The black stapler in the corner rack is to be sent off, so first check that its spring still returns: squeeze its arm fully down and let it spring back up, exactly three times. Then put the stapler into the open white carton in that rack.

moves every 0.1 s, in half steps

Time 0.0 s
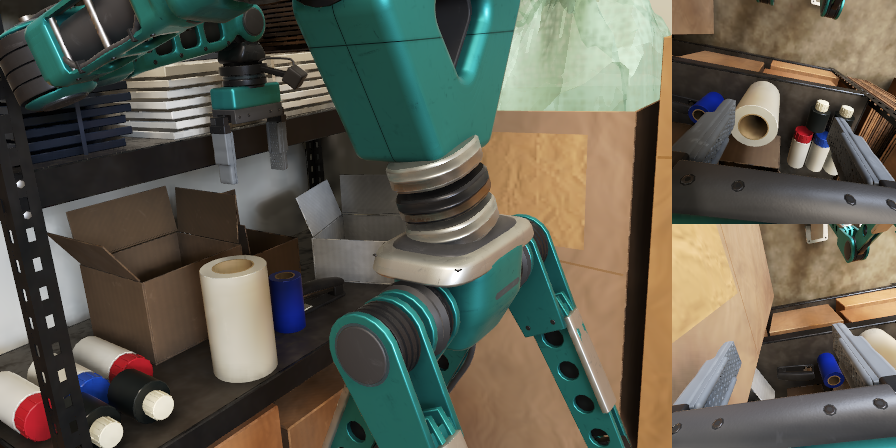C516 R542549529500600500437500422094e598446536 L466544485500600500437500422094e422498427

hold
R500494500 L500494500
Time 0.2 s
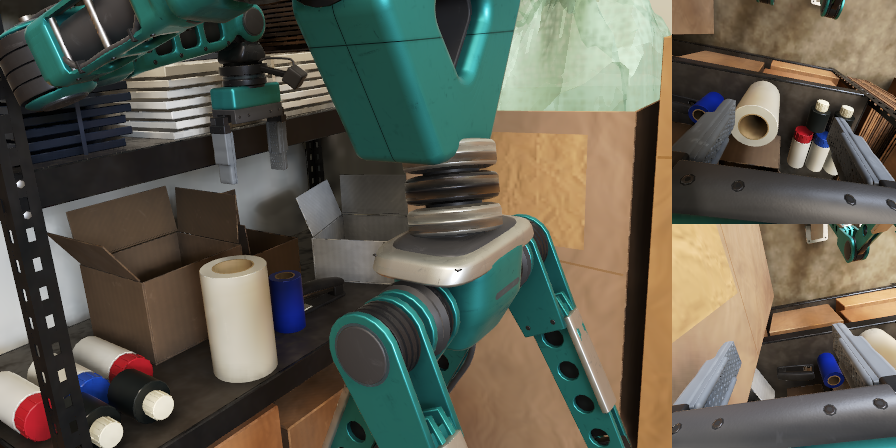C516 R542548529500600500437500422094e598446536 L466544485500600500437500422094e422498427

R500482500e500482500 L500482500e500482500
R500466500e500466500 L500466500e500464500
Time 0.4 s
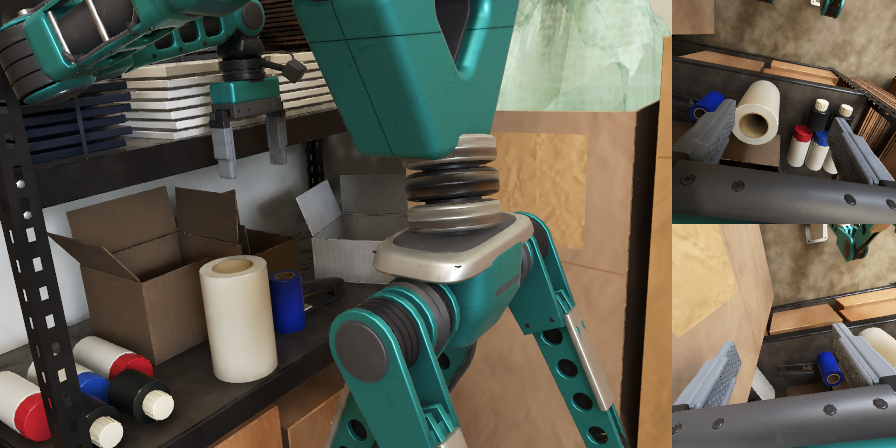C516 R542545529500600500437500422094e597444536 L466541485500600500437500422094e422496427

R500454500e501454498 L500454500e500456500
R500450500e499448496 L500450500e500456500
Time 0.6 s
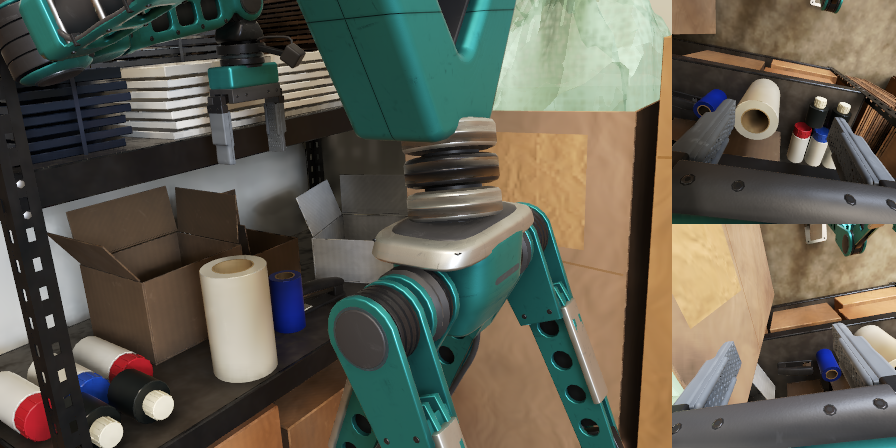C516 R542540529500600500437500422094e598439536 L466535485500600500437500422094e422491427

R500452500e501452496 L500452500e500456500
R500458500e500458500 L500458500e500458500
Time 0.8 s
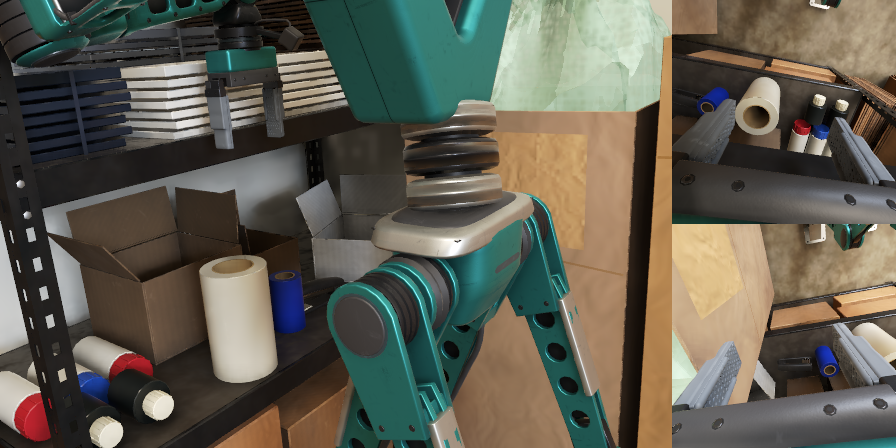C516 R542535529500600500437500422094e598433535 L466530485500600500437500422094e422486427

R500464500e499464502 L500464500e500460500
R500472500e500472506 L500472500e501466498
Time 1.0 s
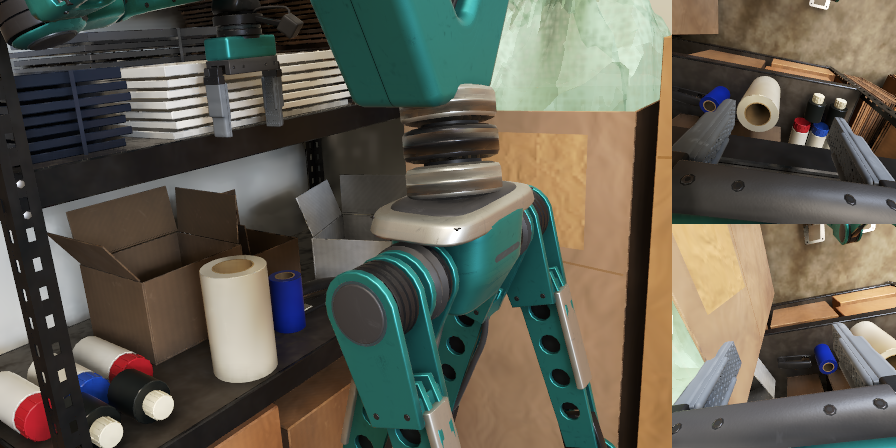C516 R542531529500600500437500422094e597429535 L466526485500600500437500422094e422482427

R500486500e500486506 L500486500e503480497
hold
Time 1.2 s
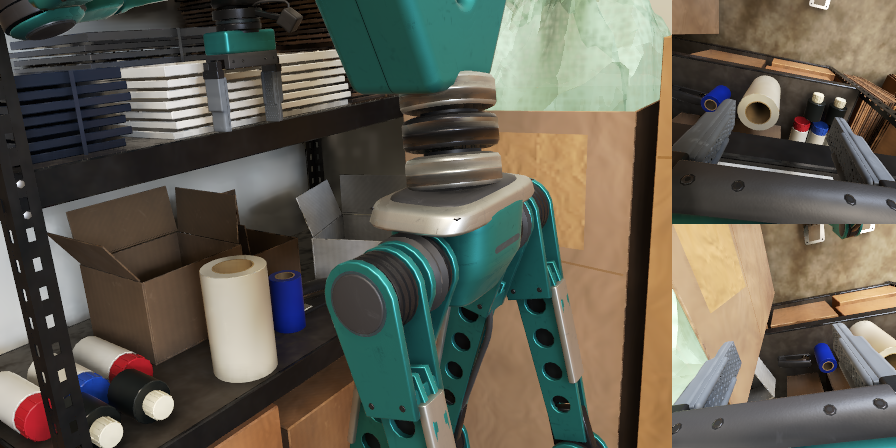C516 R542530529500600500437500422094e597427536 L466525485500600500437500422094e422479427

hold
hold
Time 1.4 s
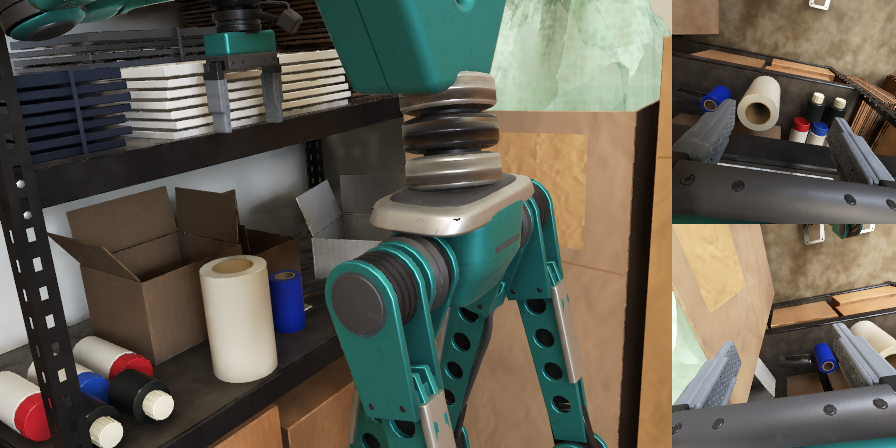C516 R542530529500600500437500422094e597428537 L466525485500600500437500422094e422479427

hold
hold
R501500498
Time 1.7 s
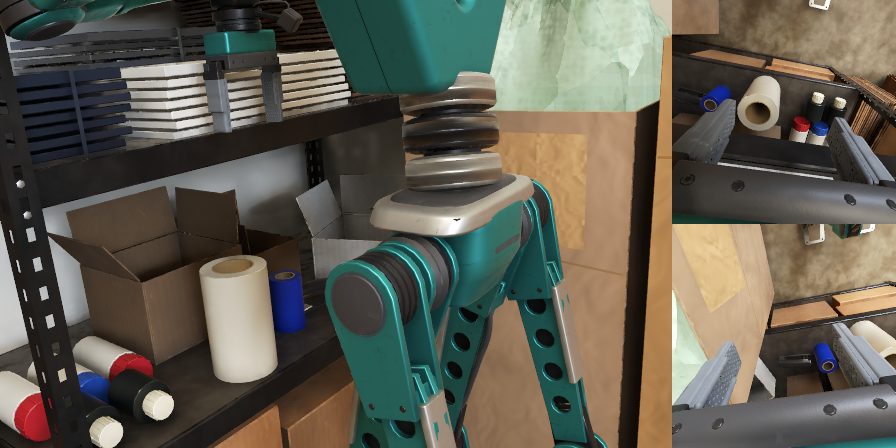C516 R542530529500600500437500422094e597427536 L466525485500600500437500422094e422479427

R499500496498504501500
R497500489493508502500
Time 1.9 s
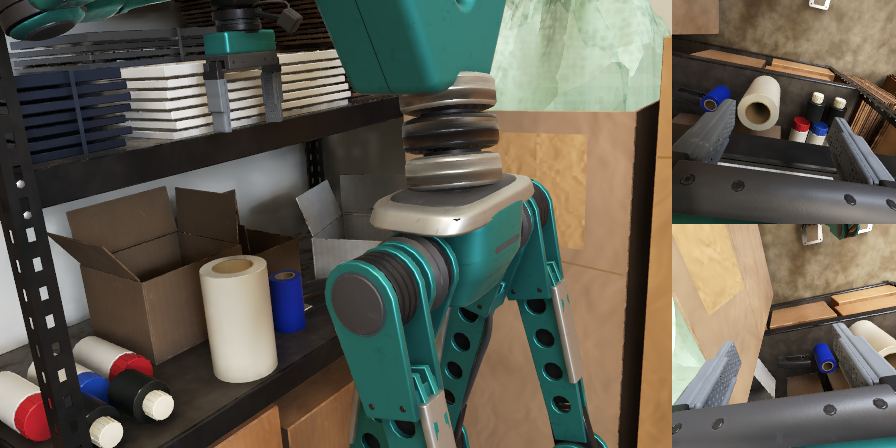C516 R542530529499600498435498424094e598427536 L466525485500600500437500422094e422479427

R494500484491512504500
R489500478486518507500
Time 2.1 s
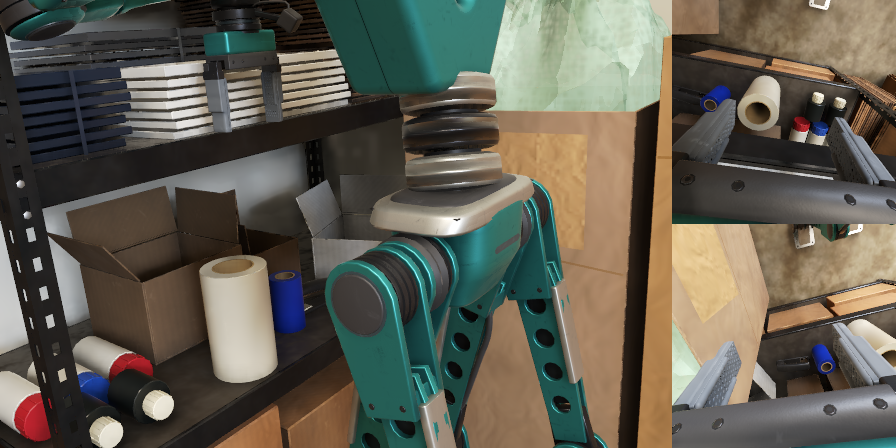C516 R541530527498600495433495426094e598428536 L466525485500600500437500422094e422479427

R486500474483522508500
R484498469481526507500e513512497
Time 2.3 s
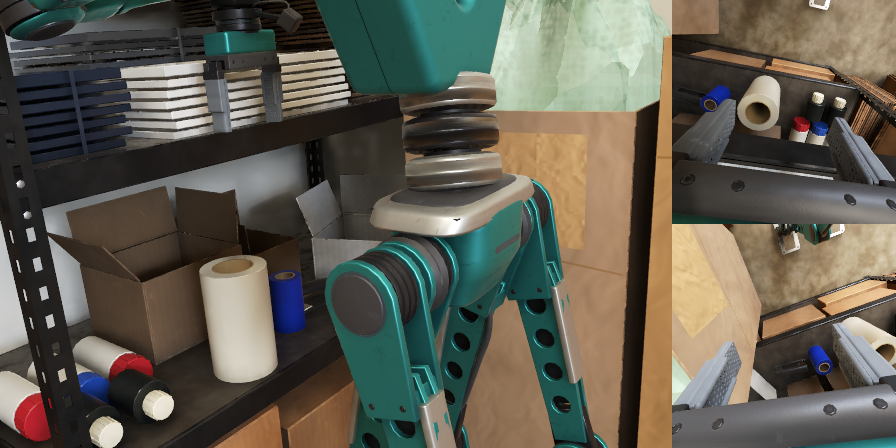C516 R539530523494599488425487435094e599428536 L466525485500600500437500422094e422479427

R478494465477532510500e516516494
R473492462472536511500
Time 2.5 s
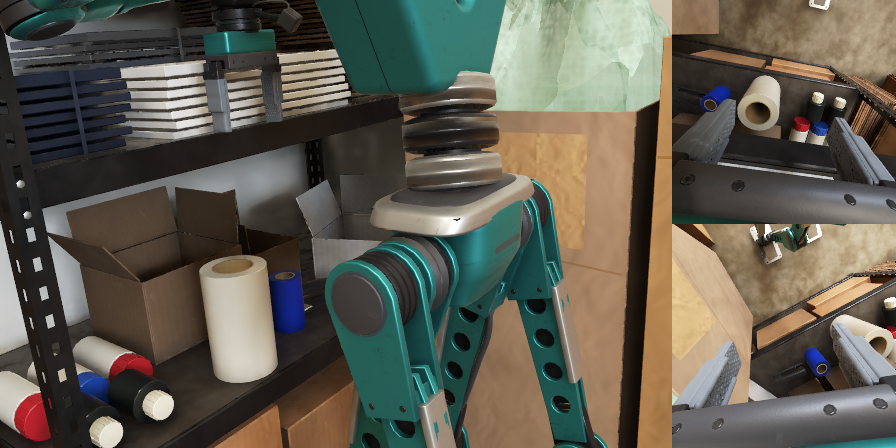C516 R536529519488597480418478447094e601430535 L466525485500600500437500422094e422479427

R467490462470538511500
R461486460468542512500
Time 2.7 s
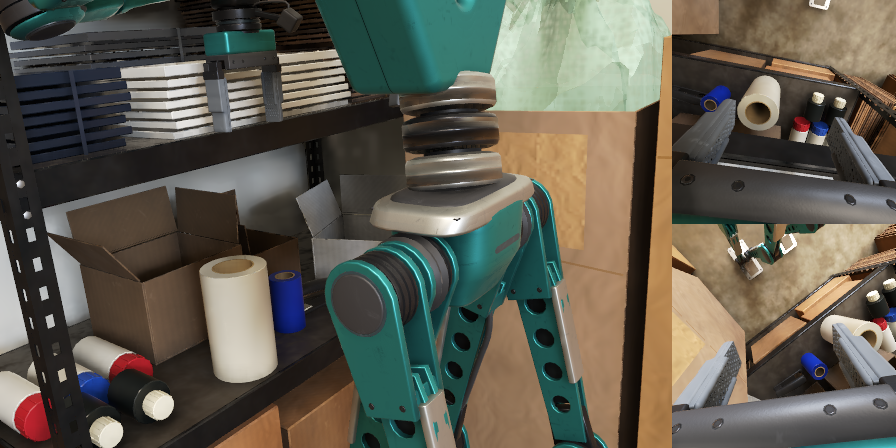C516 R533528515480593471412469463094e602431535 L466525485500600500437500422094e422479427

R454480463465548513500e516518494
R449476467461552512500e520526495
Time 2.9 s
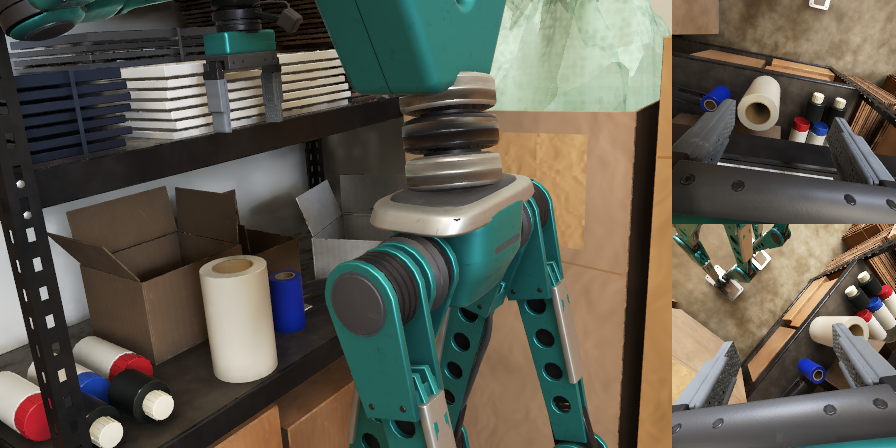C516 R527526511469588463409461485094e603433535 L466525485500600500437500422094e422479427

R445470473458554511500e518524496
R441466480456556511500e513522497
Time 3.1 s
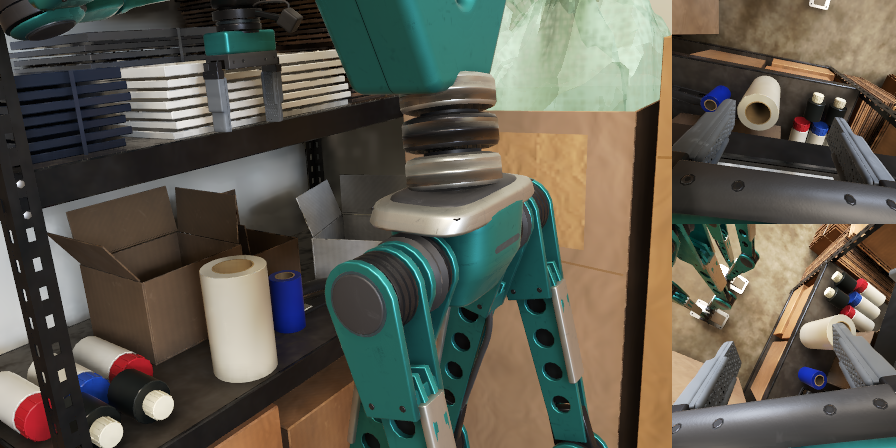C516 R521522508457579457410457511094e605436534 L466525485500600500437500422094e422479427

R439464490454560510500e509522498
R436462499450562509500e513526499
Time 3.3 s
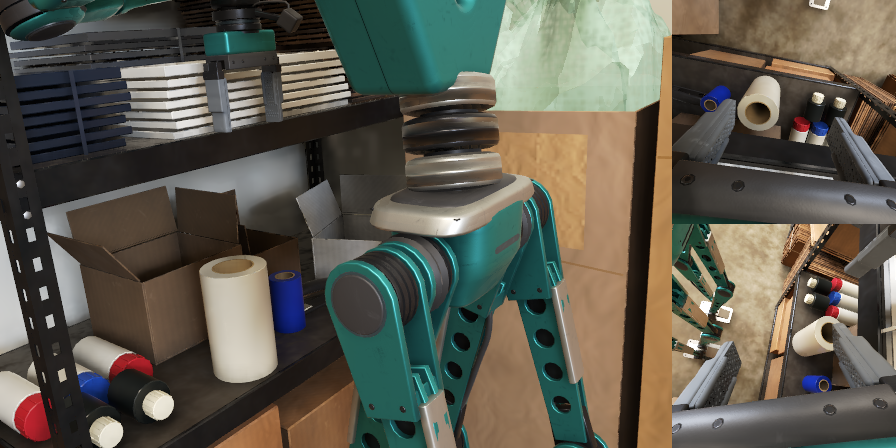C516 R514518507444570455418459539094e606438534 L466525485500600500437500422094e422479427

R437460510448562509500
R440462517445564506500
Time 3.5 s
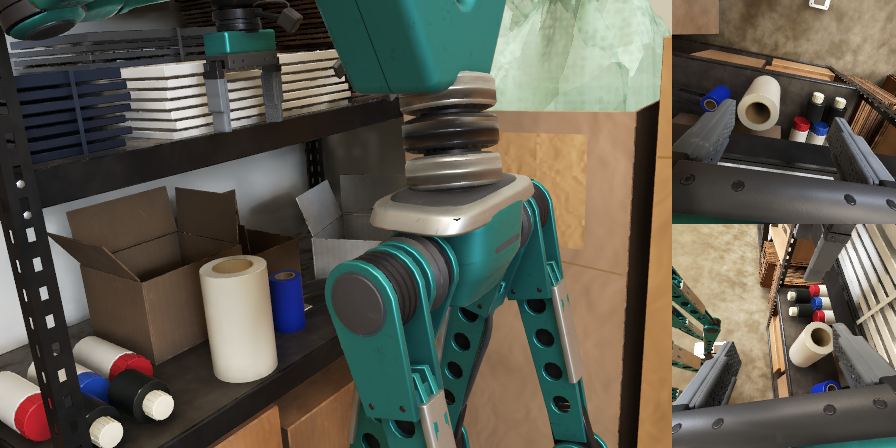C516 R507514509431559457432468565094e607441534 L466525485500600500437500422094e422479427

R443466526444564501500
R449472536440564498500
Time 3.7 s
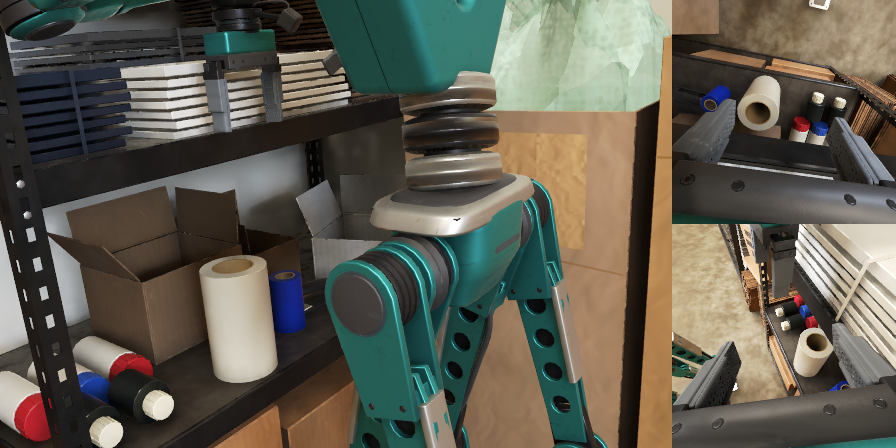C516 R501510512422550463450485586094e607444534 L466525485500600500437500422094e422479427

R456482542439564496500
R463492546436562493500
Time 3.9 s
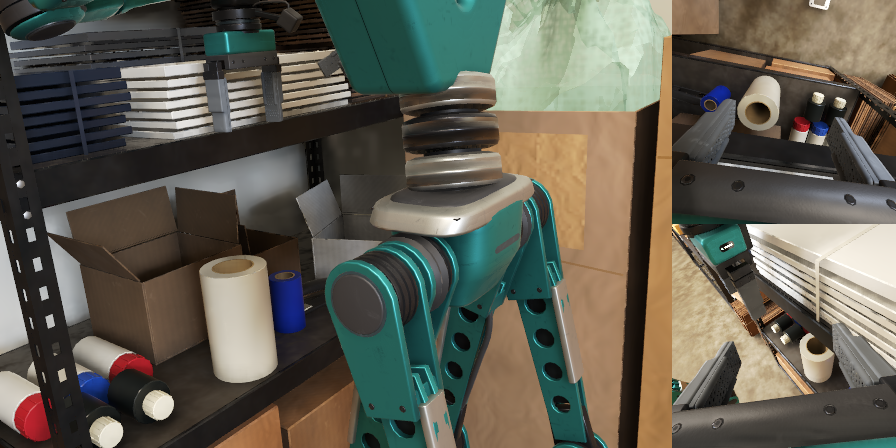C516 R497509517415544472473508596094e607447535 L466525485500600500437500422094e422479427

R469500545434560490500
R476510543433560486500
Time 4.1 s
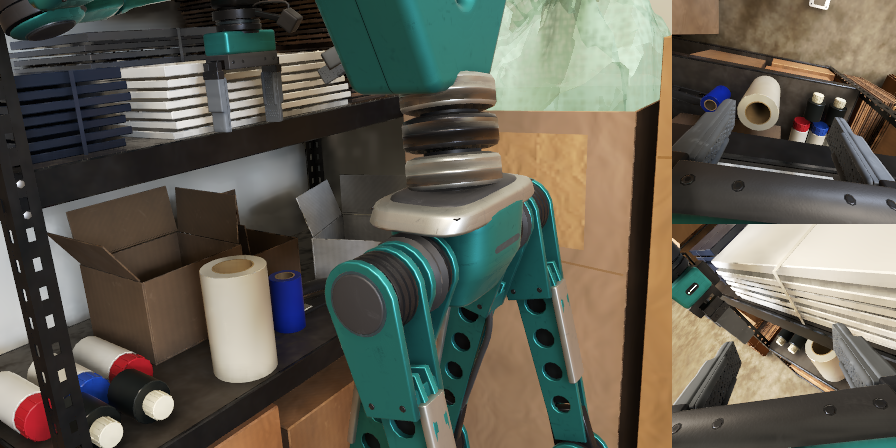C516 R493509522411542481496534594094e607450536 L466525485500600500437500422094e422479427

R483522539434556482500
R489532532433554480500
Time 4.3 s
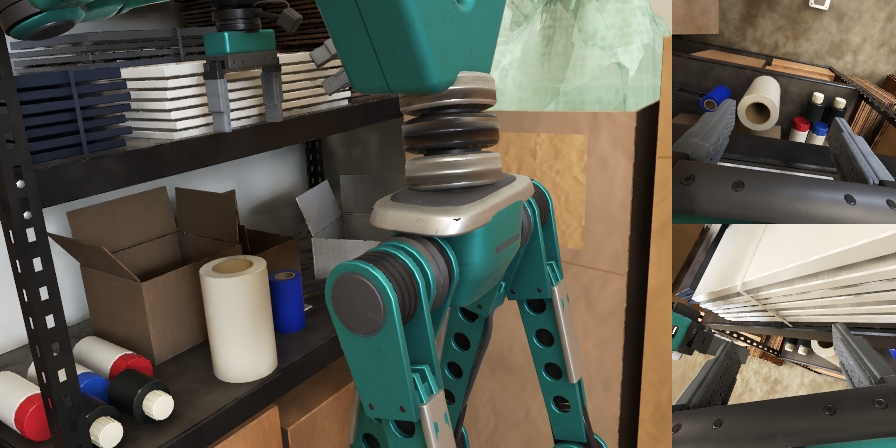C516 R492512526411545489518556581094e606453537 L466525485500600500437500422094e422479427

R496540522434550476500
R503546511435546472500
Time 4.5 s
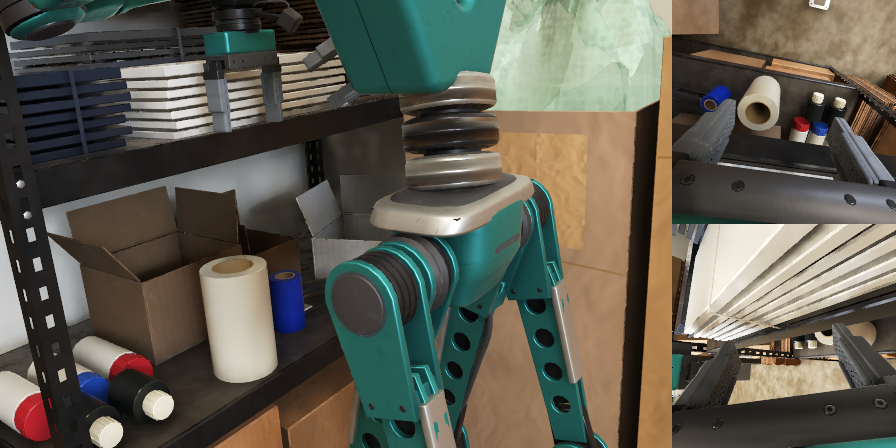C516 R492515528413549493533568565094e605455538 L466525485500600500437500422094e422479427

R508550500436544470500
R513550491436542468500
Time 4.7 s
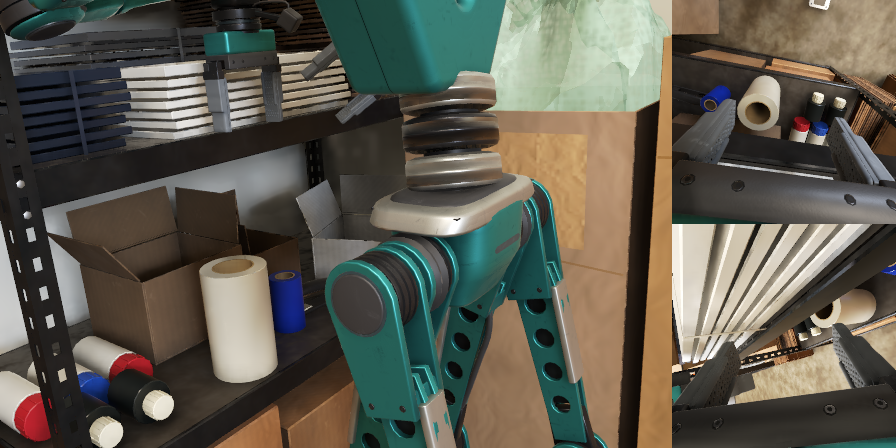C516 R493522528420559494554577533094e603457539 L466525485500600500437500422094e422479427

R517548482439538467500
R520546470441532465500
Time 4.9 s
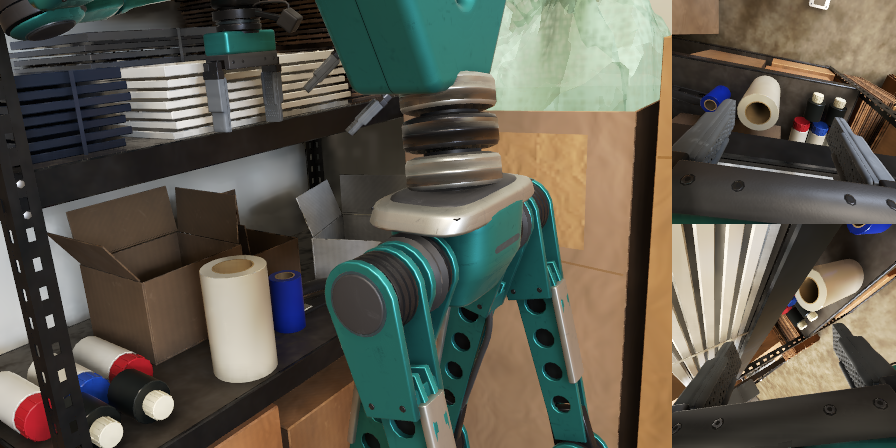C516 R494527526425565491564576513094e602459540 L466525485500600500437500422094e422479427

R525540461443530464500e485514510
R528534458446528463500e485510510
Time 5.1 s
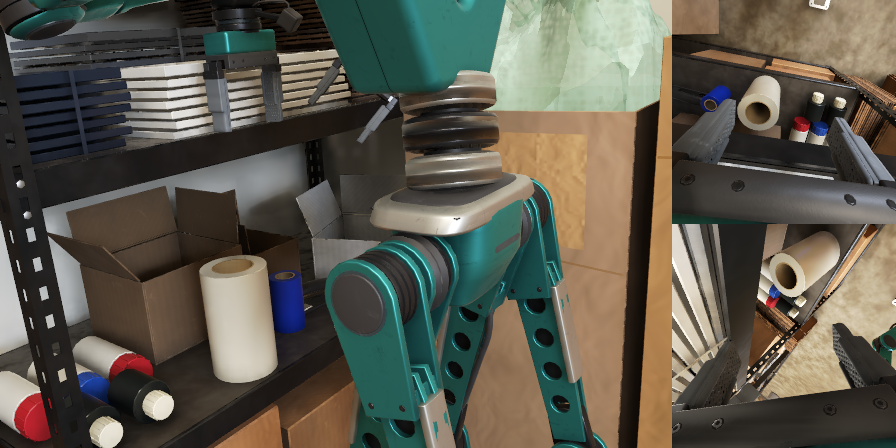C516 R498532521435574482576563484094e600461541 L466525485500600500437500422094e422479427

R529526454450524462500e484508512
R530520452452520462500e482504514
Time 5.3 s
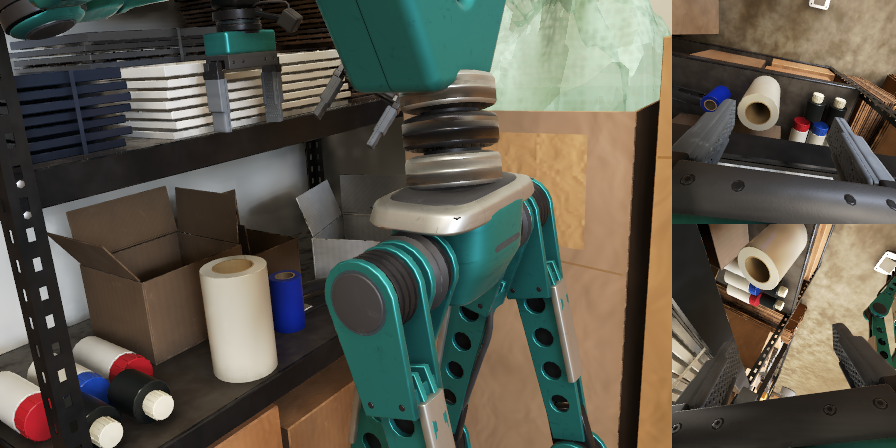C516 R501535516444579473582546466094e598462543 L466525485500600500437500422094e422479426

R528512452456518465500e482498514
R528506452459516466500e477488515 Le499498502
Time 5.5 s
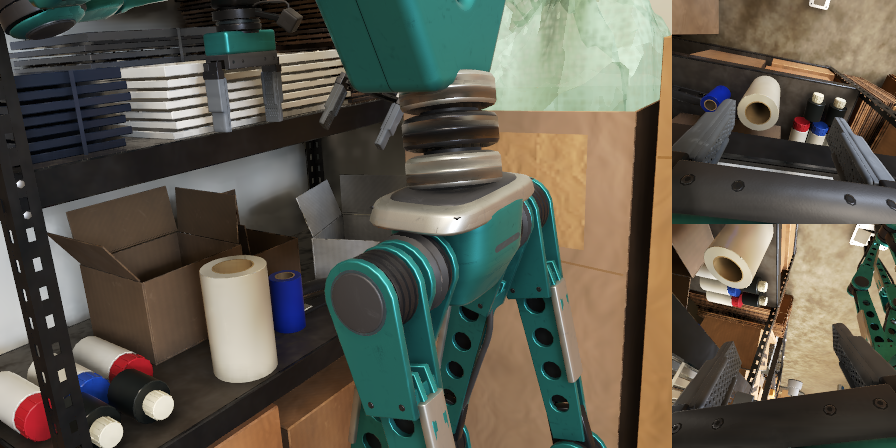C516 R504536510452580463584529454094e596461544 L466525485500600500437500422094e422479426

R529500454461514467500e480490513
R529494454461514467500e483492510
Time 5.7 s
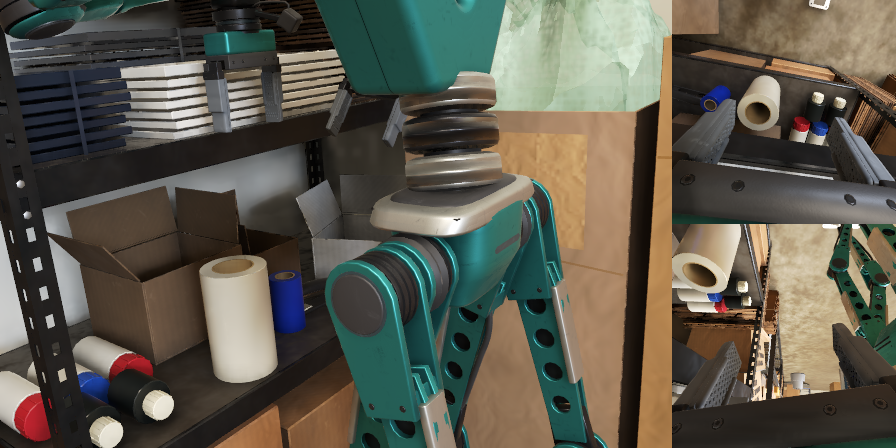C516 R507536505460579454584511447094e594460545 L466525485500600500437500422094e422479427

R526492459467512470500e487494509
R522490465472508474500e490496508
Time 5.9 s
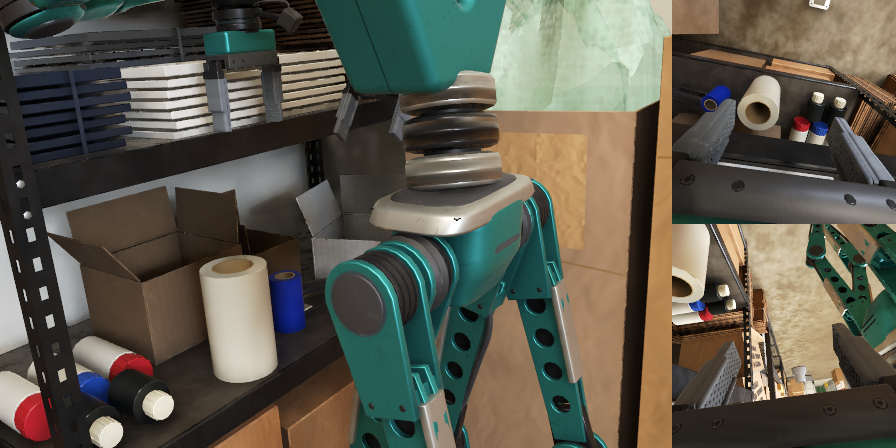C516 R510535501467577446582495443094e593459546 L466525485500600500437500422094e422479427

R519488470475506477500e490496508
R517488476479506480500e488496505
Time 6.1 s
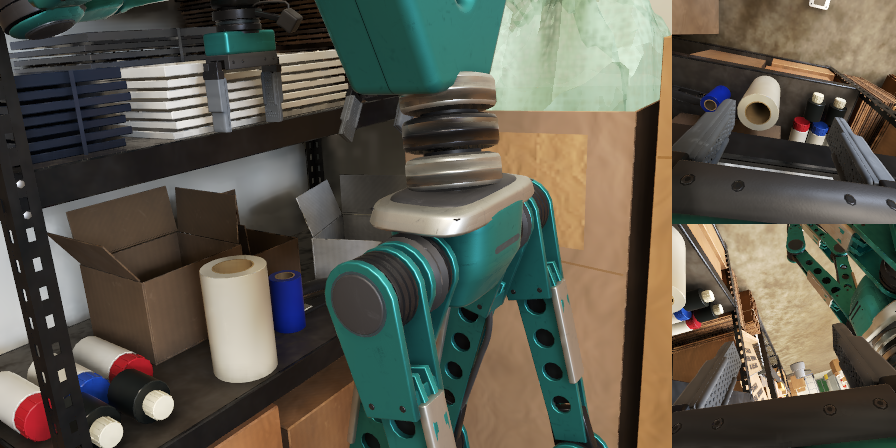C516 R512533498472575440580483442094e592459547 L466525485500600500437500422094e422479427

R514488479484506483500e491496504
R511490482487504486500
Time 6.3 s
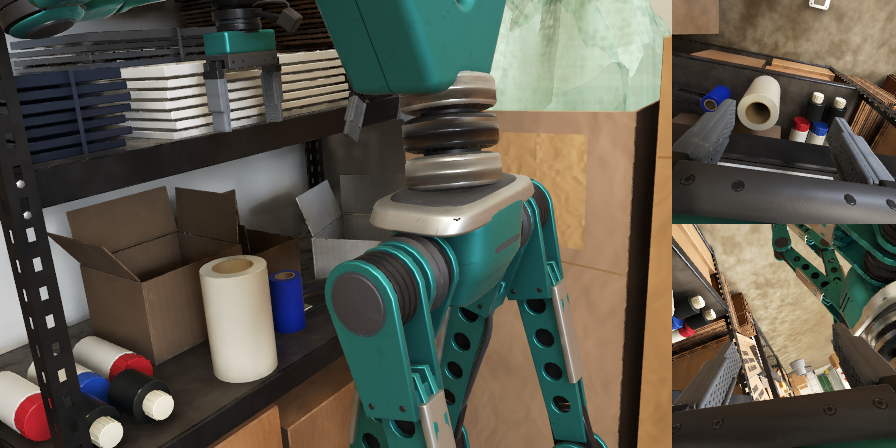C516 R513532496474573437577477441094e591459547 L466525485500600500437500422094e422479427

R508492488489502489500
R504494493491502494500
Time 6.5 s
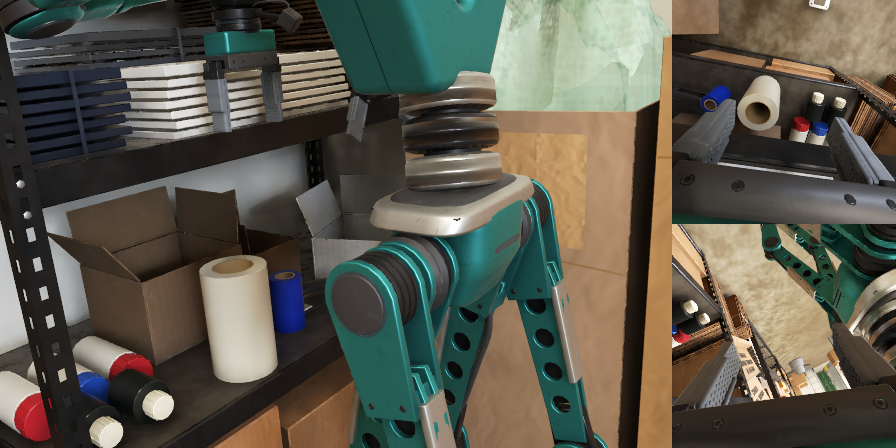C516 R514531495477571434575469442094e590458547 L466525485500600500437500422094e422479427

hold
hold
R501502498
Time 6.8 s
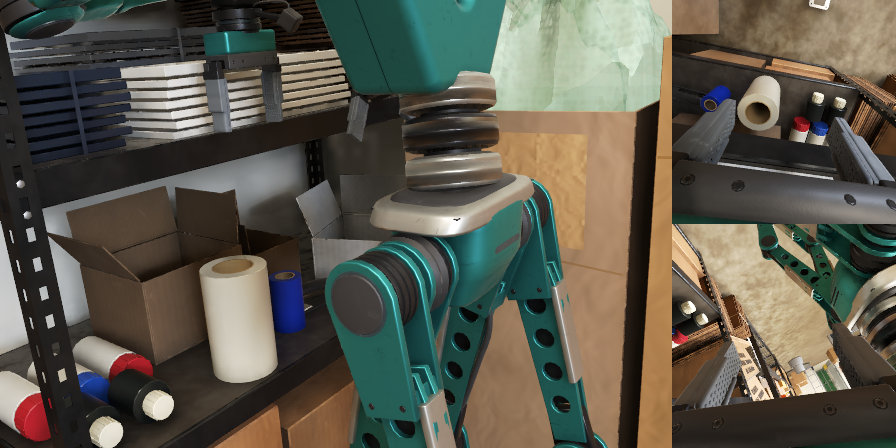C516 R514531494478571433575469442094e590459547 L466525485500600500437500422094e422479427

R495510496505492504500
R489520495512482509500
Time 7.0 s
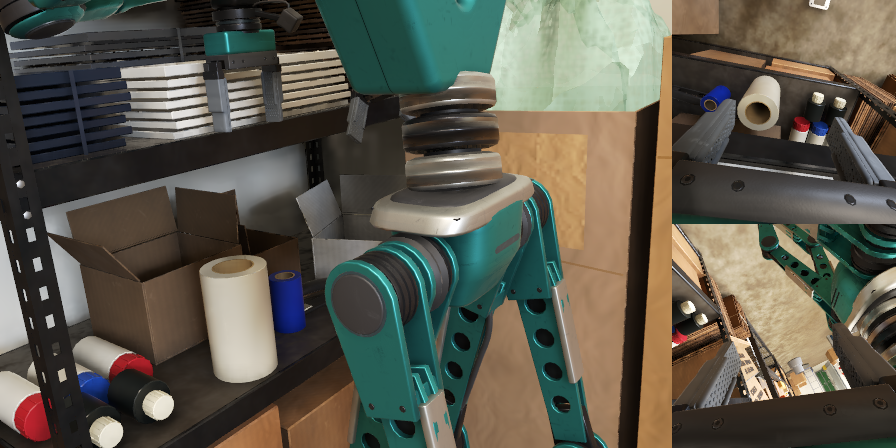C516 R514532494478571433576469442094e589459548 L466525485500600500437500422094e422479427

R482530491516474517500e459518514
R477538485521468522500e452524516
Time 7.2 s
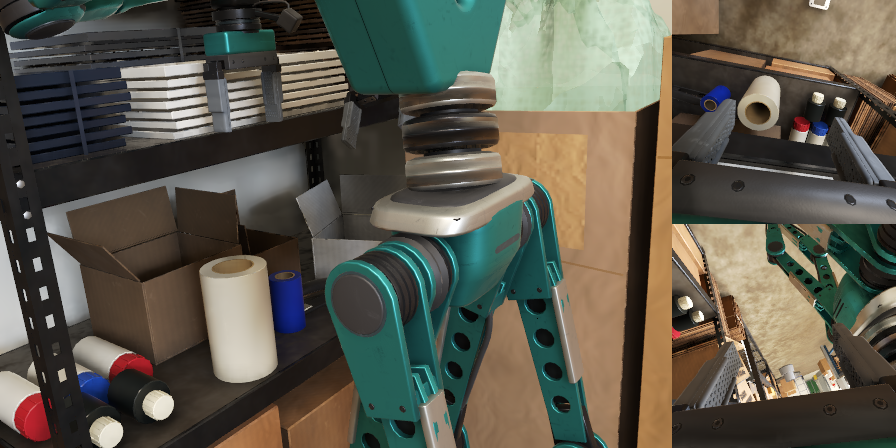C516 R512535493480574436584479450094e584460550 L466525485500600500437500422094e422479427

R475542479522462525500
R470540471519460528500
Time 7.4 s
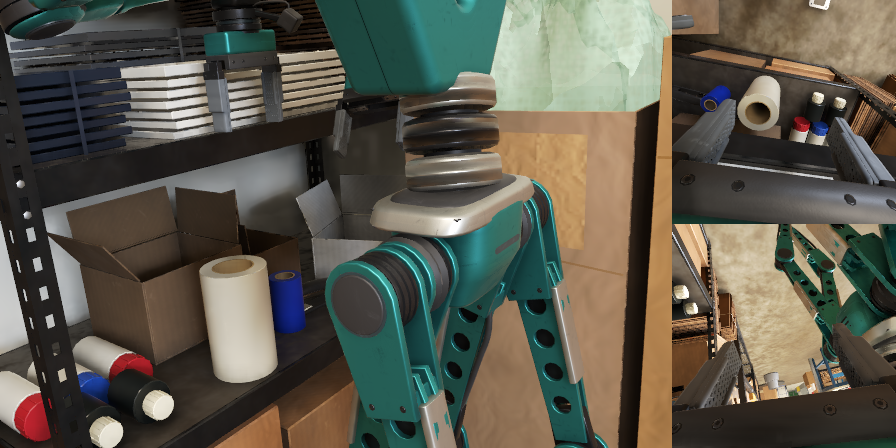C516 R509540491482578440592491461094e578462552 L466525485500600500437500422094e422479427

R471538463515460529500
R472534457512460530500
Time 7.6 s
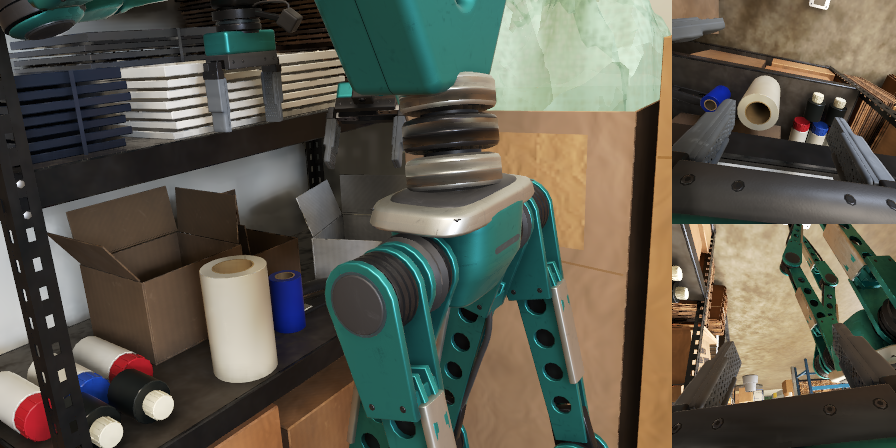C516 R506544487483579442597503476094e570465553 L466525485500600500437500422094e422479427

R470530448510460534500
R468526442507462537500
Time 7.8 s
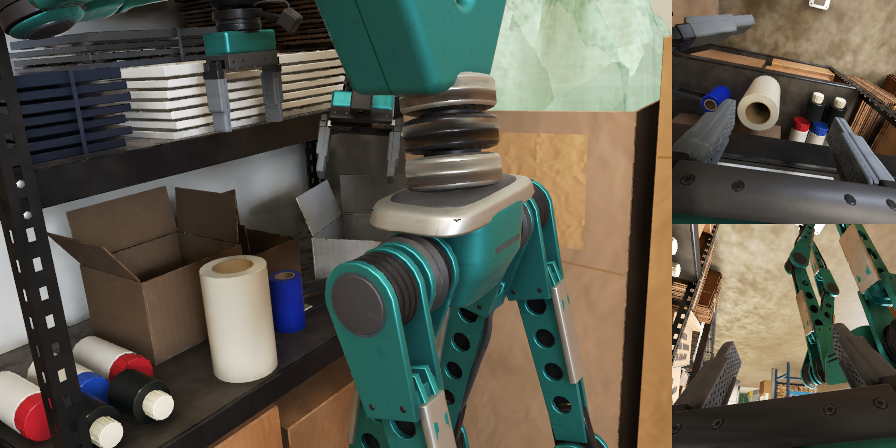C516 R503548481482579442598516492094e562468554 L466525485500600500437500422094e422479427

R468522435502464538500
R469516430500464537500e436534491
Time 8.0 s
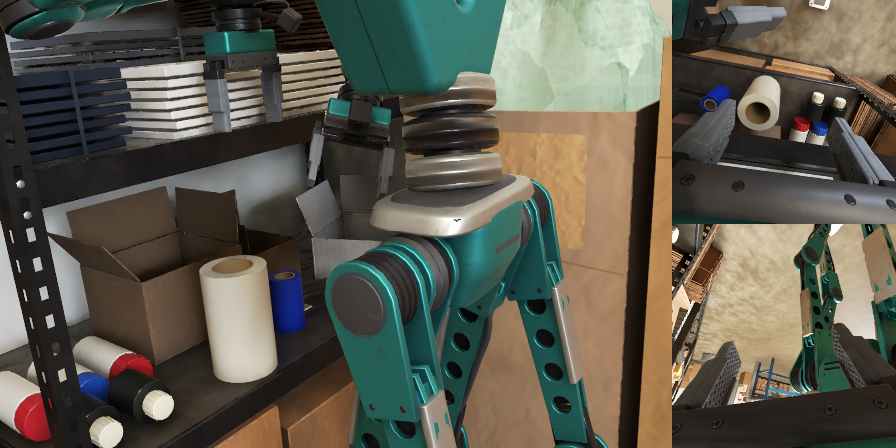C516 R499550474479577440595530506094e556473553 L466525485500600500437500422094e422479427

R468510421496466538500
R465504414493468542500
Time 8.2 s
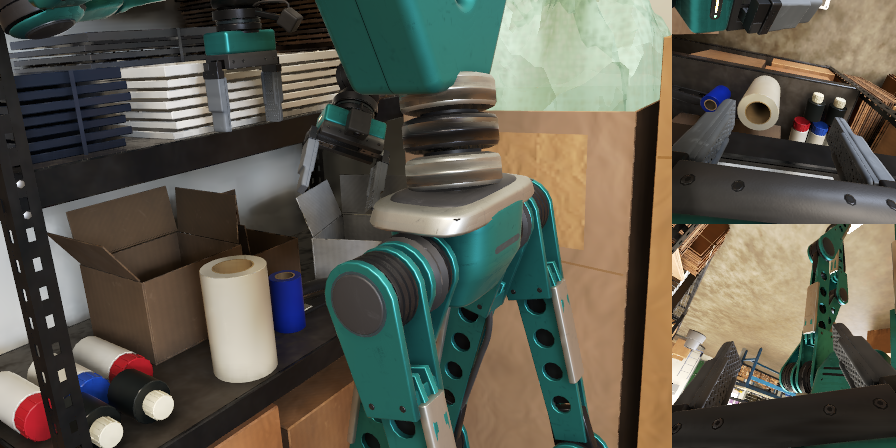C516 R495552465477573436588544518094e548477552 L466525485500600500437500422094e422479427

R465498408490472543500
R464490403488474544500
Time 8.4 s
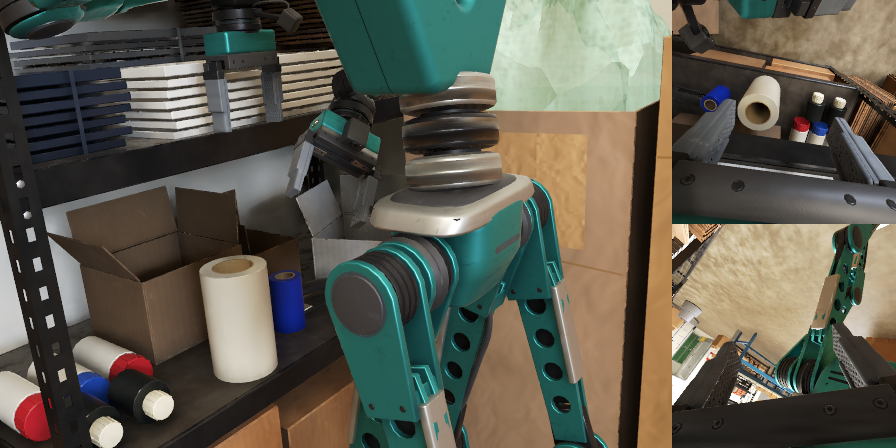C516 R492552455473566430577559526094e543483549 L466525485500600500437500422094e422479427

R458482402487480546500
R450476403487486548500
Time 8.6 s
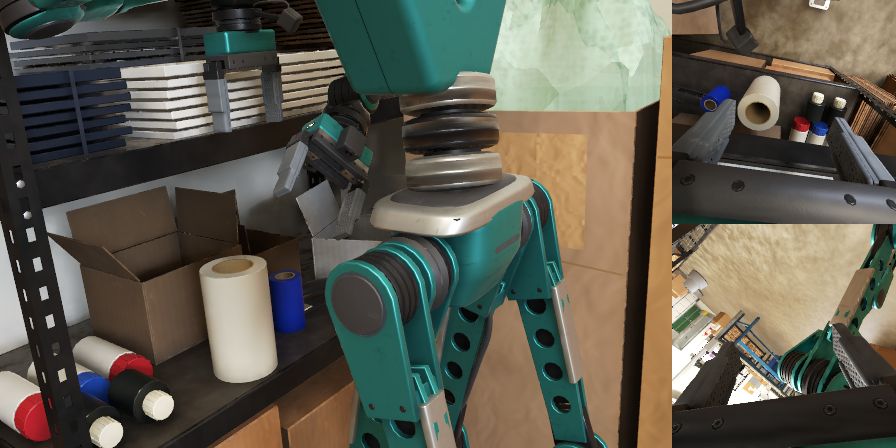C516 R487550443468558425563572529094e539491544 L466525485500600500437500422094e422479427

R441470411486496550500
R431466425486508550500
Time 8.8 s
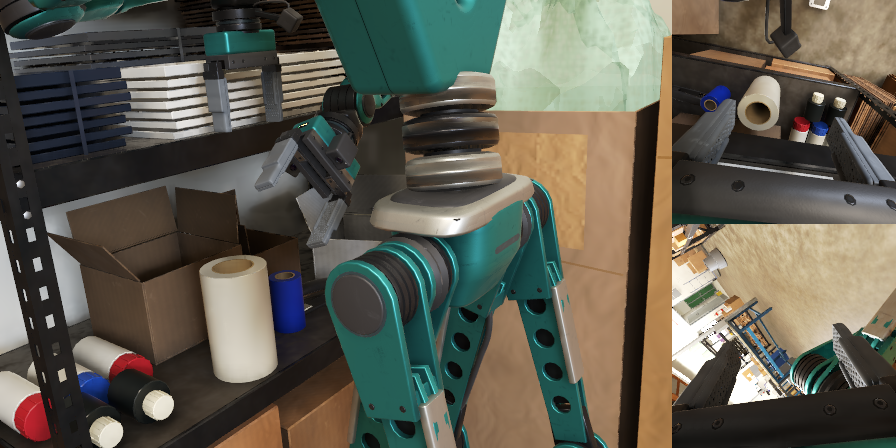C516 R481546433460546421547584526094e538501538 L466525485500600500437500422094e422479427

R421474456492520545500
R413486491500532539500
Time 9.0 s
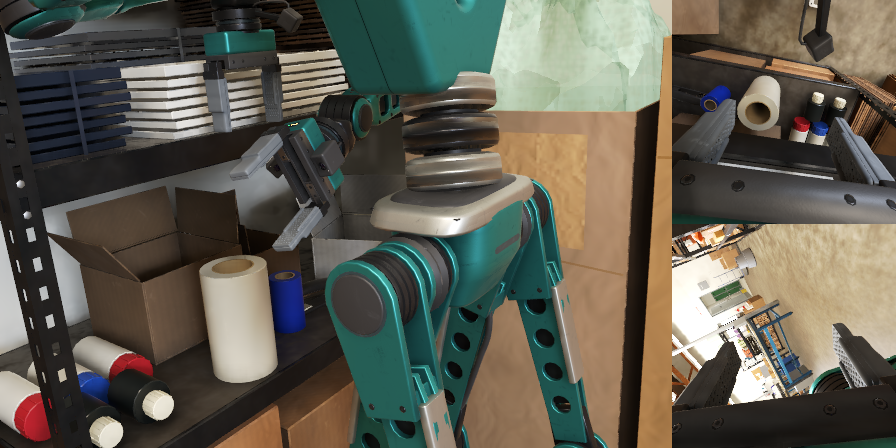C516 R472543427448535422532592520094e542512529 L466525485500600500437500422094e422479427

R418506534509542527500
R429524570518548517500
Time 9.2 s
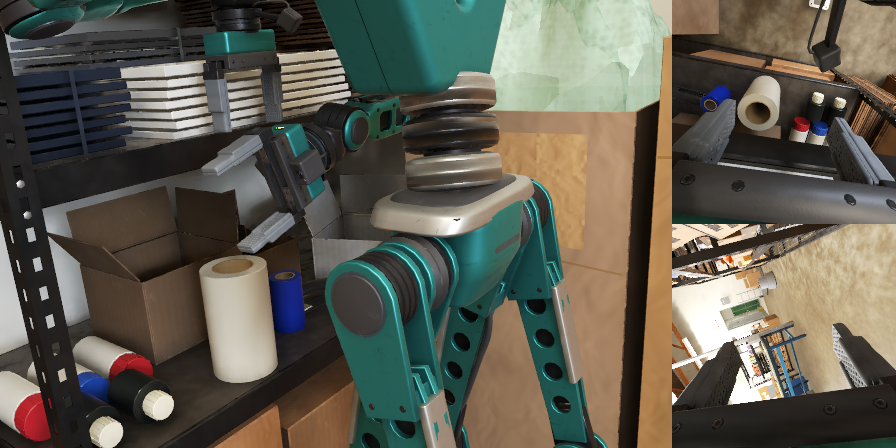C516 R463543429434530432524595518094e550520520 L466525485500600500437500422094e422479427

R444538599523550508500e586544420
R458546615527550501500
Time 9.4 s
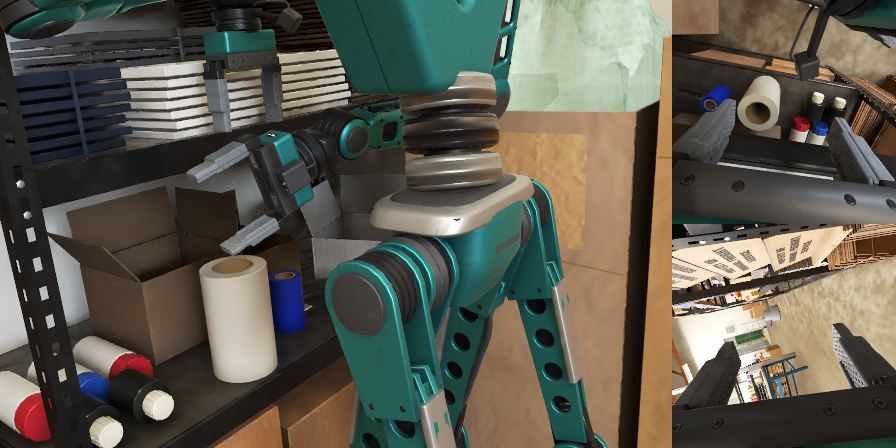C516 R456546439421532447524595522094e559525512 L466525485500600500437500422094e422479427

R476552626529548493500
R491552632528548489492
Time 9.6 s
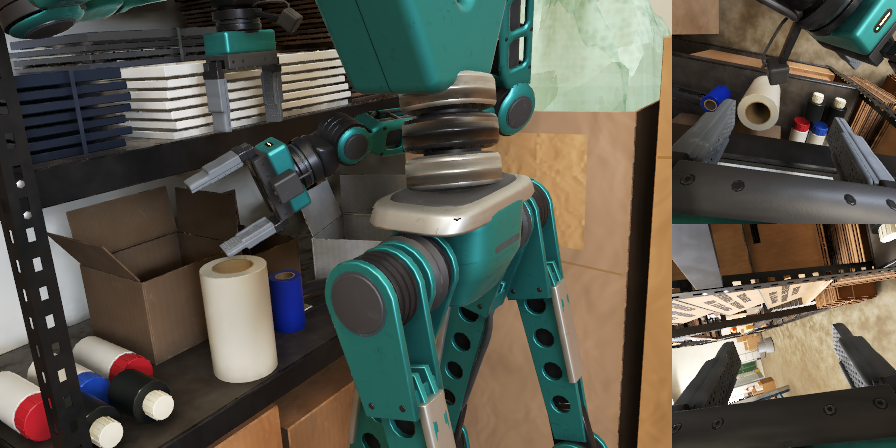C516 R453551452414538465530592527094e565527506 L466525485500600500437500422094e422479427

R504550638529546485500
R516548639528546481485
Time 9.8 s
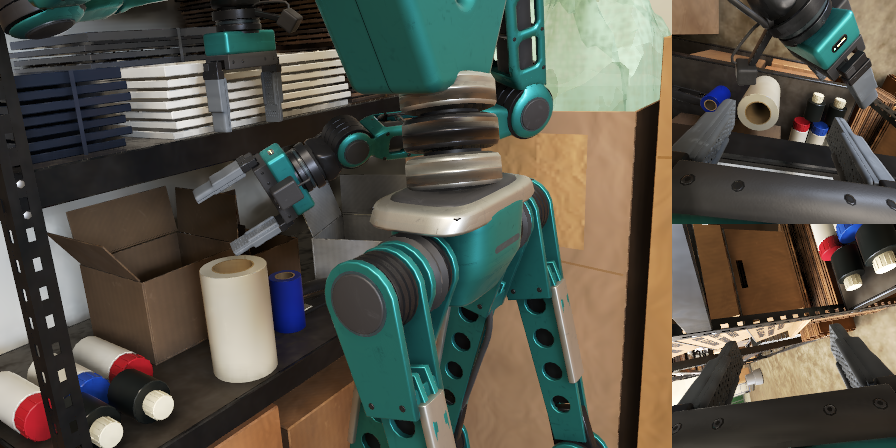C516 R453557467412545485539587531086e570528501 L466525485500600500437500422094e422479427

R526542640526546480500
R539538639525546478492
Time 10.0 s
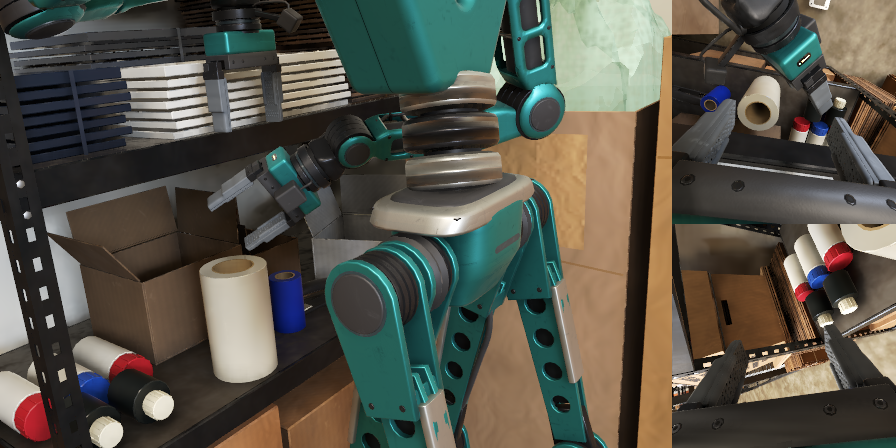C516 R456561481414552504550581532078e574528498 L466525485500600500437500422094e422479427

R550534636525544478500
R559528632523544477492e524498482
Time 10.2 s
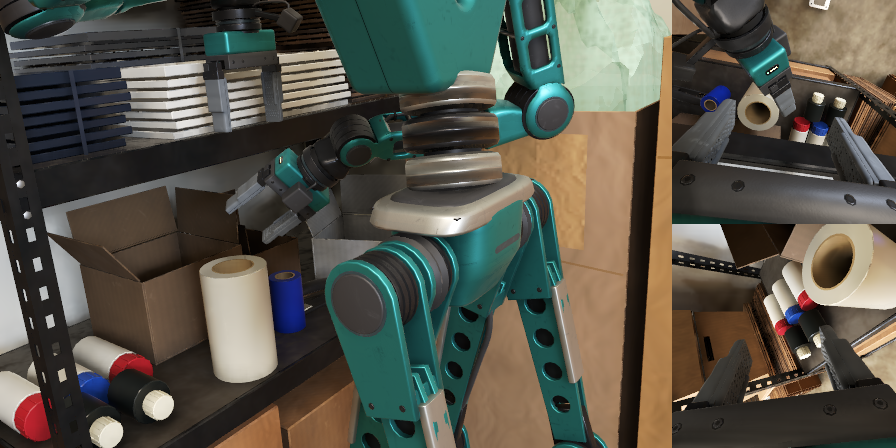C516 R461565496421557522561573530070e577528497 L466525485500600500437500422094e422479427

R568522630523544477500
R574518624521544477492
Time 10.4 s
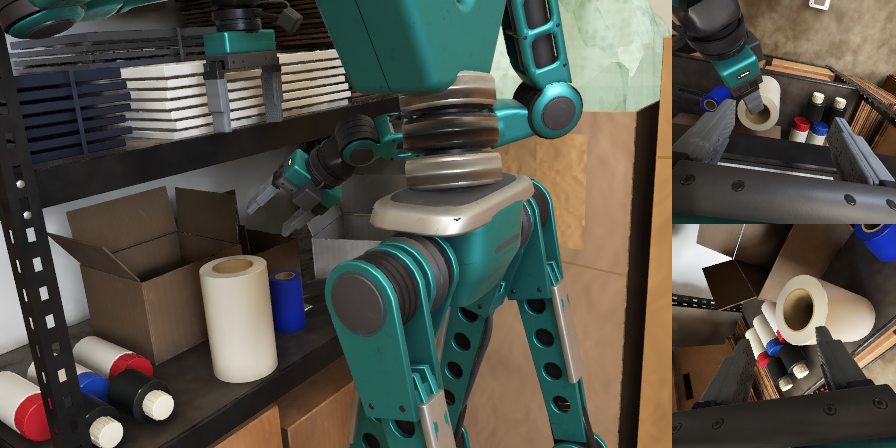C516 R468567509431561539571565525062e579527495 L466525485500600500437500422094e422479427

R578512617521544477500
R575506605518540478492
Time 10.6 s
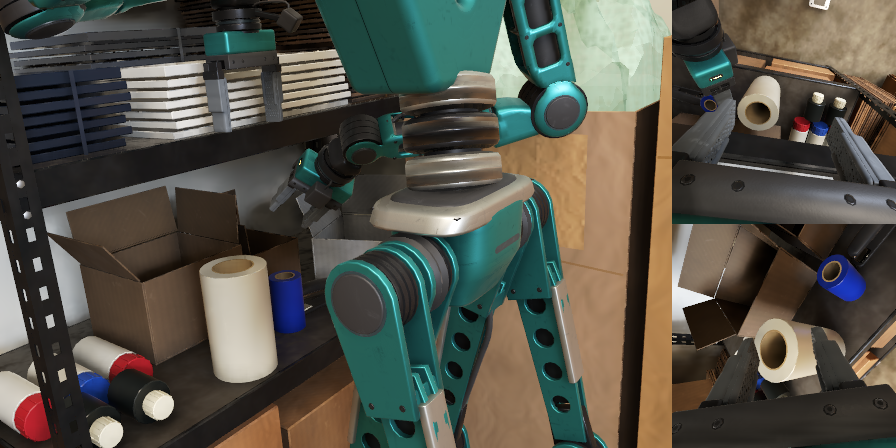C516 R476569522443562554580557518055e580527494 L466525485500600500437500422094e422479427

R569500589515536483500
R564496576514532485500
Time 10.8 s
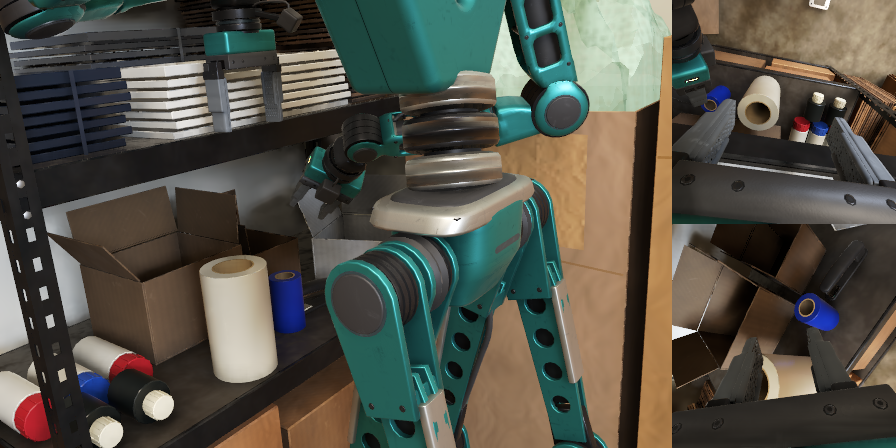C516 R484569532455562564585551510047e581527494 L466525485500600500437500422094e422479427

R556496563512526487500
R545496549509520490500
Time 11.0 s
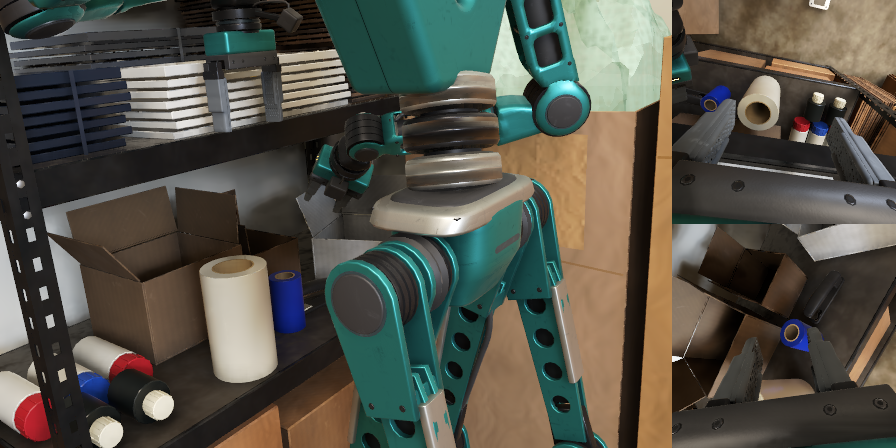C516 R490568539465561571589546503047e582526495 L466525485500600500437500422094e422479427

R526498528505512495500
hold
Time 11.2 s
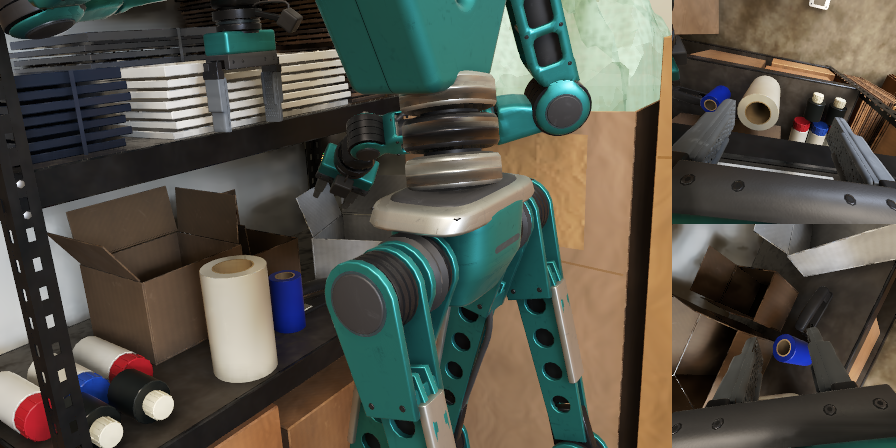C516 R493568542470561574590545500047e582526495 L466525485500600500437500422094e422479427

hold
hold
L500502500
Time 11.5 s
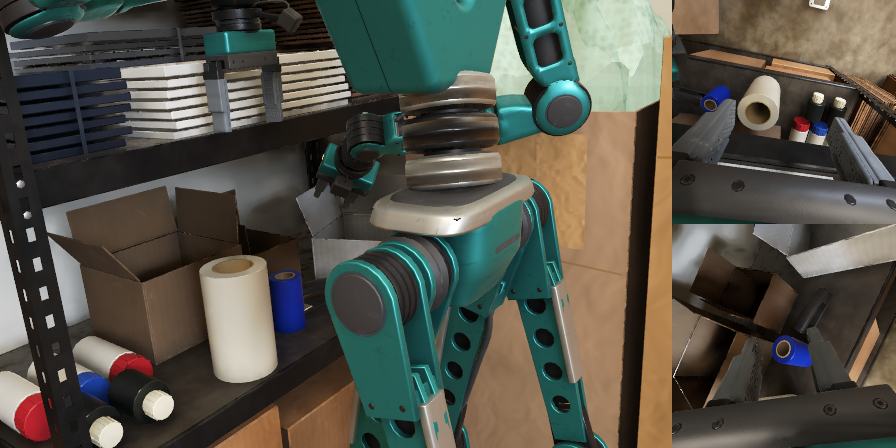C516 R493568542470560574590544500047e582526495 L466525485500600500437500422094e422479427

R500508500e499510496 L500508500e500510500
R500518500e499522496 L500518500e500520500
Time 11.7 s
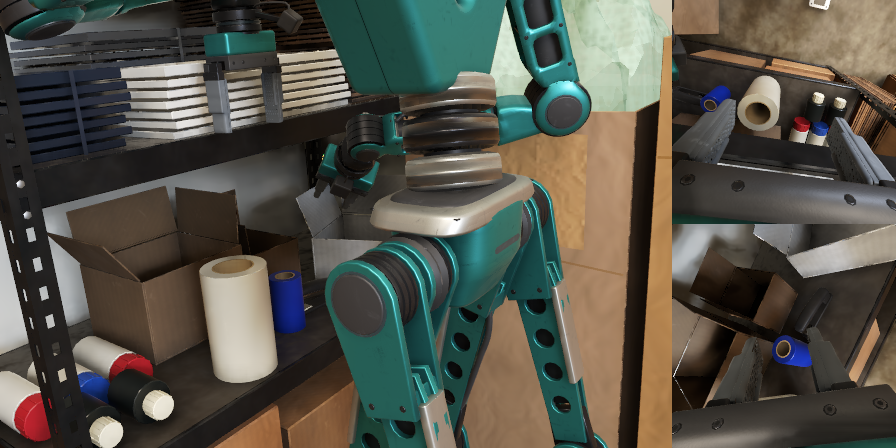C516 R493568542470560574590545500047e582527494 L466526485500600500437500422094e422480427

R500528500e498530499 L500528500e500530500
R500534500e498536499 L500534500e500536500
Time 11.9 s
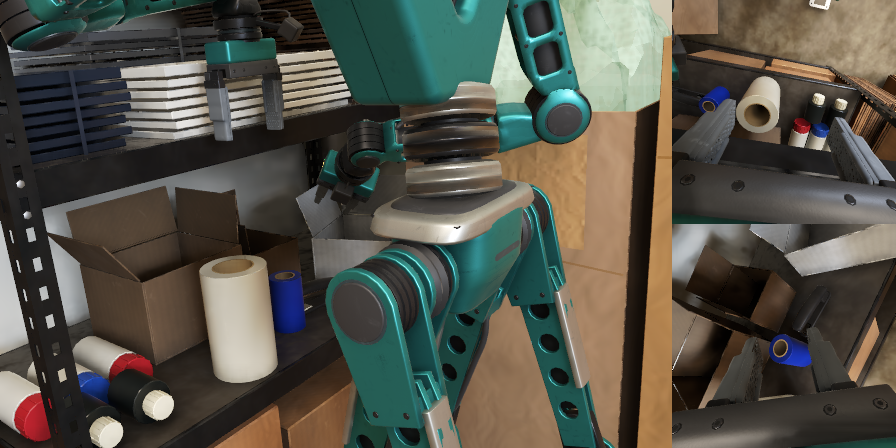C516 R493572542470560574590544500047e582530494 L466529485500600500437500422094e422483427

R500542500e498540499 L500542500e500542500
R500550500e498542499 L500550500e501546498
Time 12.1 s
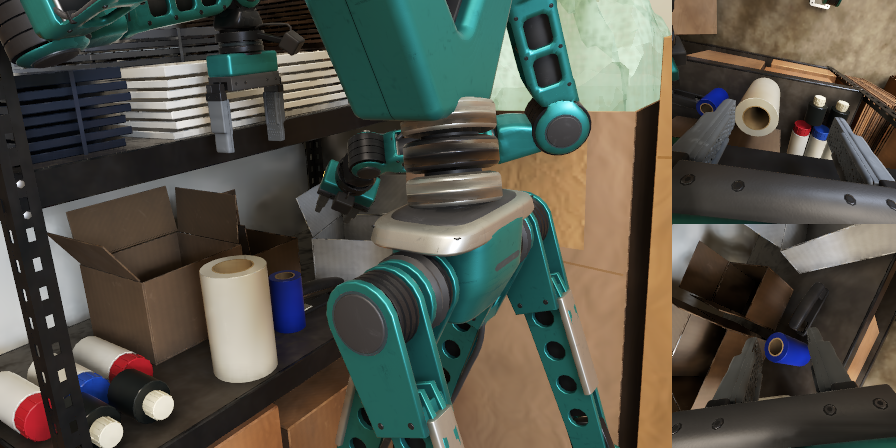C516 R493577542470560574590544500047e582535494 L466534485500600500437500422094e422488426

R500548500e498542499 L500548500e501544498
R500544500e498542499 L498546499e500542500
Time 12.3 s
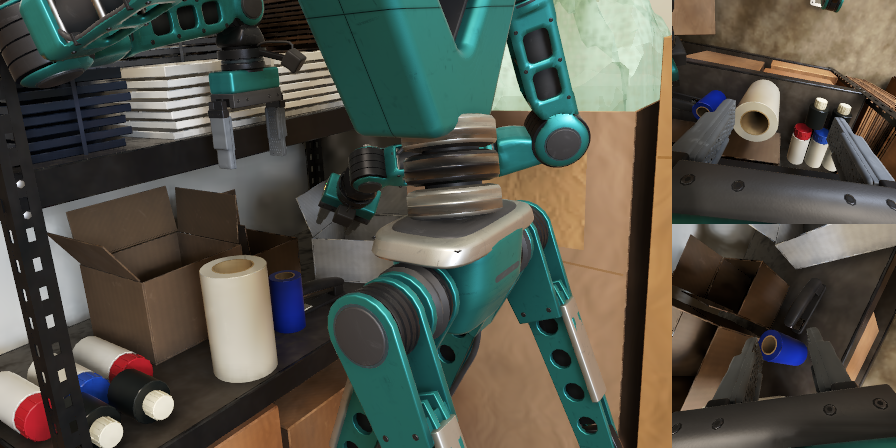C516 R493582542470560574590544500047e582539494 L466540485500600500437500422094e422493426

R500542500e498542499 L498542499e500540500
R500542500e498542499 L500540500e500542500
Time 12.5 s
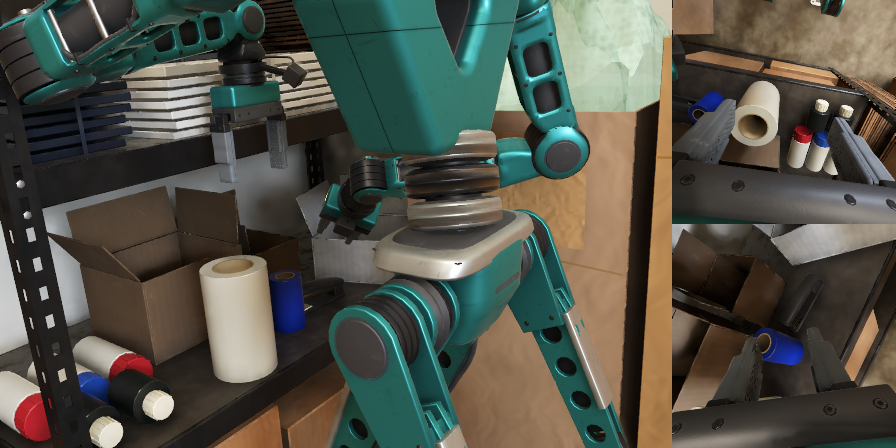C516 R493587542470560574590544500047e582544494 L466545485500600500437500422094e422497426

R500542500e498542501 L499540502e500542500
R500542500e498542501 L500542500e500542500
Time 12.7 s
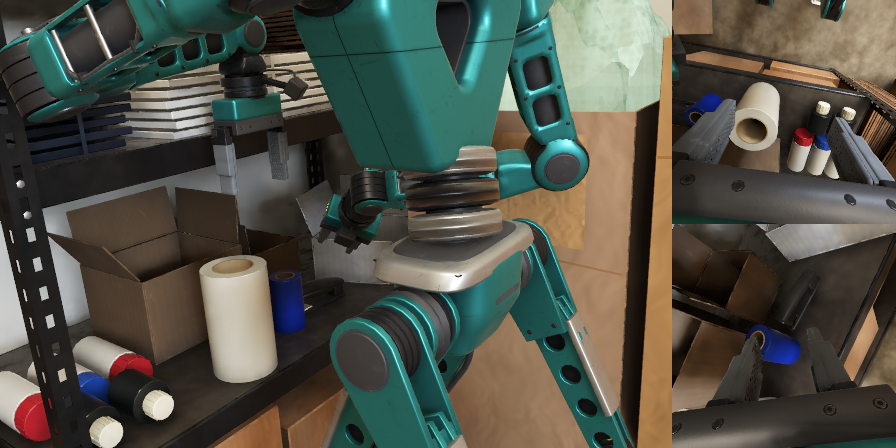C516 R493592542470560574590545500047e582549494 L466549485500600500437500422094e422502426

R500538500e499542502 L500540500e500540500
R500540500e500542500 L500540500e500540500
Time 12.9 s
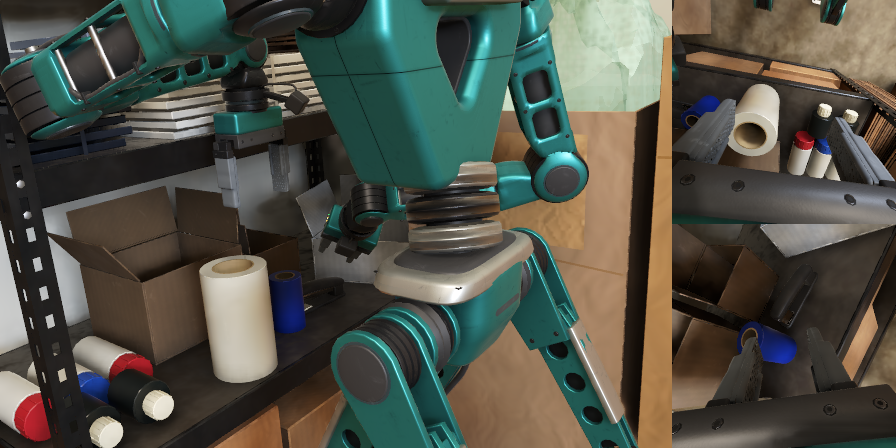C516 R493596542470560574590544500047e582553494 L466553485500600500437500422094e422507426

R500542500e498542499 L500542500e500542500
R500544500e498542499 L500544500e500542500
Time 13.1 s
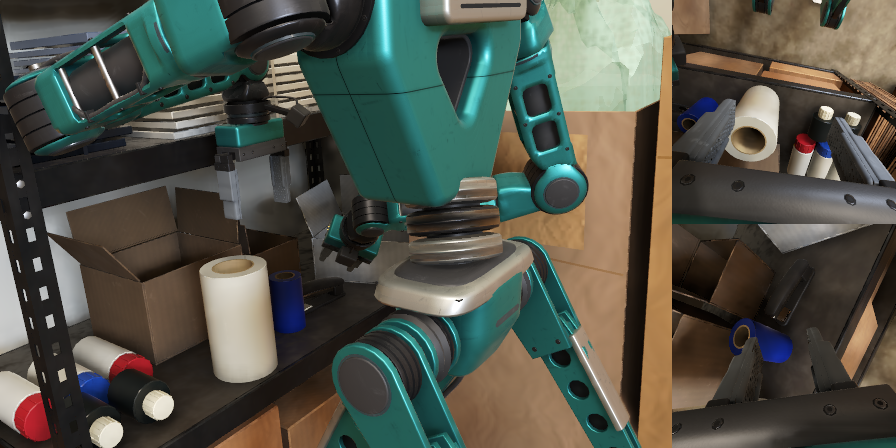C516 R493601542470560574590544500047e582558494 L466558485500600500437500422094e422511426

R500540500e500542500 L500540500e500542500
R500540500e500542500 L500538500e500540500
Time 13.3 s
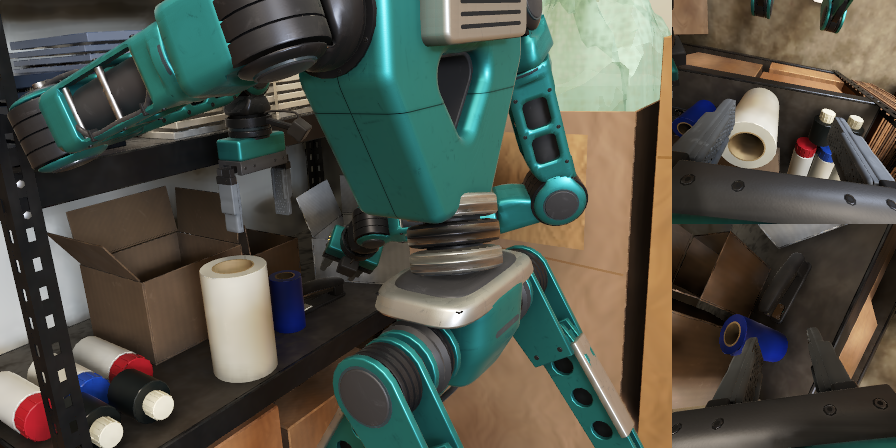C516 R493606542470560574590545500047e582563494 L466563485500600500437500422094e422516426

R502540501e500542500 L500540500e500540500
R502544501e500542500 L500544500e500542500
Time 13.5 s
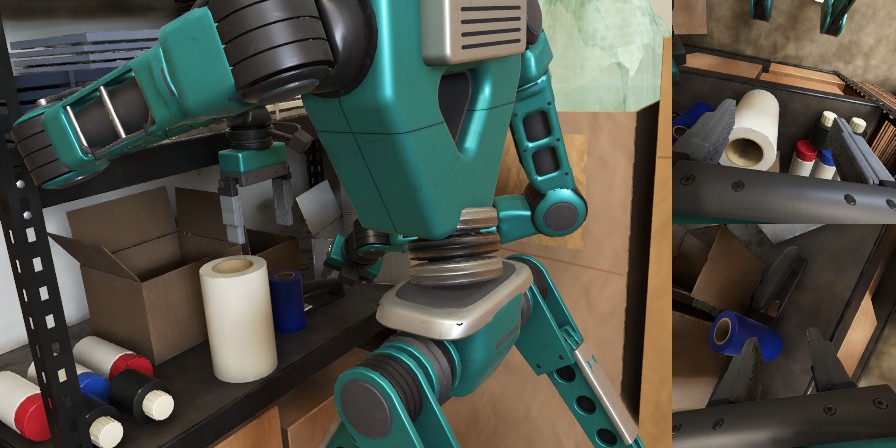C516 R493610543470560574590544500047e582567494 L466568485500600500437500422094e422520426

R500542500e498542501 L500542500e500542500
R500540500e498542501 L500540500e500542500
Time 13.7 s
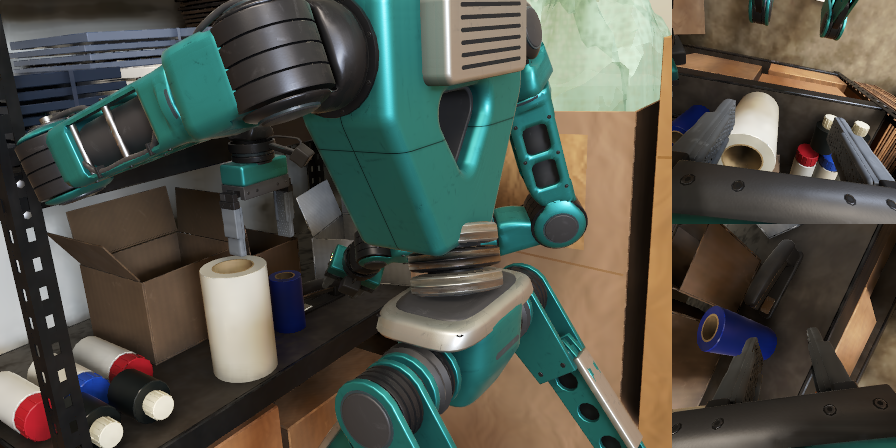C516 R493615543470560574590544500047e582572494 L466572485500600500437500422094e422525426

R500540500e498542499 L500542500e500542500
R500542500e498542499 L500542500e500542500
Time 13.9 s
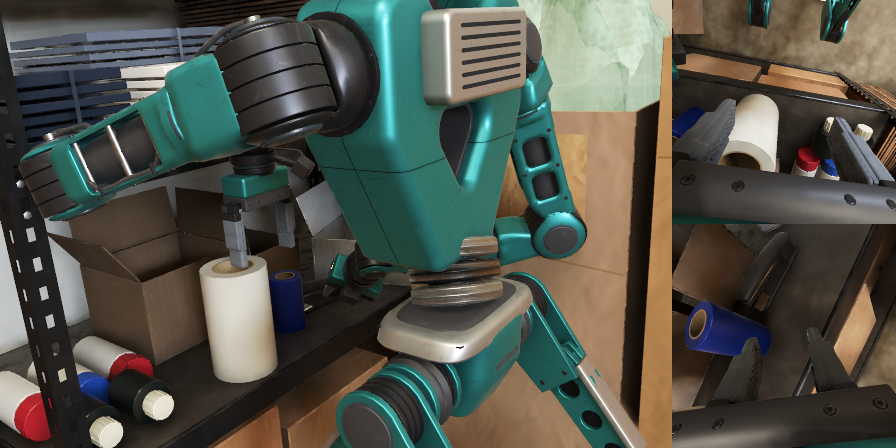C516 R493620543470560574590544500047e582577494 L466577485500600500437500422094e422530426

R500540500e498542499 L500540500e500542500
R500538500e499542502 L500536500e499540502
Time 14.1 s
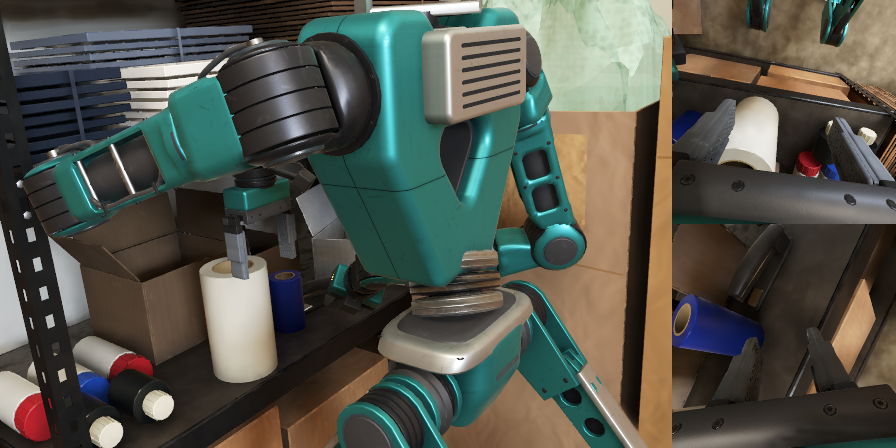C516 R493624543470560574590544500047e582581494 L466582485500600500437500422094e422535426

R500532500e499542502 L502532501e499536502
R500522500e499532502 L500524500e499528502
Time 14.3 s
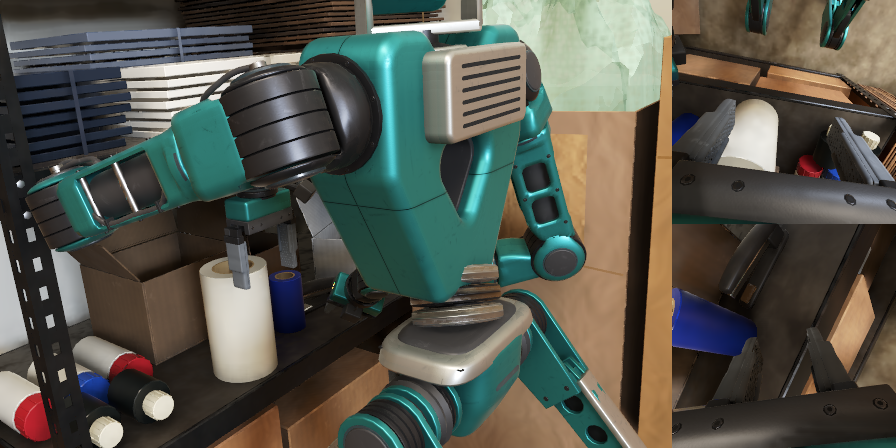C516 R493628543470560574590544500047e582586494 L466585485500600500437500422094e422539426

R500512500e499516502 L500512500e500516500
R500506500 L500504500
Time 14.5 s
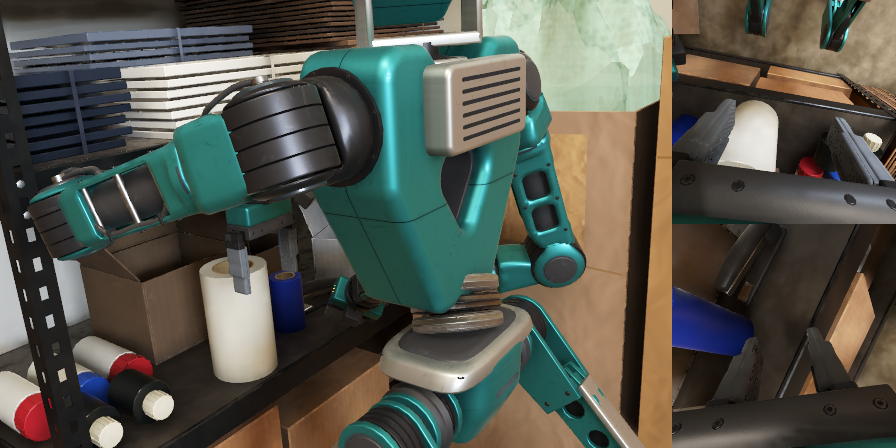C516 R493629543470560574590544500047e582588494 L466587485500600500437500422094e422541427

hold
hold
hold
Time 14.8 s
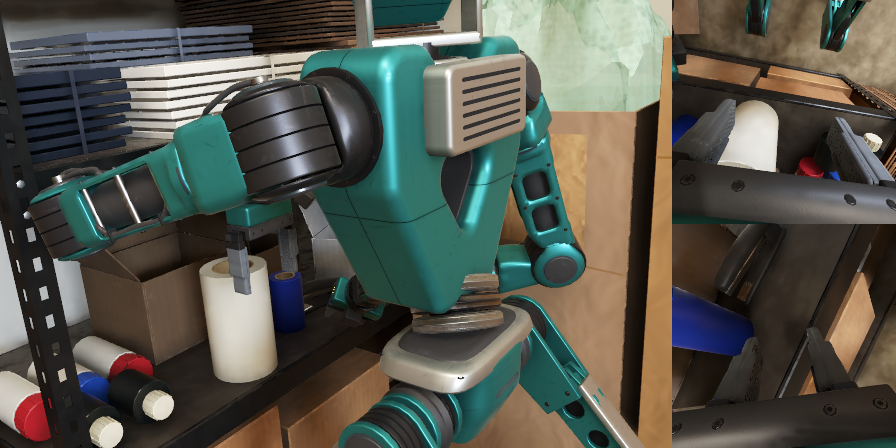C516 R493630543470560574590544500047e582588494 L466587485500600500437500422094e422541427

hold
R501500504501502498500
R501498521502506499500
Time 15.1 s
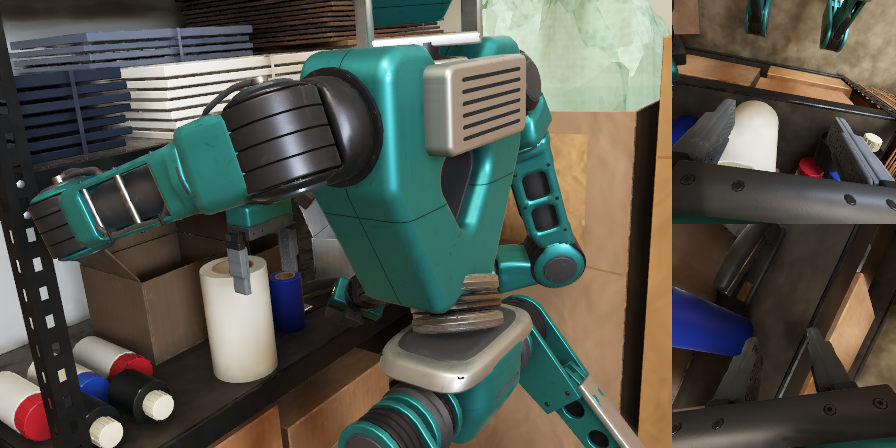C516 R493630543471560574590544499047e582588494 L466587485500600500437500422094e422541427

R502494546503512497500
R505490572504518493500e465508513
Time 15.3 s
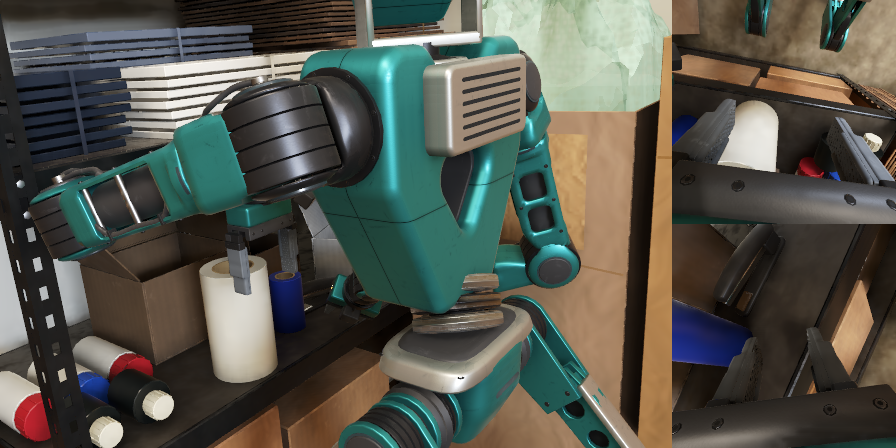C516 R493629546473560576590544497047e580589496 L466587485500600500437500422094e422541427

R509484596503524490500e452510516
R518478610500532492500e442508524
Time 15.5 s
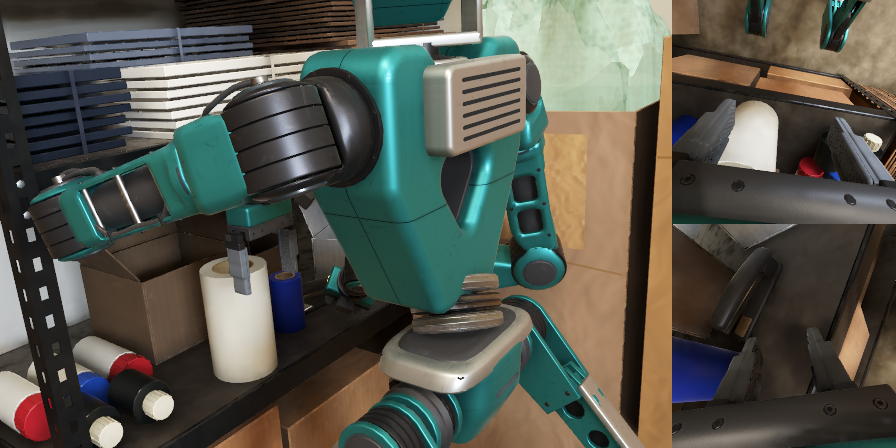C516 R494627558484559579591540488047e574590497 L466587485500600500437500422094e422541427

R524474618496536493500e430504529
R529474616488540492500e421500532
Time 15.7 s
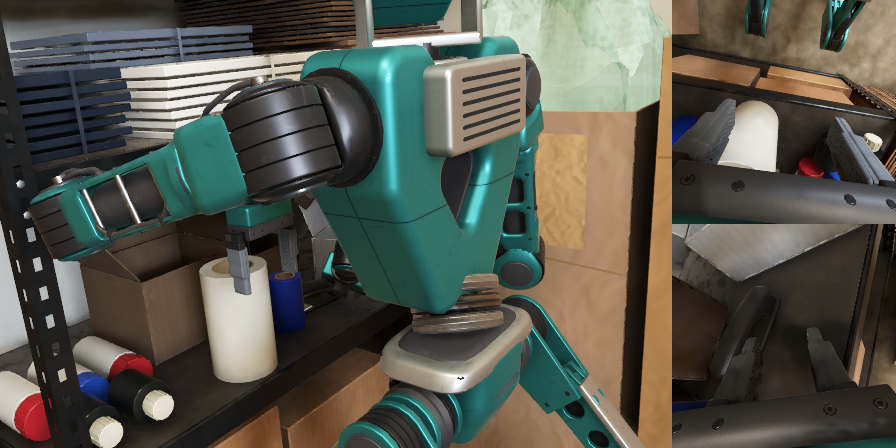C516 R497624571497561579590537475047e567590501 L466587485500600500437500422094e422541427

R529476605480542497500e411494536
R525480590471540500500e408486539
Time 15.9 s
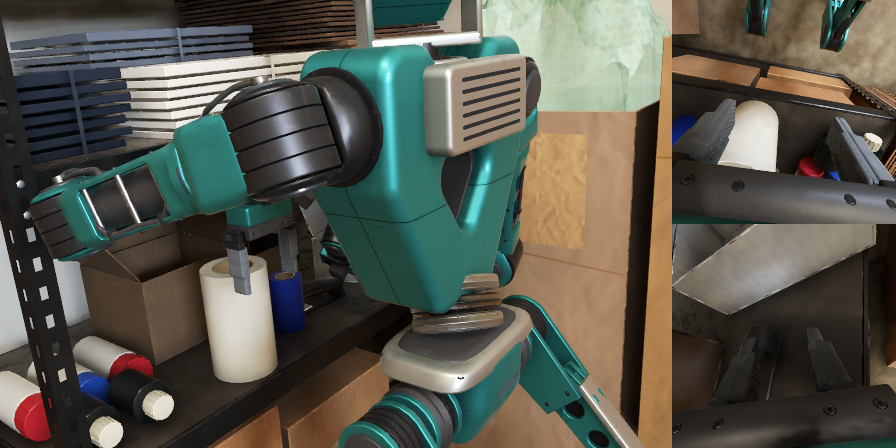C516 R500622583510566574585533458047e557590505 L466587485500600500437500422094e422541427

R515486566463536507500e407478539
R499492541455530513500e407470537
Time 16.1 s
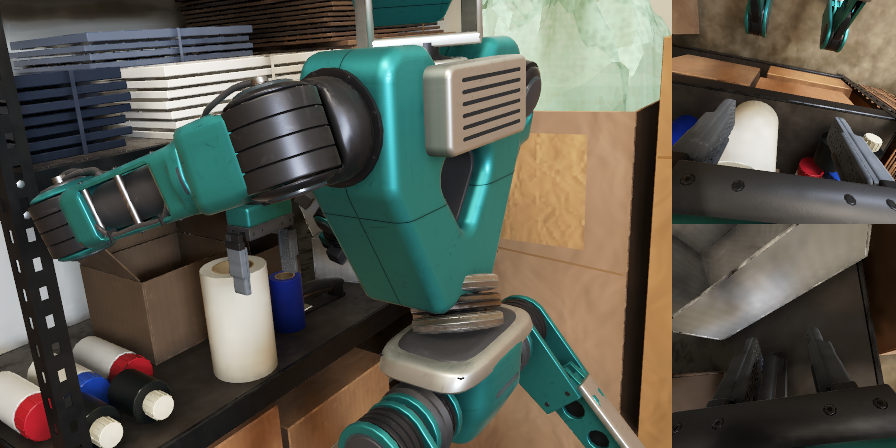C516 R502620590517574565579529446047e547587509 L466587485500600500437500422094e422541427

R481496518450522517500e408462535
R459496497446512523500e413454532
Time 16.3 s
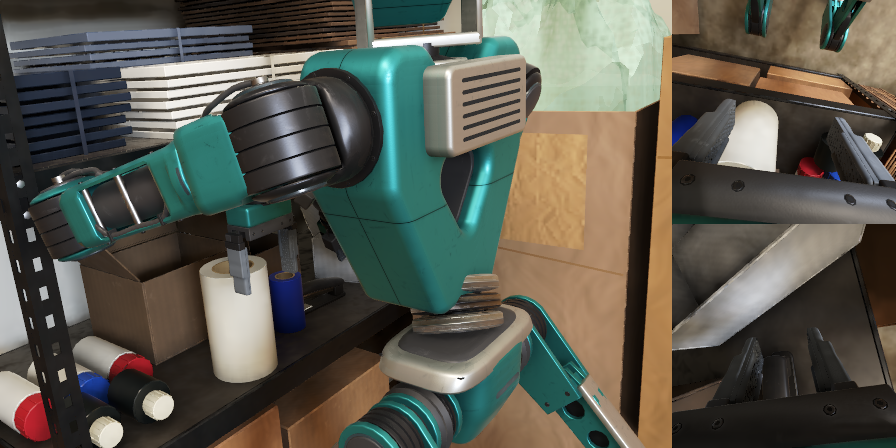C516 R500620594518588544570520431047e537583513 L466587485500600500437500422094e422541427

R439492479447504529500e420450528
R424484467450498530500e429450524
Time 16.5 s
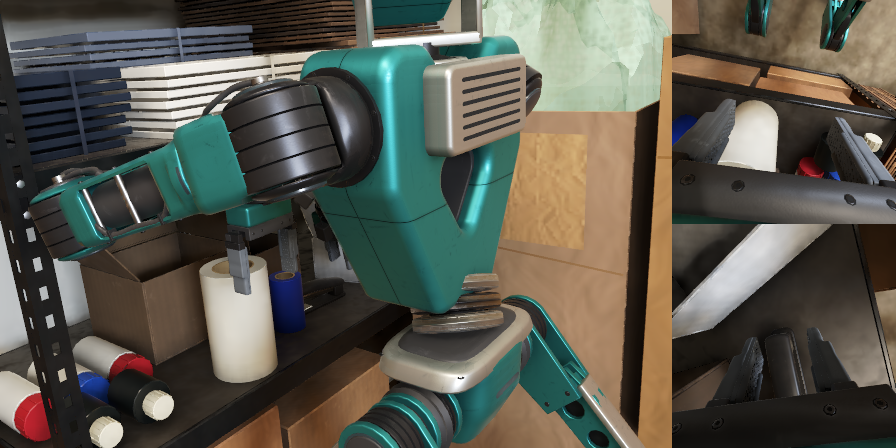C516 R496619592511595529567515427047e528577516 L466587485500600500437500422094e422541427

R418478459454492531500e438450521
R420472458461488531500e448454515
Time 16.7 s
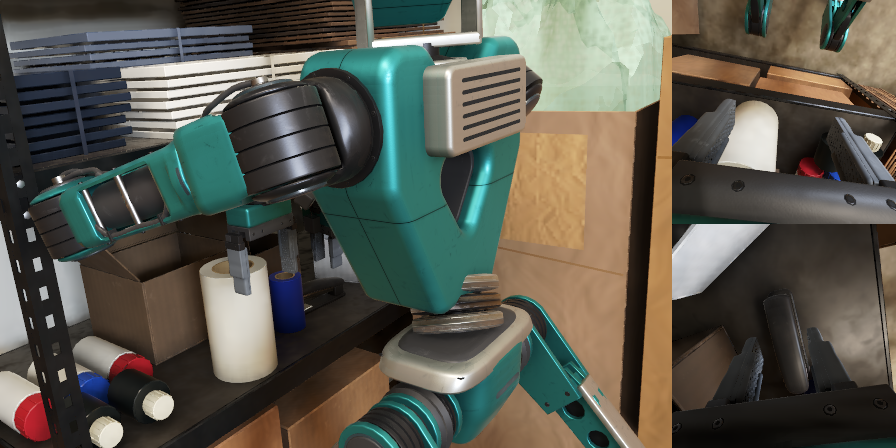C516 R485617587496600507567508427047e521572519 L466587485500600500437500422094e422541427

R428470460468488527500e458460511
R441474465476488520500e469468508
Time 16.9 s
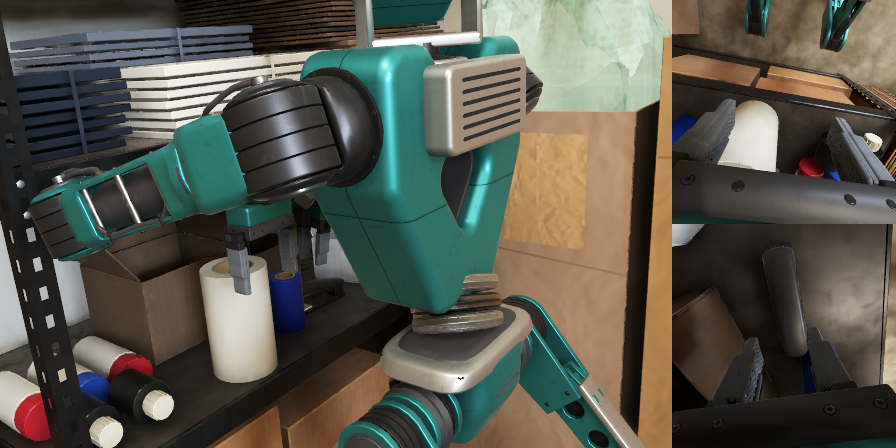C516 R476613582486599493570506429047e516567520 L466587485500600500437500422094e422541427

R459480474483492516500e480478505
R479488486491496510500
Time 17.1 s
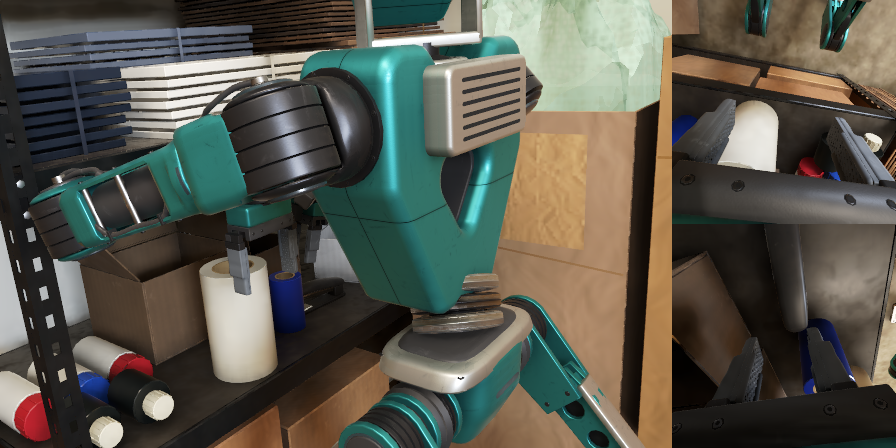C516 R472611579480597486572505431047e513565521 L466587485500600500437500422094e422541427

R491496495497498503500
R498500499
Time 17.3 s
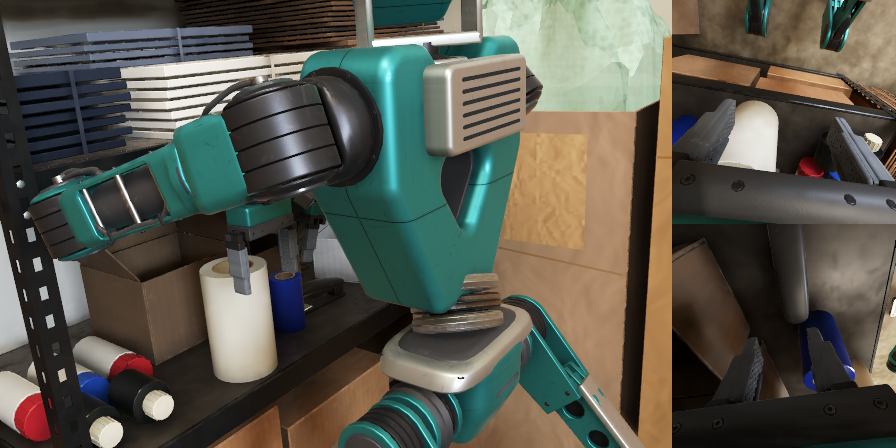C516 R470610579478596485573506432047e513564521 L466587485500600500437500422094e422541427

hold
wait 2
R500502500500500500460
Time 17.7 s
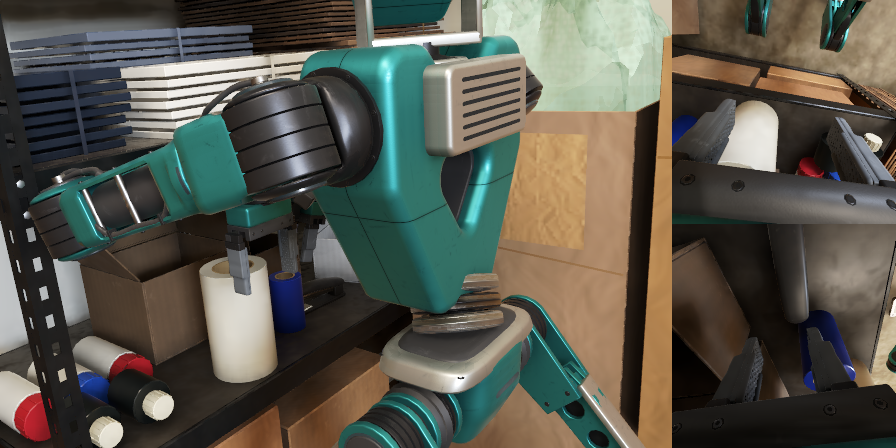C516 R470610579478596485573505432047e513564521 L466587485500600500437500422094e422541427

R500510494500500500460
R499522489500500500460
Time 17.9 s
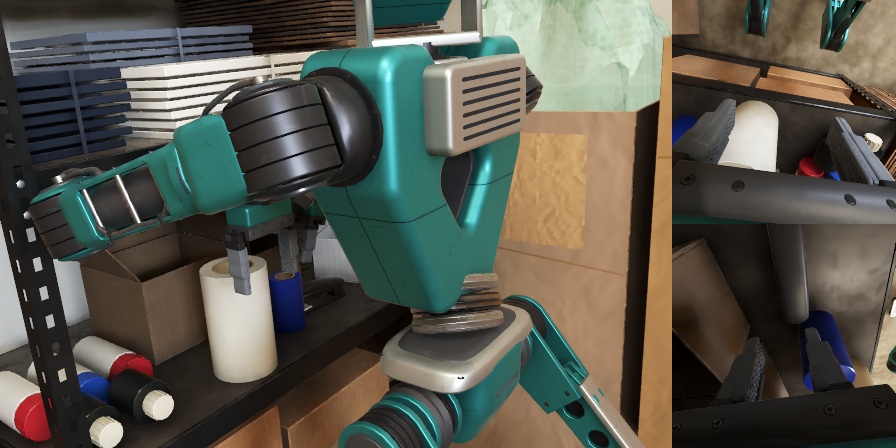C516 R470611578478596485573505432039e513565520 L466587485500600500437500422094e422541427

R499530487500500500461
R499534487
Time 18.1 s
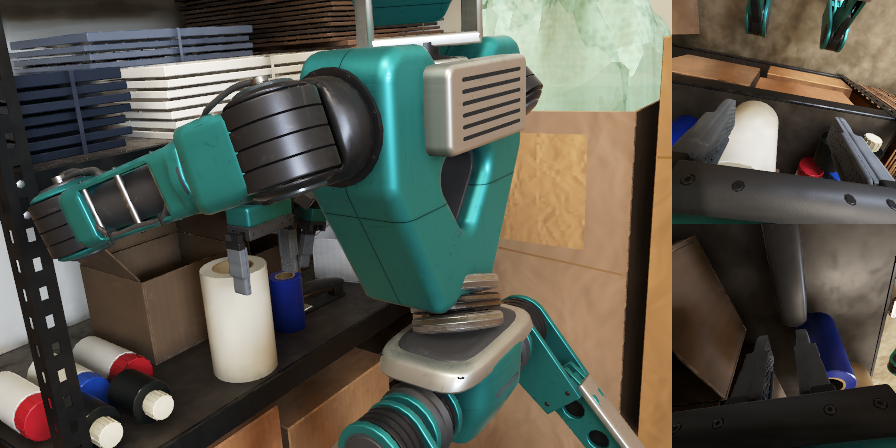C516 R470614577478596484573505432021e514566519 L466587485500600500437500422094e422541427

R497532487
R499530489500502500500
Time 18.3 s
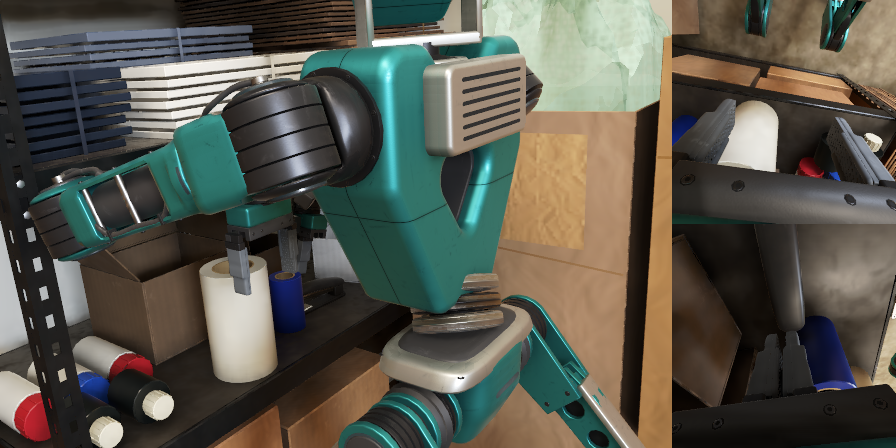C516 R470618575478596484573505432003e514567518 L466587485500600500437500422094e422541427

R498526491
R500524494
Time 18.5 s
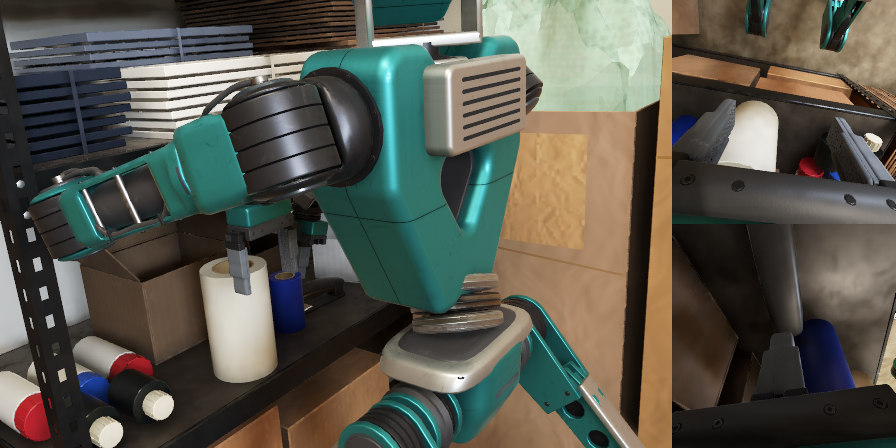C516 R470621575478596485572505431000e514568517 L466587485500600500437500422094e422541427

R499524496
R499528498
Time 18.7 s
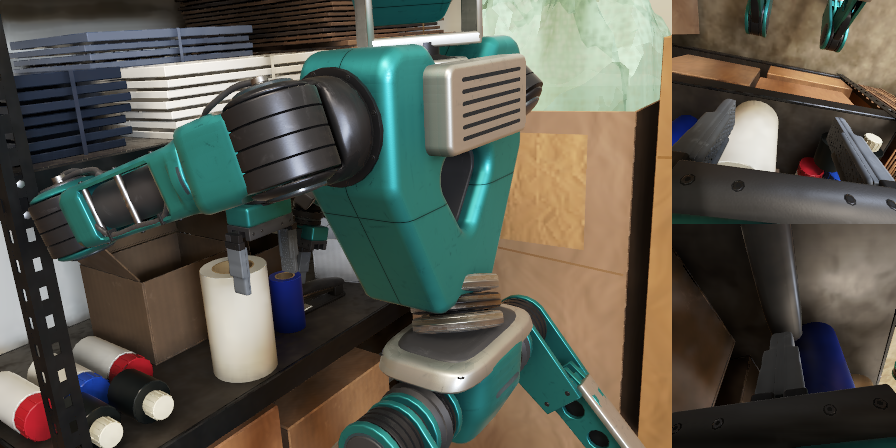C516 R470624574478596485572505431000e515569517 L466587485500600500437500422094e422541427

R497532497
R497540495
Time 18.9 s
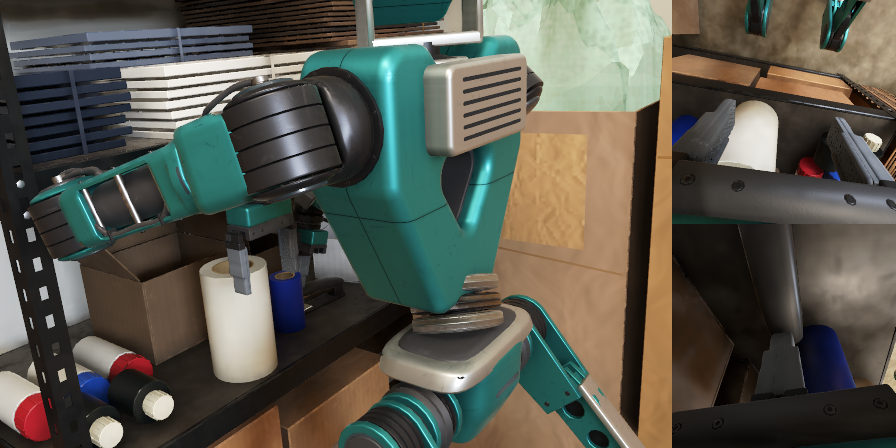C516 R469626574478596485572506431000e515569517 L466587485500600500437500422094e422541427

R497546495
R499548496
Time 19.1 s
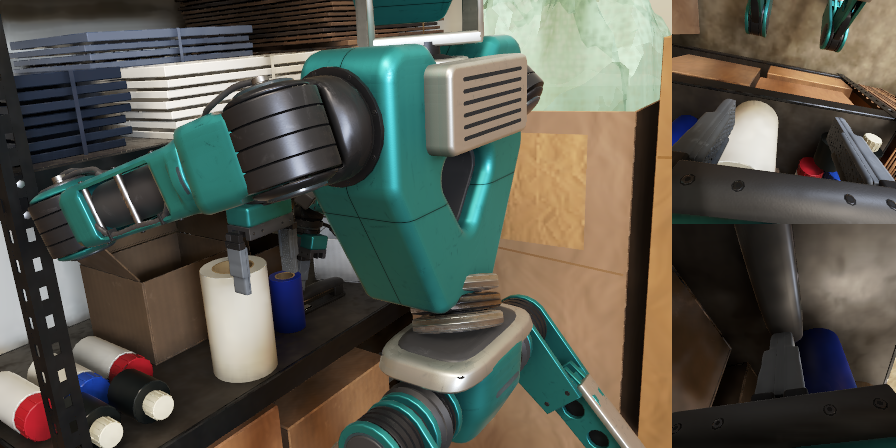C516 R469628573478596485572506431000e515569517 L466587485500600500437500422094e422541427

R501540498
R501536498
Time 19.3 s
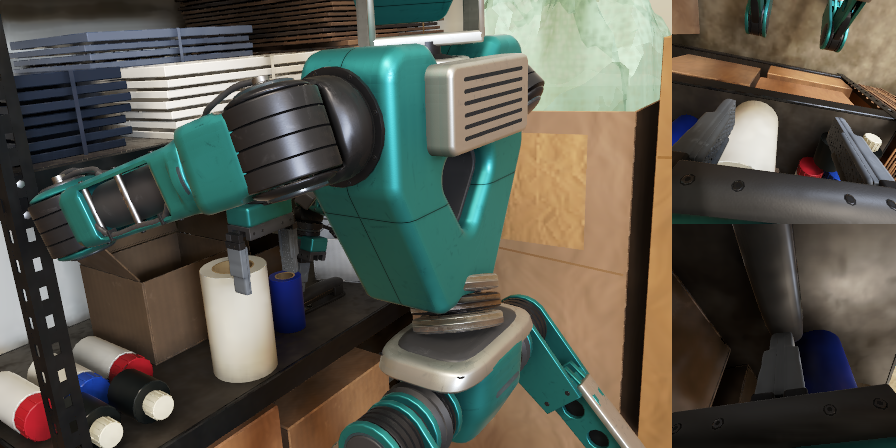C516 R469629573478596485572506431000e515569518 L466587484500600500437500422094e422541427

hold
hold
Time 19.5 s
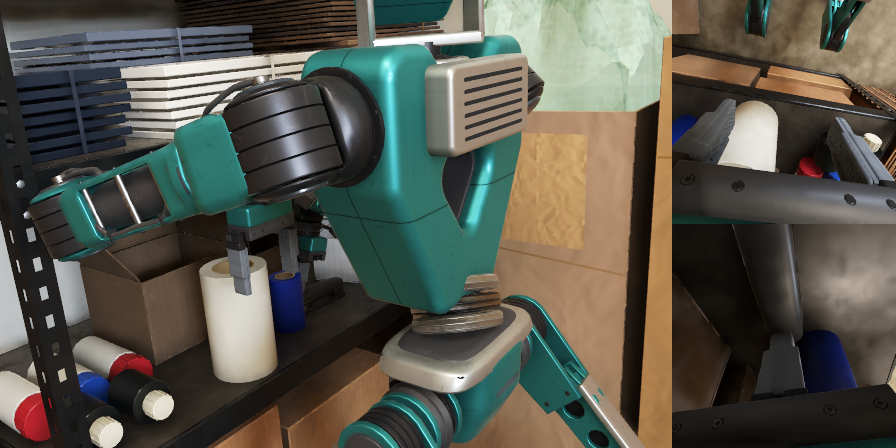C516 R469629573478596485572505431000e515569518 L466587485500600500437500422094e422541427

R502516499
R504496501
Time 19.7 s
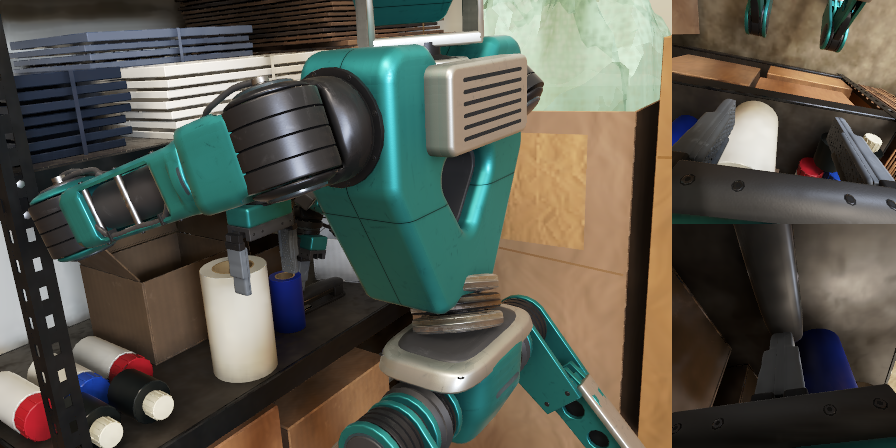C516 R469627574478596485572505431000e515569517 L466587485500600500437500422094e422541427

R506482502
R504476501
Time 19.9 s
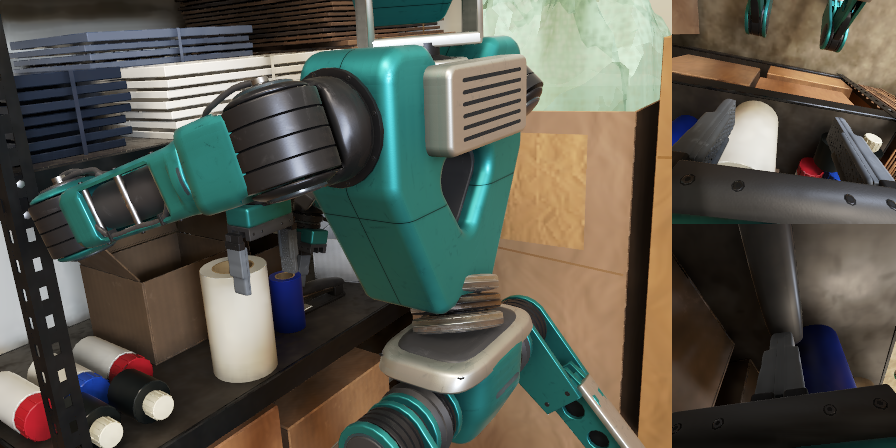C516 R470624574478596485572505431000e515569517 L466587485500600500437500422094e422541427

R502480499
R499480502
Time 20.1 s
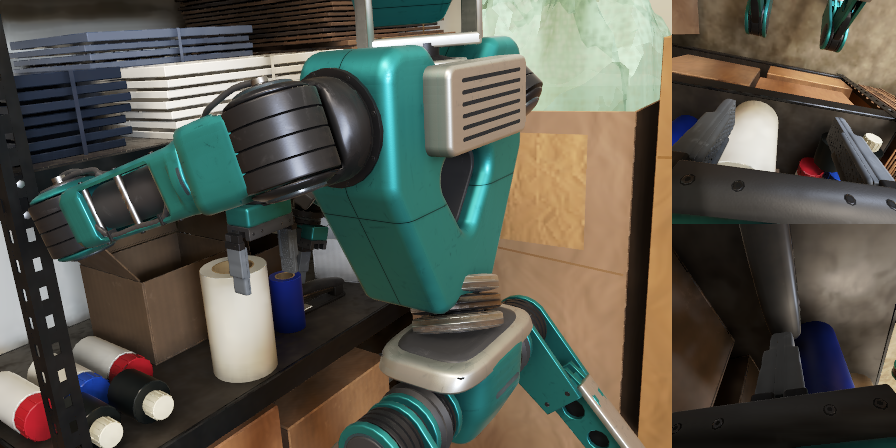C516 R470623574478596485572505431000e515569517 L466587485500600500437500422094e422541427

hold
R500502500e494496498
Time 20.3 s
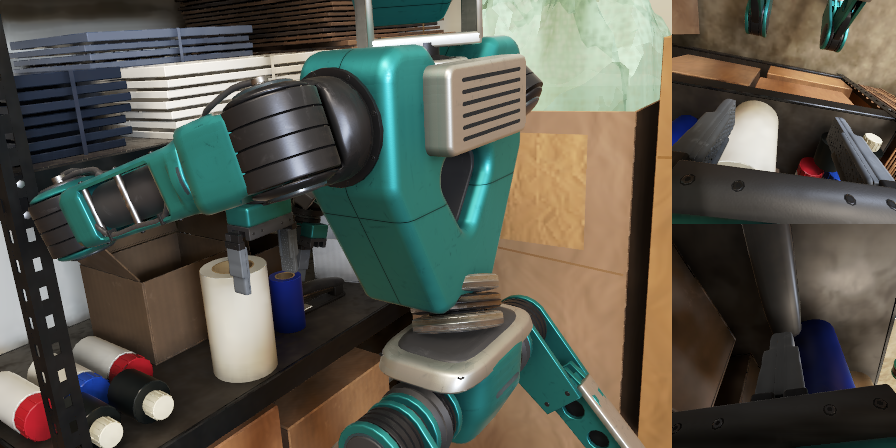C516 R470622574478596485572505431000e515569517 L466587485500600500437500422094e422541427

R500516500e496498499
R498528499
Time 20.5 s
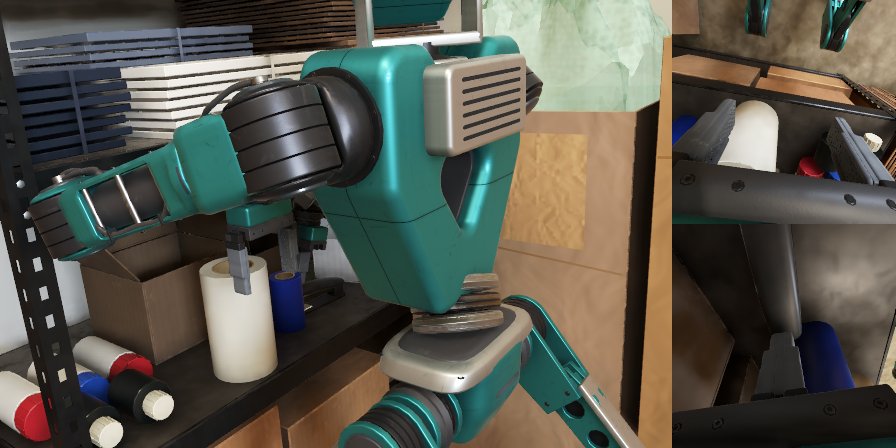C516 R470624574478596485572505431000e514569516 L466587485500600500437500422094e422541427

R499536498
R497540495
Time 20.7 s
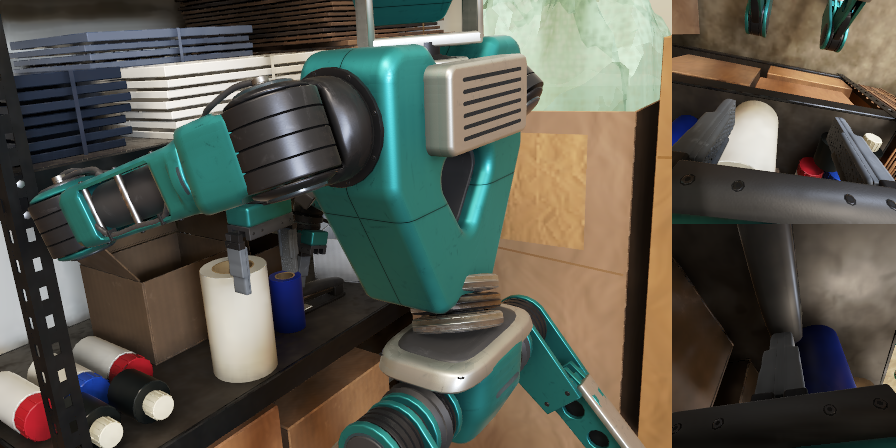C516 R469625574478596485572506431000e515569517 L466587485500600500437500422094e422541427

R497548495
R499548498
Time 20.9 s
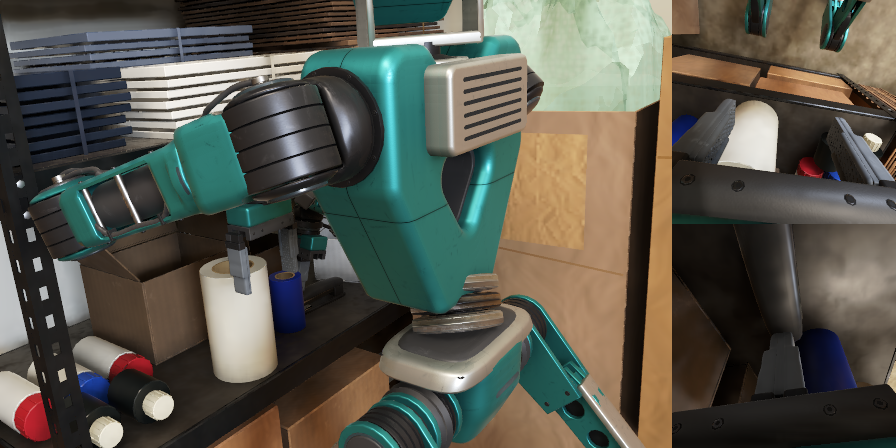C516 R469629573478596485572506431000e515569517 L466587485500600500437500422094e422541427

R501542498
R502534499
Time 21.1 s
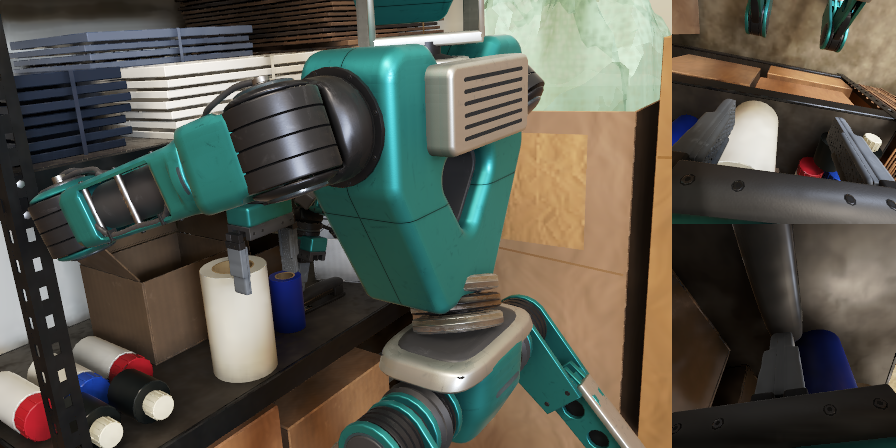C516 R469629573478596485572506431000e515568517 L466587485500600500437500422094e422541427

R504516501
R506498502
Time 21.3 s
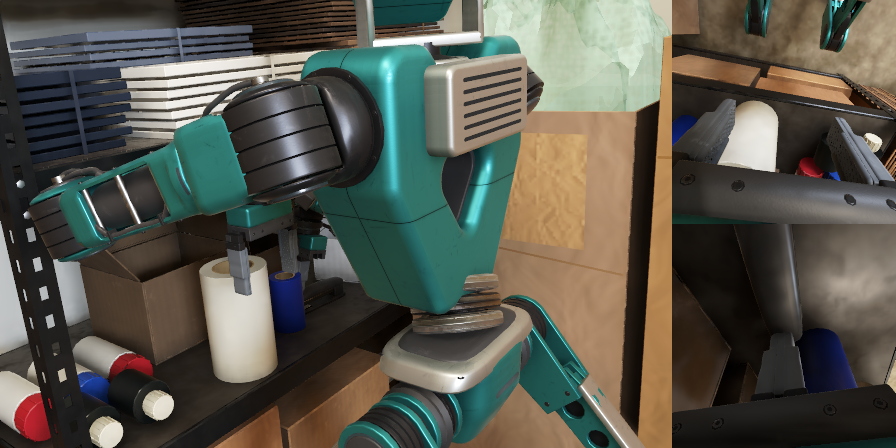C516 R469627573478596485572505431000e515569517 L466587485500600500437500422094e422541427

R505482504
R506476502
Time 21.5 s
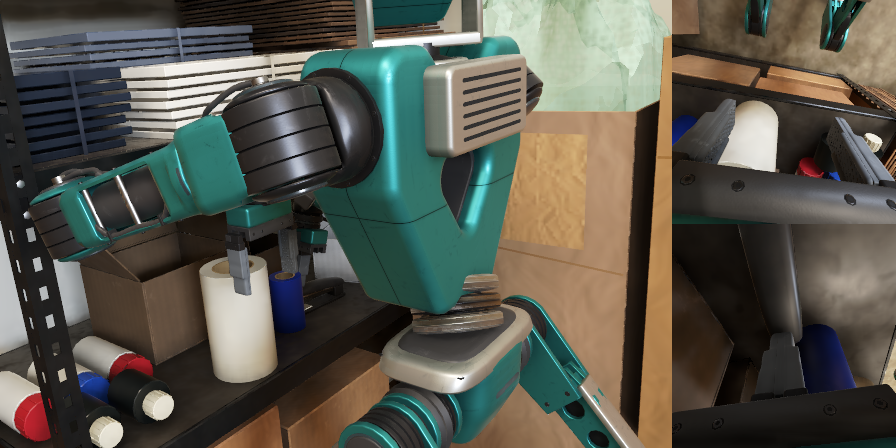C516 R470624574478596485572505431000e515569517 L466587485500600500437500422094e422541427

R502480501
R500482500
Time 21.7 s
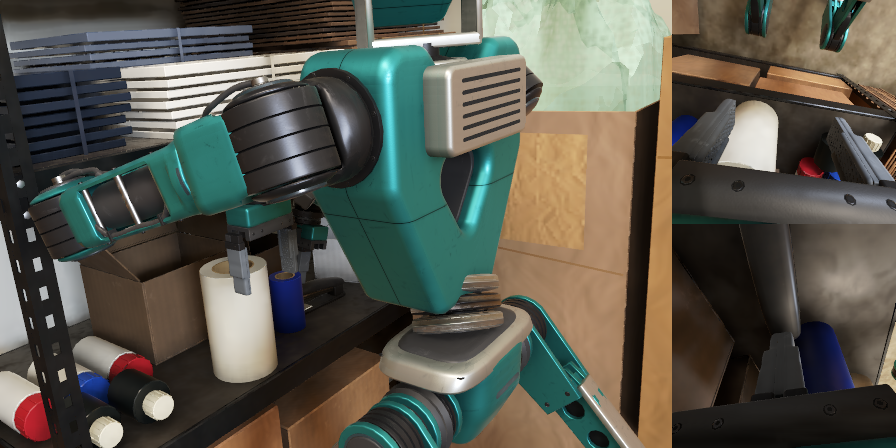C516 R470622574478596485572505431000e515569516 L466587485500600500437500422094e422541427

hold
R500504500
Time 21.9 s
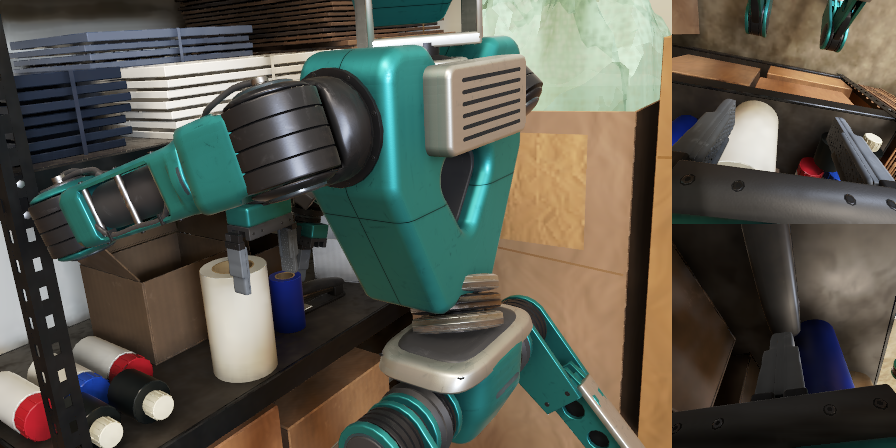C516 R470622574478596485572505431000e515569516 L466587485500600500437500422094e422541427

R498518499
R498528499
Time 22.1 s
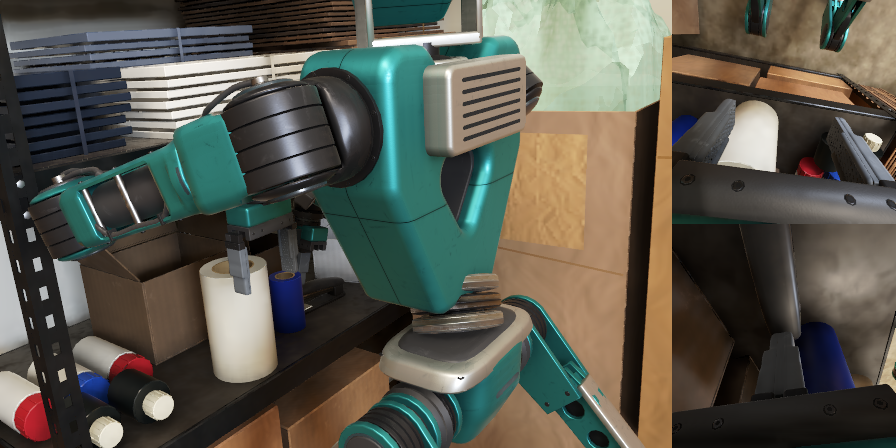C516 R470624574478596485572505431000e515569516 L466587485500600500437500422094e422541427

R499534498
R499540498
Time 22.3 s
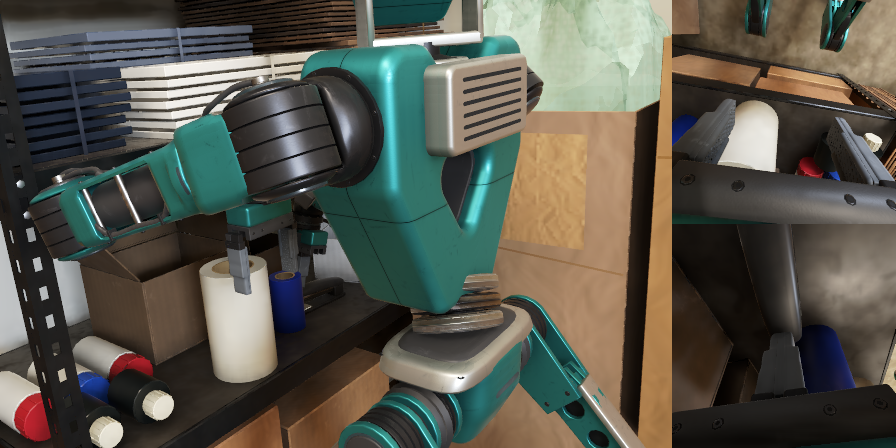C516 R469626573478596485572506431000e515569517 L466587485500600500437500422094e422541427

R499548496
R499548498
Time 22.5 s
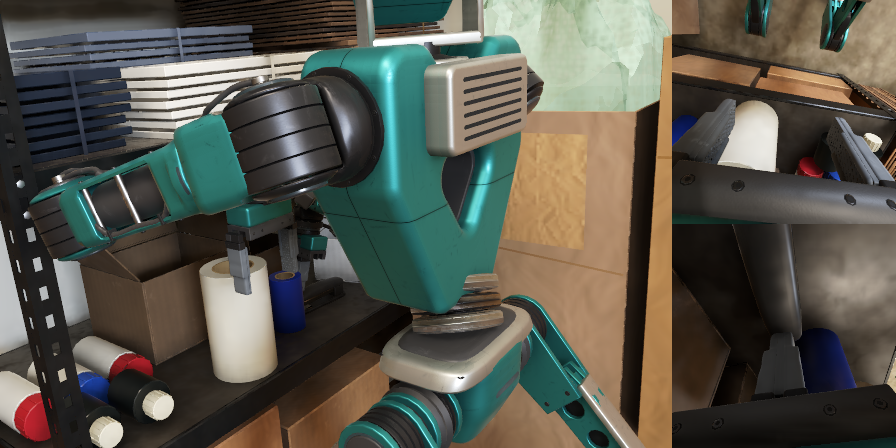C516 R469629573478596485572506431000e516569517 L466587485500600500437500422094e422541427

R501542498
R502534501
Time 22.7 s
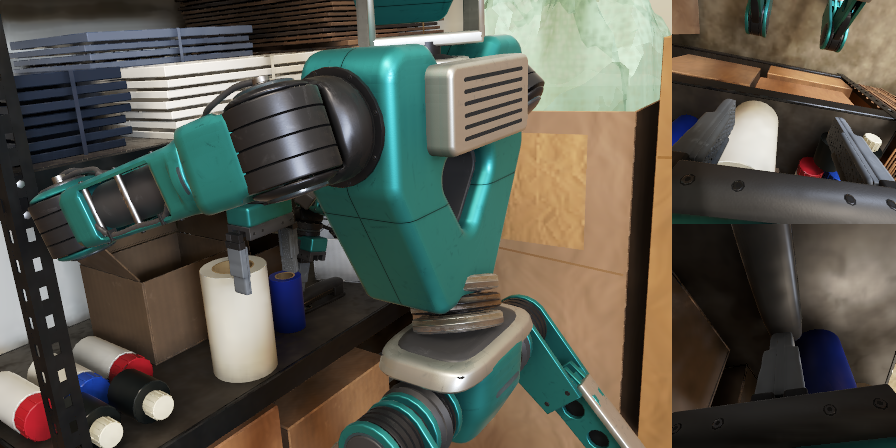C516 R469629573478596485572506431000e516569517 L466587484500600500437500422094e422541427

R504518501
R505498504
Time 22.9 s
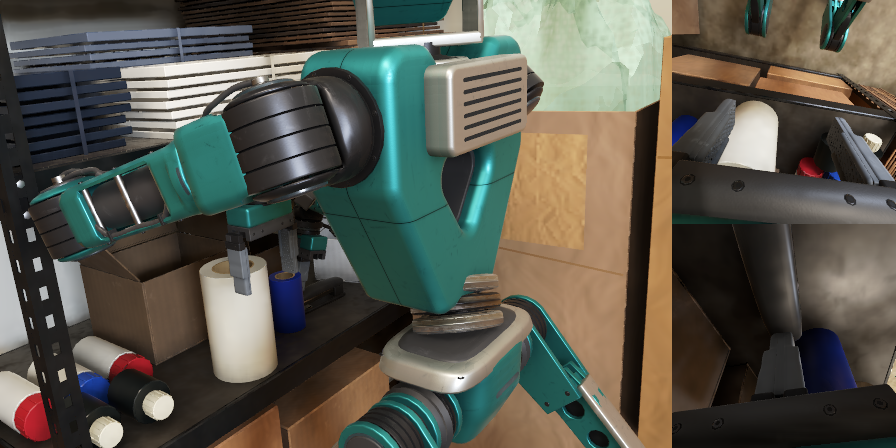C516 R469627573478596484572505431000e516569517 L466587485500600500437500422094e422541427

R505482504e493500494
R505474504500498500540e491498494
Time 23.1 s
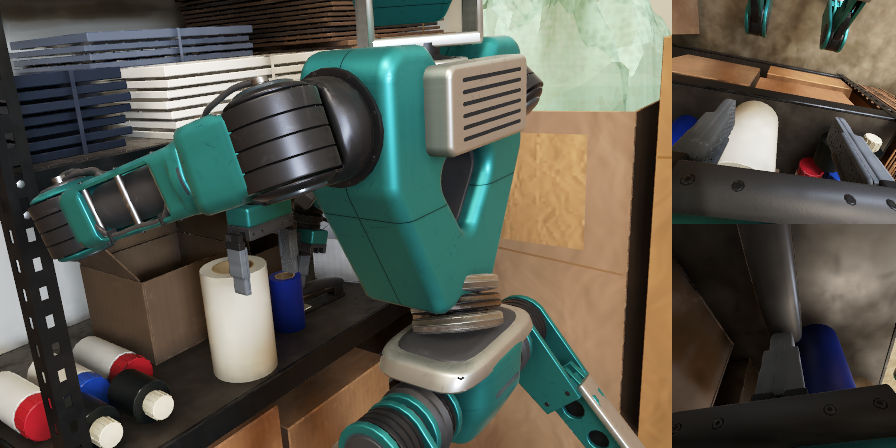C516 R470624574478596484572505431000e515569517 L466587485500600500437500422094e422541427

R507478506500500500540
R511478511500500500540
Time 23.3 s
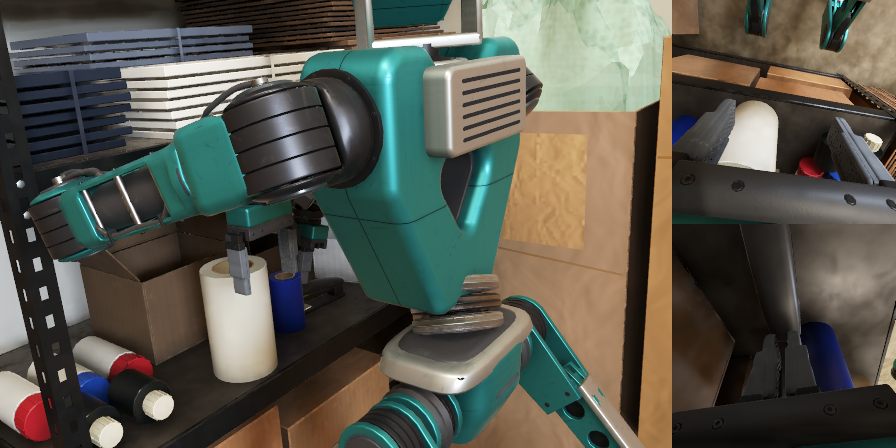C516 R470622574478596484572505431015e514569517 L466587485500600500437500422094e422541427

R524488525500500500540
R537500539500500500540
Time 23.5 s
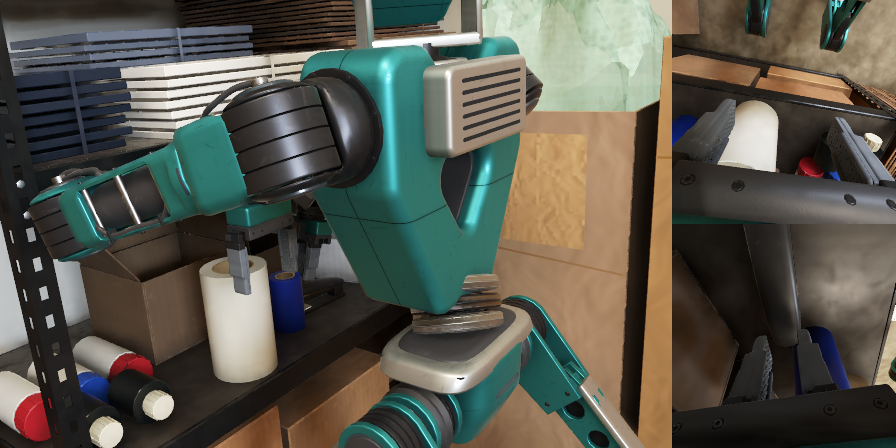C516 R473621577479596484572505431028e515568518 L466587485500600500437500422094e422541427

R544504545500500500534 L500502500
R542502543
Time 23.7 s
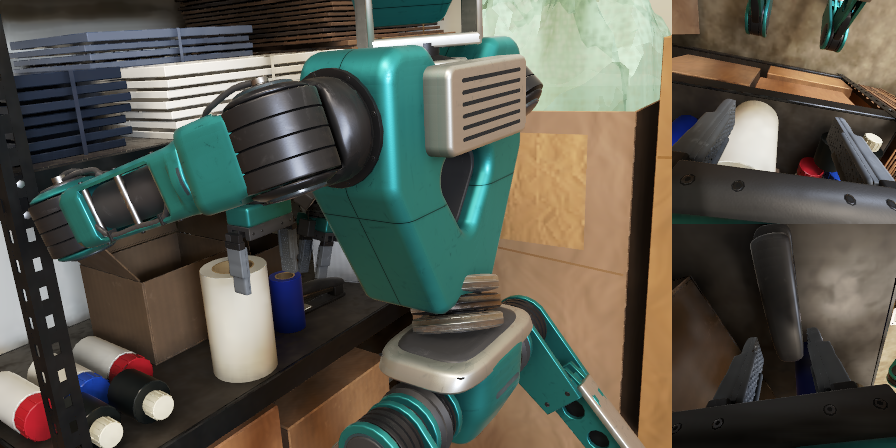C516 R478621583479596484572505431051e518567522 L466587485500600500437500422094e422541427

R534502534
R524502525
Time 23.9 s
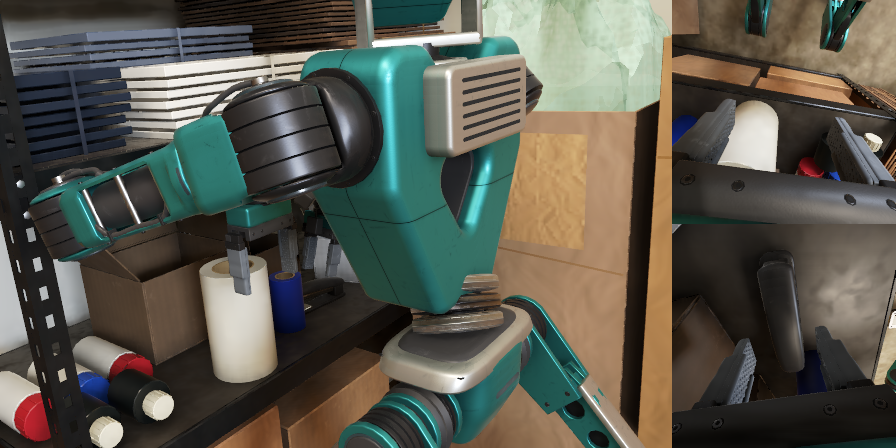C516 R482622586479596484573505431062e520566526 L466587485500600500437500422094e422541427

R513502514
hold
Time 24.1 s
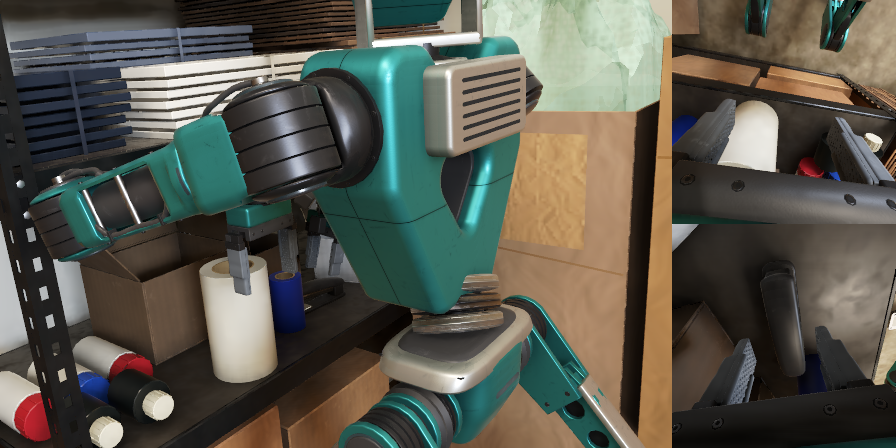C516 R483622587478596484572505431062e521565527 L466587485500600500437500422094e422541427

hold
R498512499
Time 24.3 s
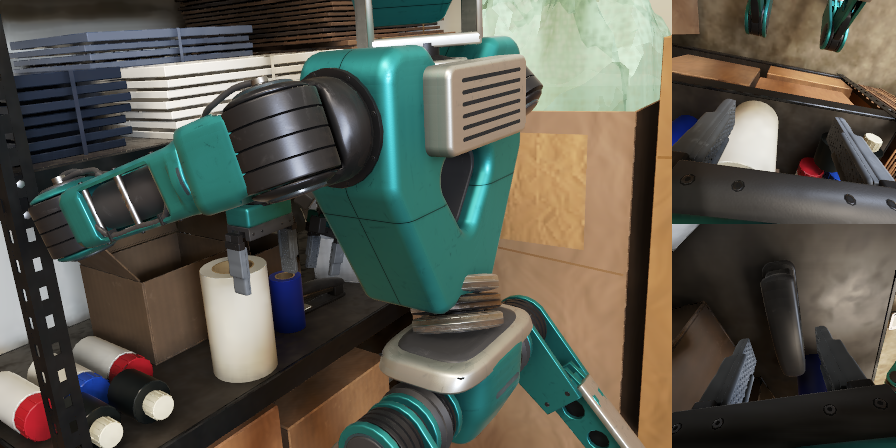C516 R483622587478596484572505431062e521565527 L466587485500600500437500422094e422541427

R498524499
R500530500
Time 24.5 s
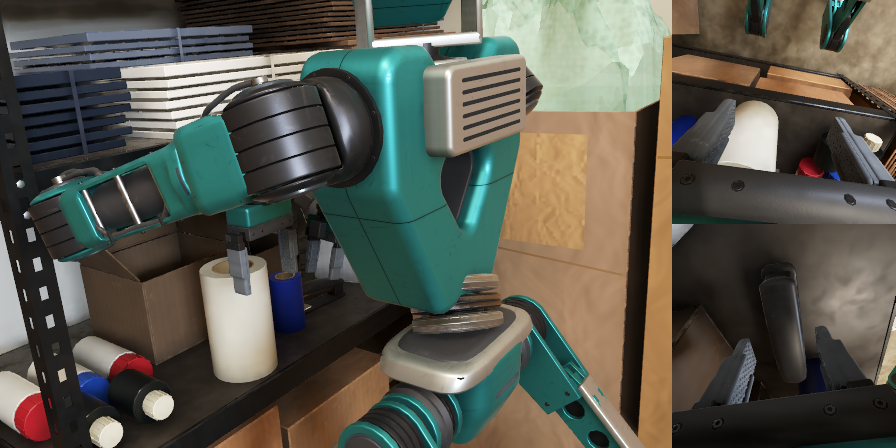C516 R483625587479596484572505431062e522565528 L466587485500600500437500422094e422541427

R500532500
R500530500
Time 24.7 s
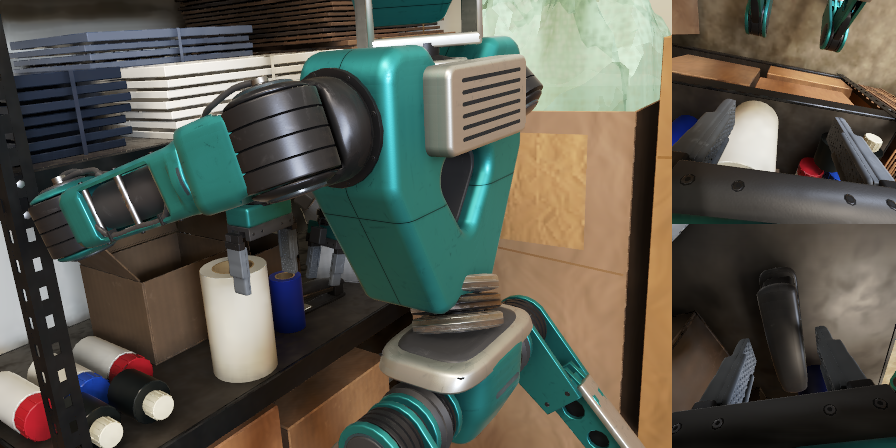C516 R483629587479596484572505431062e522564528 L466587485500600500437500422094e422541427

R499524502
R499518502
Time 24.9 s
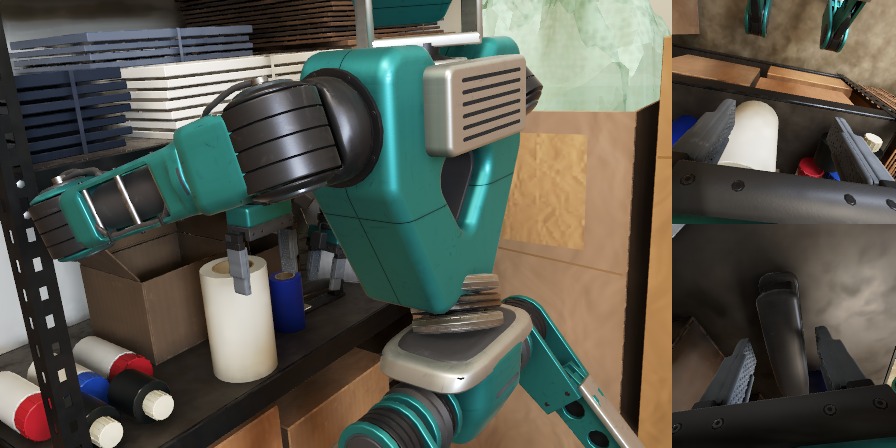C516 R483631587479596484572505431062e523564529 L466587485500600500437500422094e422541427

R500512500
hold
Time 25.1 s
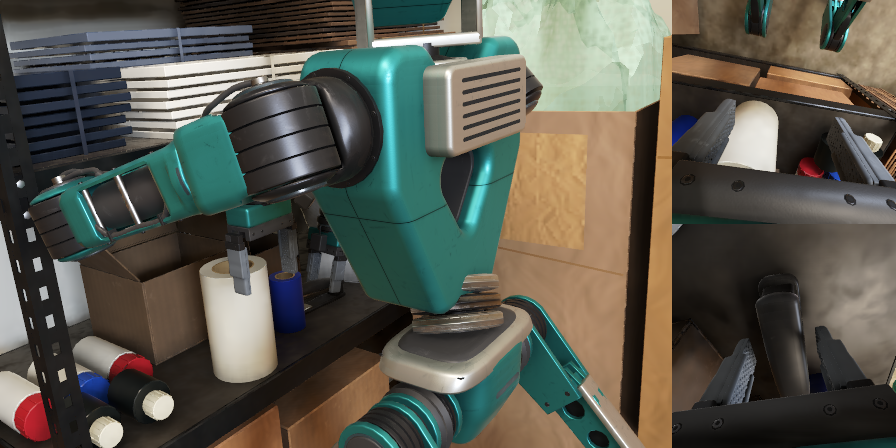C516 R483632587479596484572505431062e523563530 L466587485500600500437500422094e422541427

hold
R500502500500500500460
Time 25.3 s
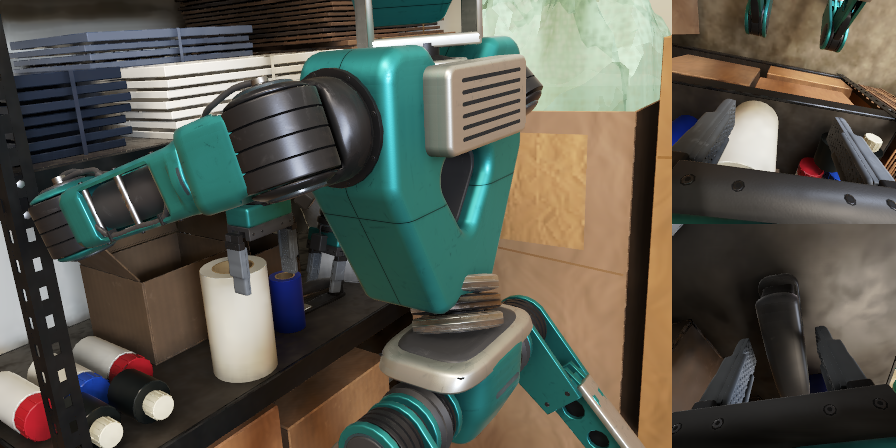C516 R483632587479596484572505431062e523563530 L466587485500600500437500422094e422541427

R500502500500500500460
R500500500500500500460
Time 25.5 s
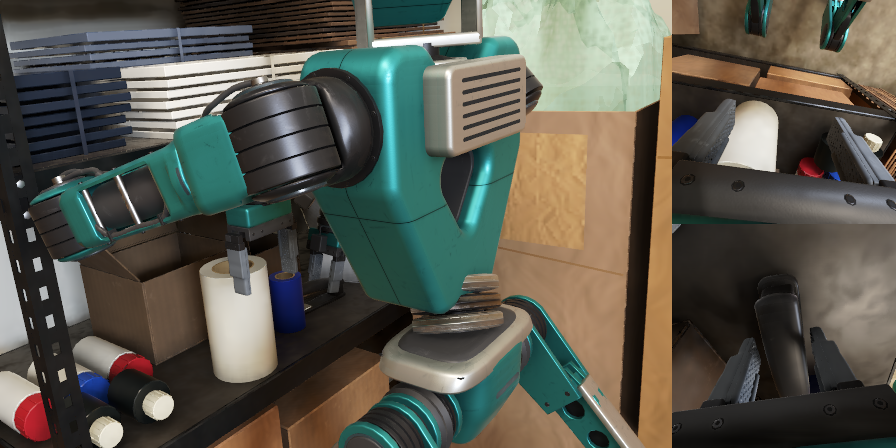C516 R483632587479596484572505431048e523563530 L466587485500600500437500422094e422541427

R500498500500500500460
R500500500500500500460
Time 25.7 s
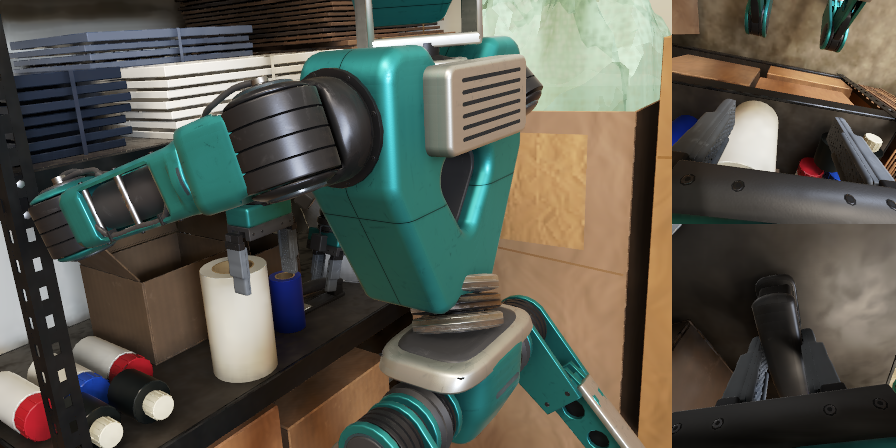C516 R483632587479596484572505431036e523563530 L466587485500600500437500422094e422541427

R500500500500500500464
hold
hold
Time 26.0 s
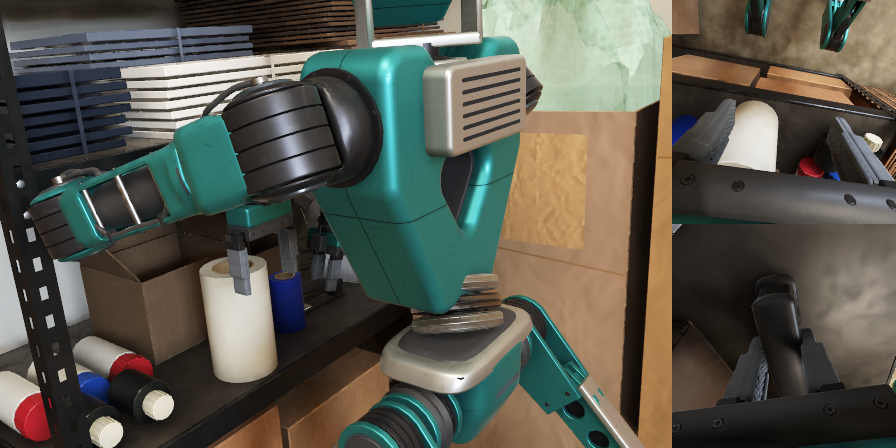C516 R483632587479596484572505431035e523563530 L466587485500600500437500422094e422541427

R501478511504506499500
R502454523509512498500
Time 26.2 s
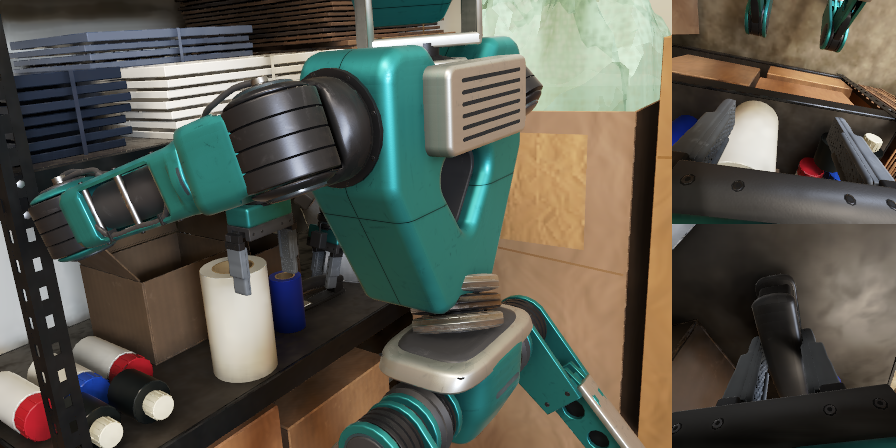C516 R483629589479597487570506429035e523564529 L466587485500600500437500422094e422541427

R503432526512522495500
R505422520515530492500e479512471
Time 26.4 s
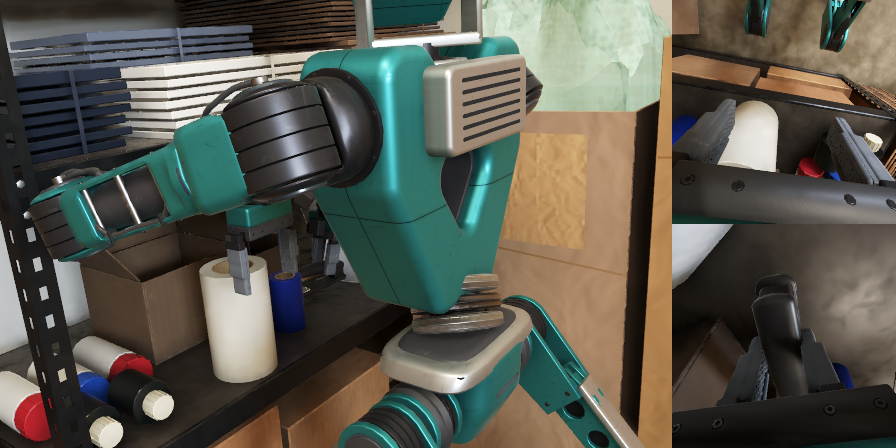C516 R483621592480598494563508423035e522565527 L466587485500600500437500422094e422541427

R509436506514538487500e476516460
R515458492513542483500
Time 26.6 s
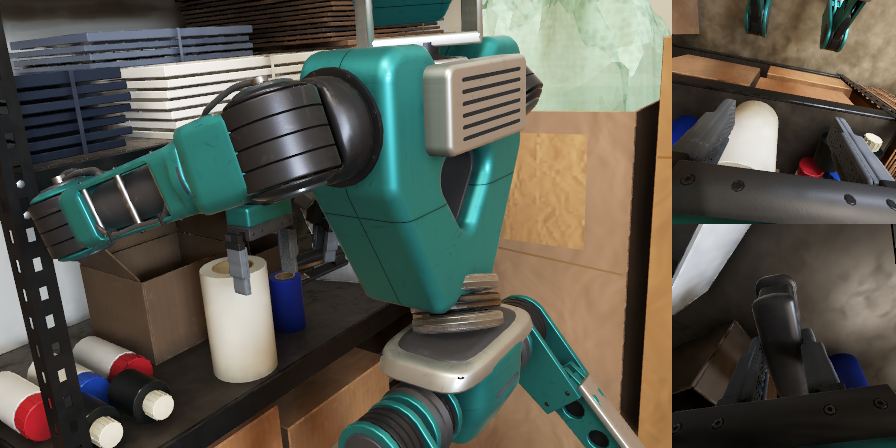C516 R485615592485599502551509415035e519567523 L466587485500600500437500422094e422541427

R525472492515540481500
R535476501518538480500
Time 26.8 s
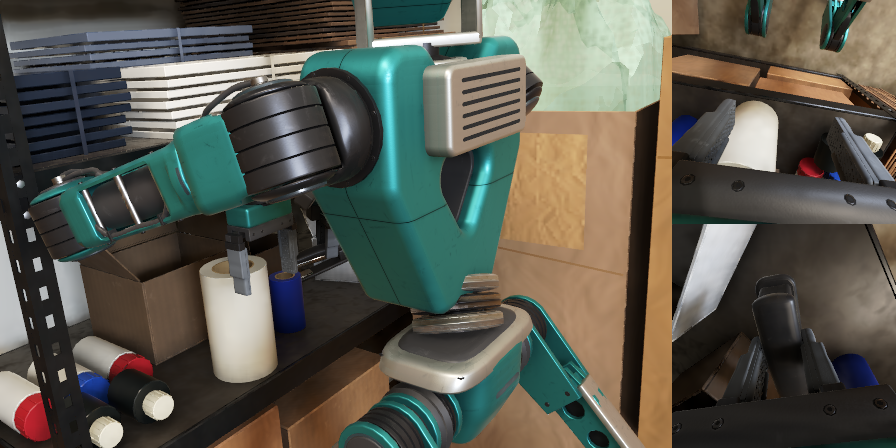C516 R488612591493599510539512409035e518570519 L466587485500600500437500422094e422541427

R542478512520538479500
R544474520522536479500
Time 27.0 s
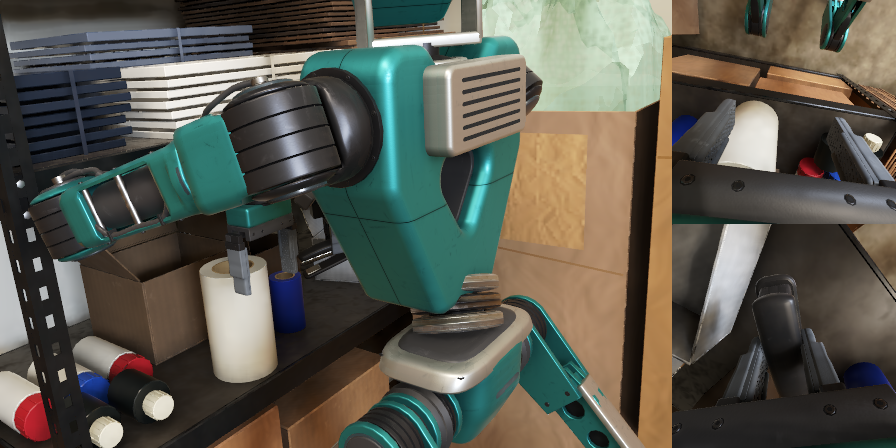C516 R493610593504598519526517405035e518572516 L466587485500600500437500422094e422541427

R540468529527536485500
R534464534532534488500
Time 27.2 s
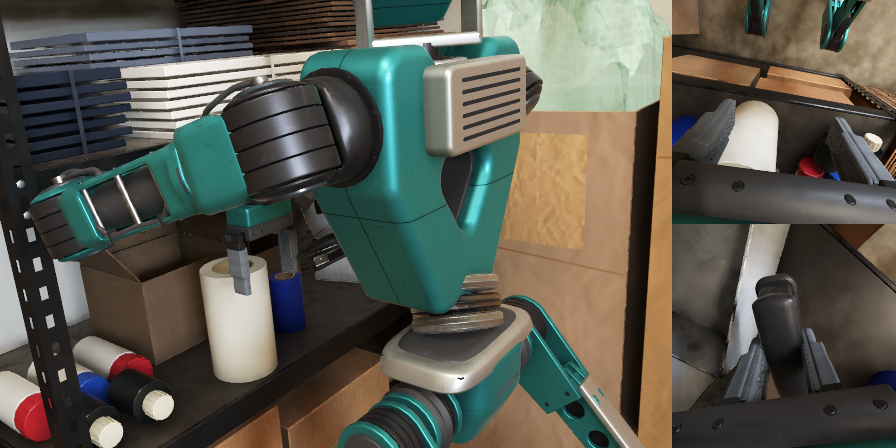C516 R497606596512595528514526405035e518572516 L466587485500600500437500422094e422541427

R523458539535530495500
R512454547535528501500
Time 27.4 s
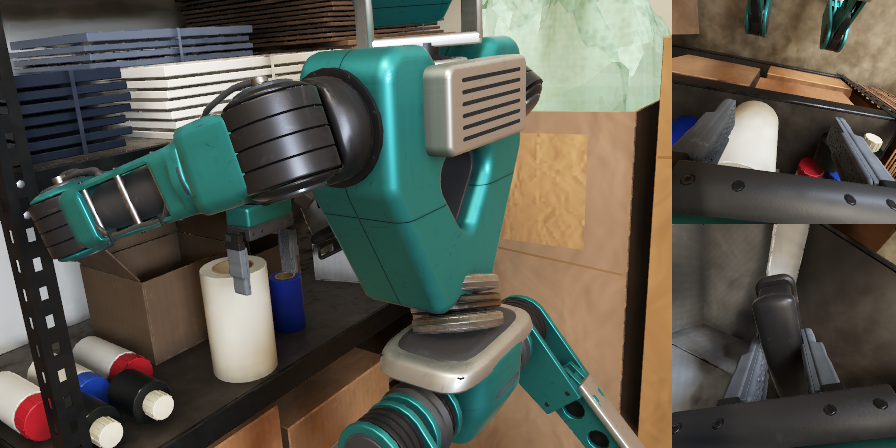C516 R499601601517590539504539408035e519573515 L466587485500600500437500422094e422541427

R509456550531526506500
R510462548528522510500
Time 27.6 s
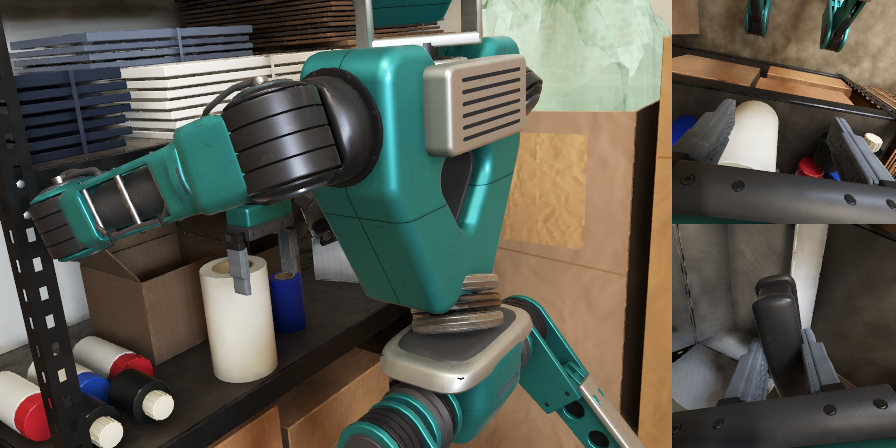C516 R500597607519586547493549413035e518572516 L466587485500600500437500422094e422541427

R515474543524520511500
R519486536518518509500
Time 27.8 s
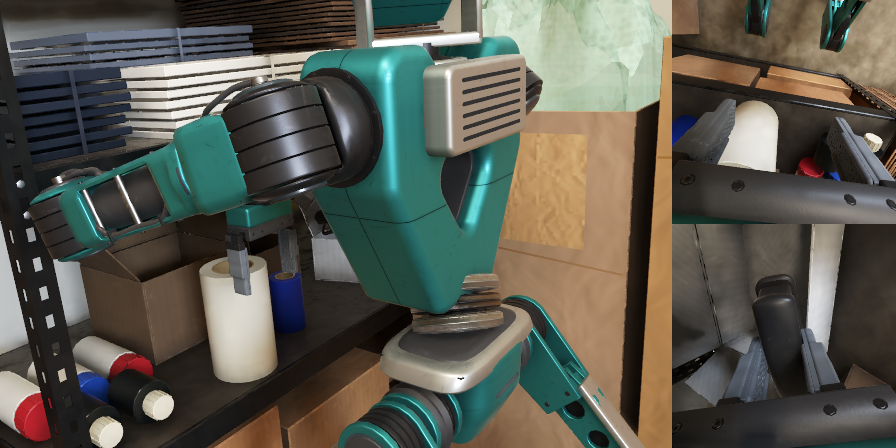C516 R502595611519583553485556419035e519572517 L466587485500600500437500422094e422541427

R515496521511510505500
R505498505503504503500
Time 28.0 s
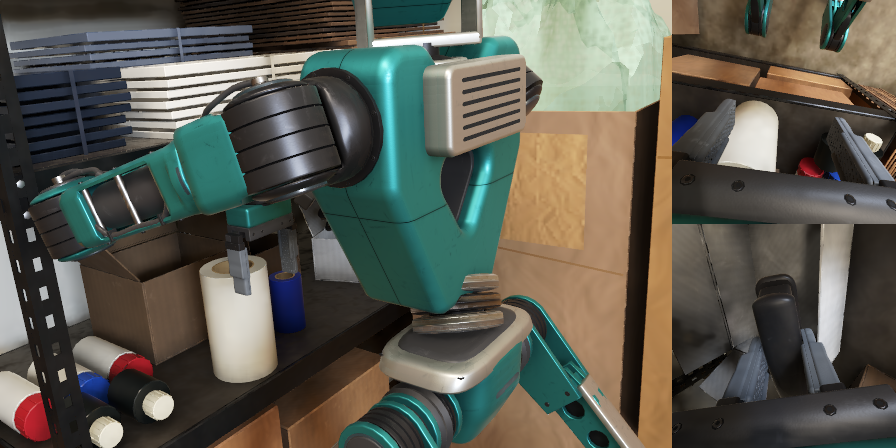C516 R504595613520581555482558421035e520572518 L466587485500600500437500422094e422541427

hold
hold
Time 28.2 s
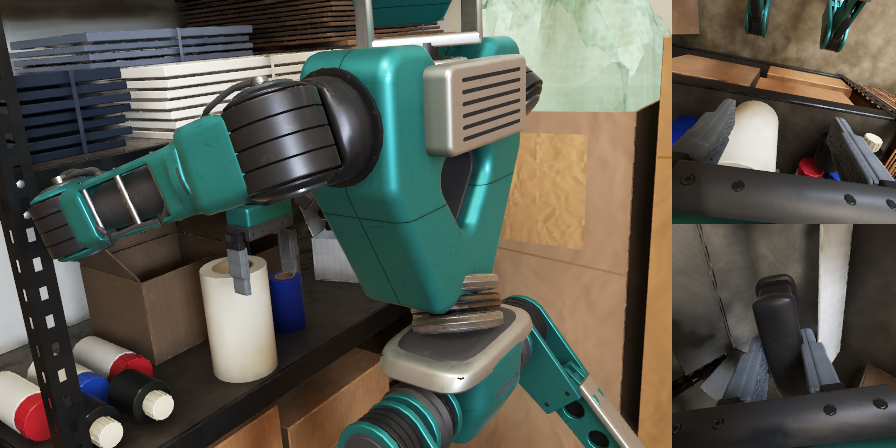C516 R503594613520581555481558421035e520572518 L466587485500600500437500422094e422541427

hold
R500500500
R503504503501502502500
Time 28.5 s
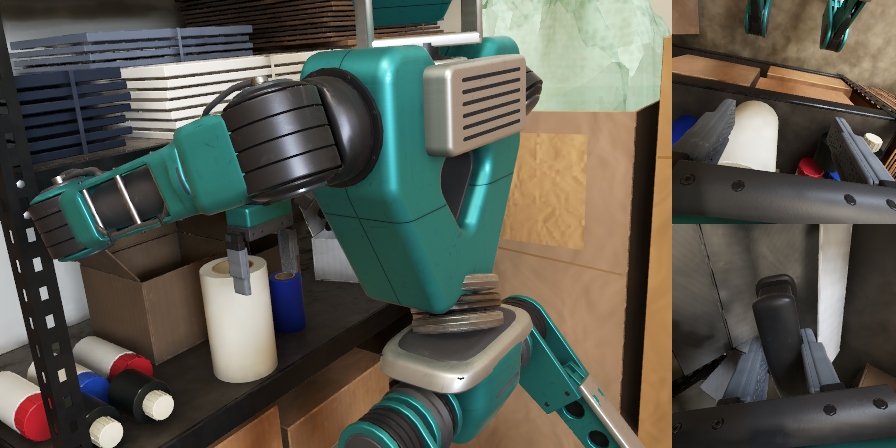C516 R503594613520581555481558421035e520572518 L466587485500600500437500422094e422541427

R510510509502510509500
R516516517502518515500
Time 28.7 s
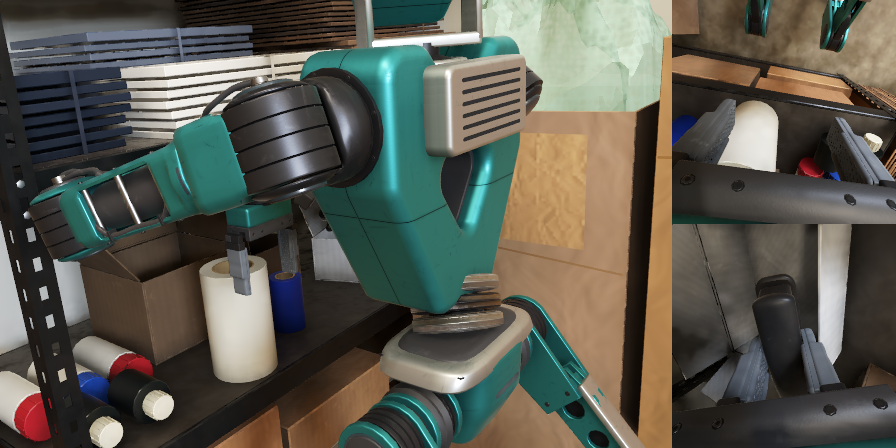C516 R504596614519582554477557422035e520572518 L466587485500600500437500422094e422541427

R520518524503522519500
R522518525504524522500
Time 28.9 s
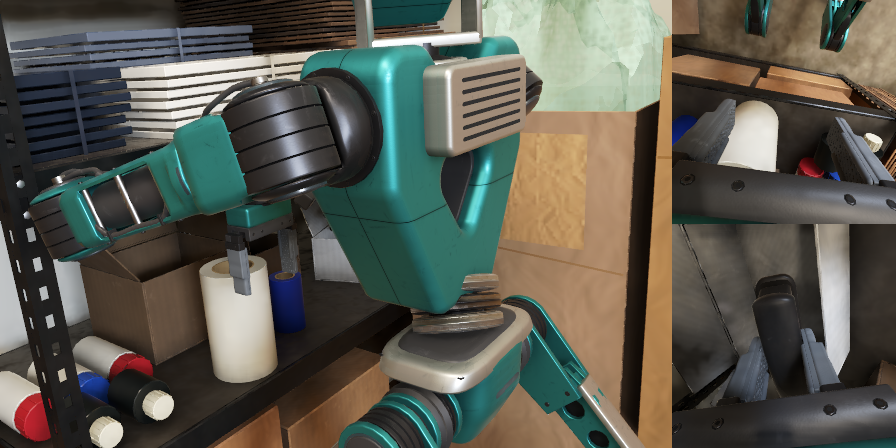C516 R506598616517583553466556424035e521571520 L466587485500600500437500422094e422541427

R522512527504526524500
R520508526504526524500
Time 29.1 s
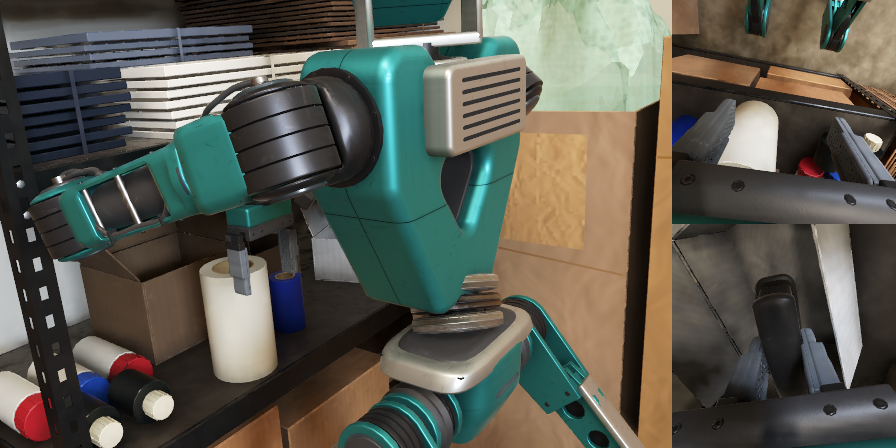C516 R509600619515583553454553429035e521570521 L466587485500600500437500422094e422541427

R518506524506526522500
R515504521506526522500
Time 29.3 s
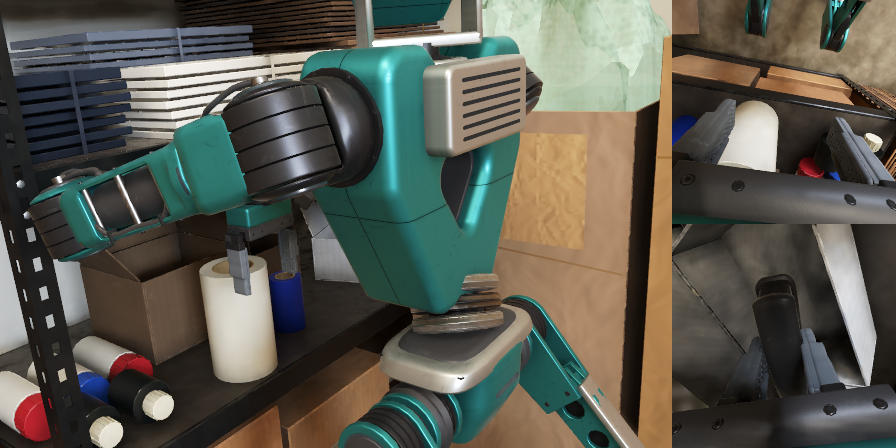C516 R511601622513584553442550436035e522569523 L466587485500600500437500422094e422541427

R511502520506524524500
R507502519503524526500
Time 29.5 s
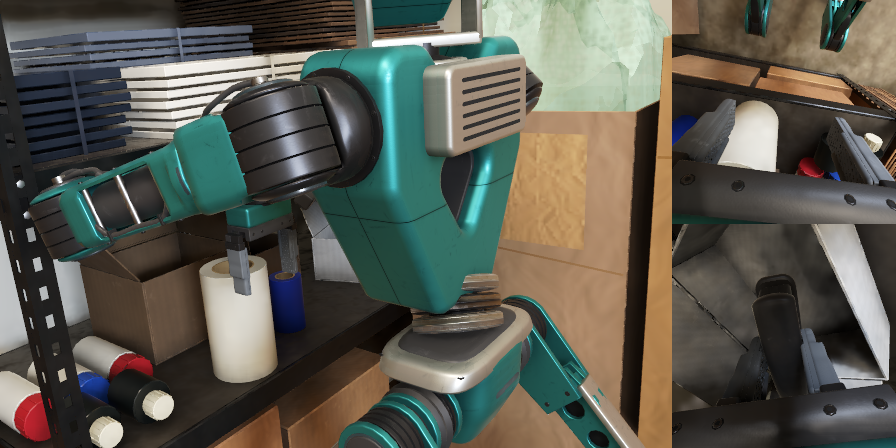C516 R512601624510584554432545443035e522569524 L466587485500600500437500422094e422541427

R507500514504526524500
R503500513504526524500
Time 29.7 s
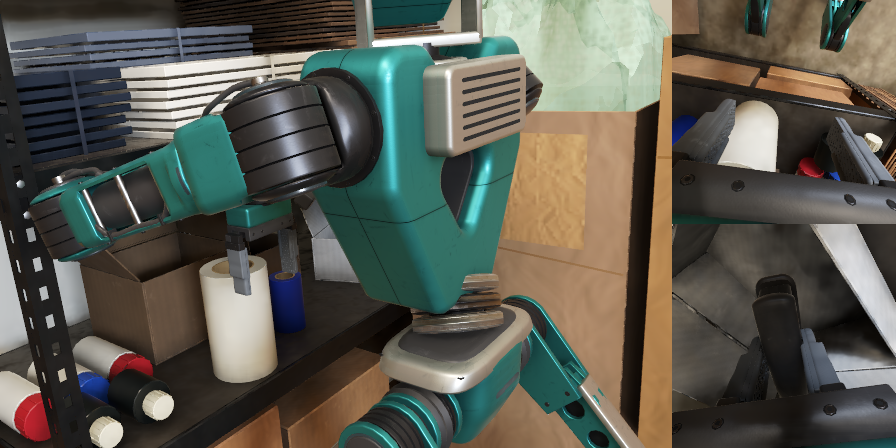C516 R513602626508584554422539450035e522567525 L466587485500600500437500422094e422541427

R501500511504526524500
R499500510504526524500
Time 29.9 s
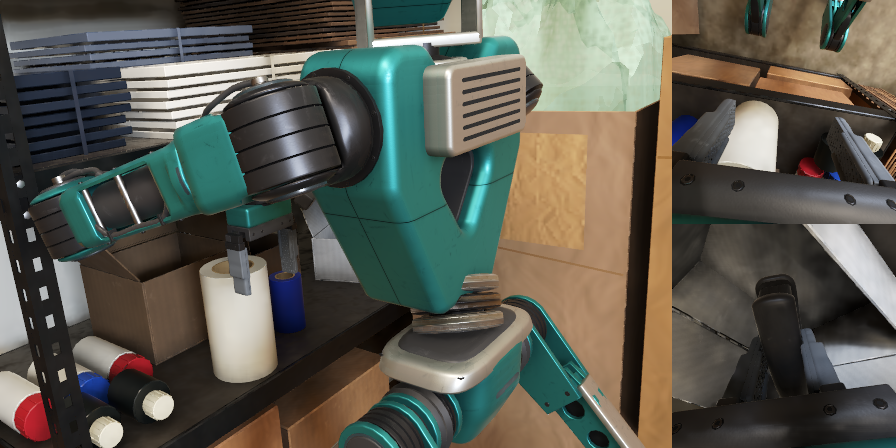C516 R513602627505584554414532459035e521567526 L466587485500600500437500422094e422541427

R497500510502526523500e489488503
R497502510502526523500e488486505
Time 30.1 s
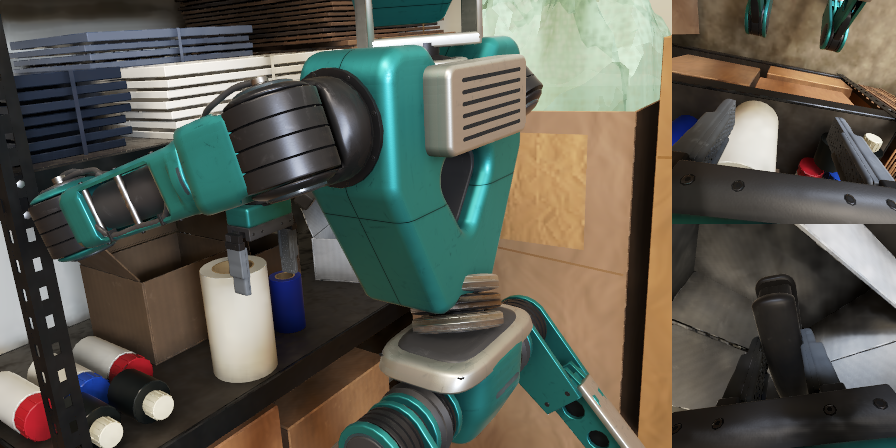C516 R513602629503584554408524469035e520565526 L466587485500600500437500422094e422541427

R498502508502526521500
R498504506502528521500
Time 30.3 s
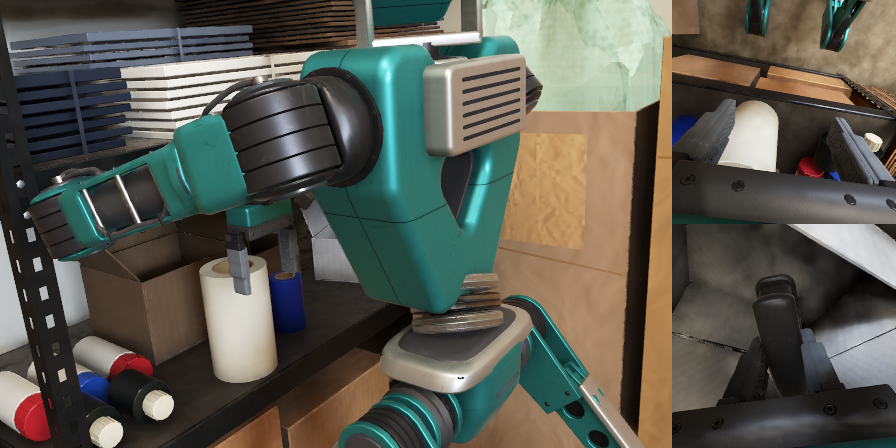C516 R513603630502584555404516478035e519564526 L466587485500600500437500422094e422541427

R498508506501530521500
R500512506499530518500
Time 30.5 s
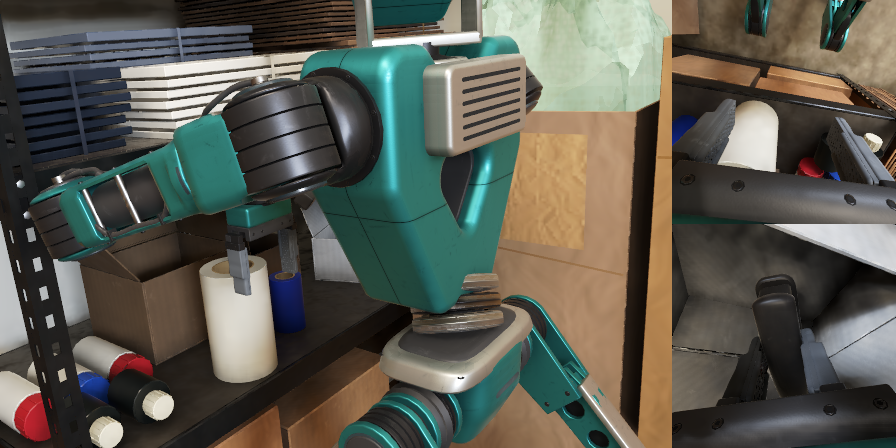C516 R513604630501584555401508490035e519563527 L466587485500600500437500422094e422541427

R503518505497530518500
R502530499496530515500
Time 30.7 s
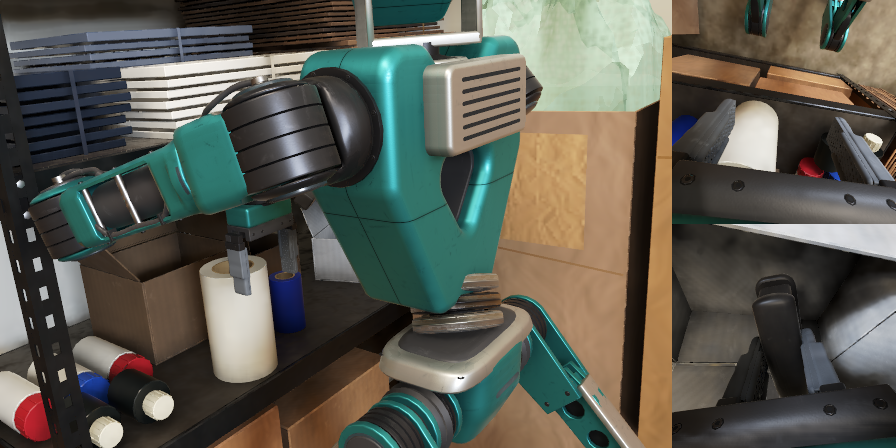C516 R513606631502584554400501501035e519562528 L466587485500600500437500422094e422541427

R506546493492530512500
R509558488489528509500
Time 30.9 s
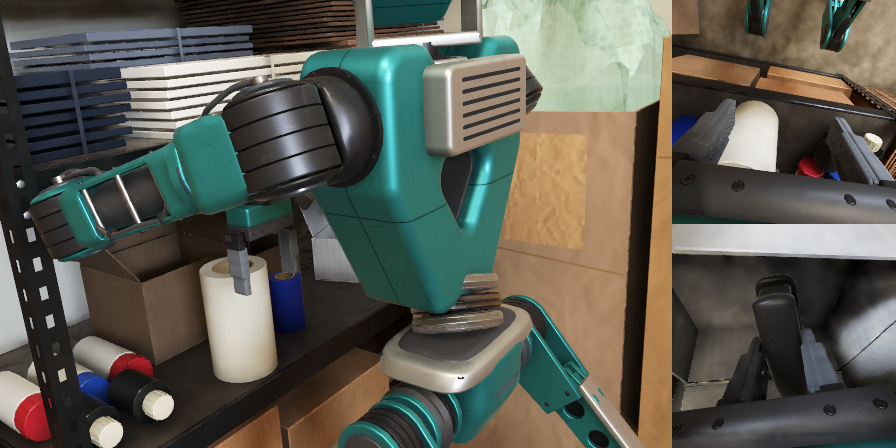C516 R513611630504586551401496513035e520562529 L466587485500600500437500422094e422541427

R515564483488524507500
R514562479487520503500
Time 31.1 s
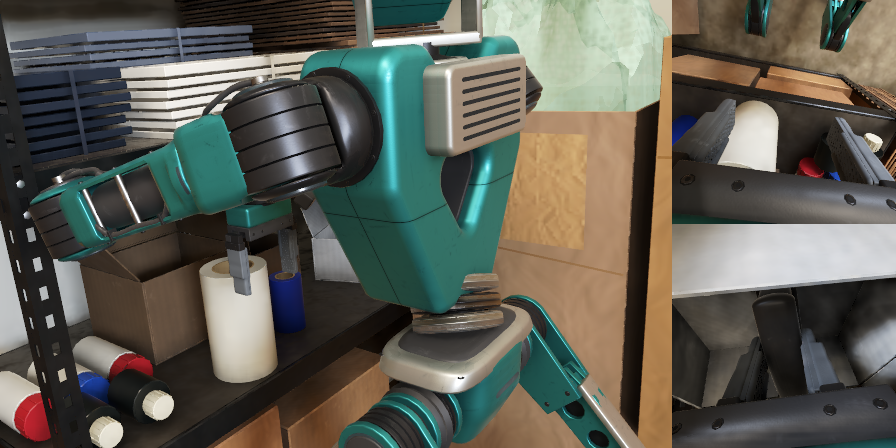C516 R515618628506589546403495523035e522562530 L466587485500600500437500422094e422541427

R515554481487516501500
R512542485489512501500
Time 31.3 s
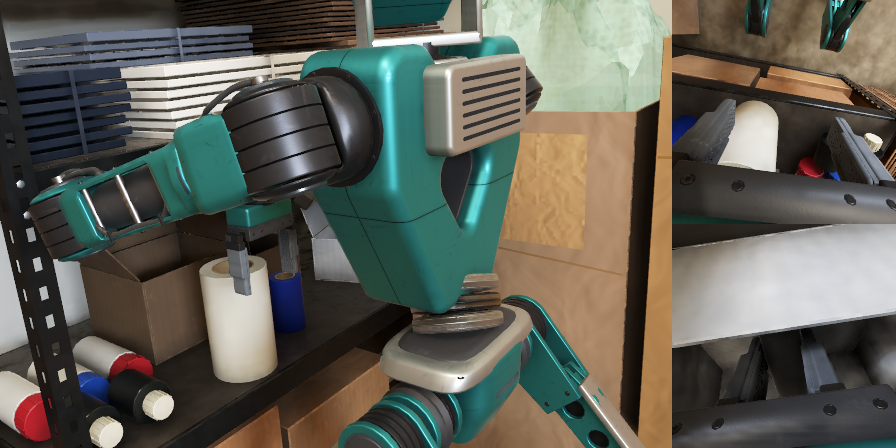C516 R517625626509591541404496529035e524561532 L466587485500600500437500422094e422541427

R509532488494508500500
R505520491496504499500
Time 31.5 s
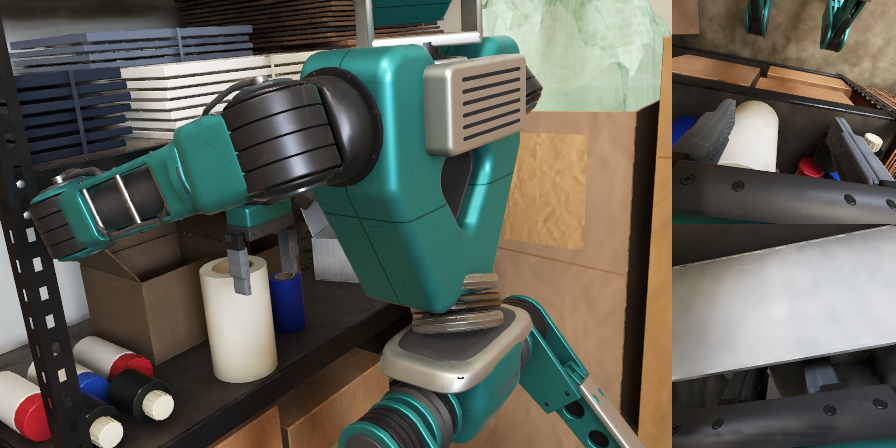C516 R518629625510592538406496533035e526561533 L466587485500600500437500422094e422541426

hold
hold
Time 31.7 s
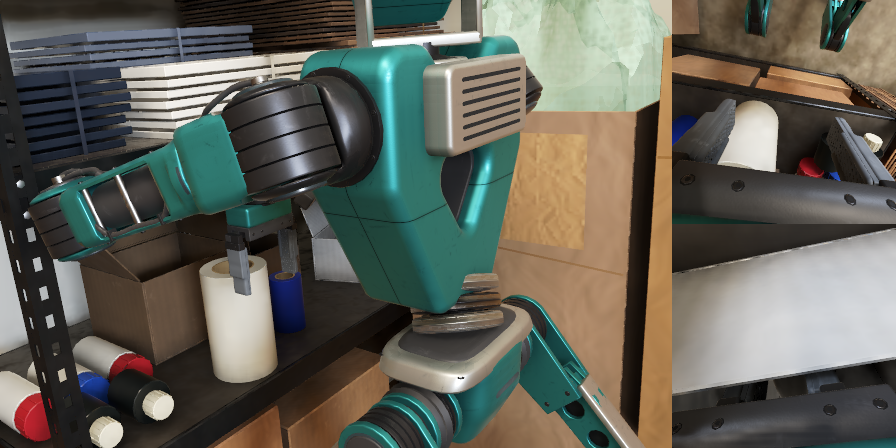C516 R518629624510592537406497533035e526561534 L466587485500600500437500422094e422541427

R501500498500500500500
hold
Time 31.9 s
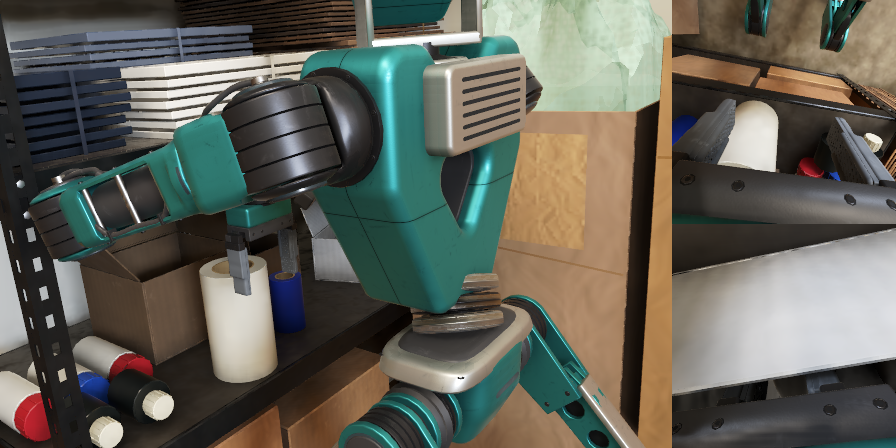C516 R518629624510592537406497534035e526561534 L466587485500600500437500422094e422541427

R500500500
hold
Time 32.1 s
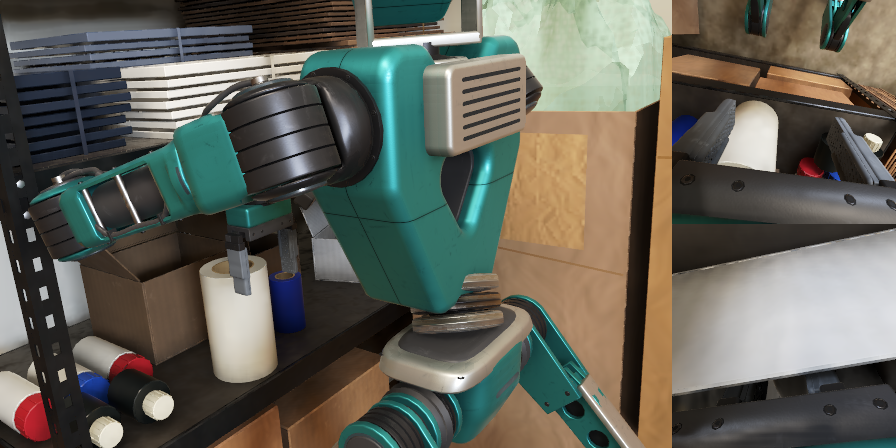C516 R518629624510592537406497534035e526561534 L466587485500600500437500422094e422541427

hold
R500502500500500500521
hold
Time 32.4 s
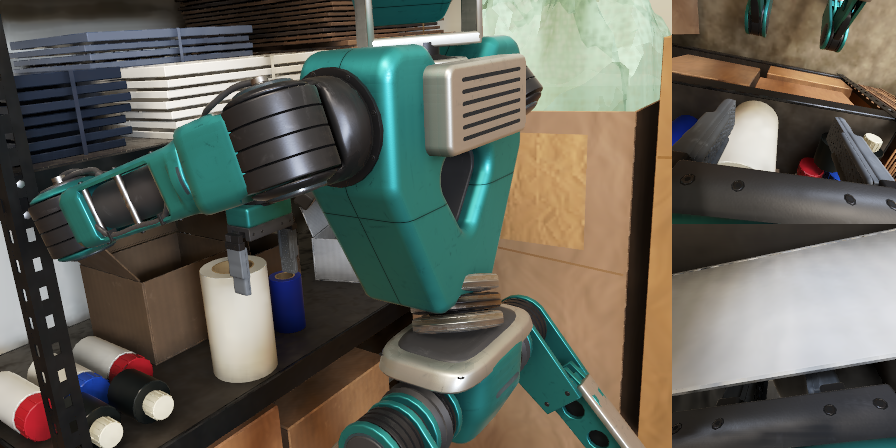C516 R518629624510592537406497534035e526561534 L466587485500600500437500422094e422541427

hold
hold
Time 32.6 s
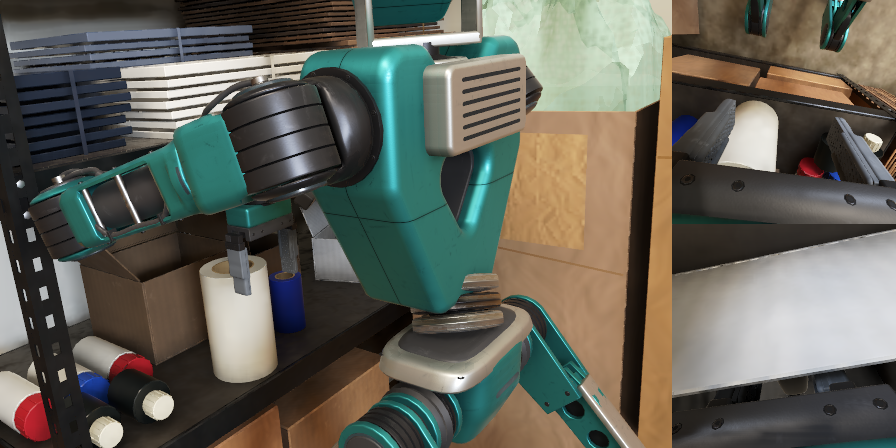C516 R518630624510592537406497534049e526561534 L466587485500600500437500422094e422541427

hold
hold
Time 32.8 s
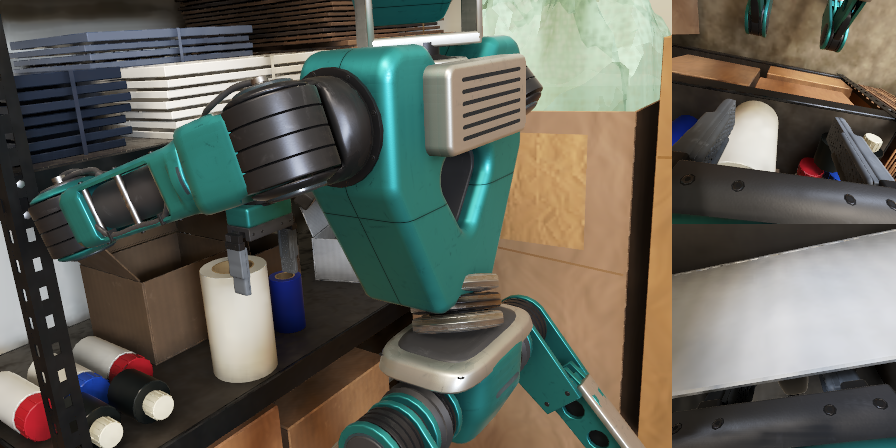C516 R518630624510592537406497534056e526561534 L466587485500600500437500422094e422541427

R495488505502498499500
R487468509504494493500
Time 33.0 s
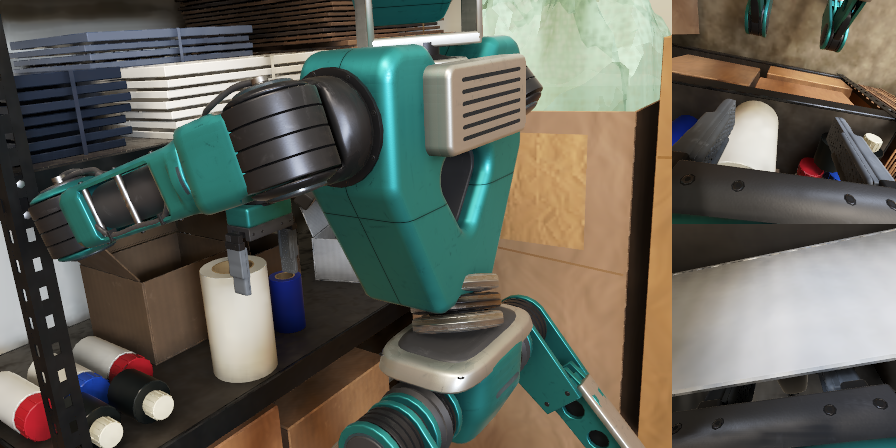C516 R518629625510592538406497533056e526561534 L466587485500600500437500422094e422541427

R478446513508488486500
R475430516510484480500
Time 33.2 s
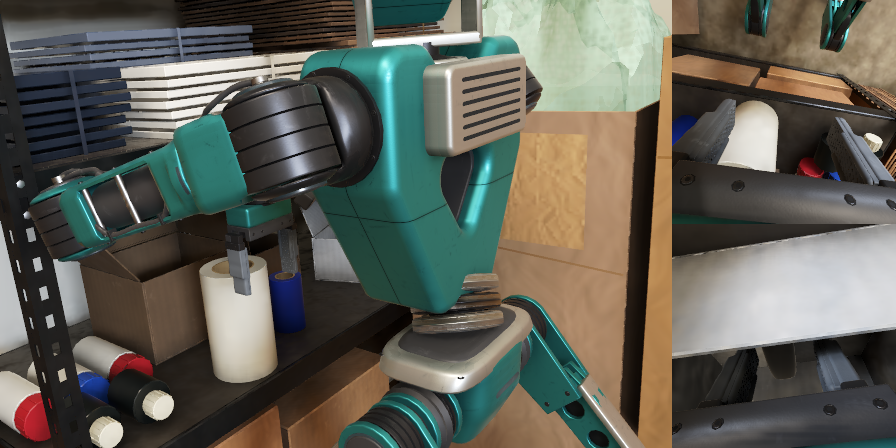C516 R515623626513590541404501529056e523560533 L466587485500600500437500422094e422541427

R478426511509484475500
R484432504505484472500
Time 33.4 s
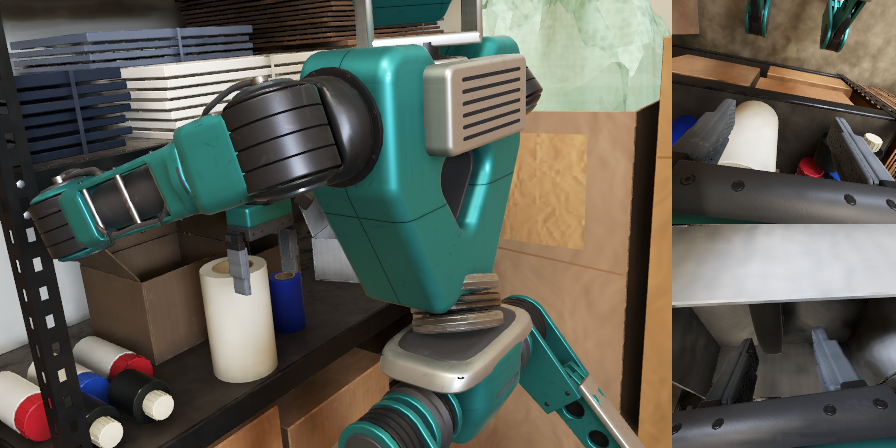C516 R513615627519587545403509523056e520559532 L466587485500600500437500422094e422541427

R491444495504486470500
R499452489502488469500
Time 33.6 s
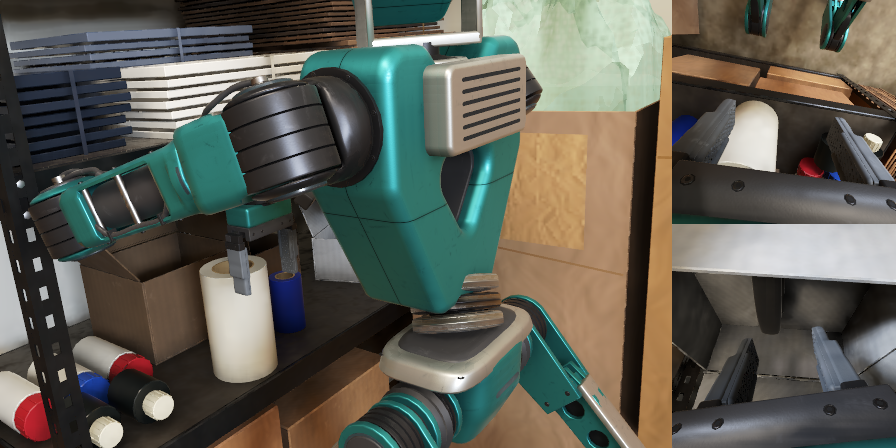C516 R512608627526584547404520518056e518558530 L466587485500600500437500422094e422541427

R502460484500490469500
R507464481500492469500e482504483
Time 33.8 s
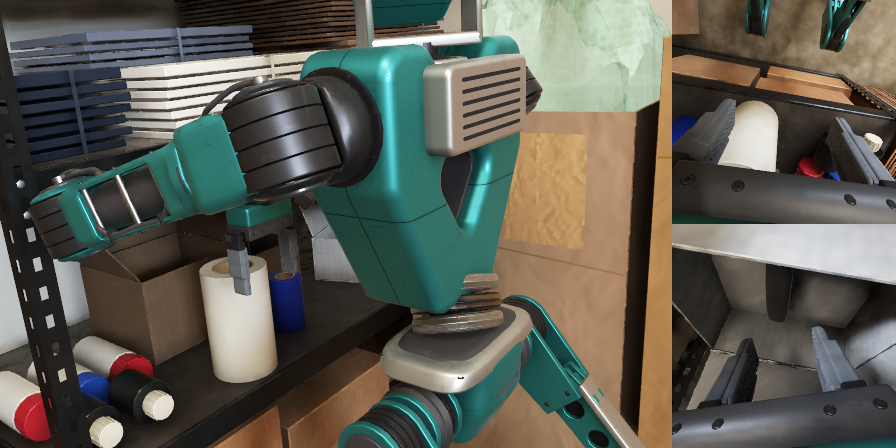C516 R512603625534581549406531514056e516559528 L466587485500600500437500422094e422541427

R510468480498494468500e483504479
R510470480500496471500e490508485
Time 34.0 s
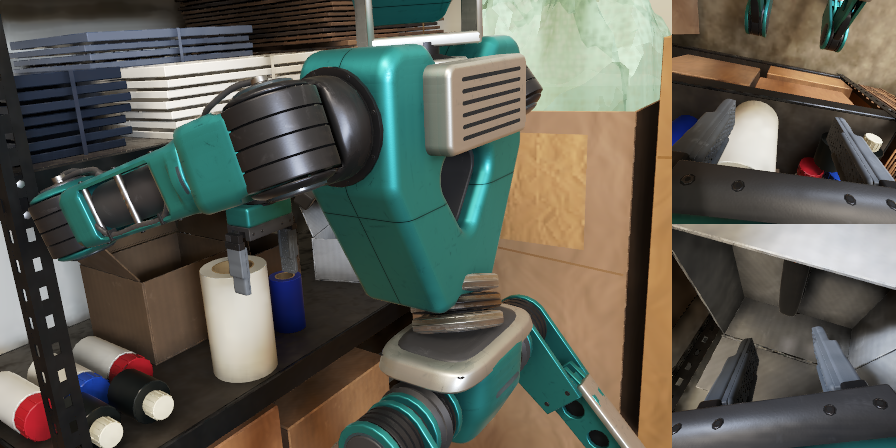C516 R513600623542576550410542511056e514559526 L466587485500600500437500422094e422541427

R507472481499496475500
R506474485499498479500
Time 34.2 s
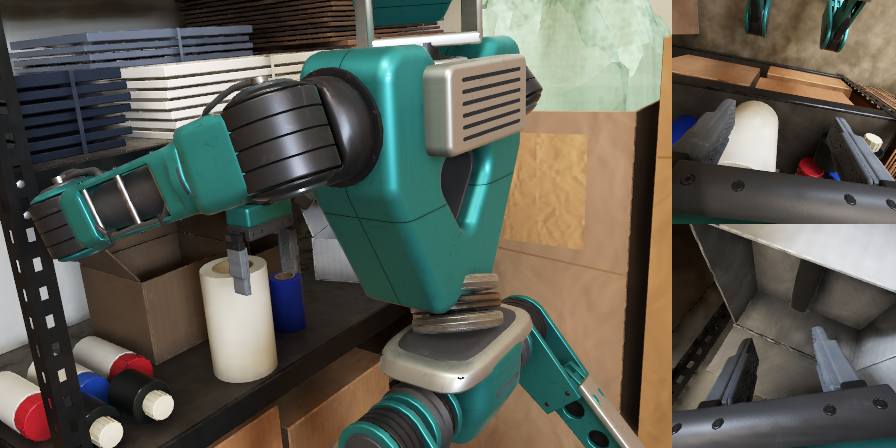C516 R514596621548572550414551510056e513561525 L466587485500600500437500422094e422541427

R503482488499500487500
R502492494500500494500
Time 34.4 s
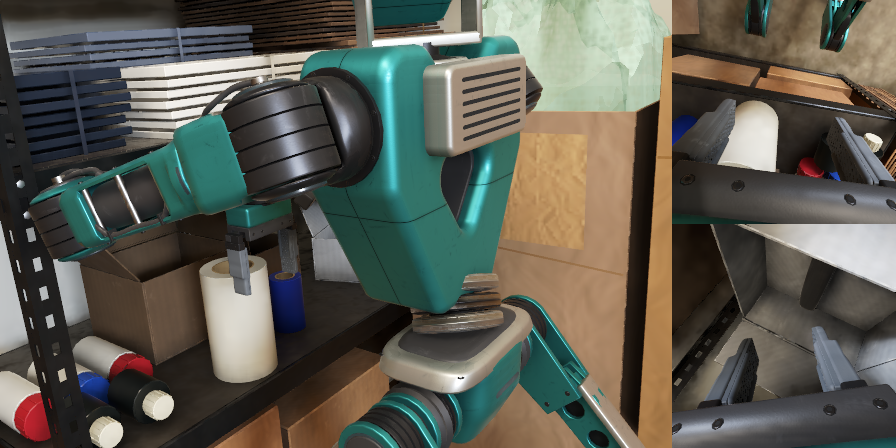C516 R514594620552569550417555509056e513561524 L466587485500600500437500422094e422541427

hold
hold
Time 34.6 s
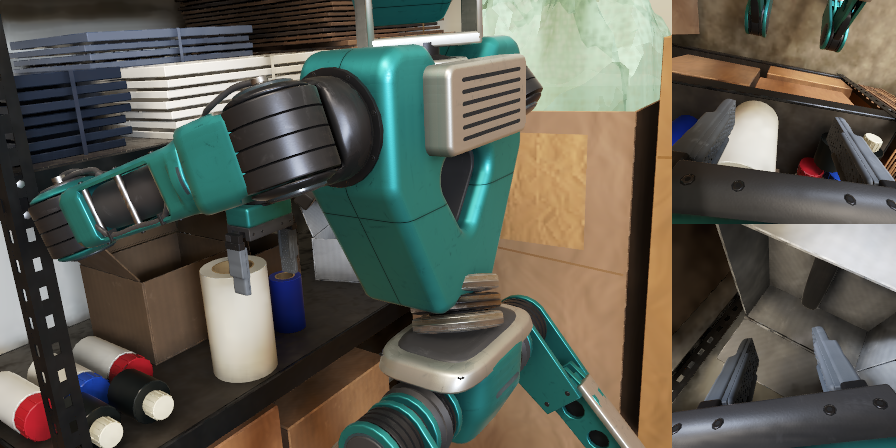C516 R514594619553569550418556509056e513561524 L466587485500600500437500422094e422541427

hold
hold
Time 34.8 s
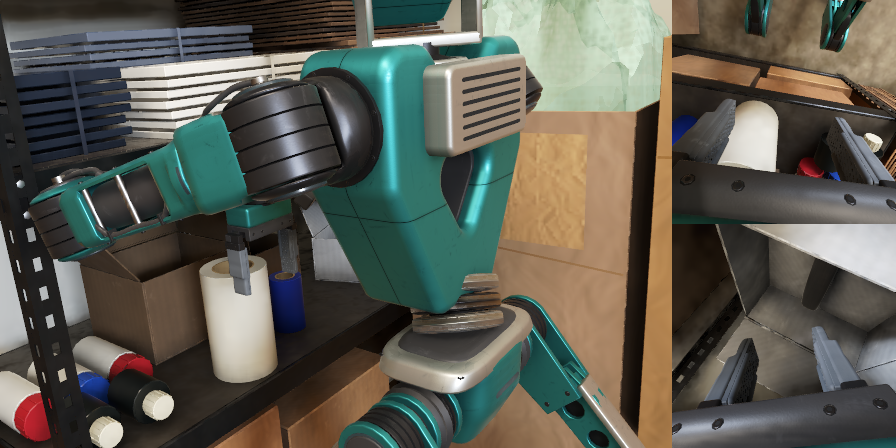C516 R514594619553569550418556509056e513561524 L466587485500600500437500422094e422541427

hold
hold
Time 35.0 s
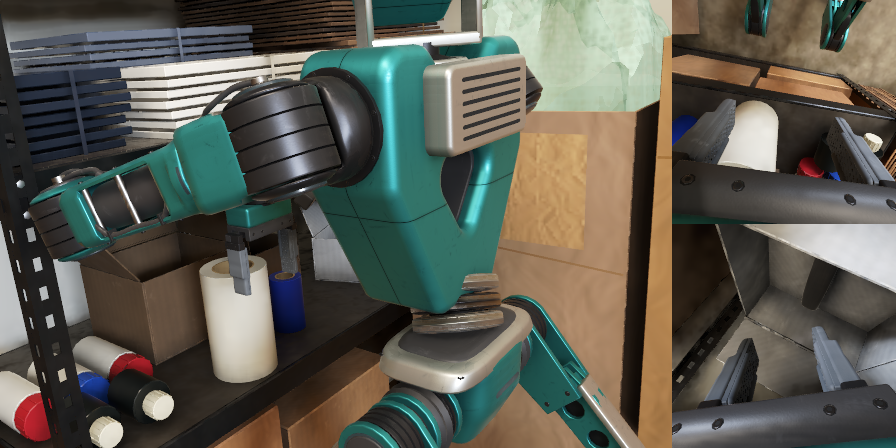C516 R514594619553569550418556509056e513561524 L466587485500600500437500422094e422541427

hold
hold
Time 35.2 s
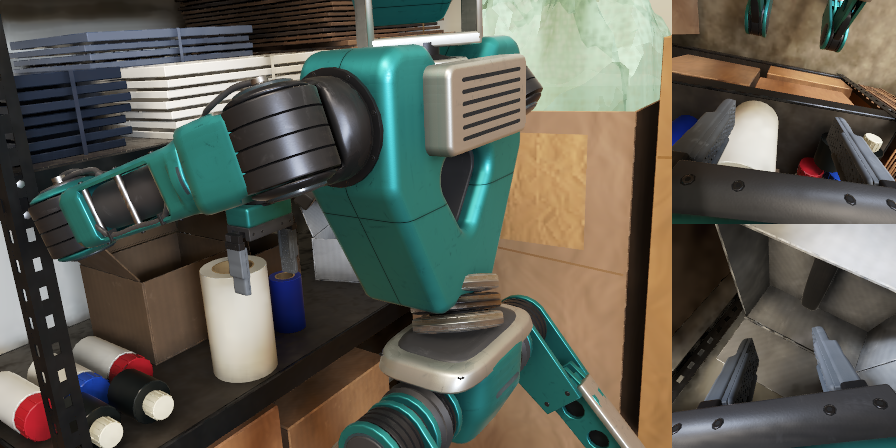C516 R514594619553569550418556509056e513561524 L466587485500600500437500422094e422541427

hold
hold
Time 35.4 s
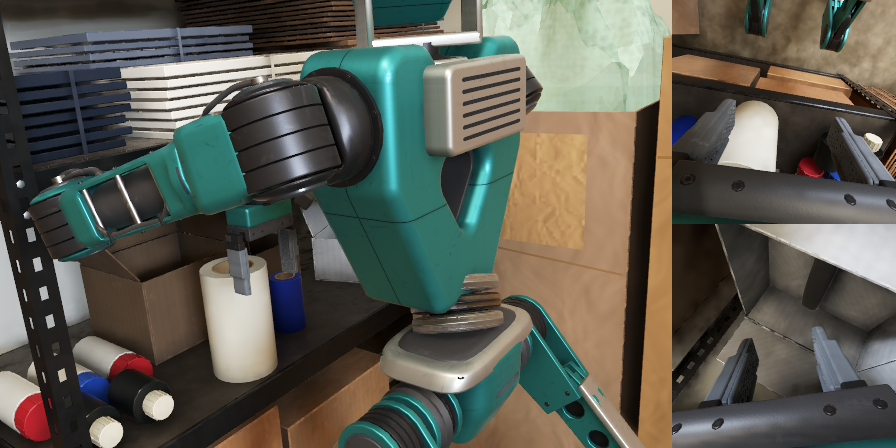C516 R514594619553569550418556509056e513561524 L466587485500600500437500422094e422541427

done
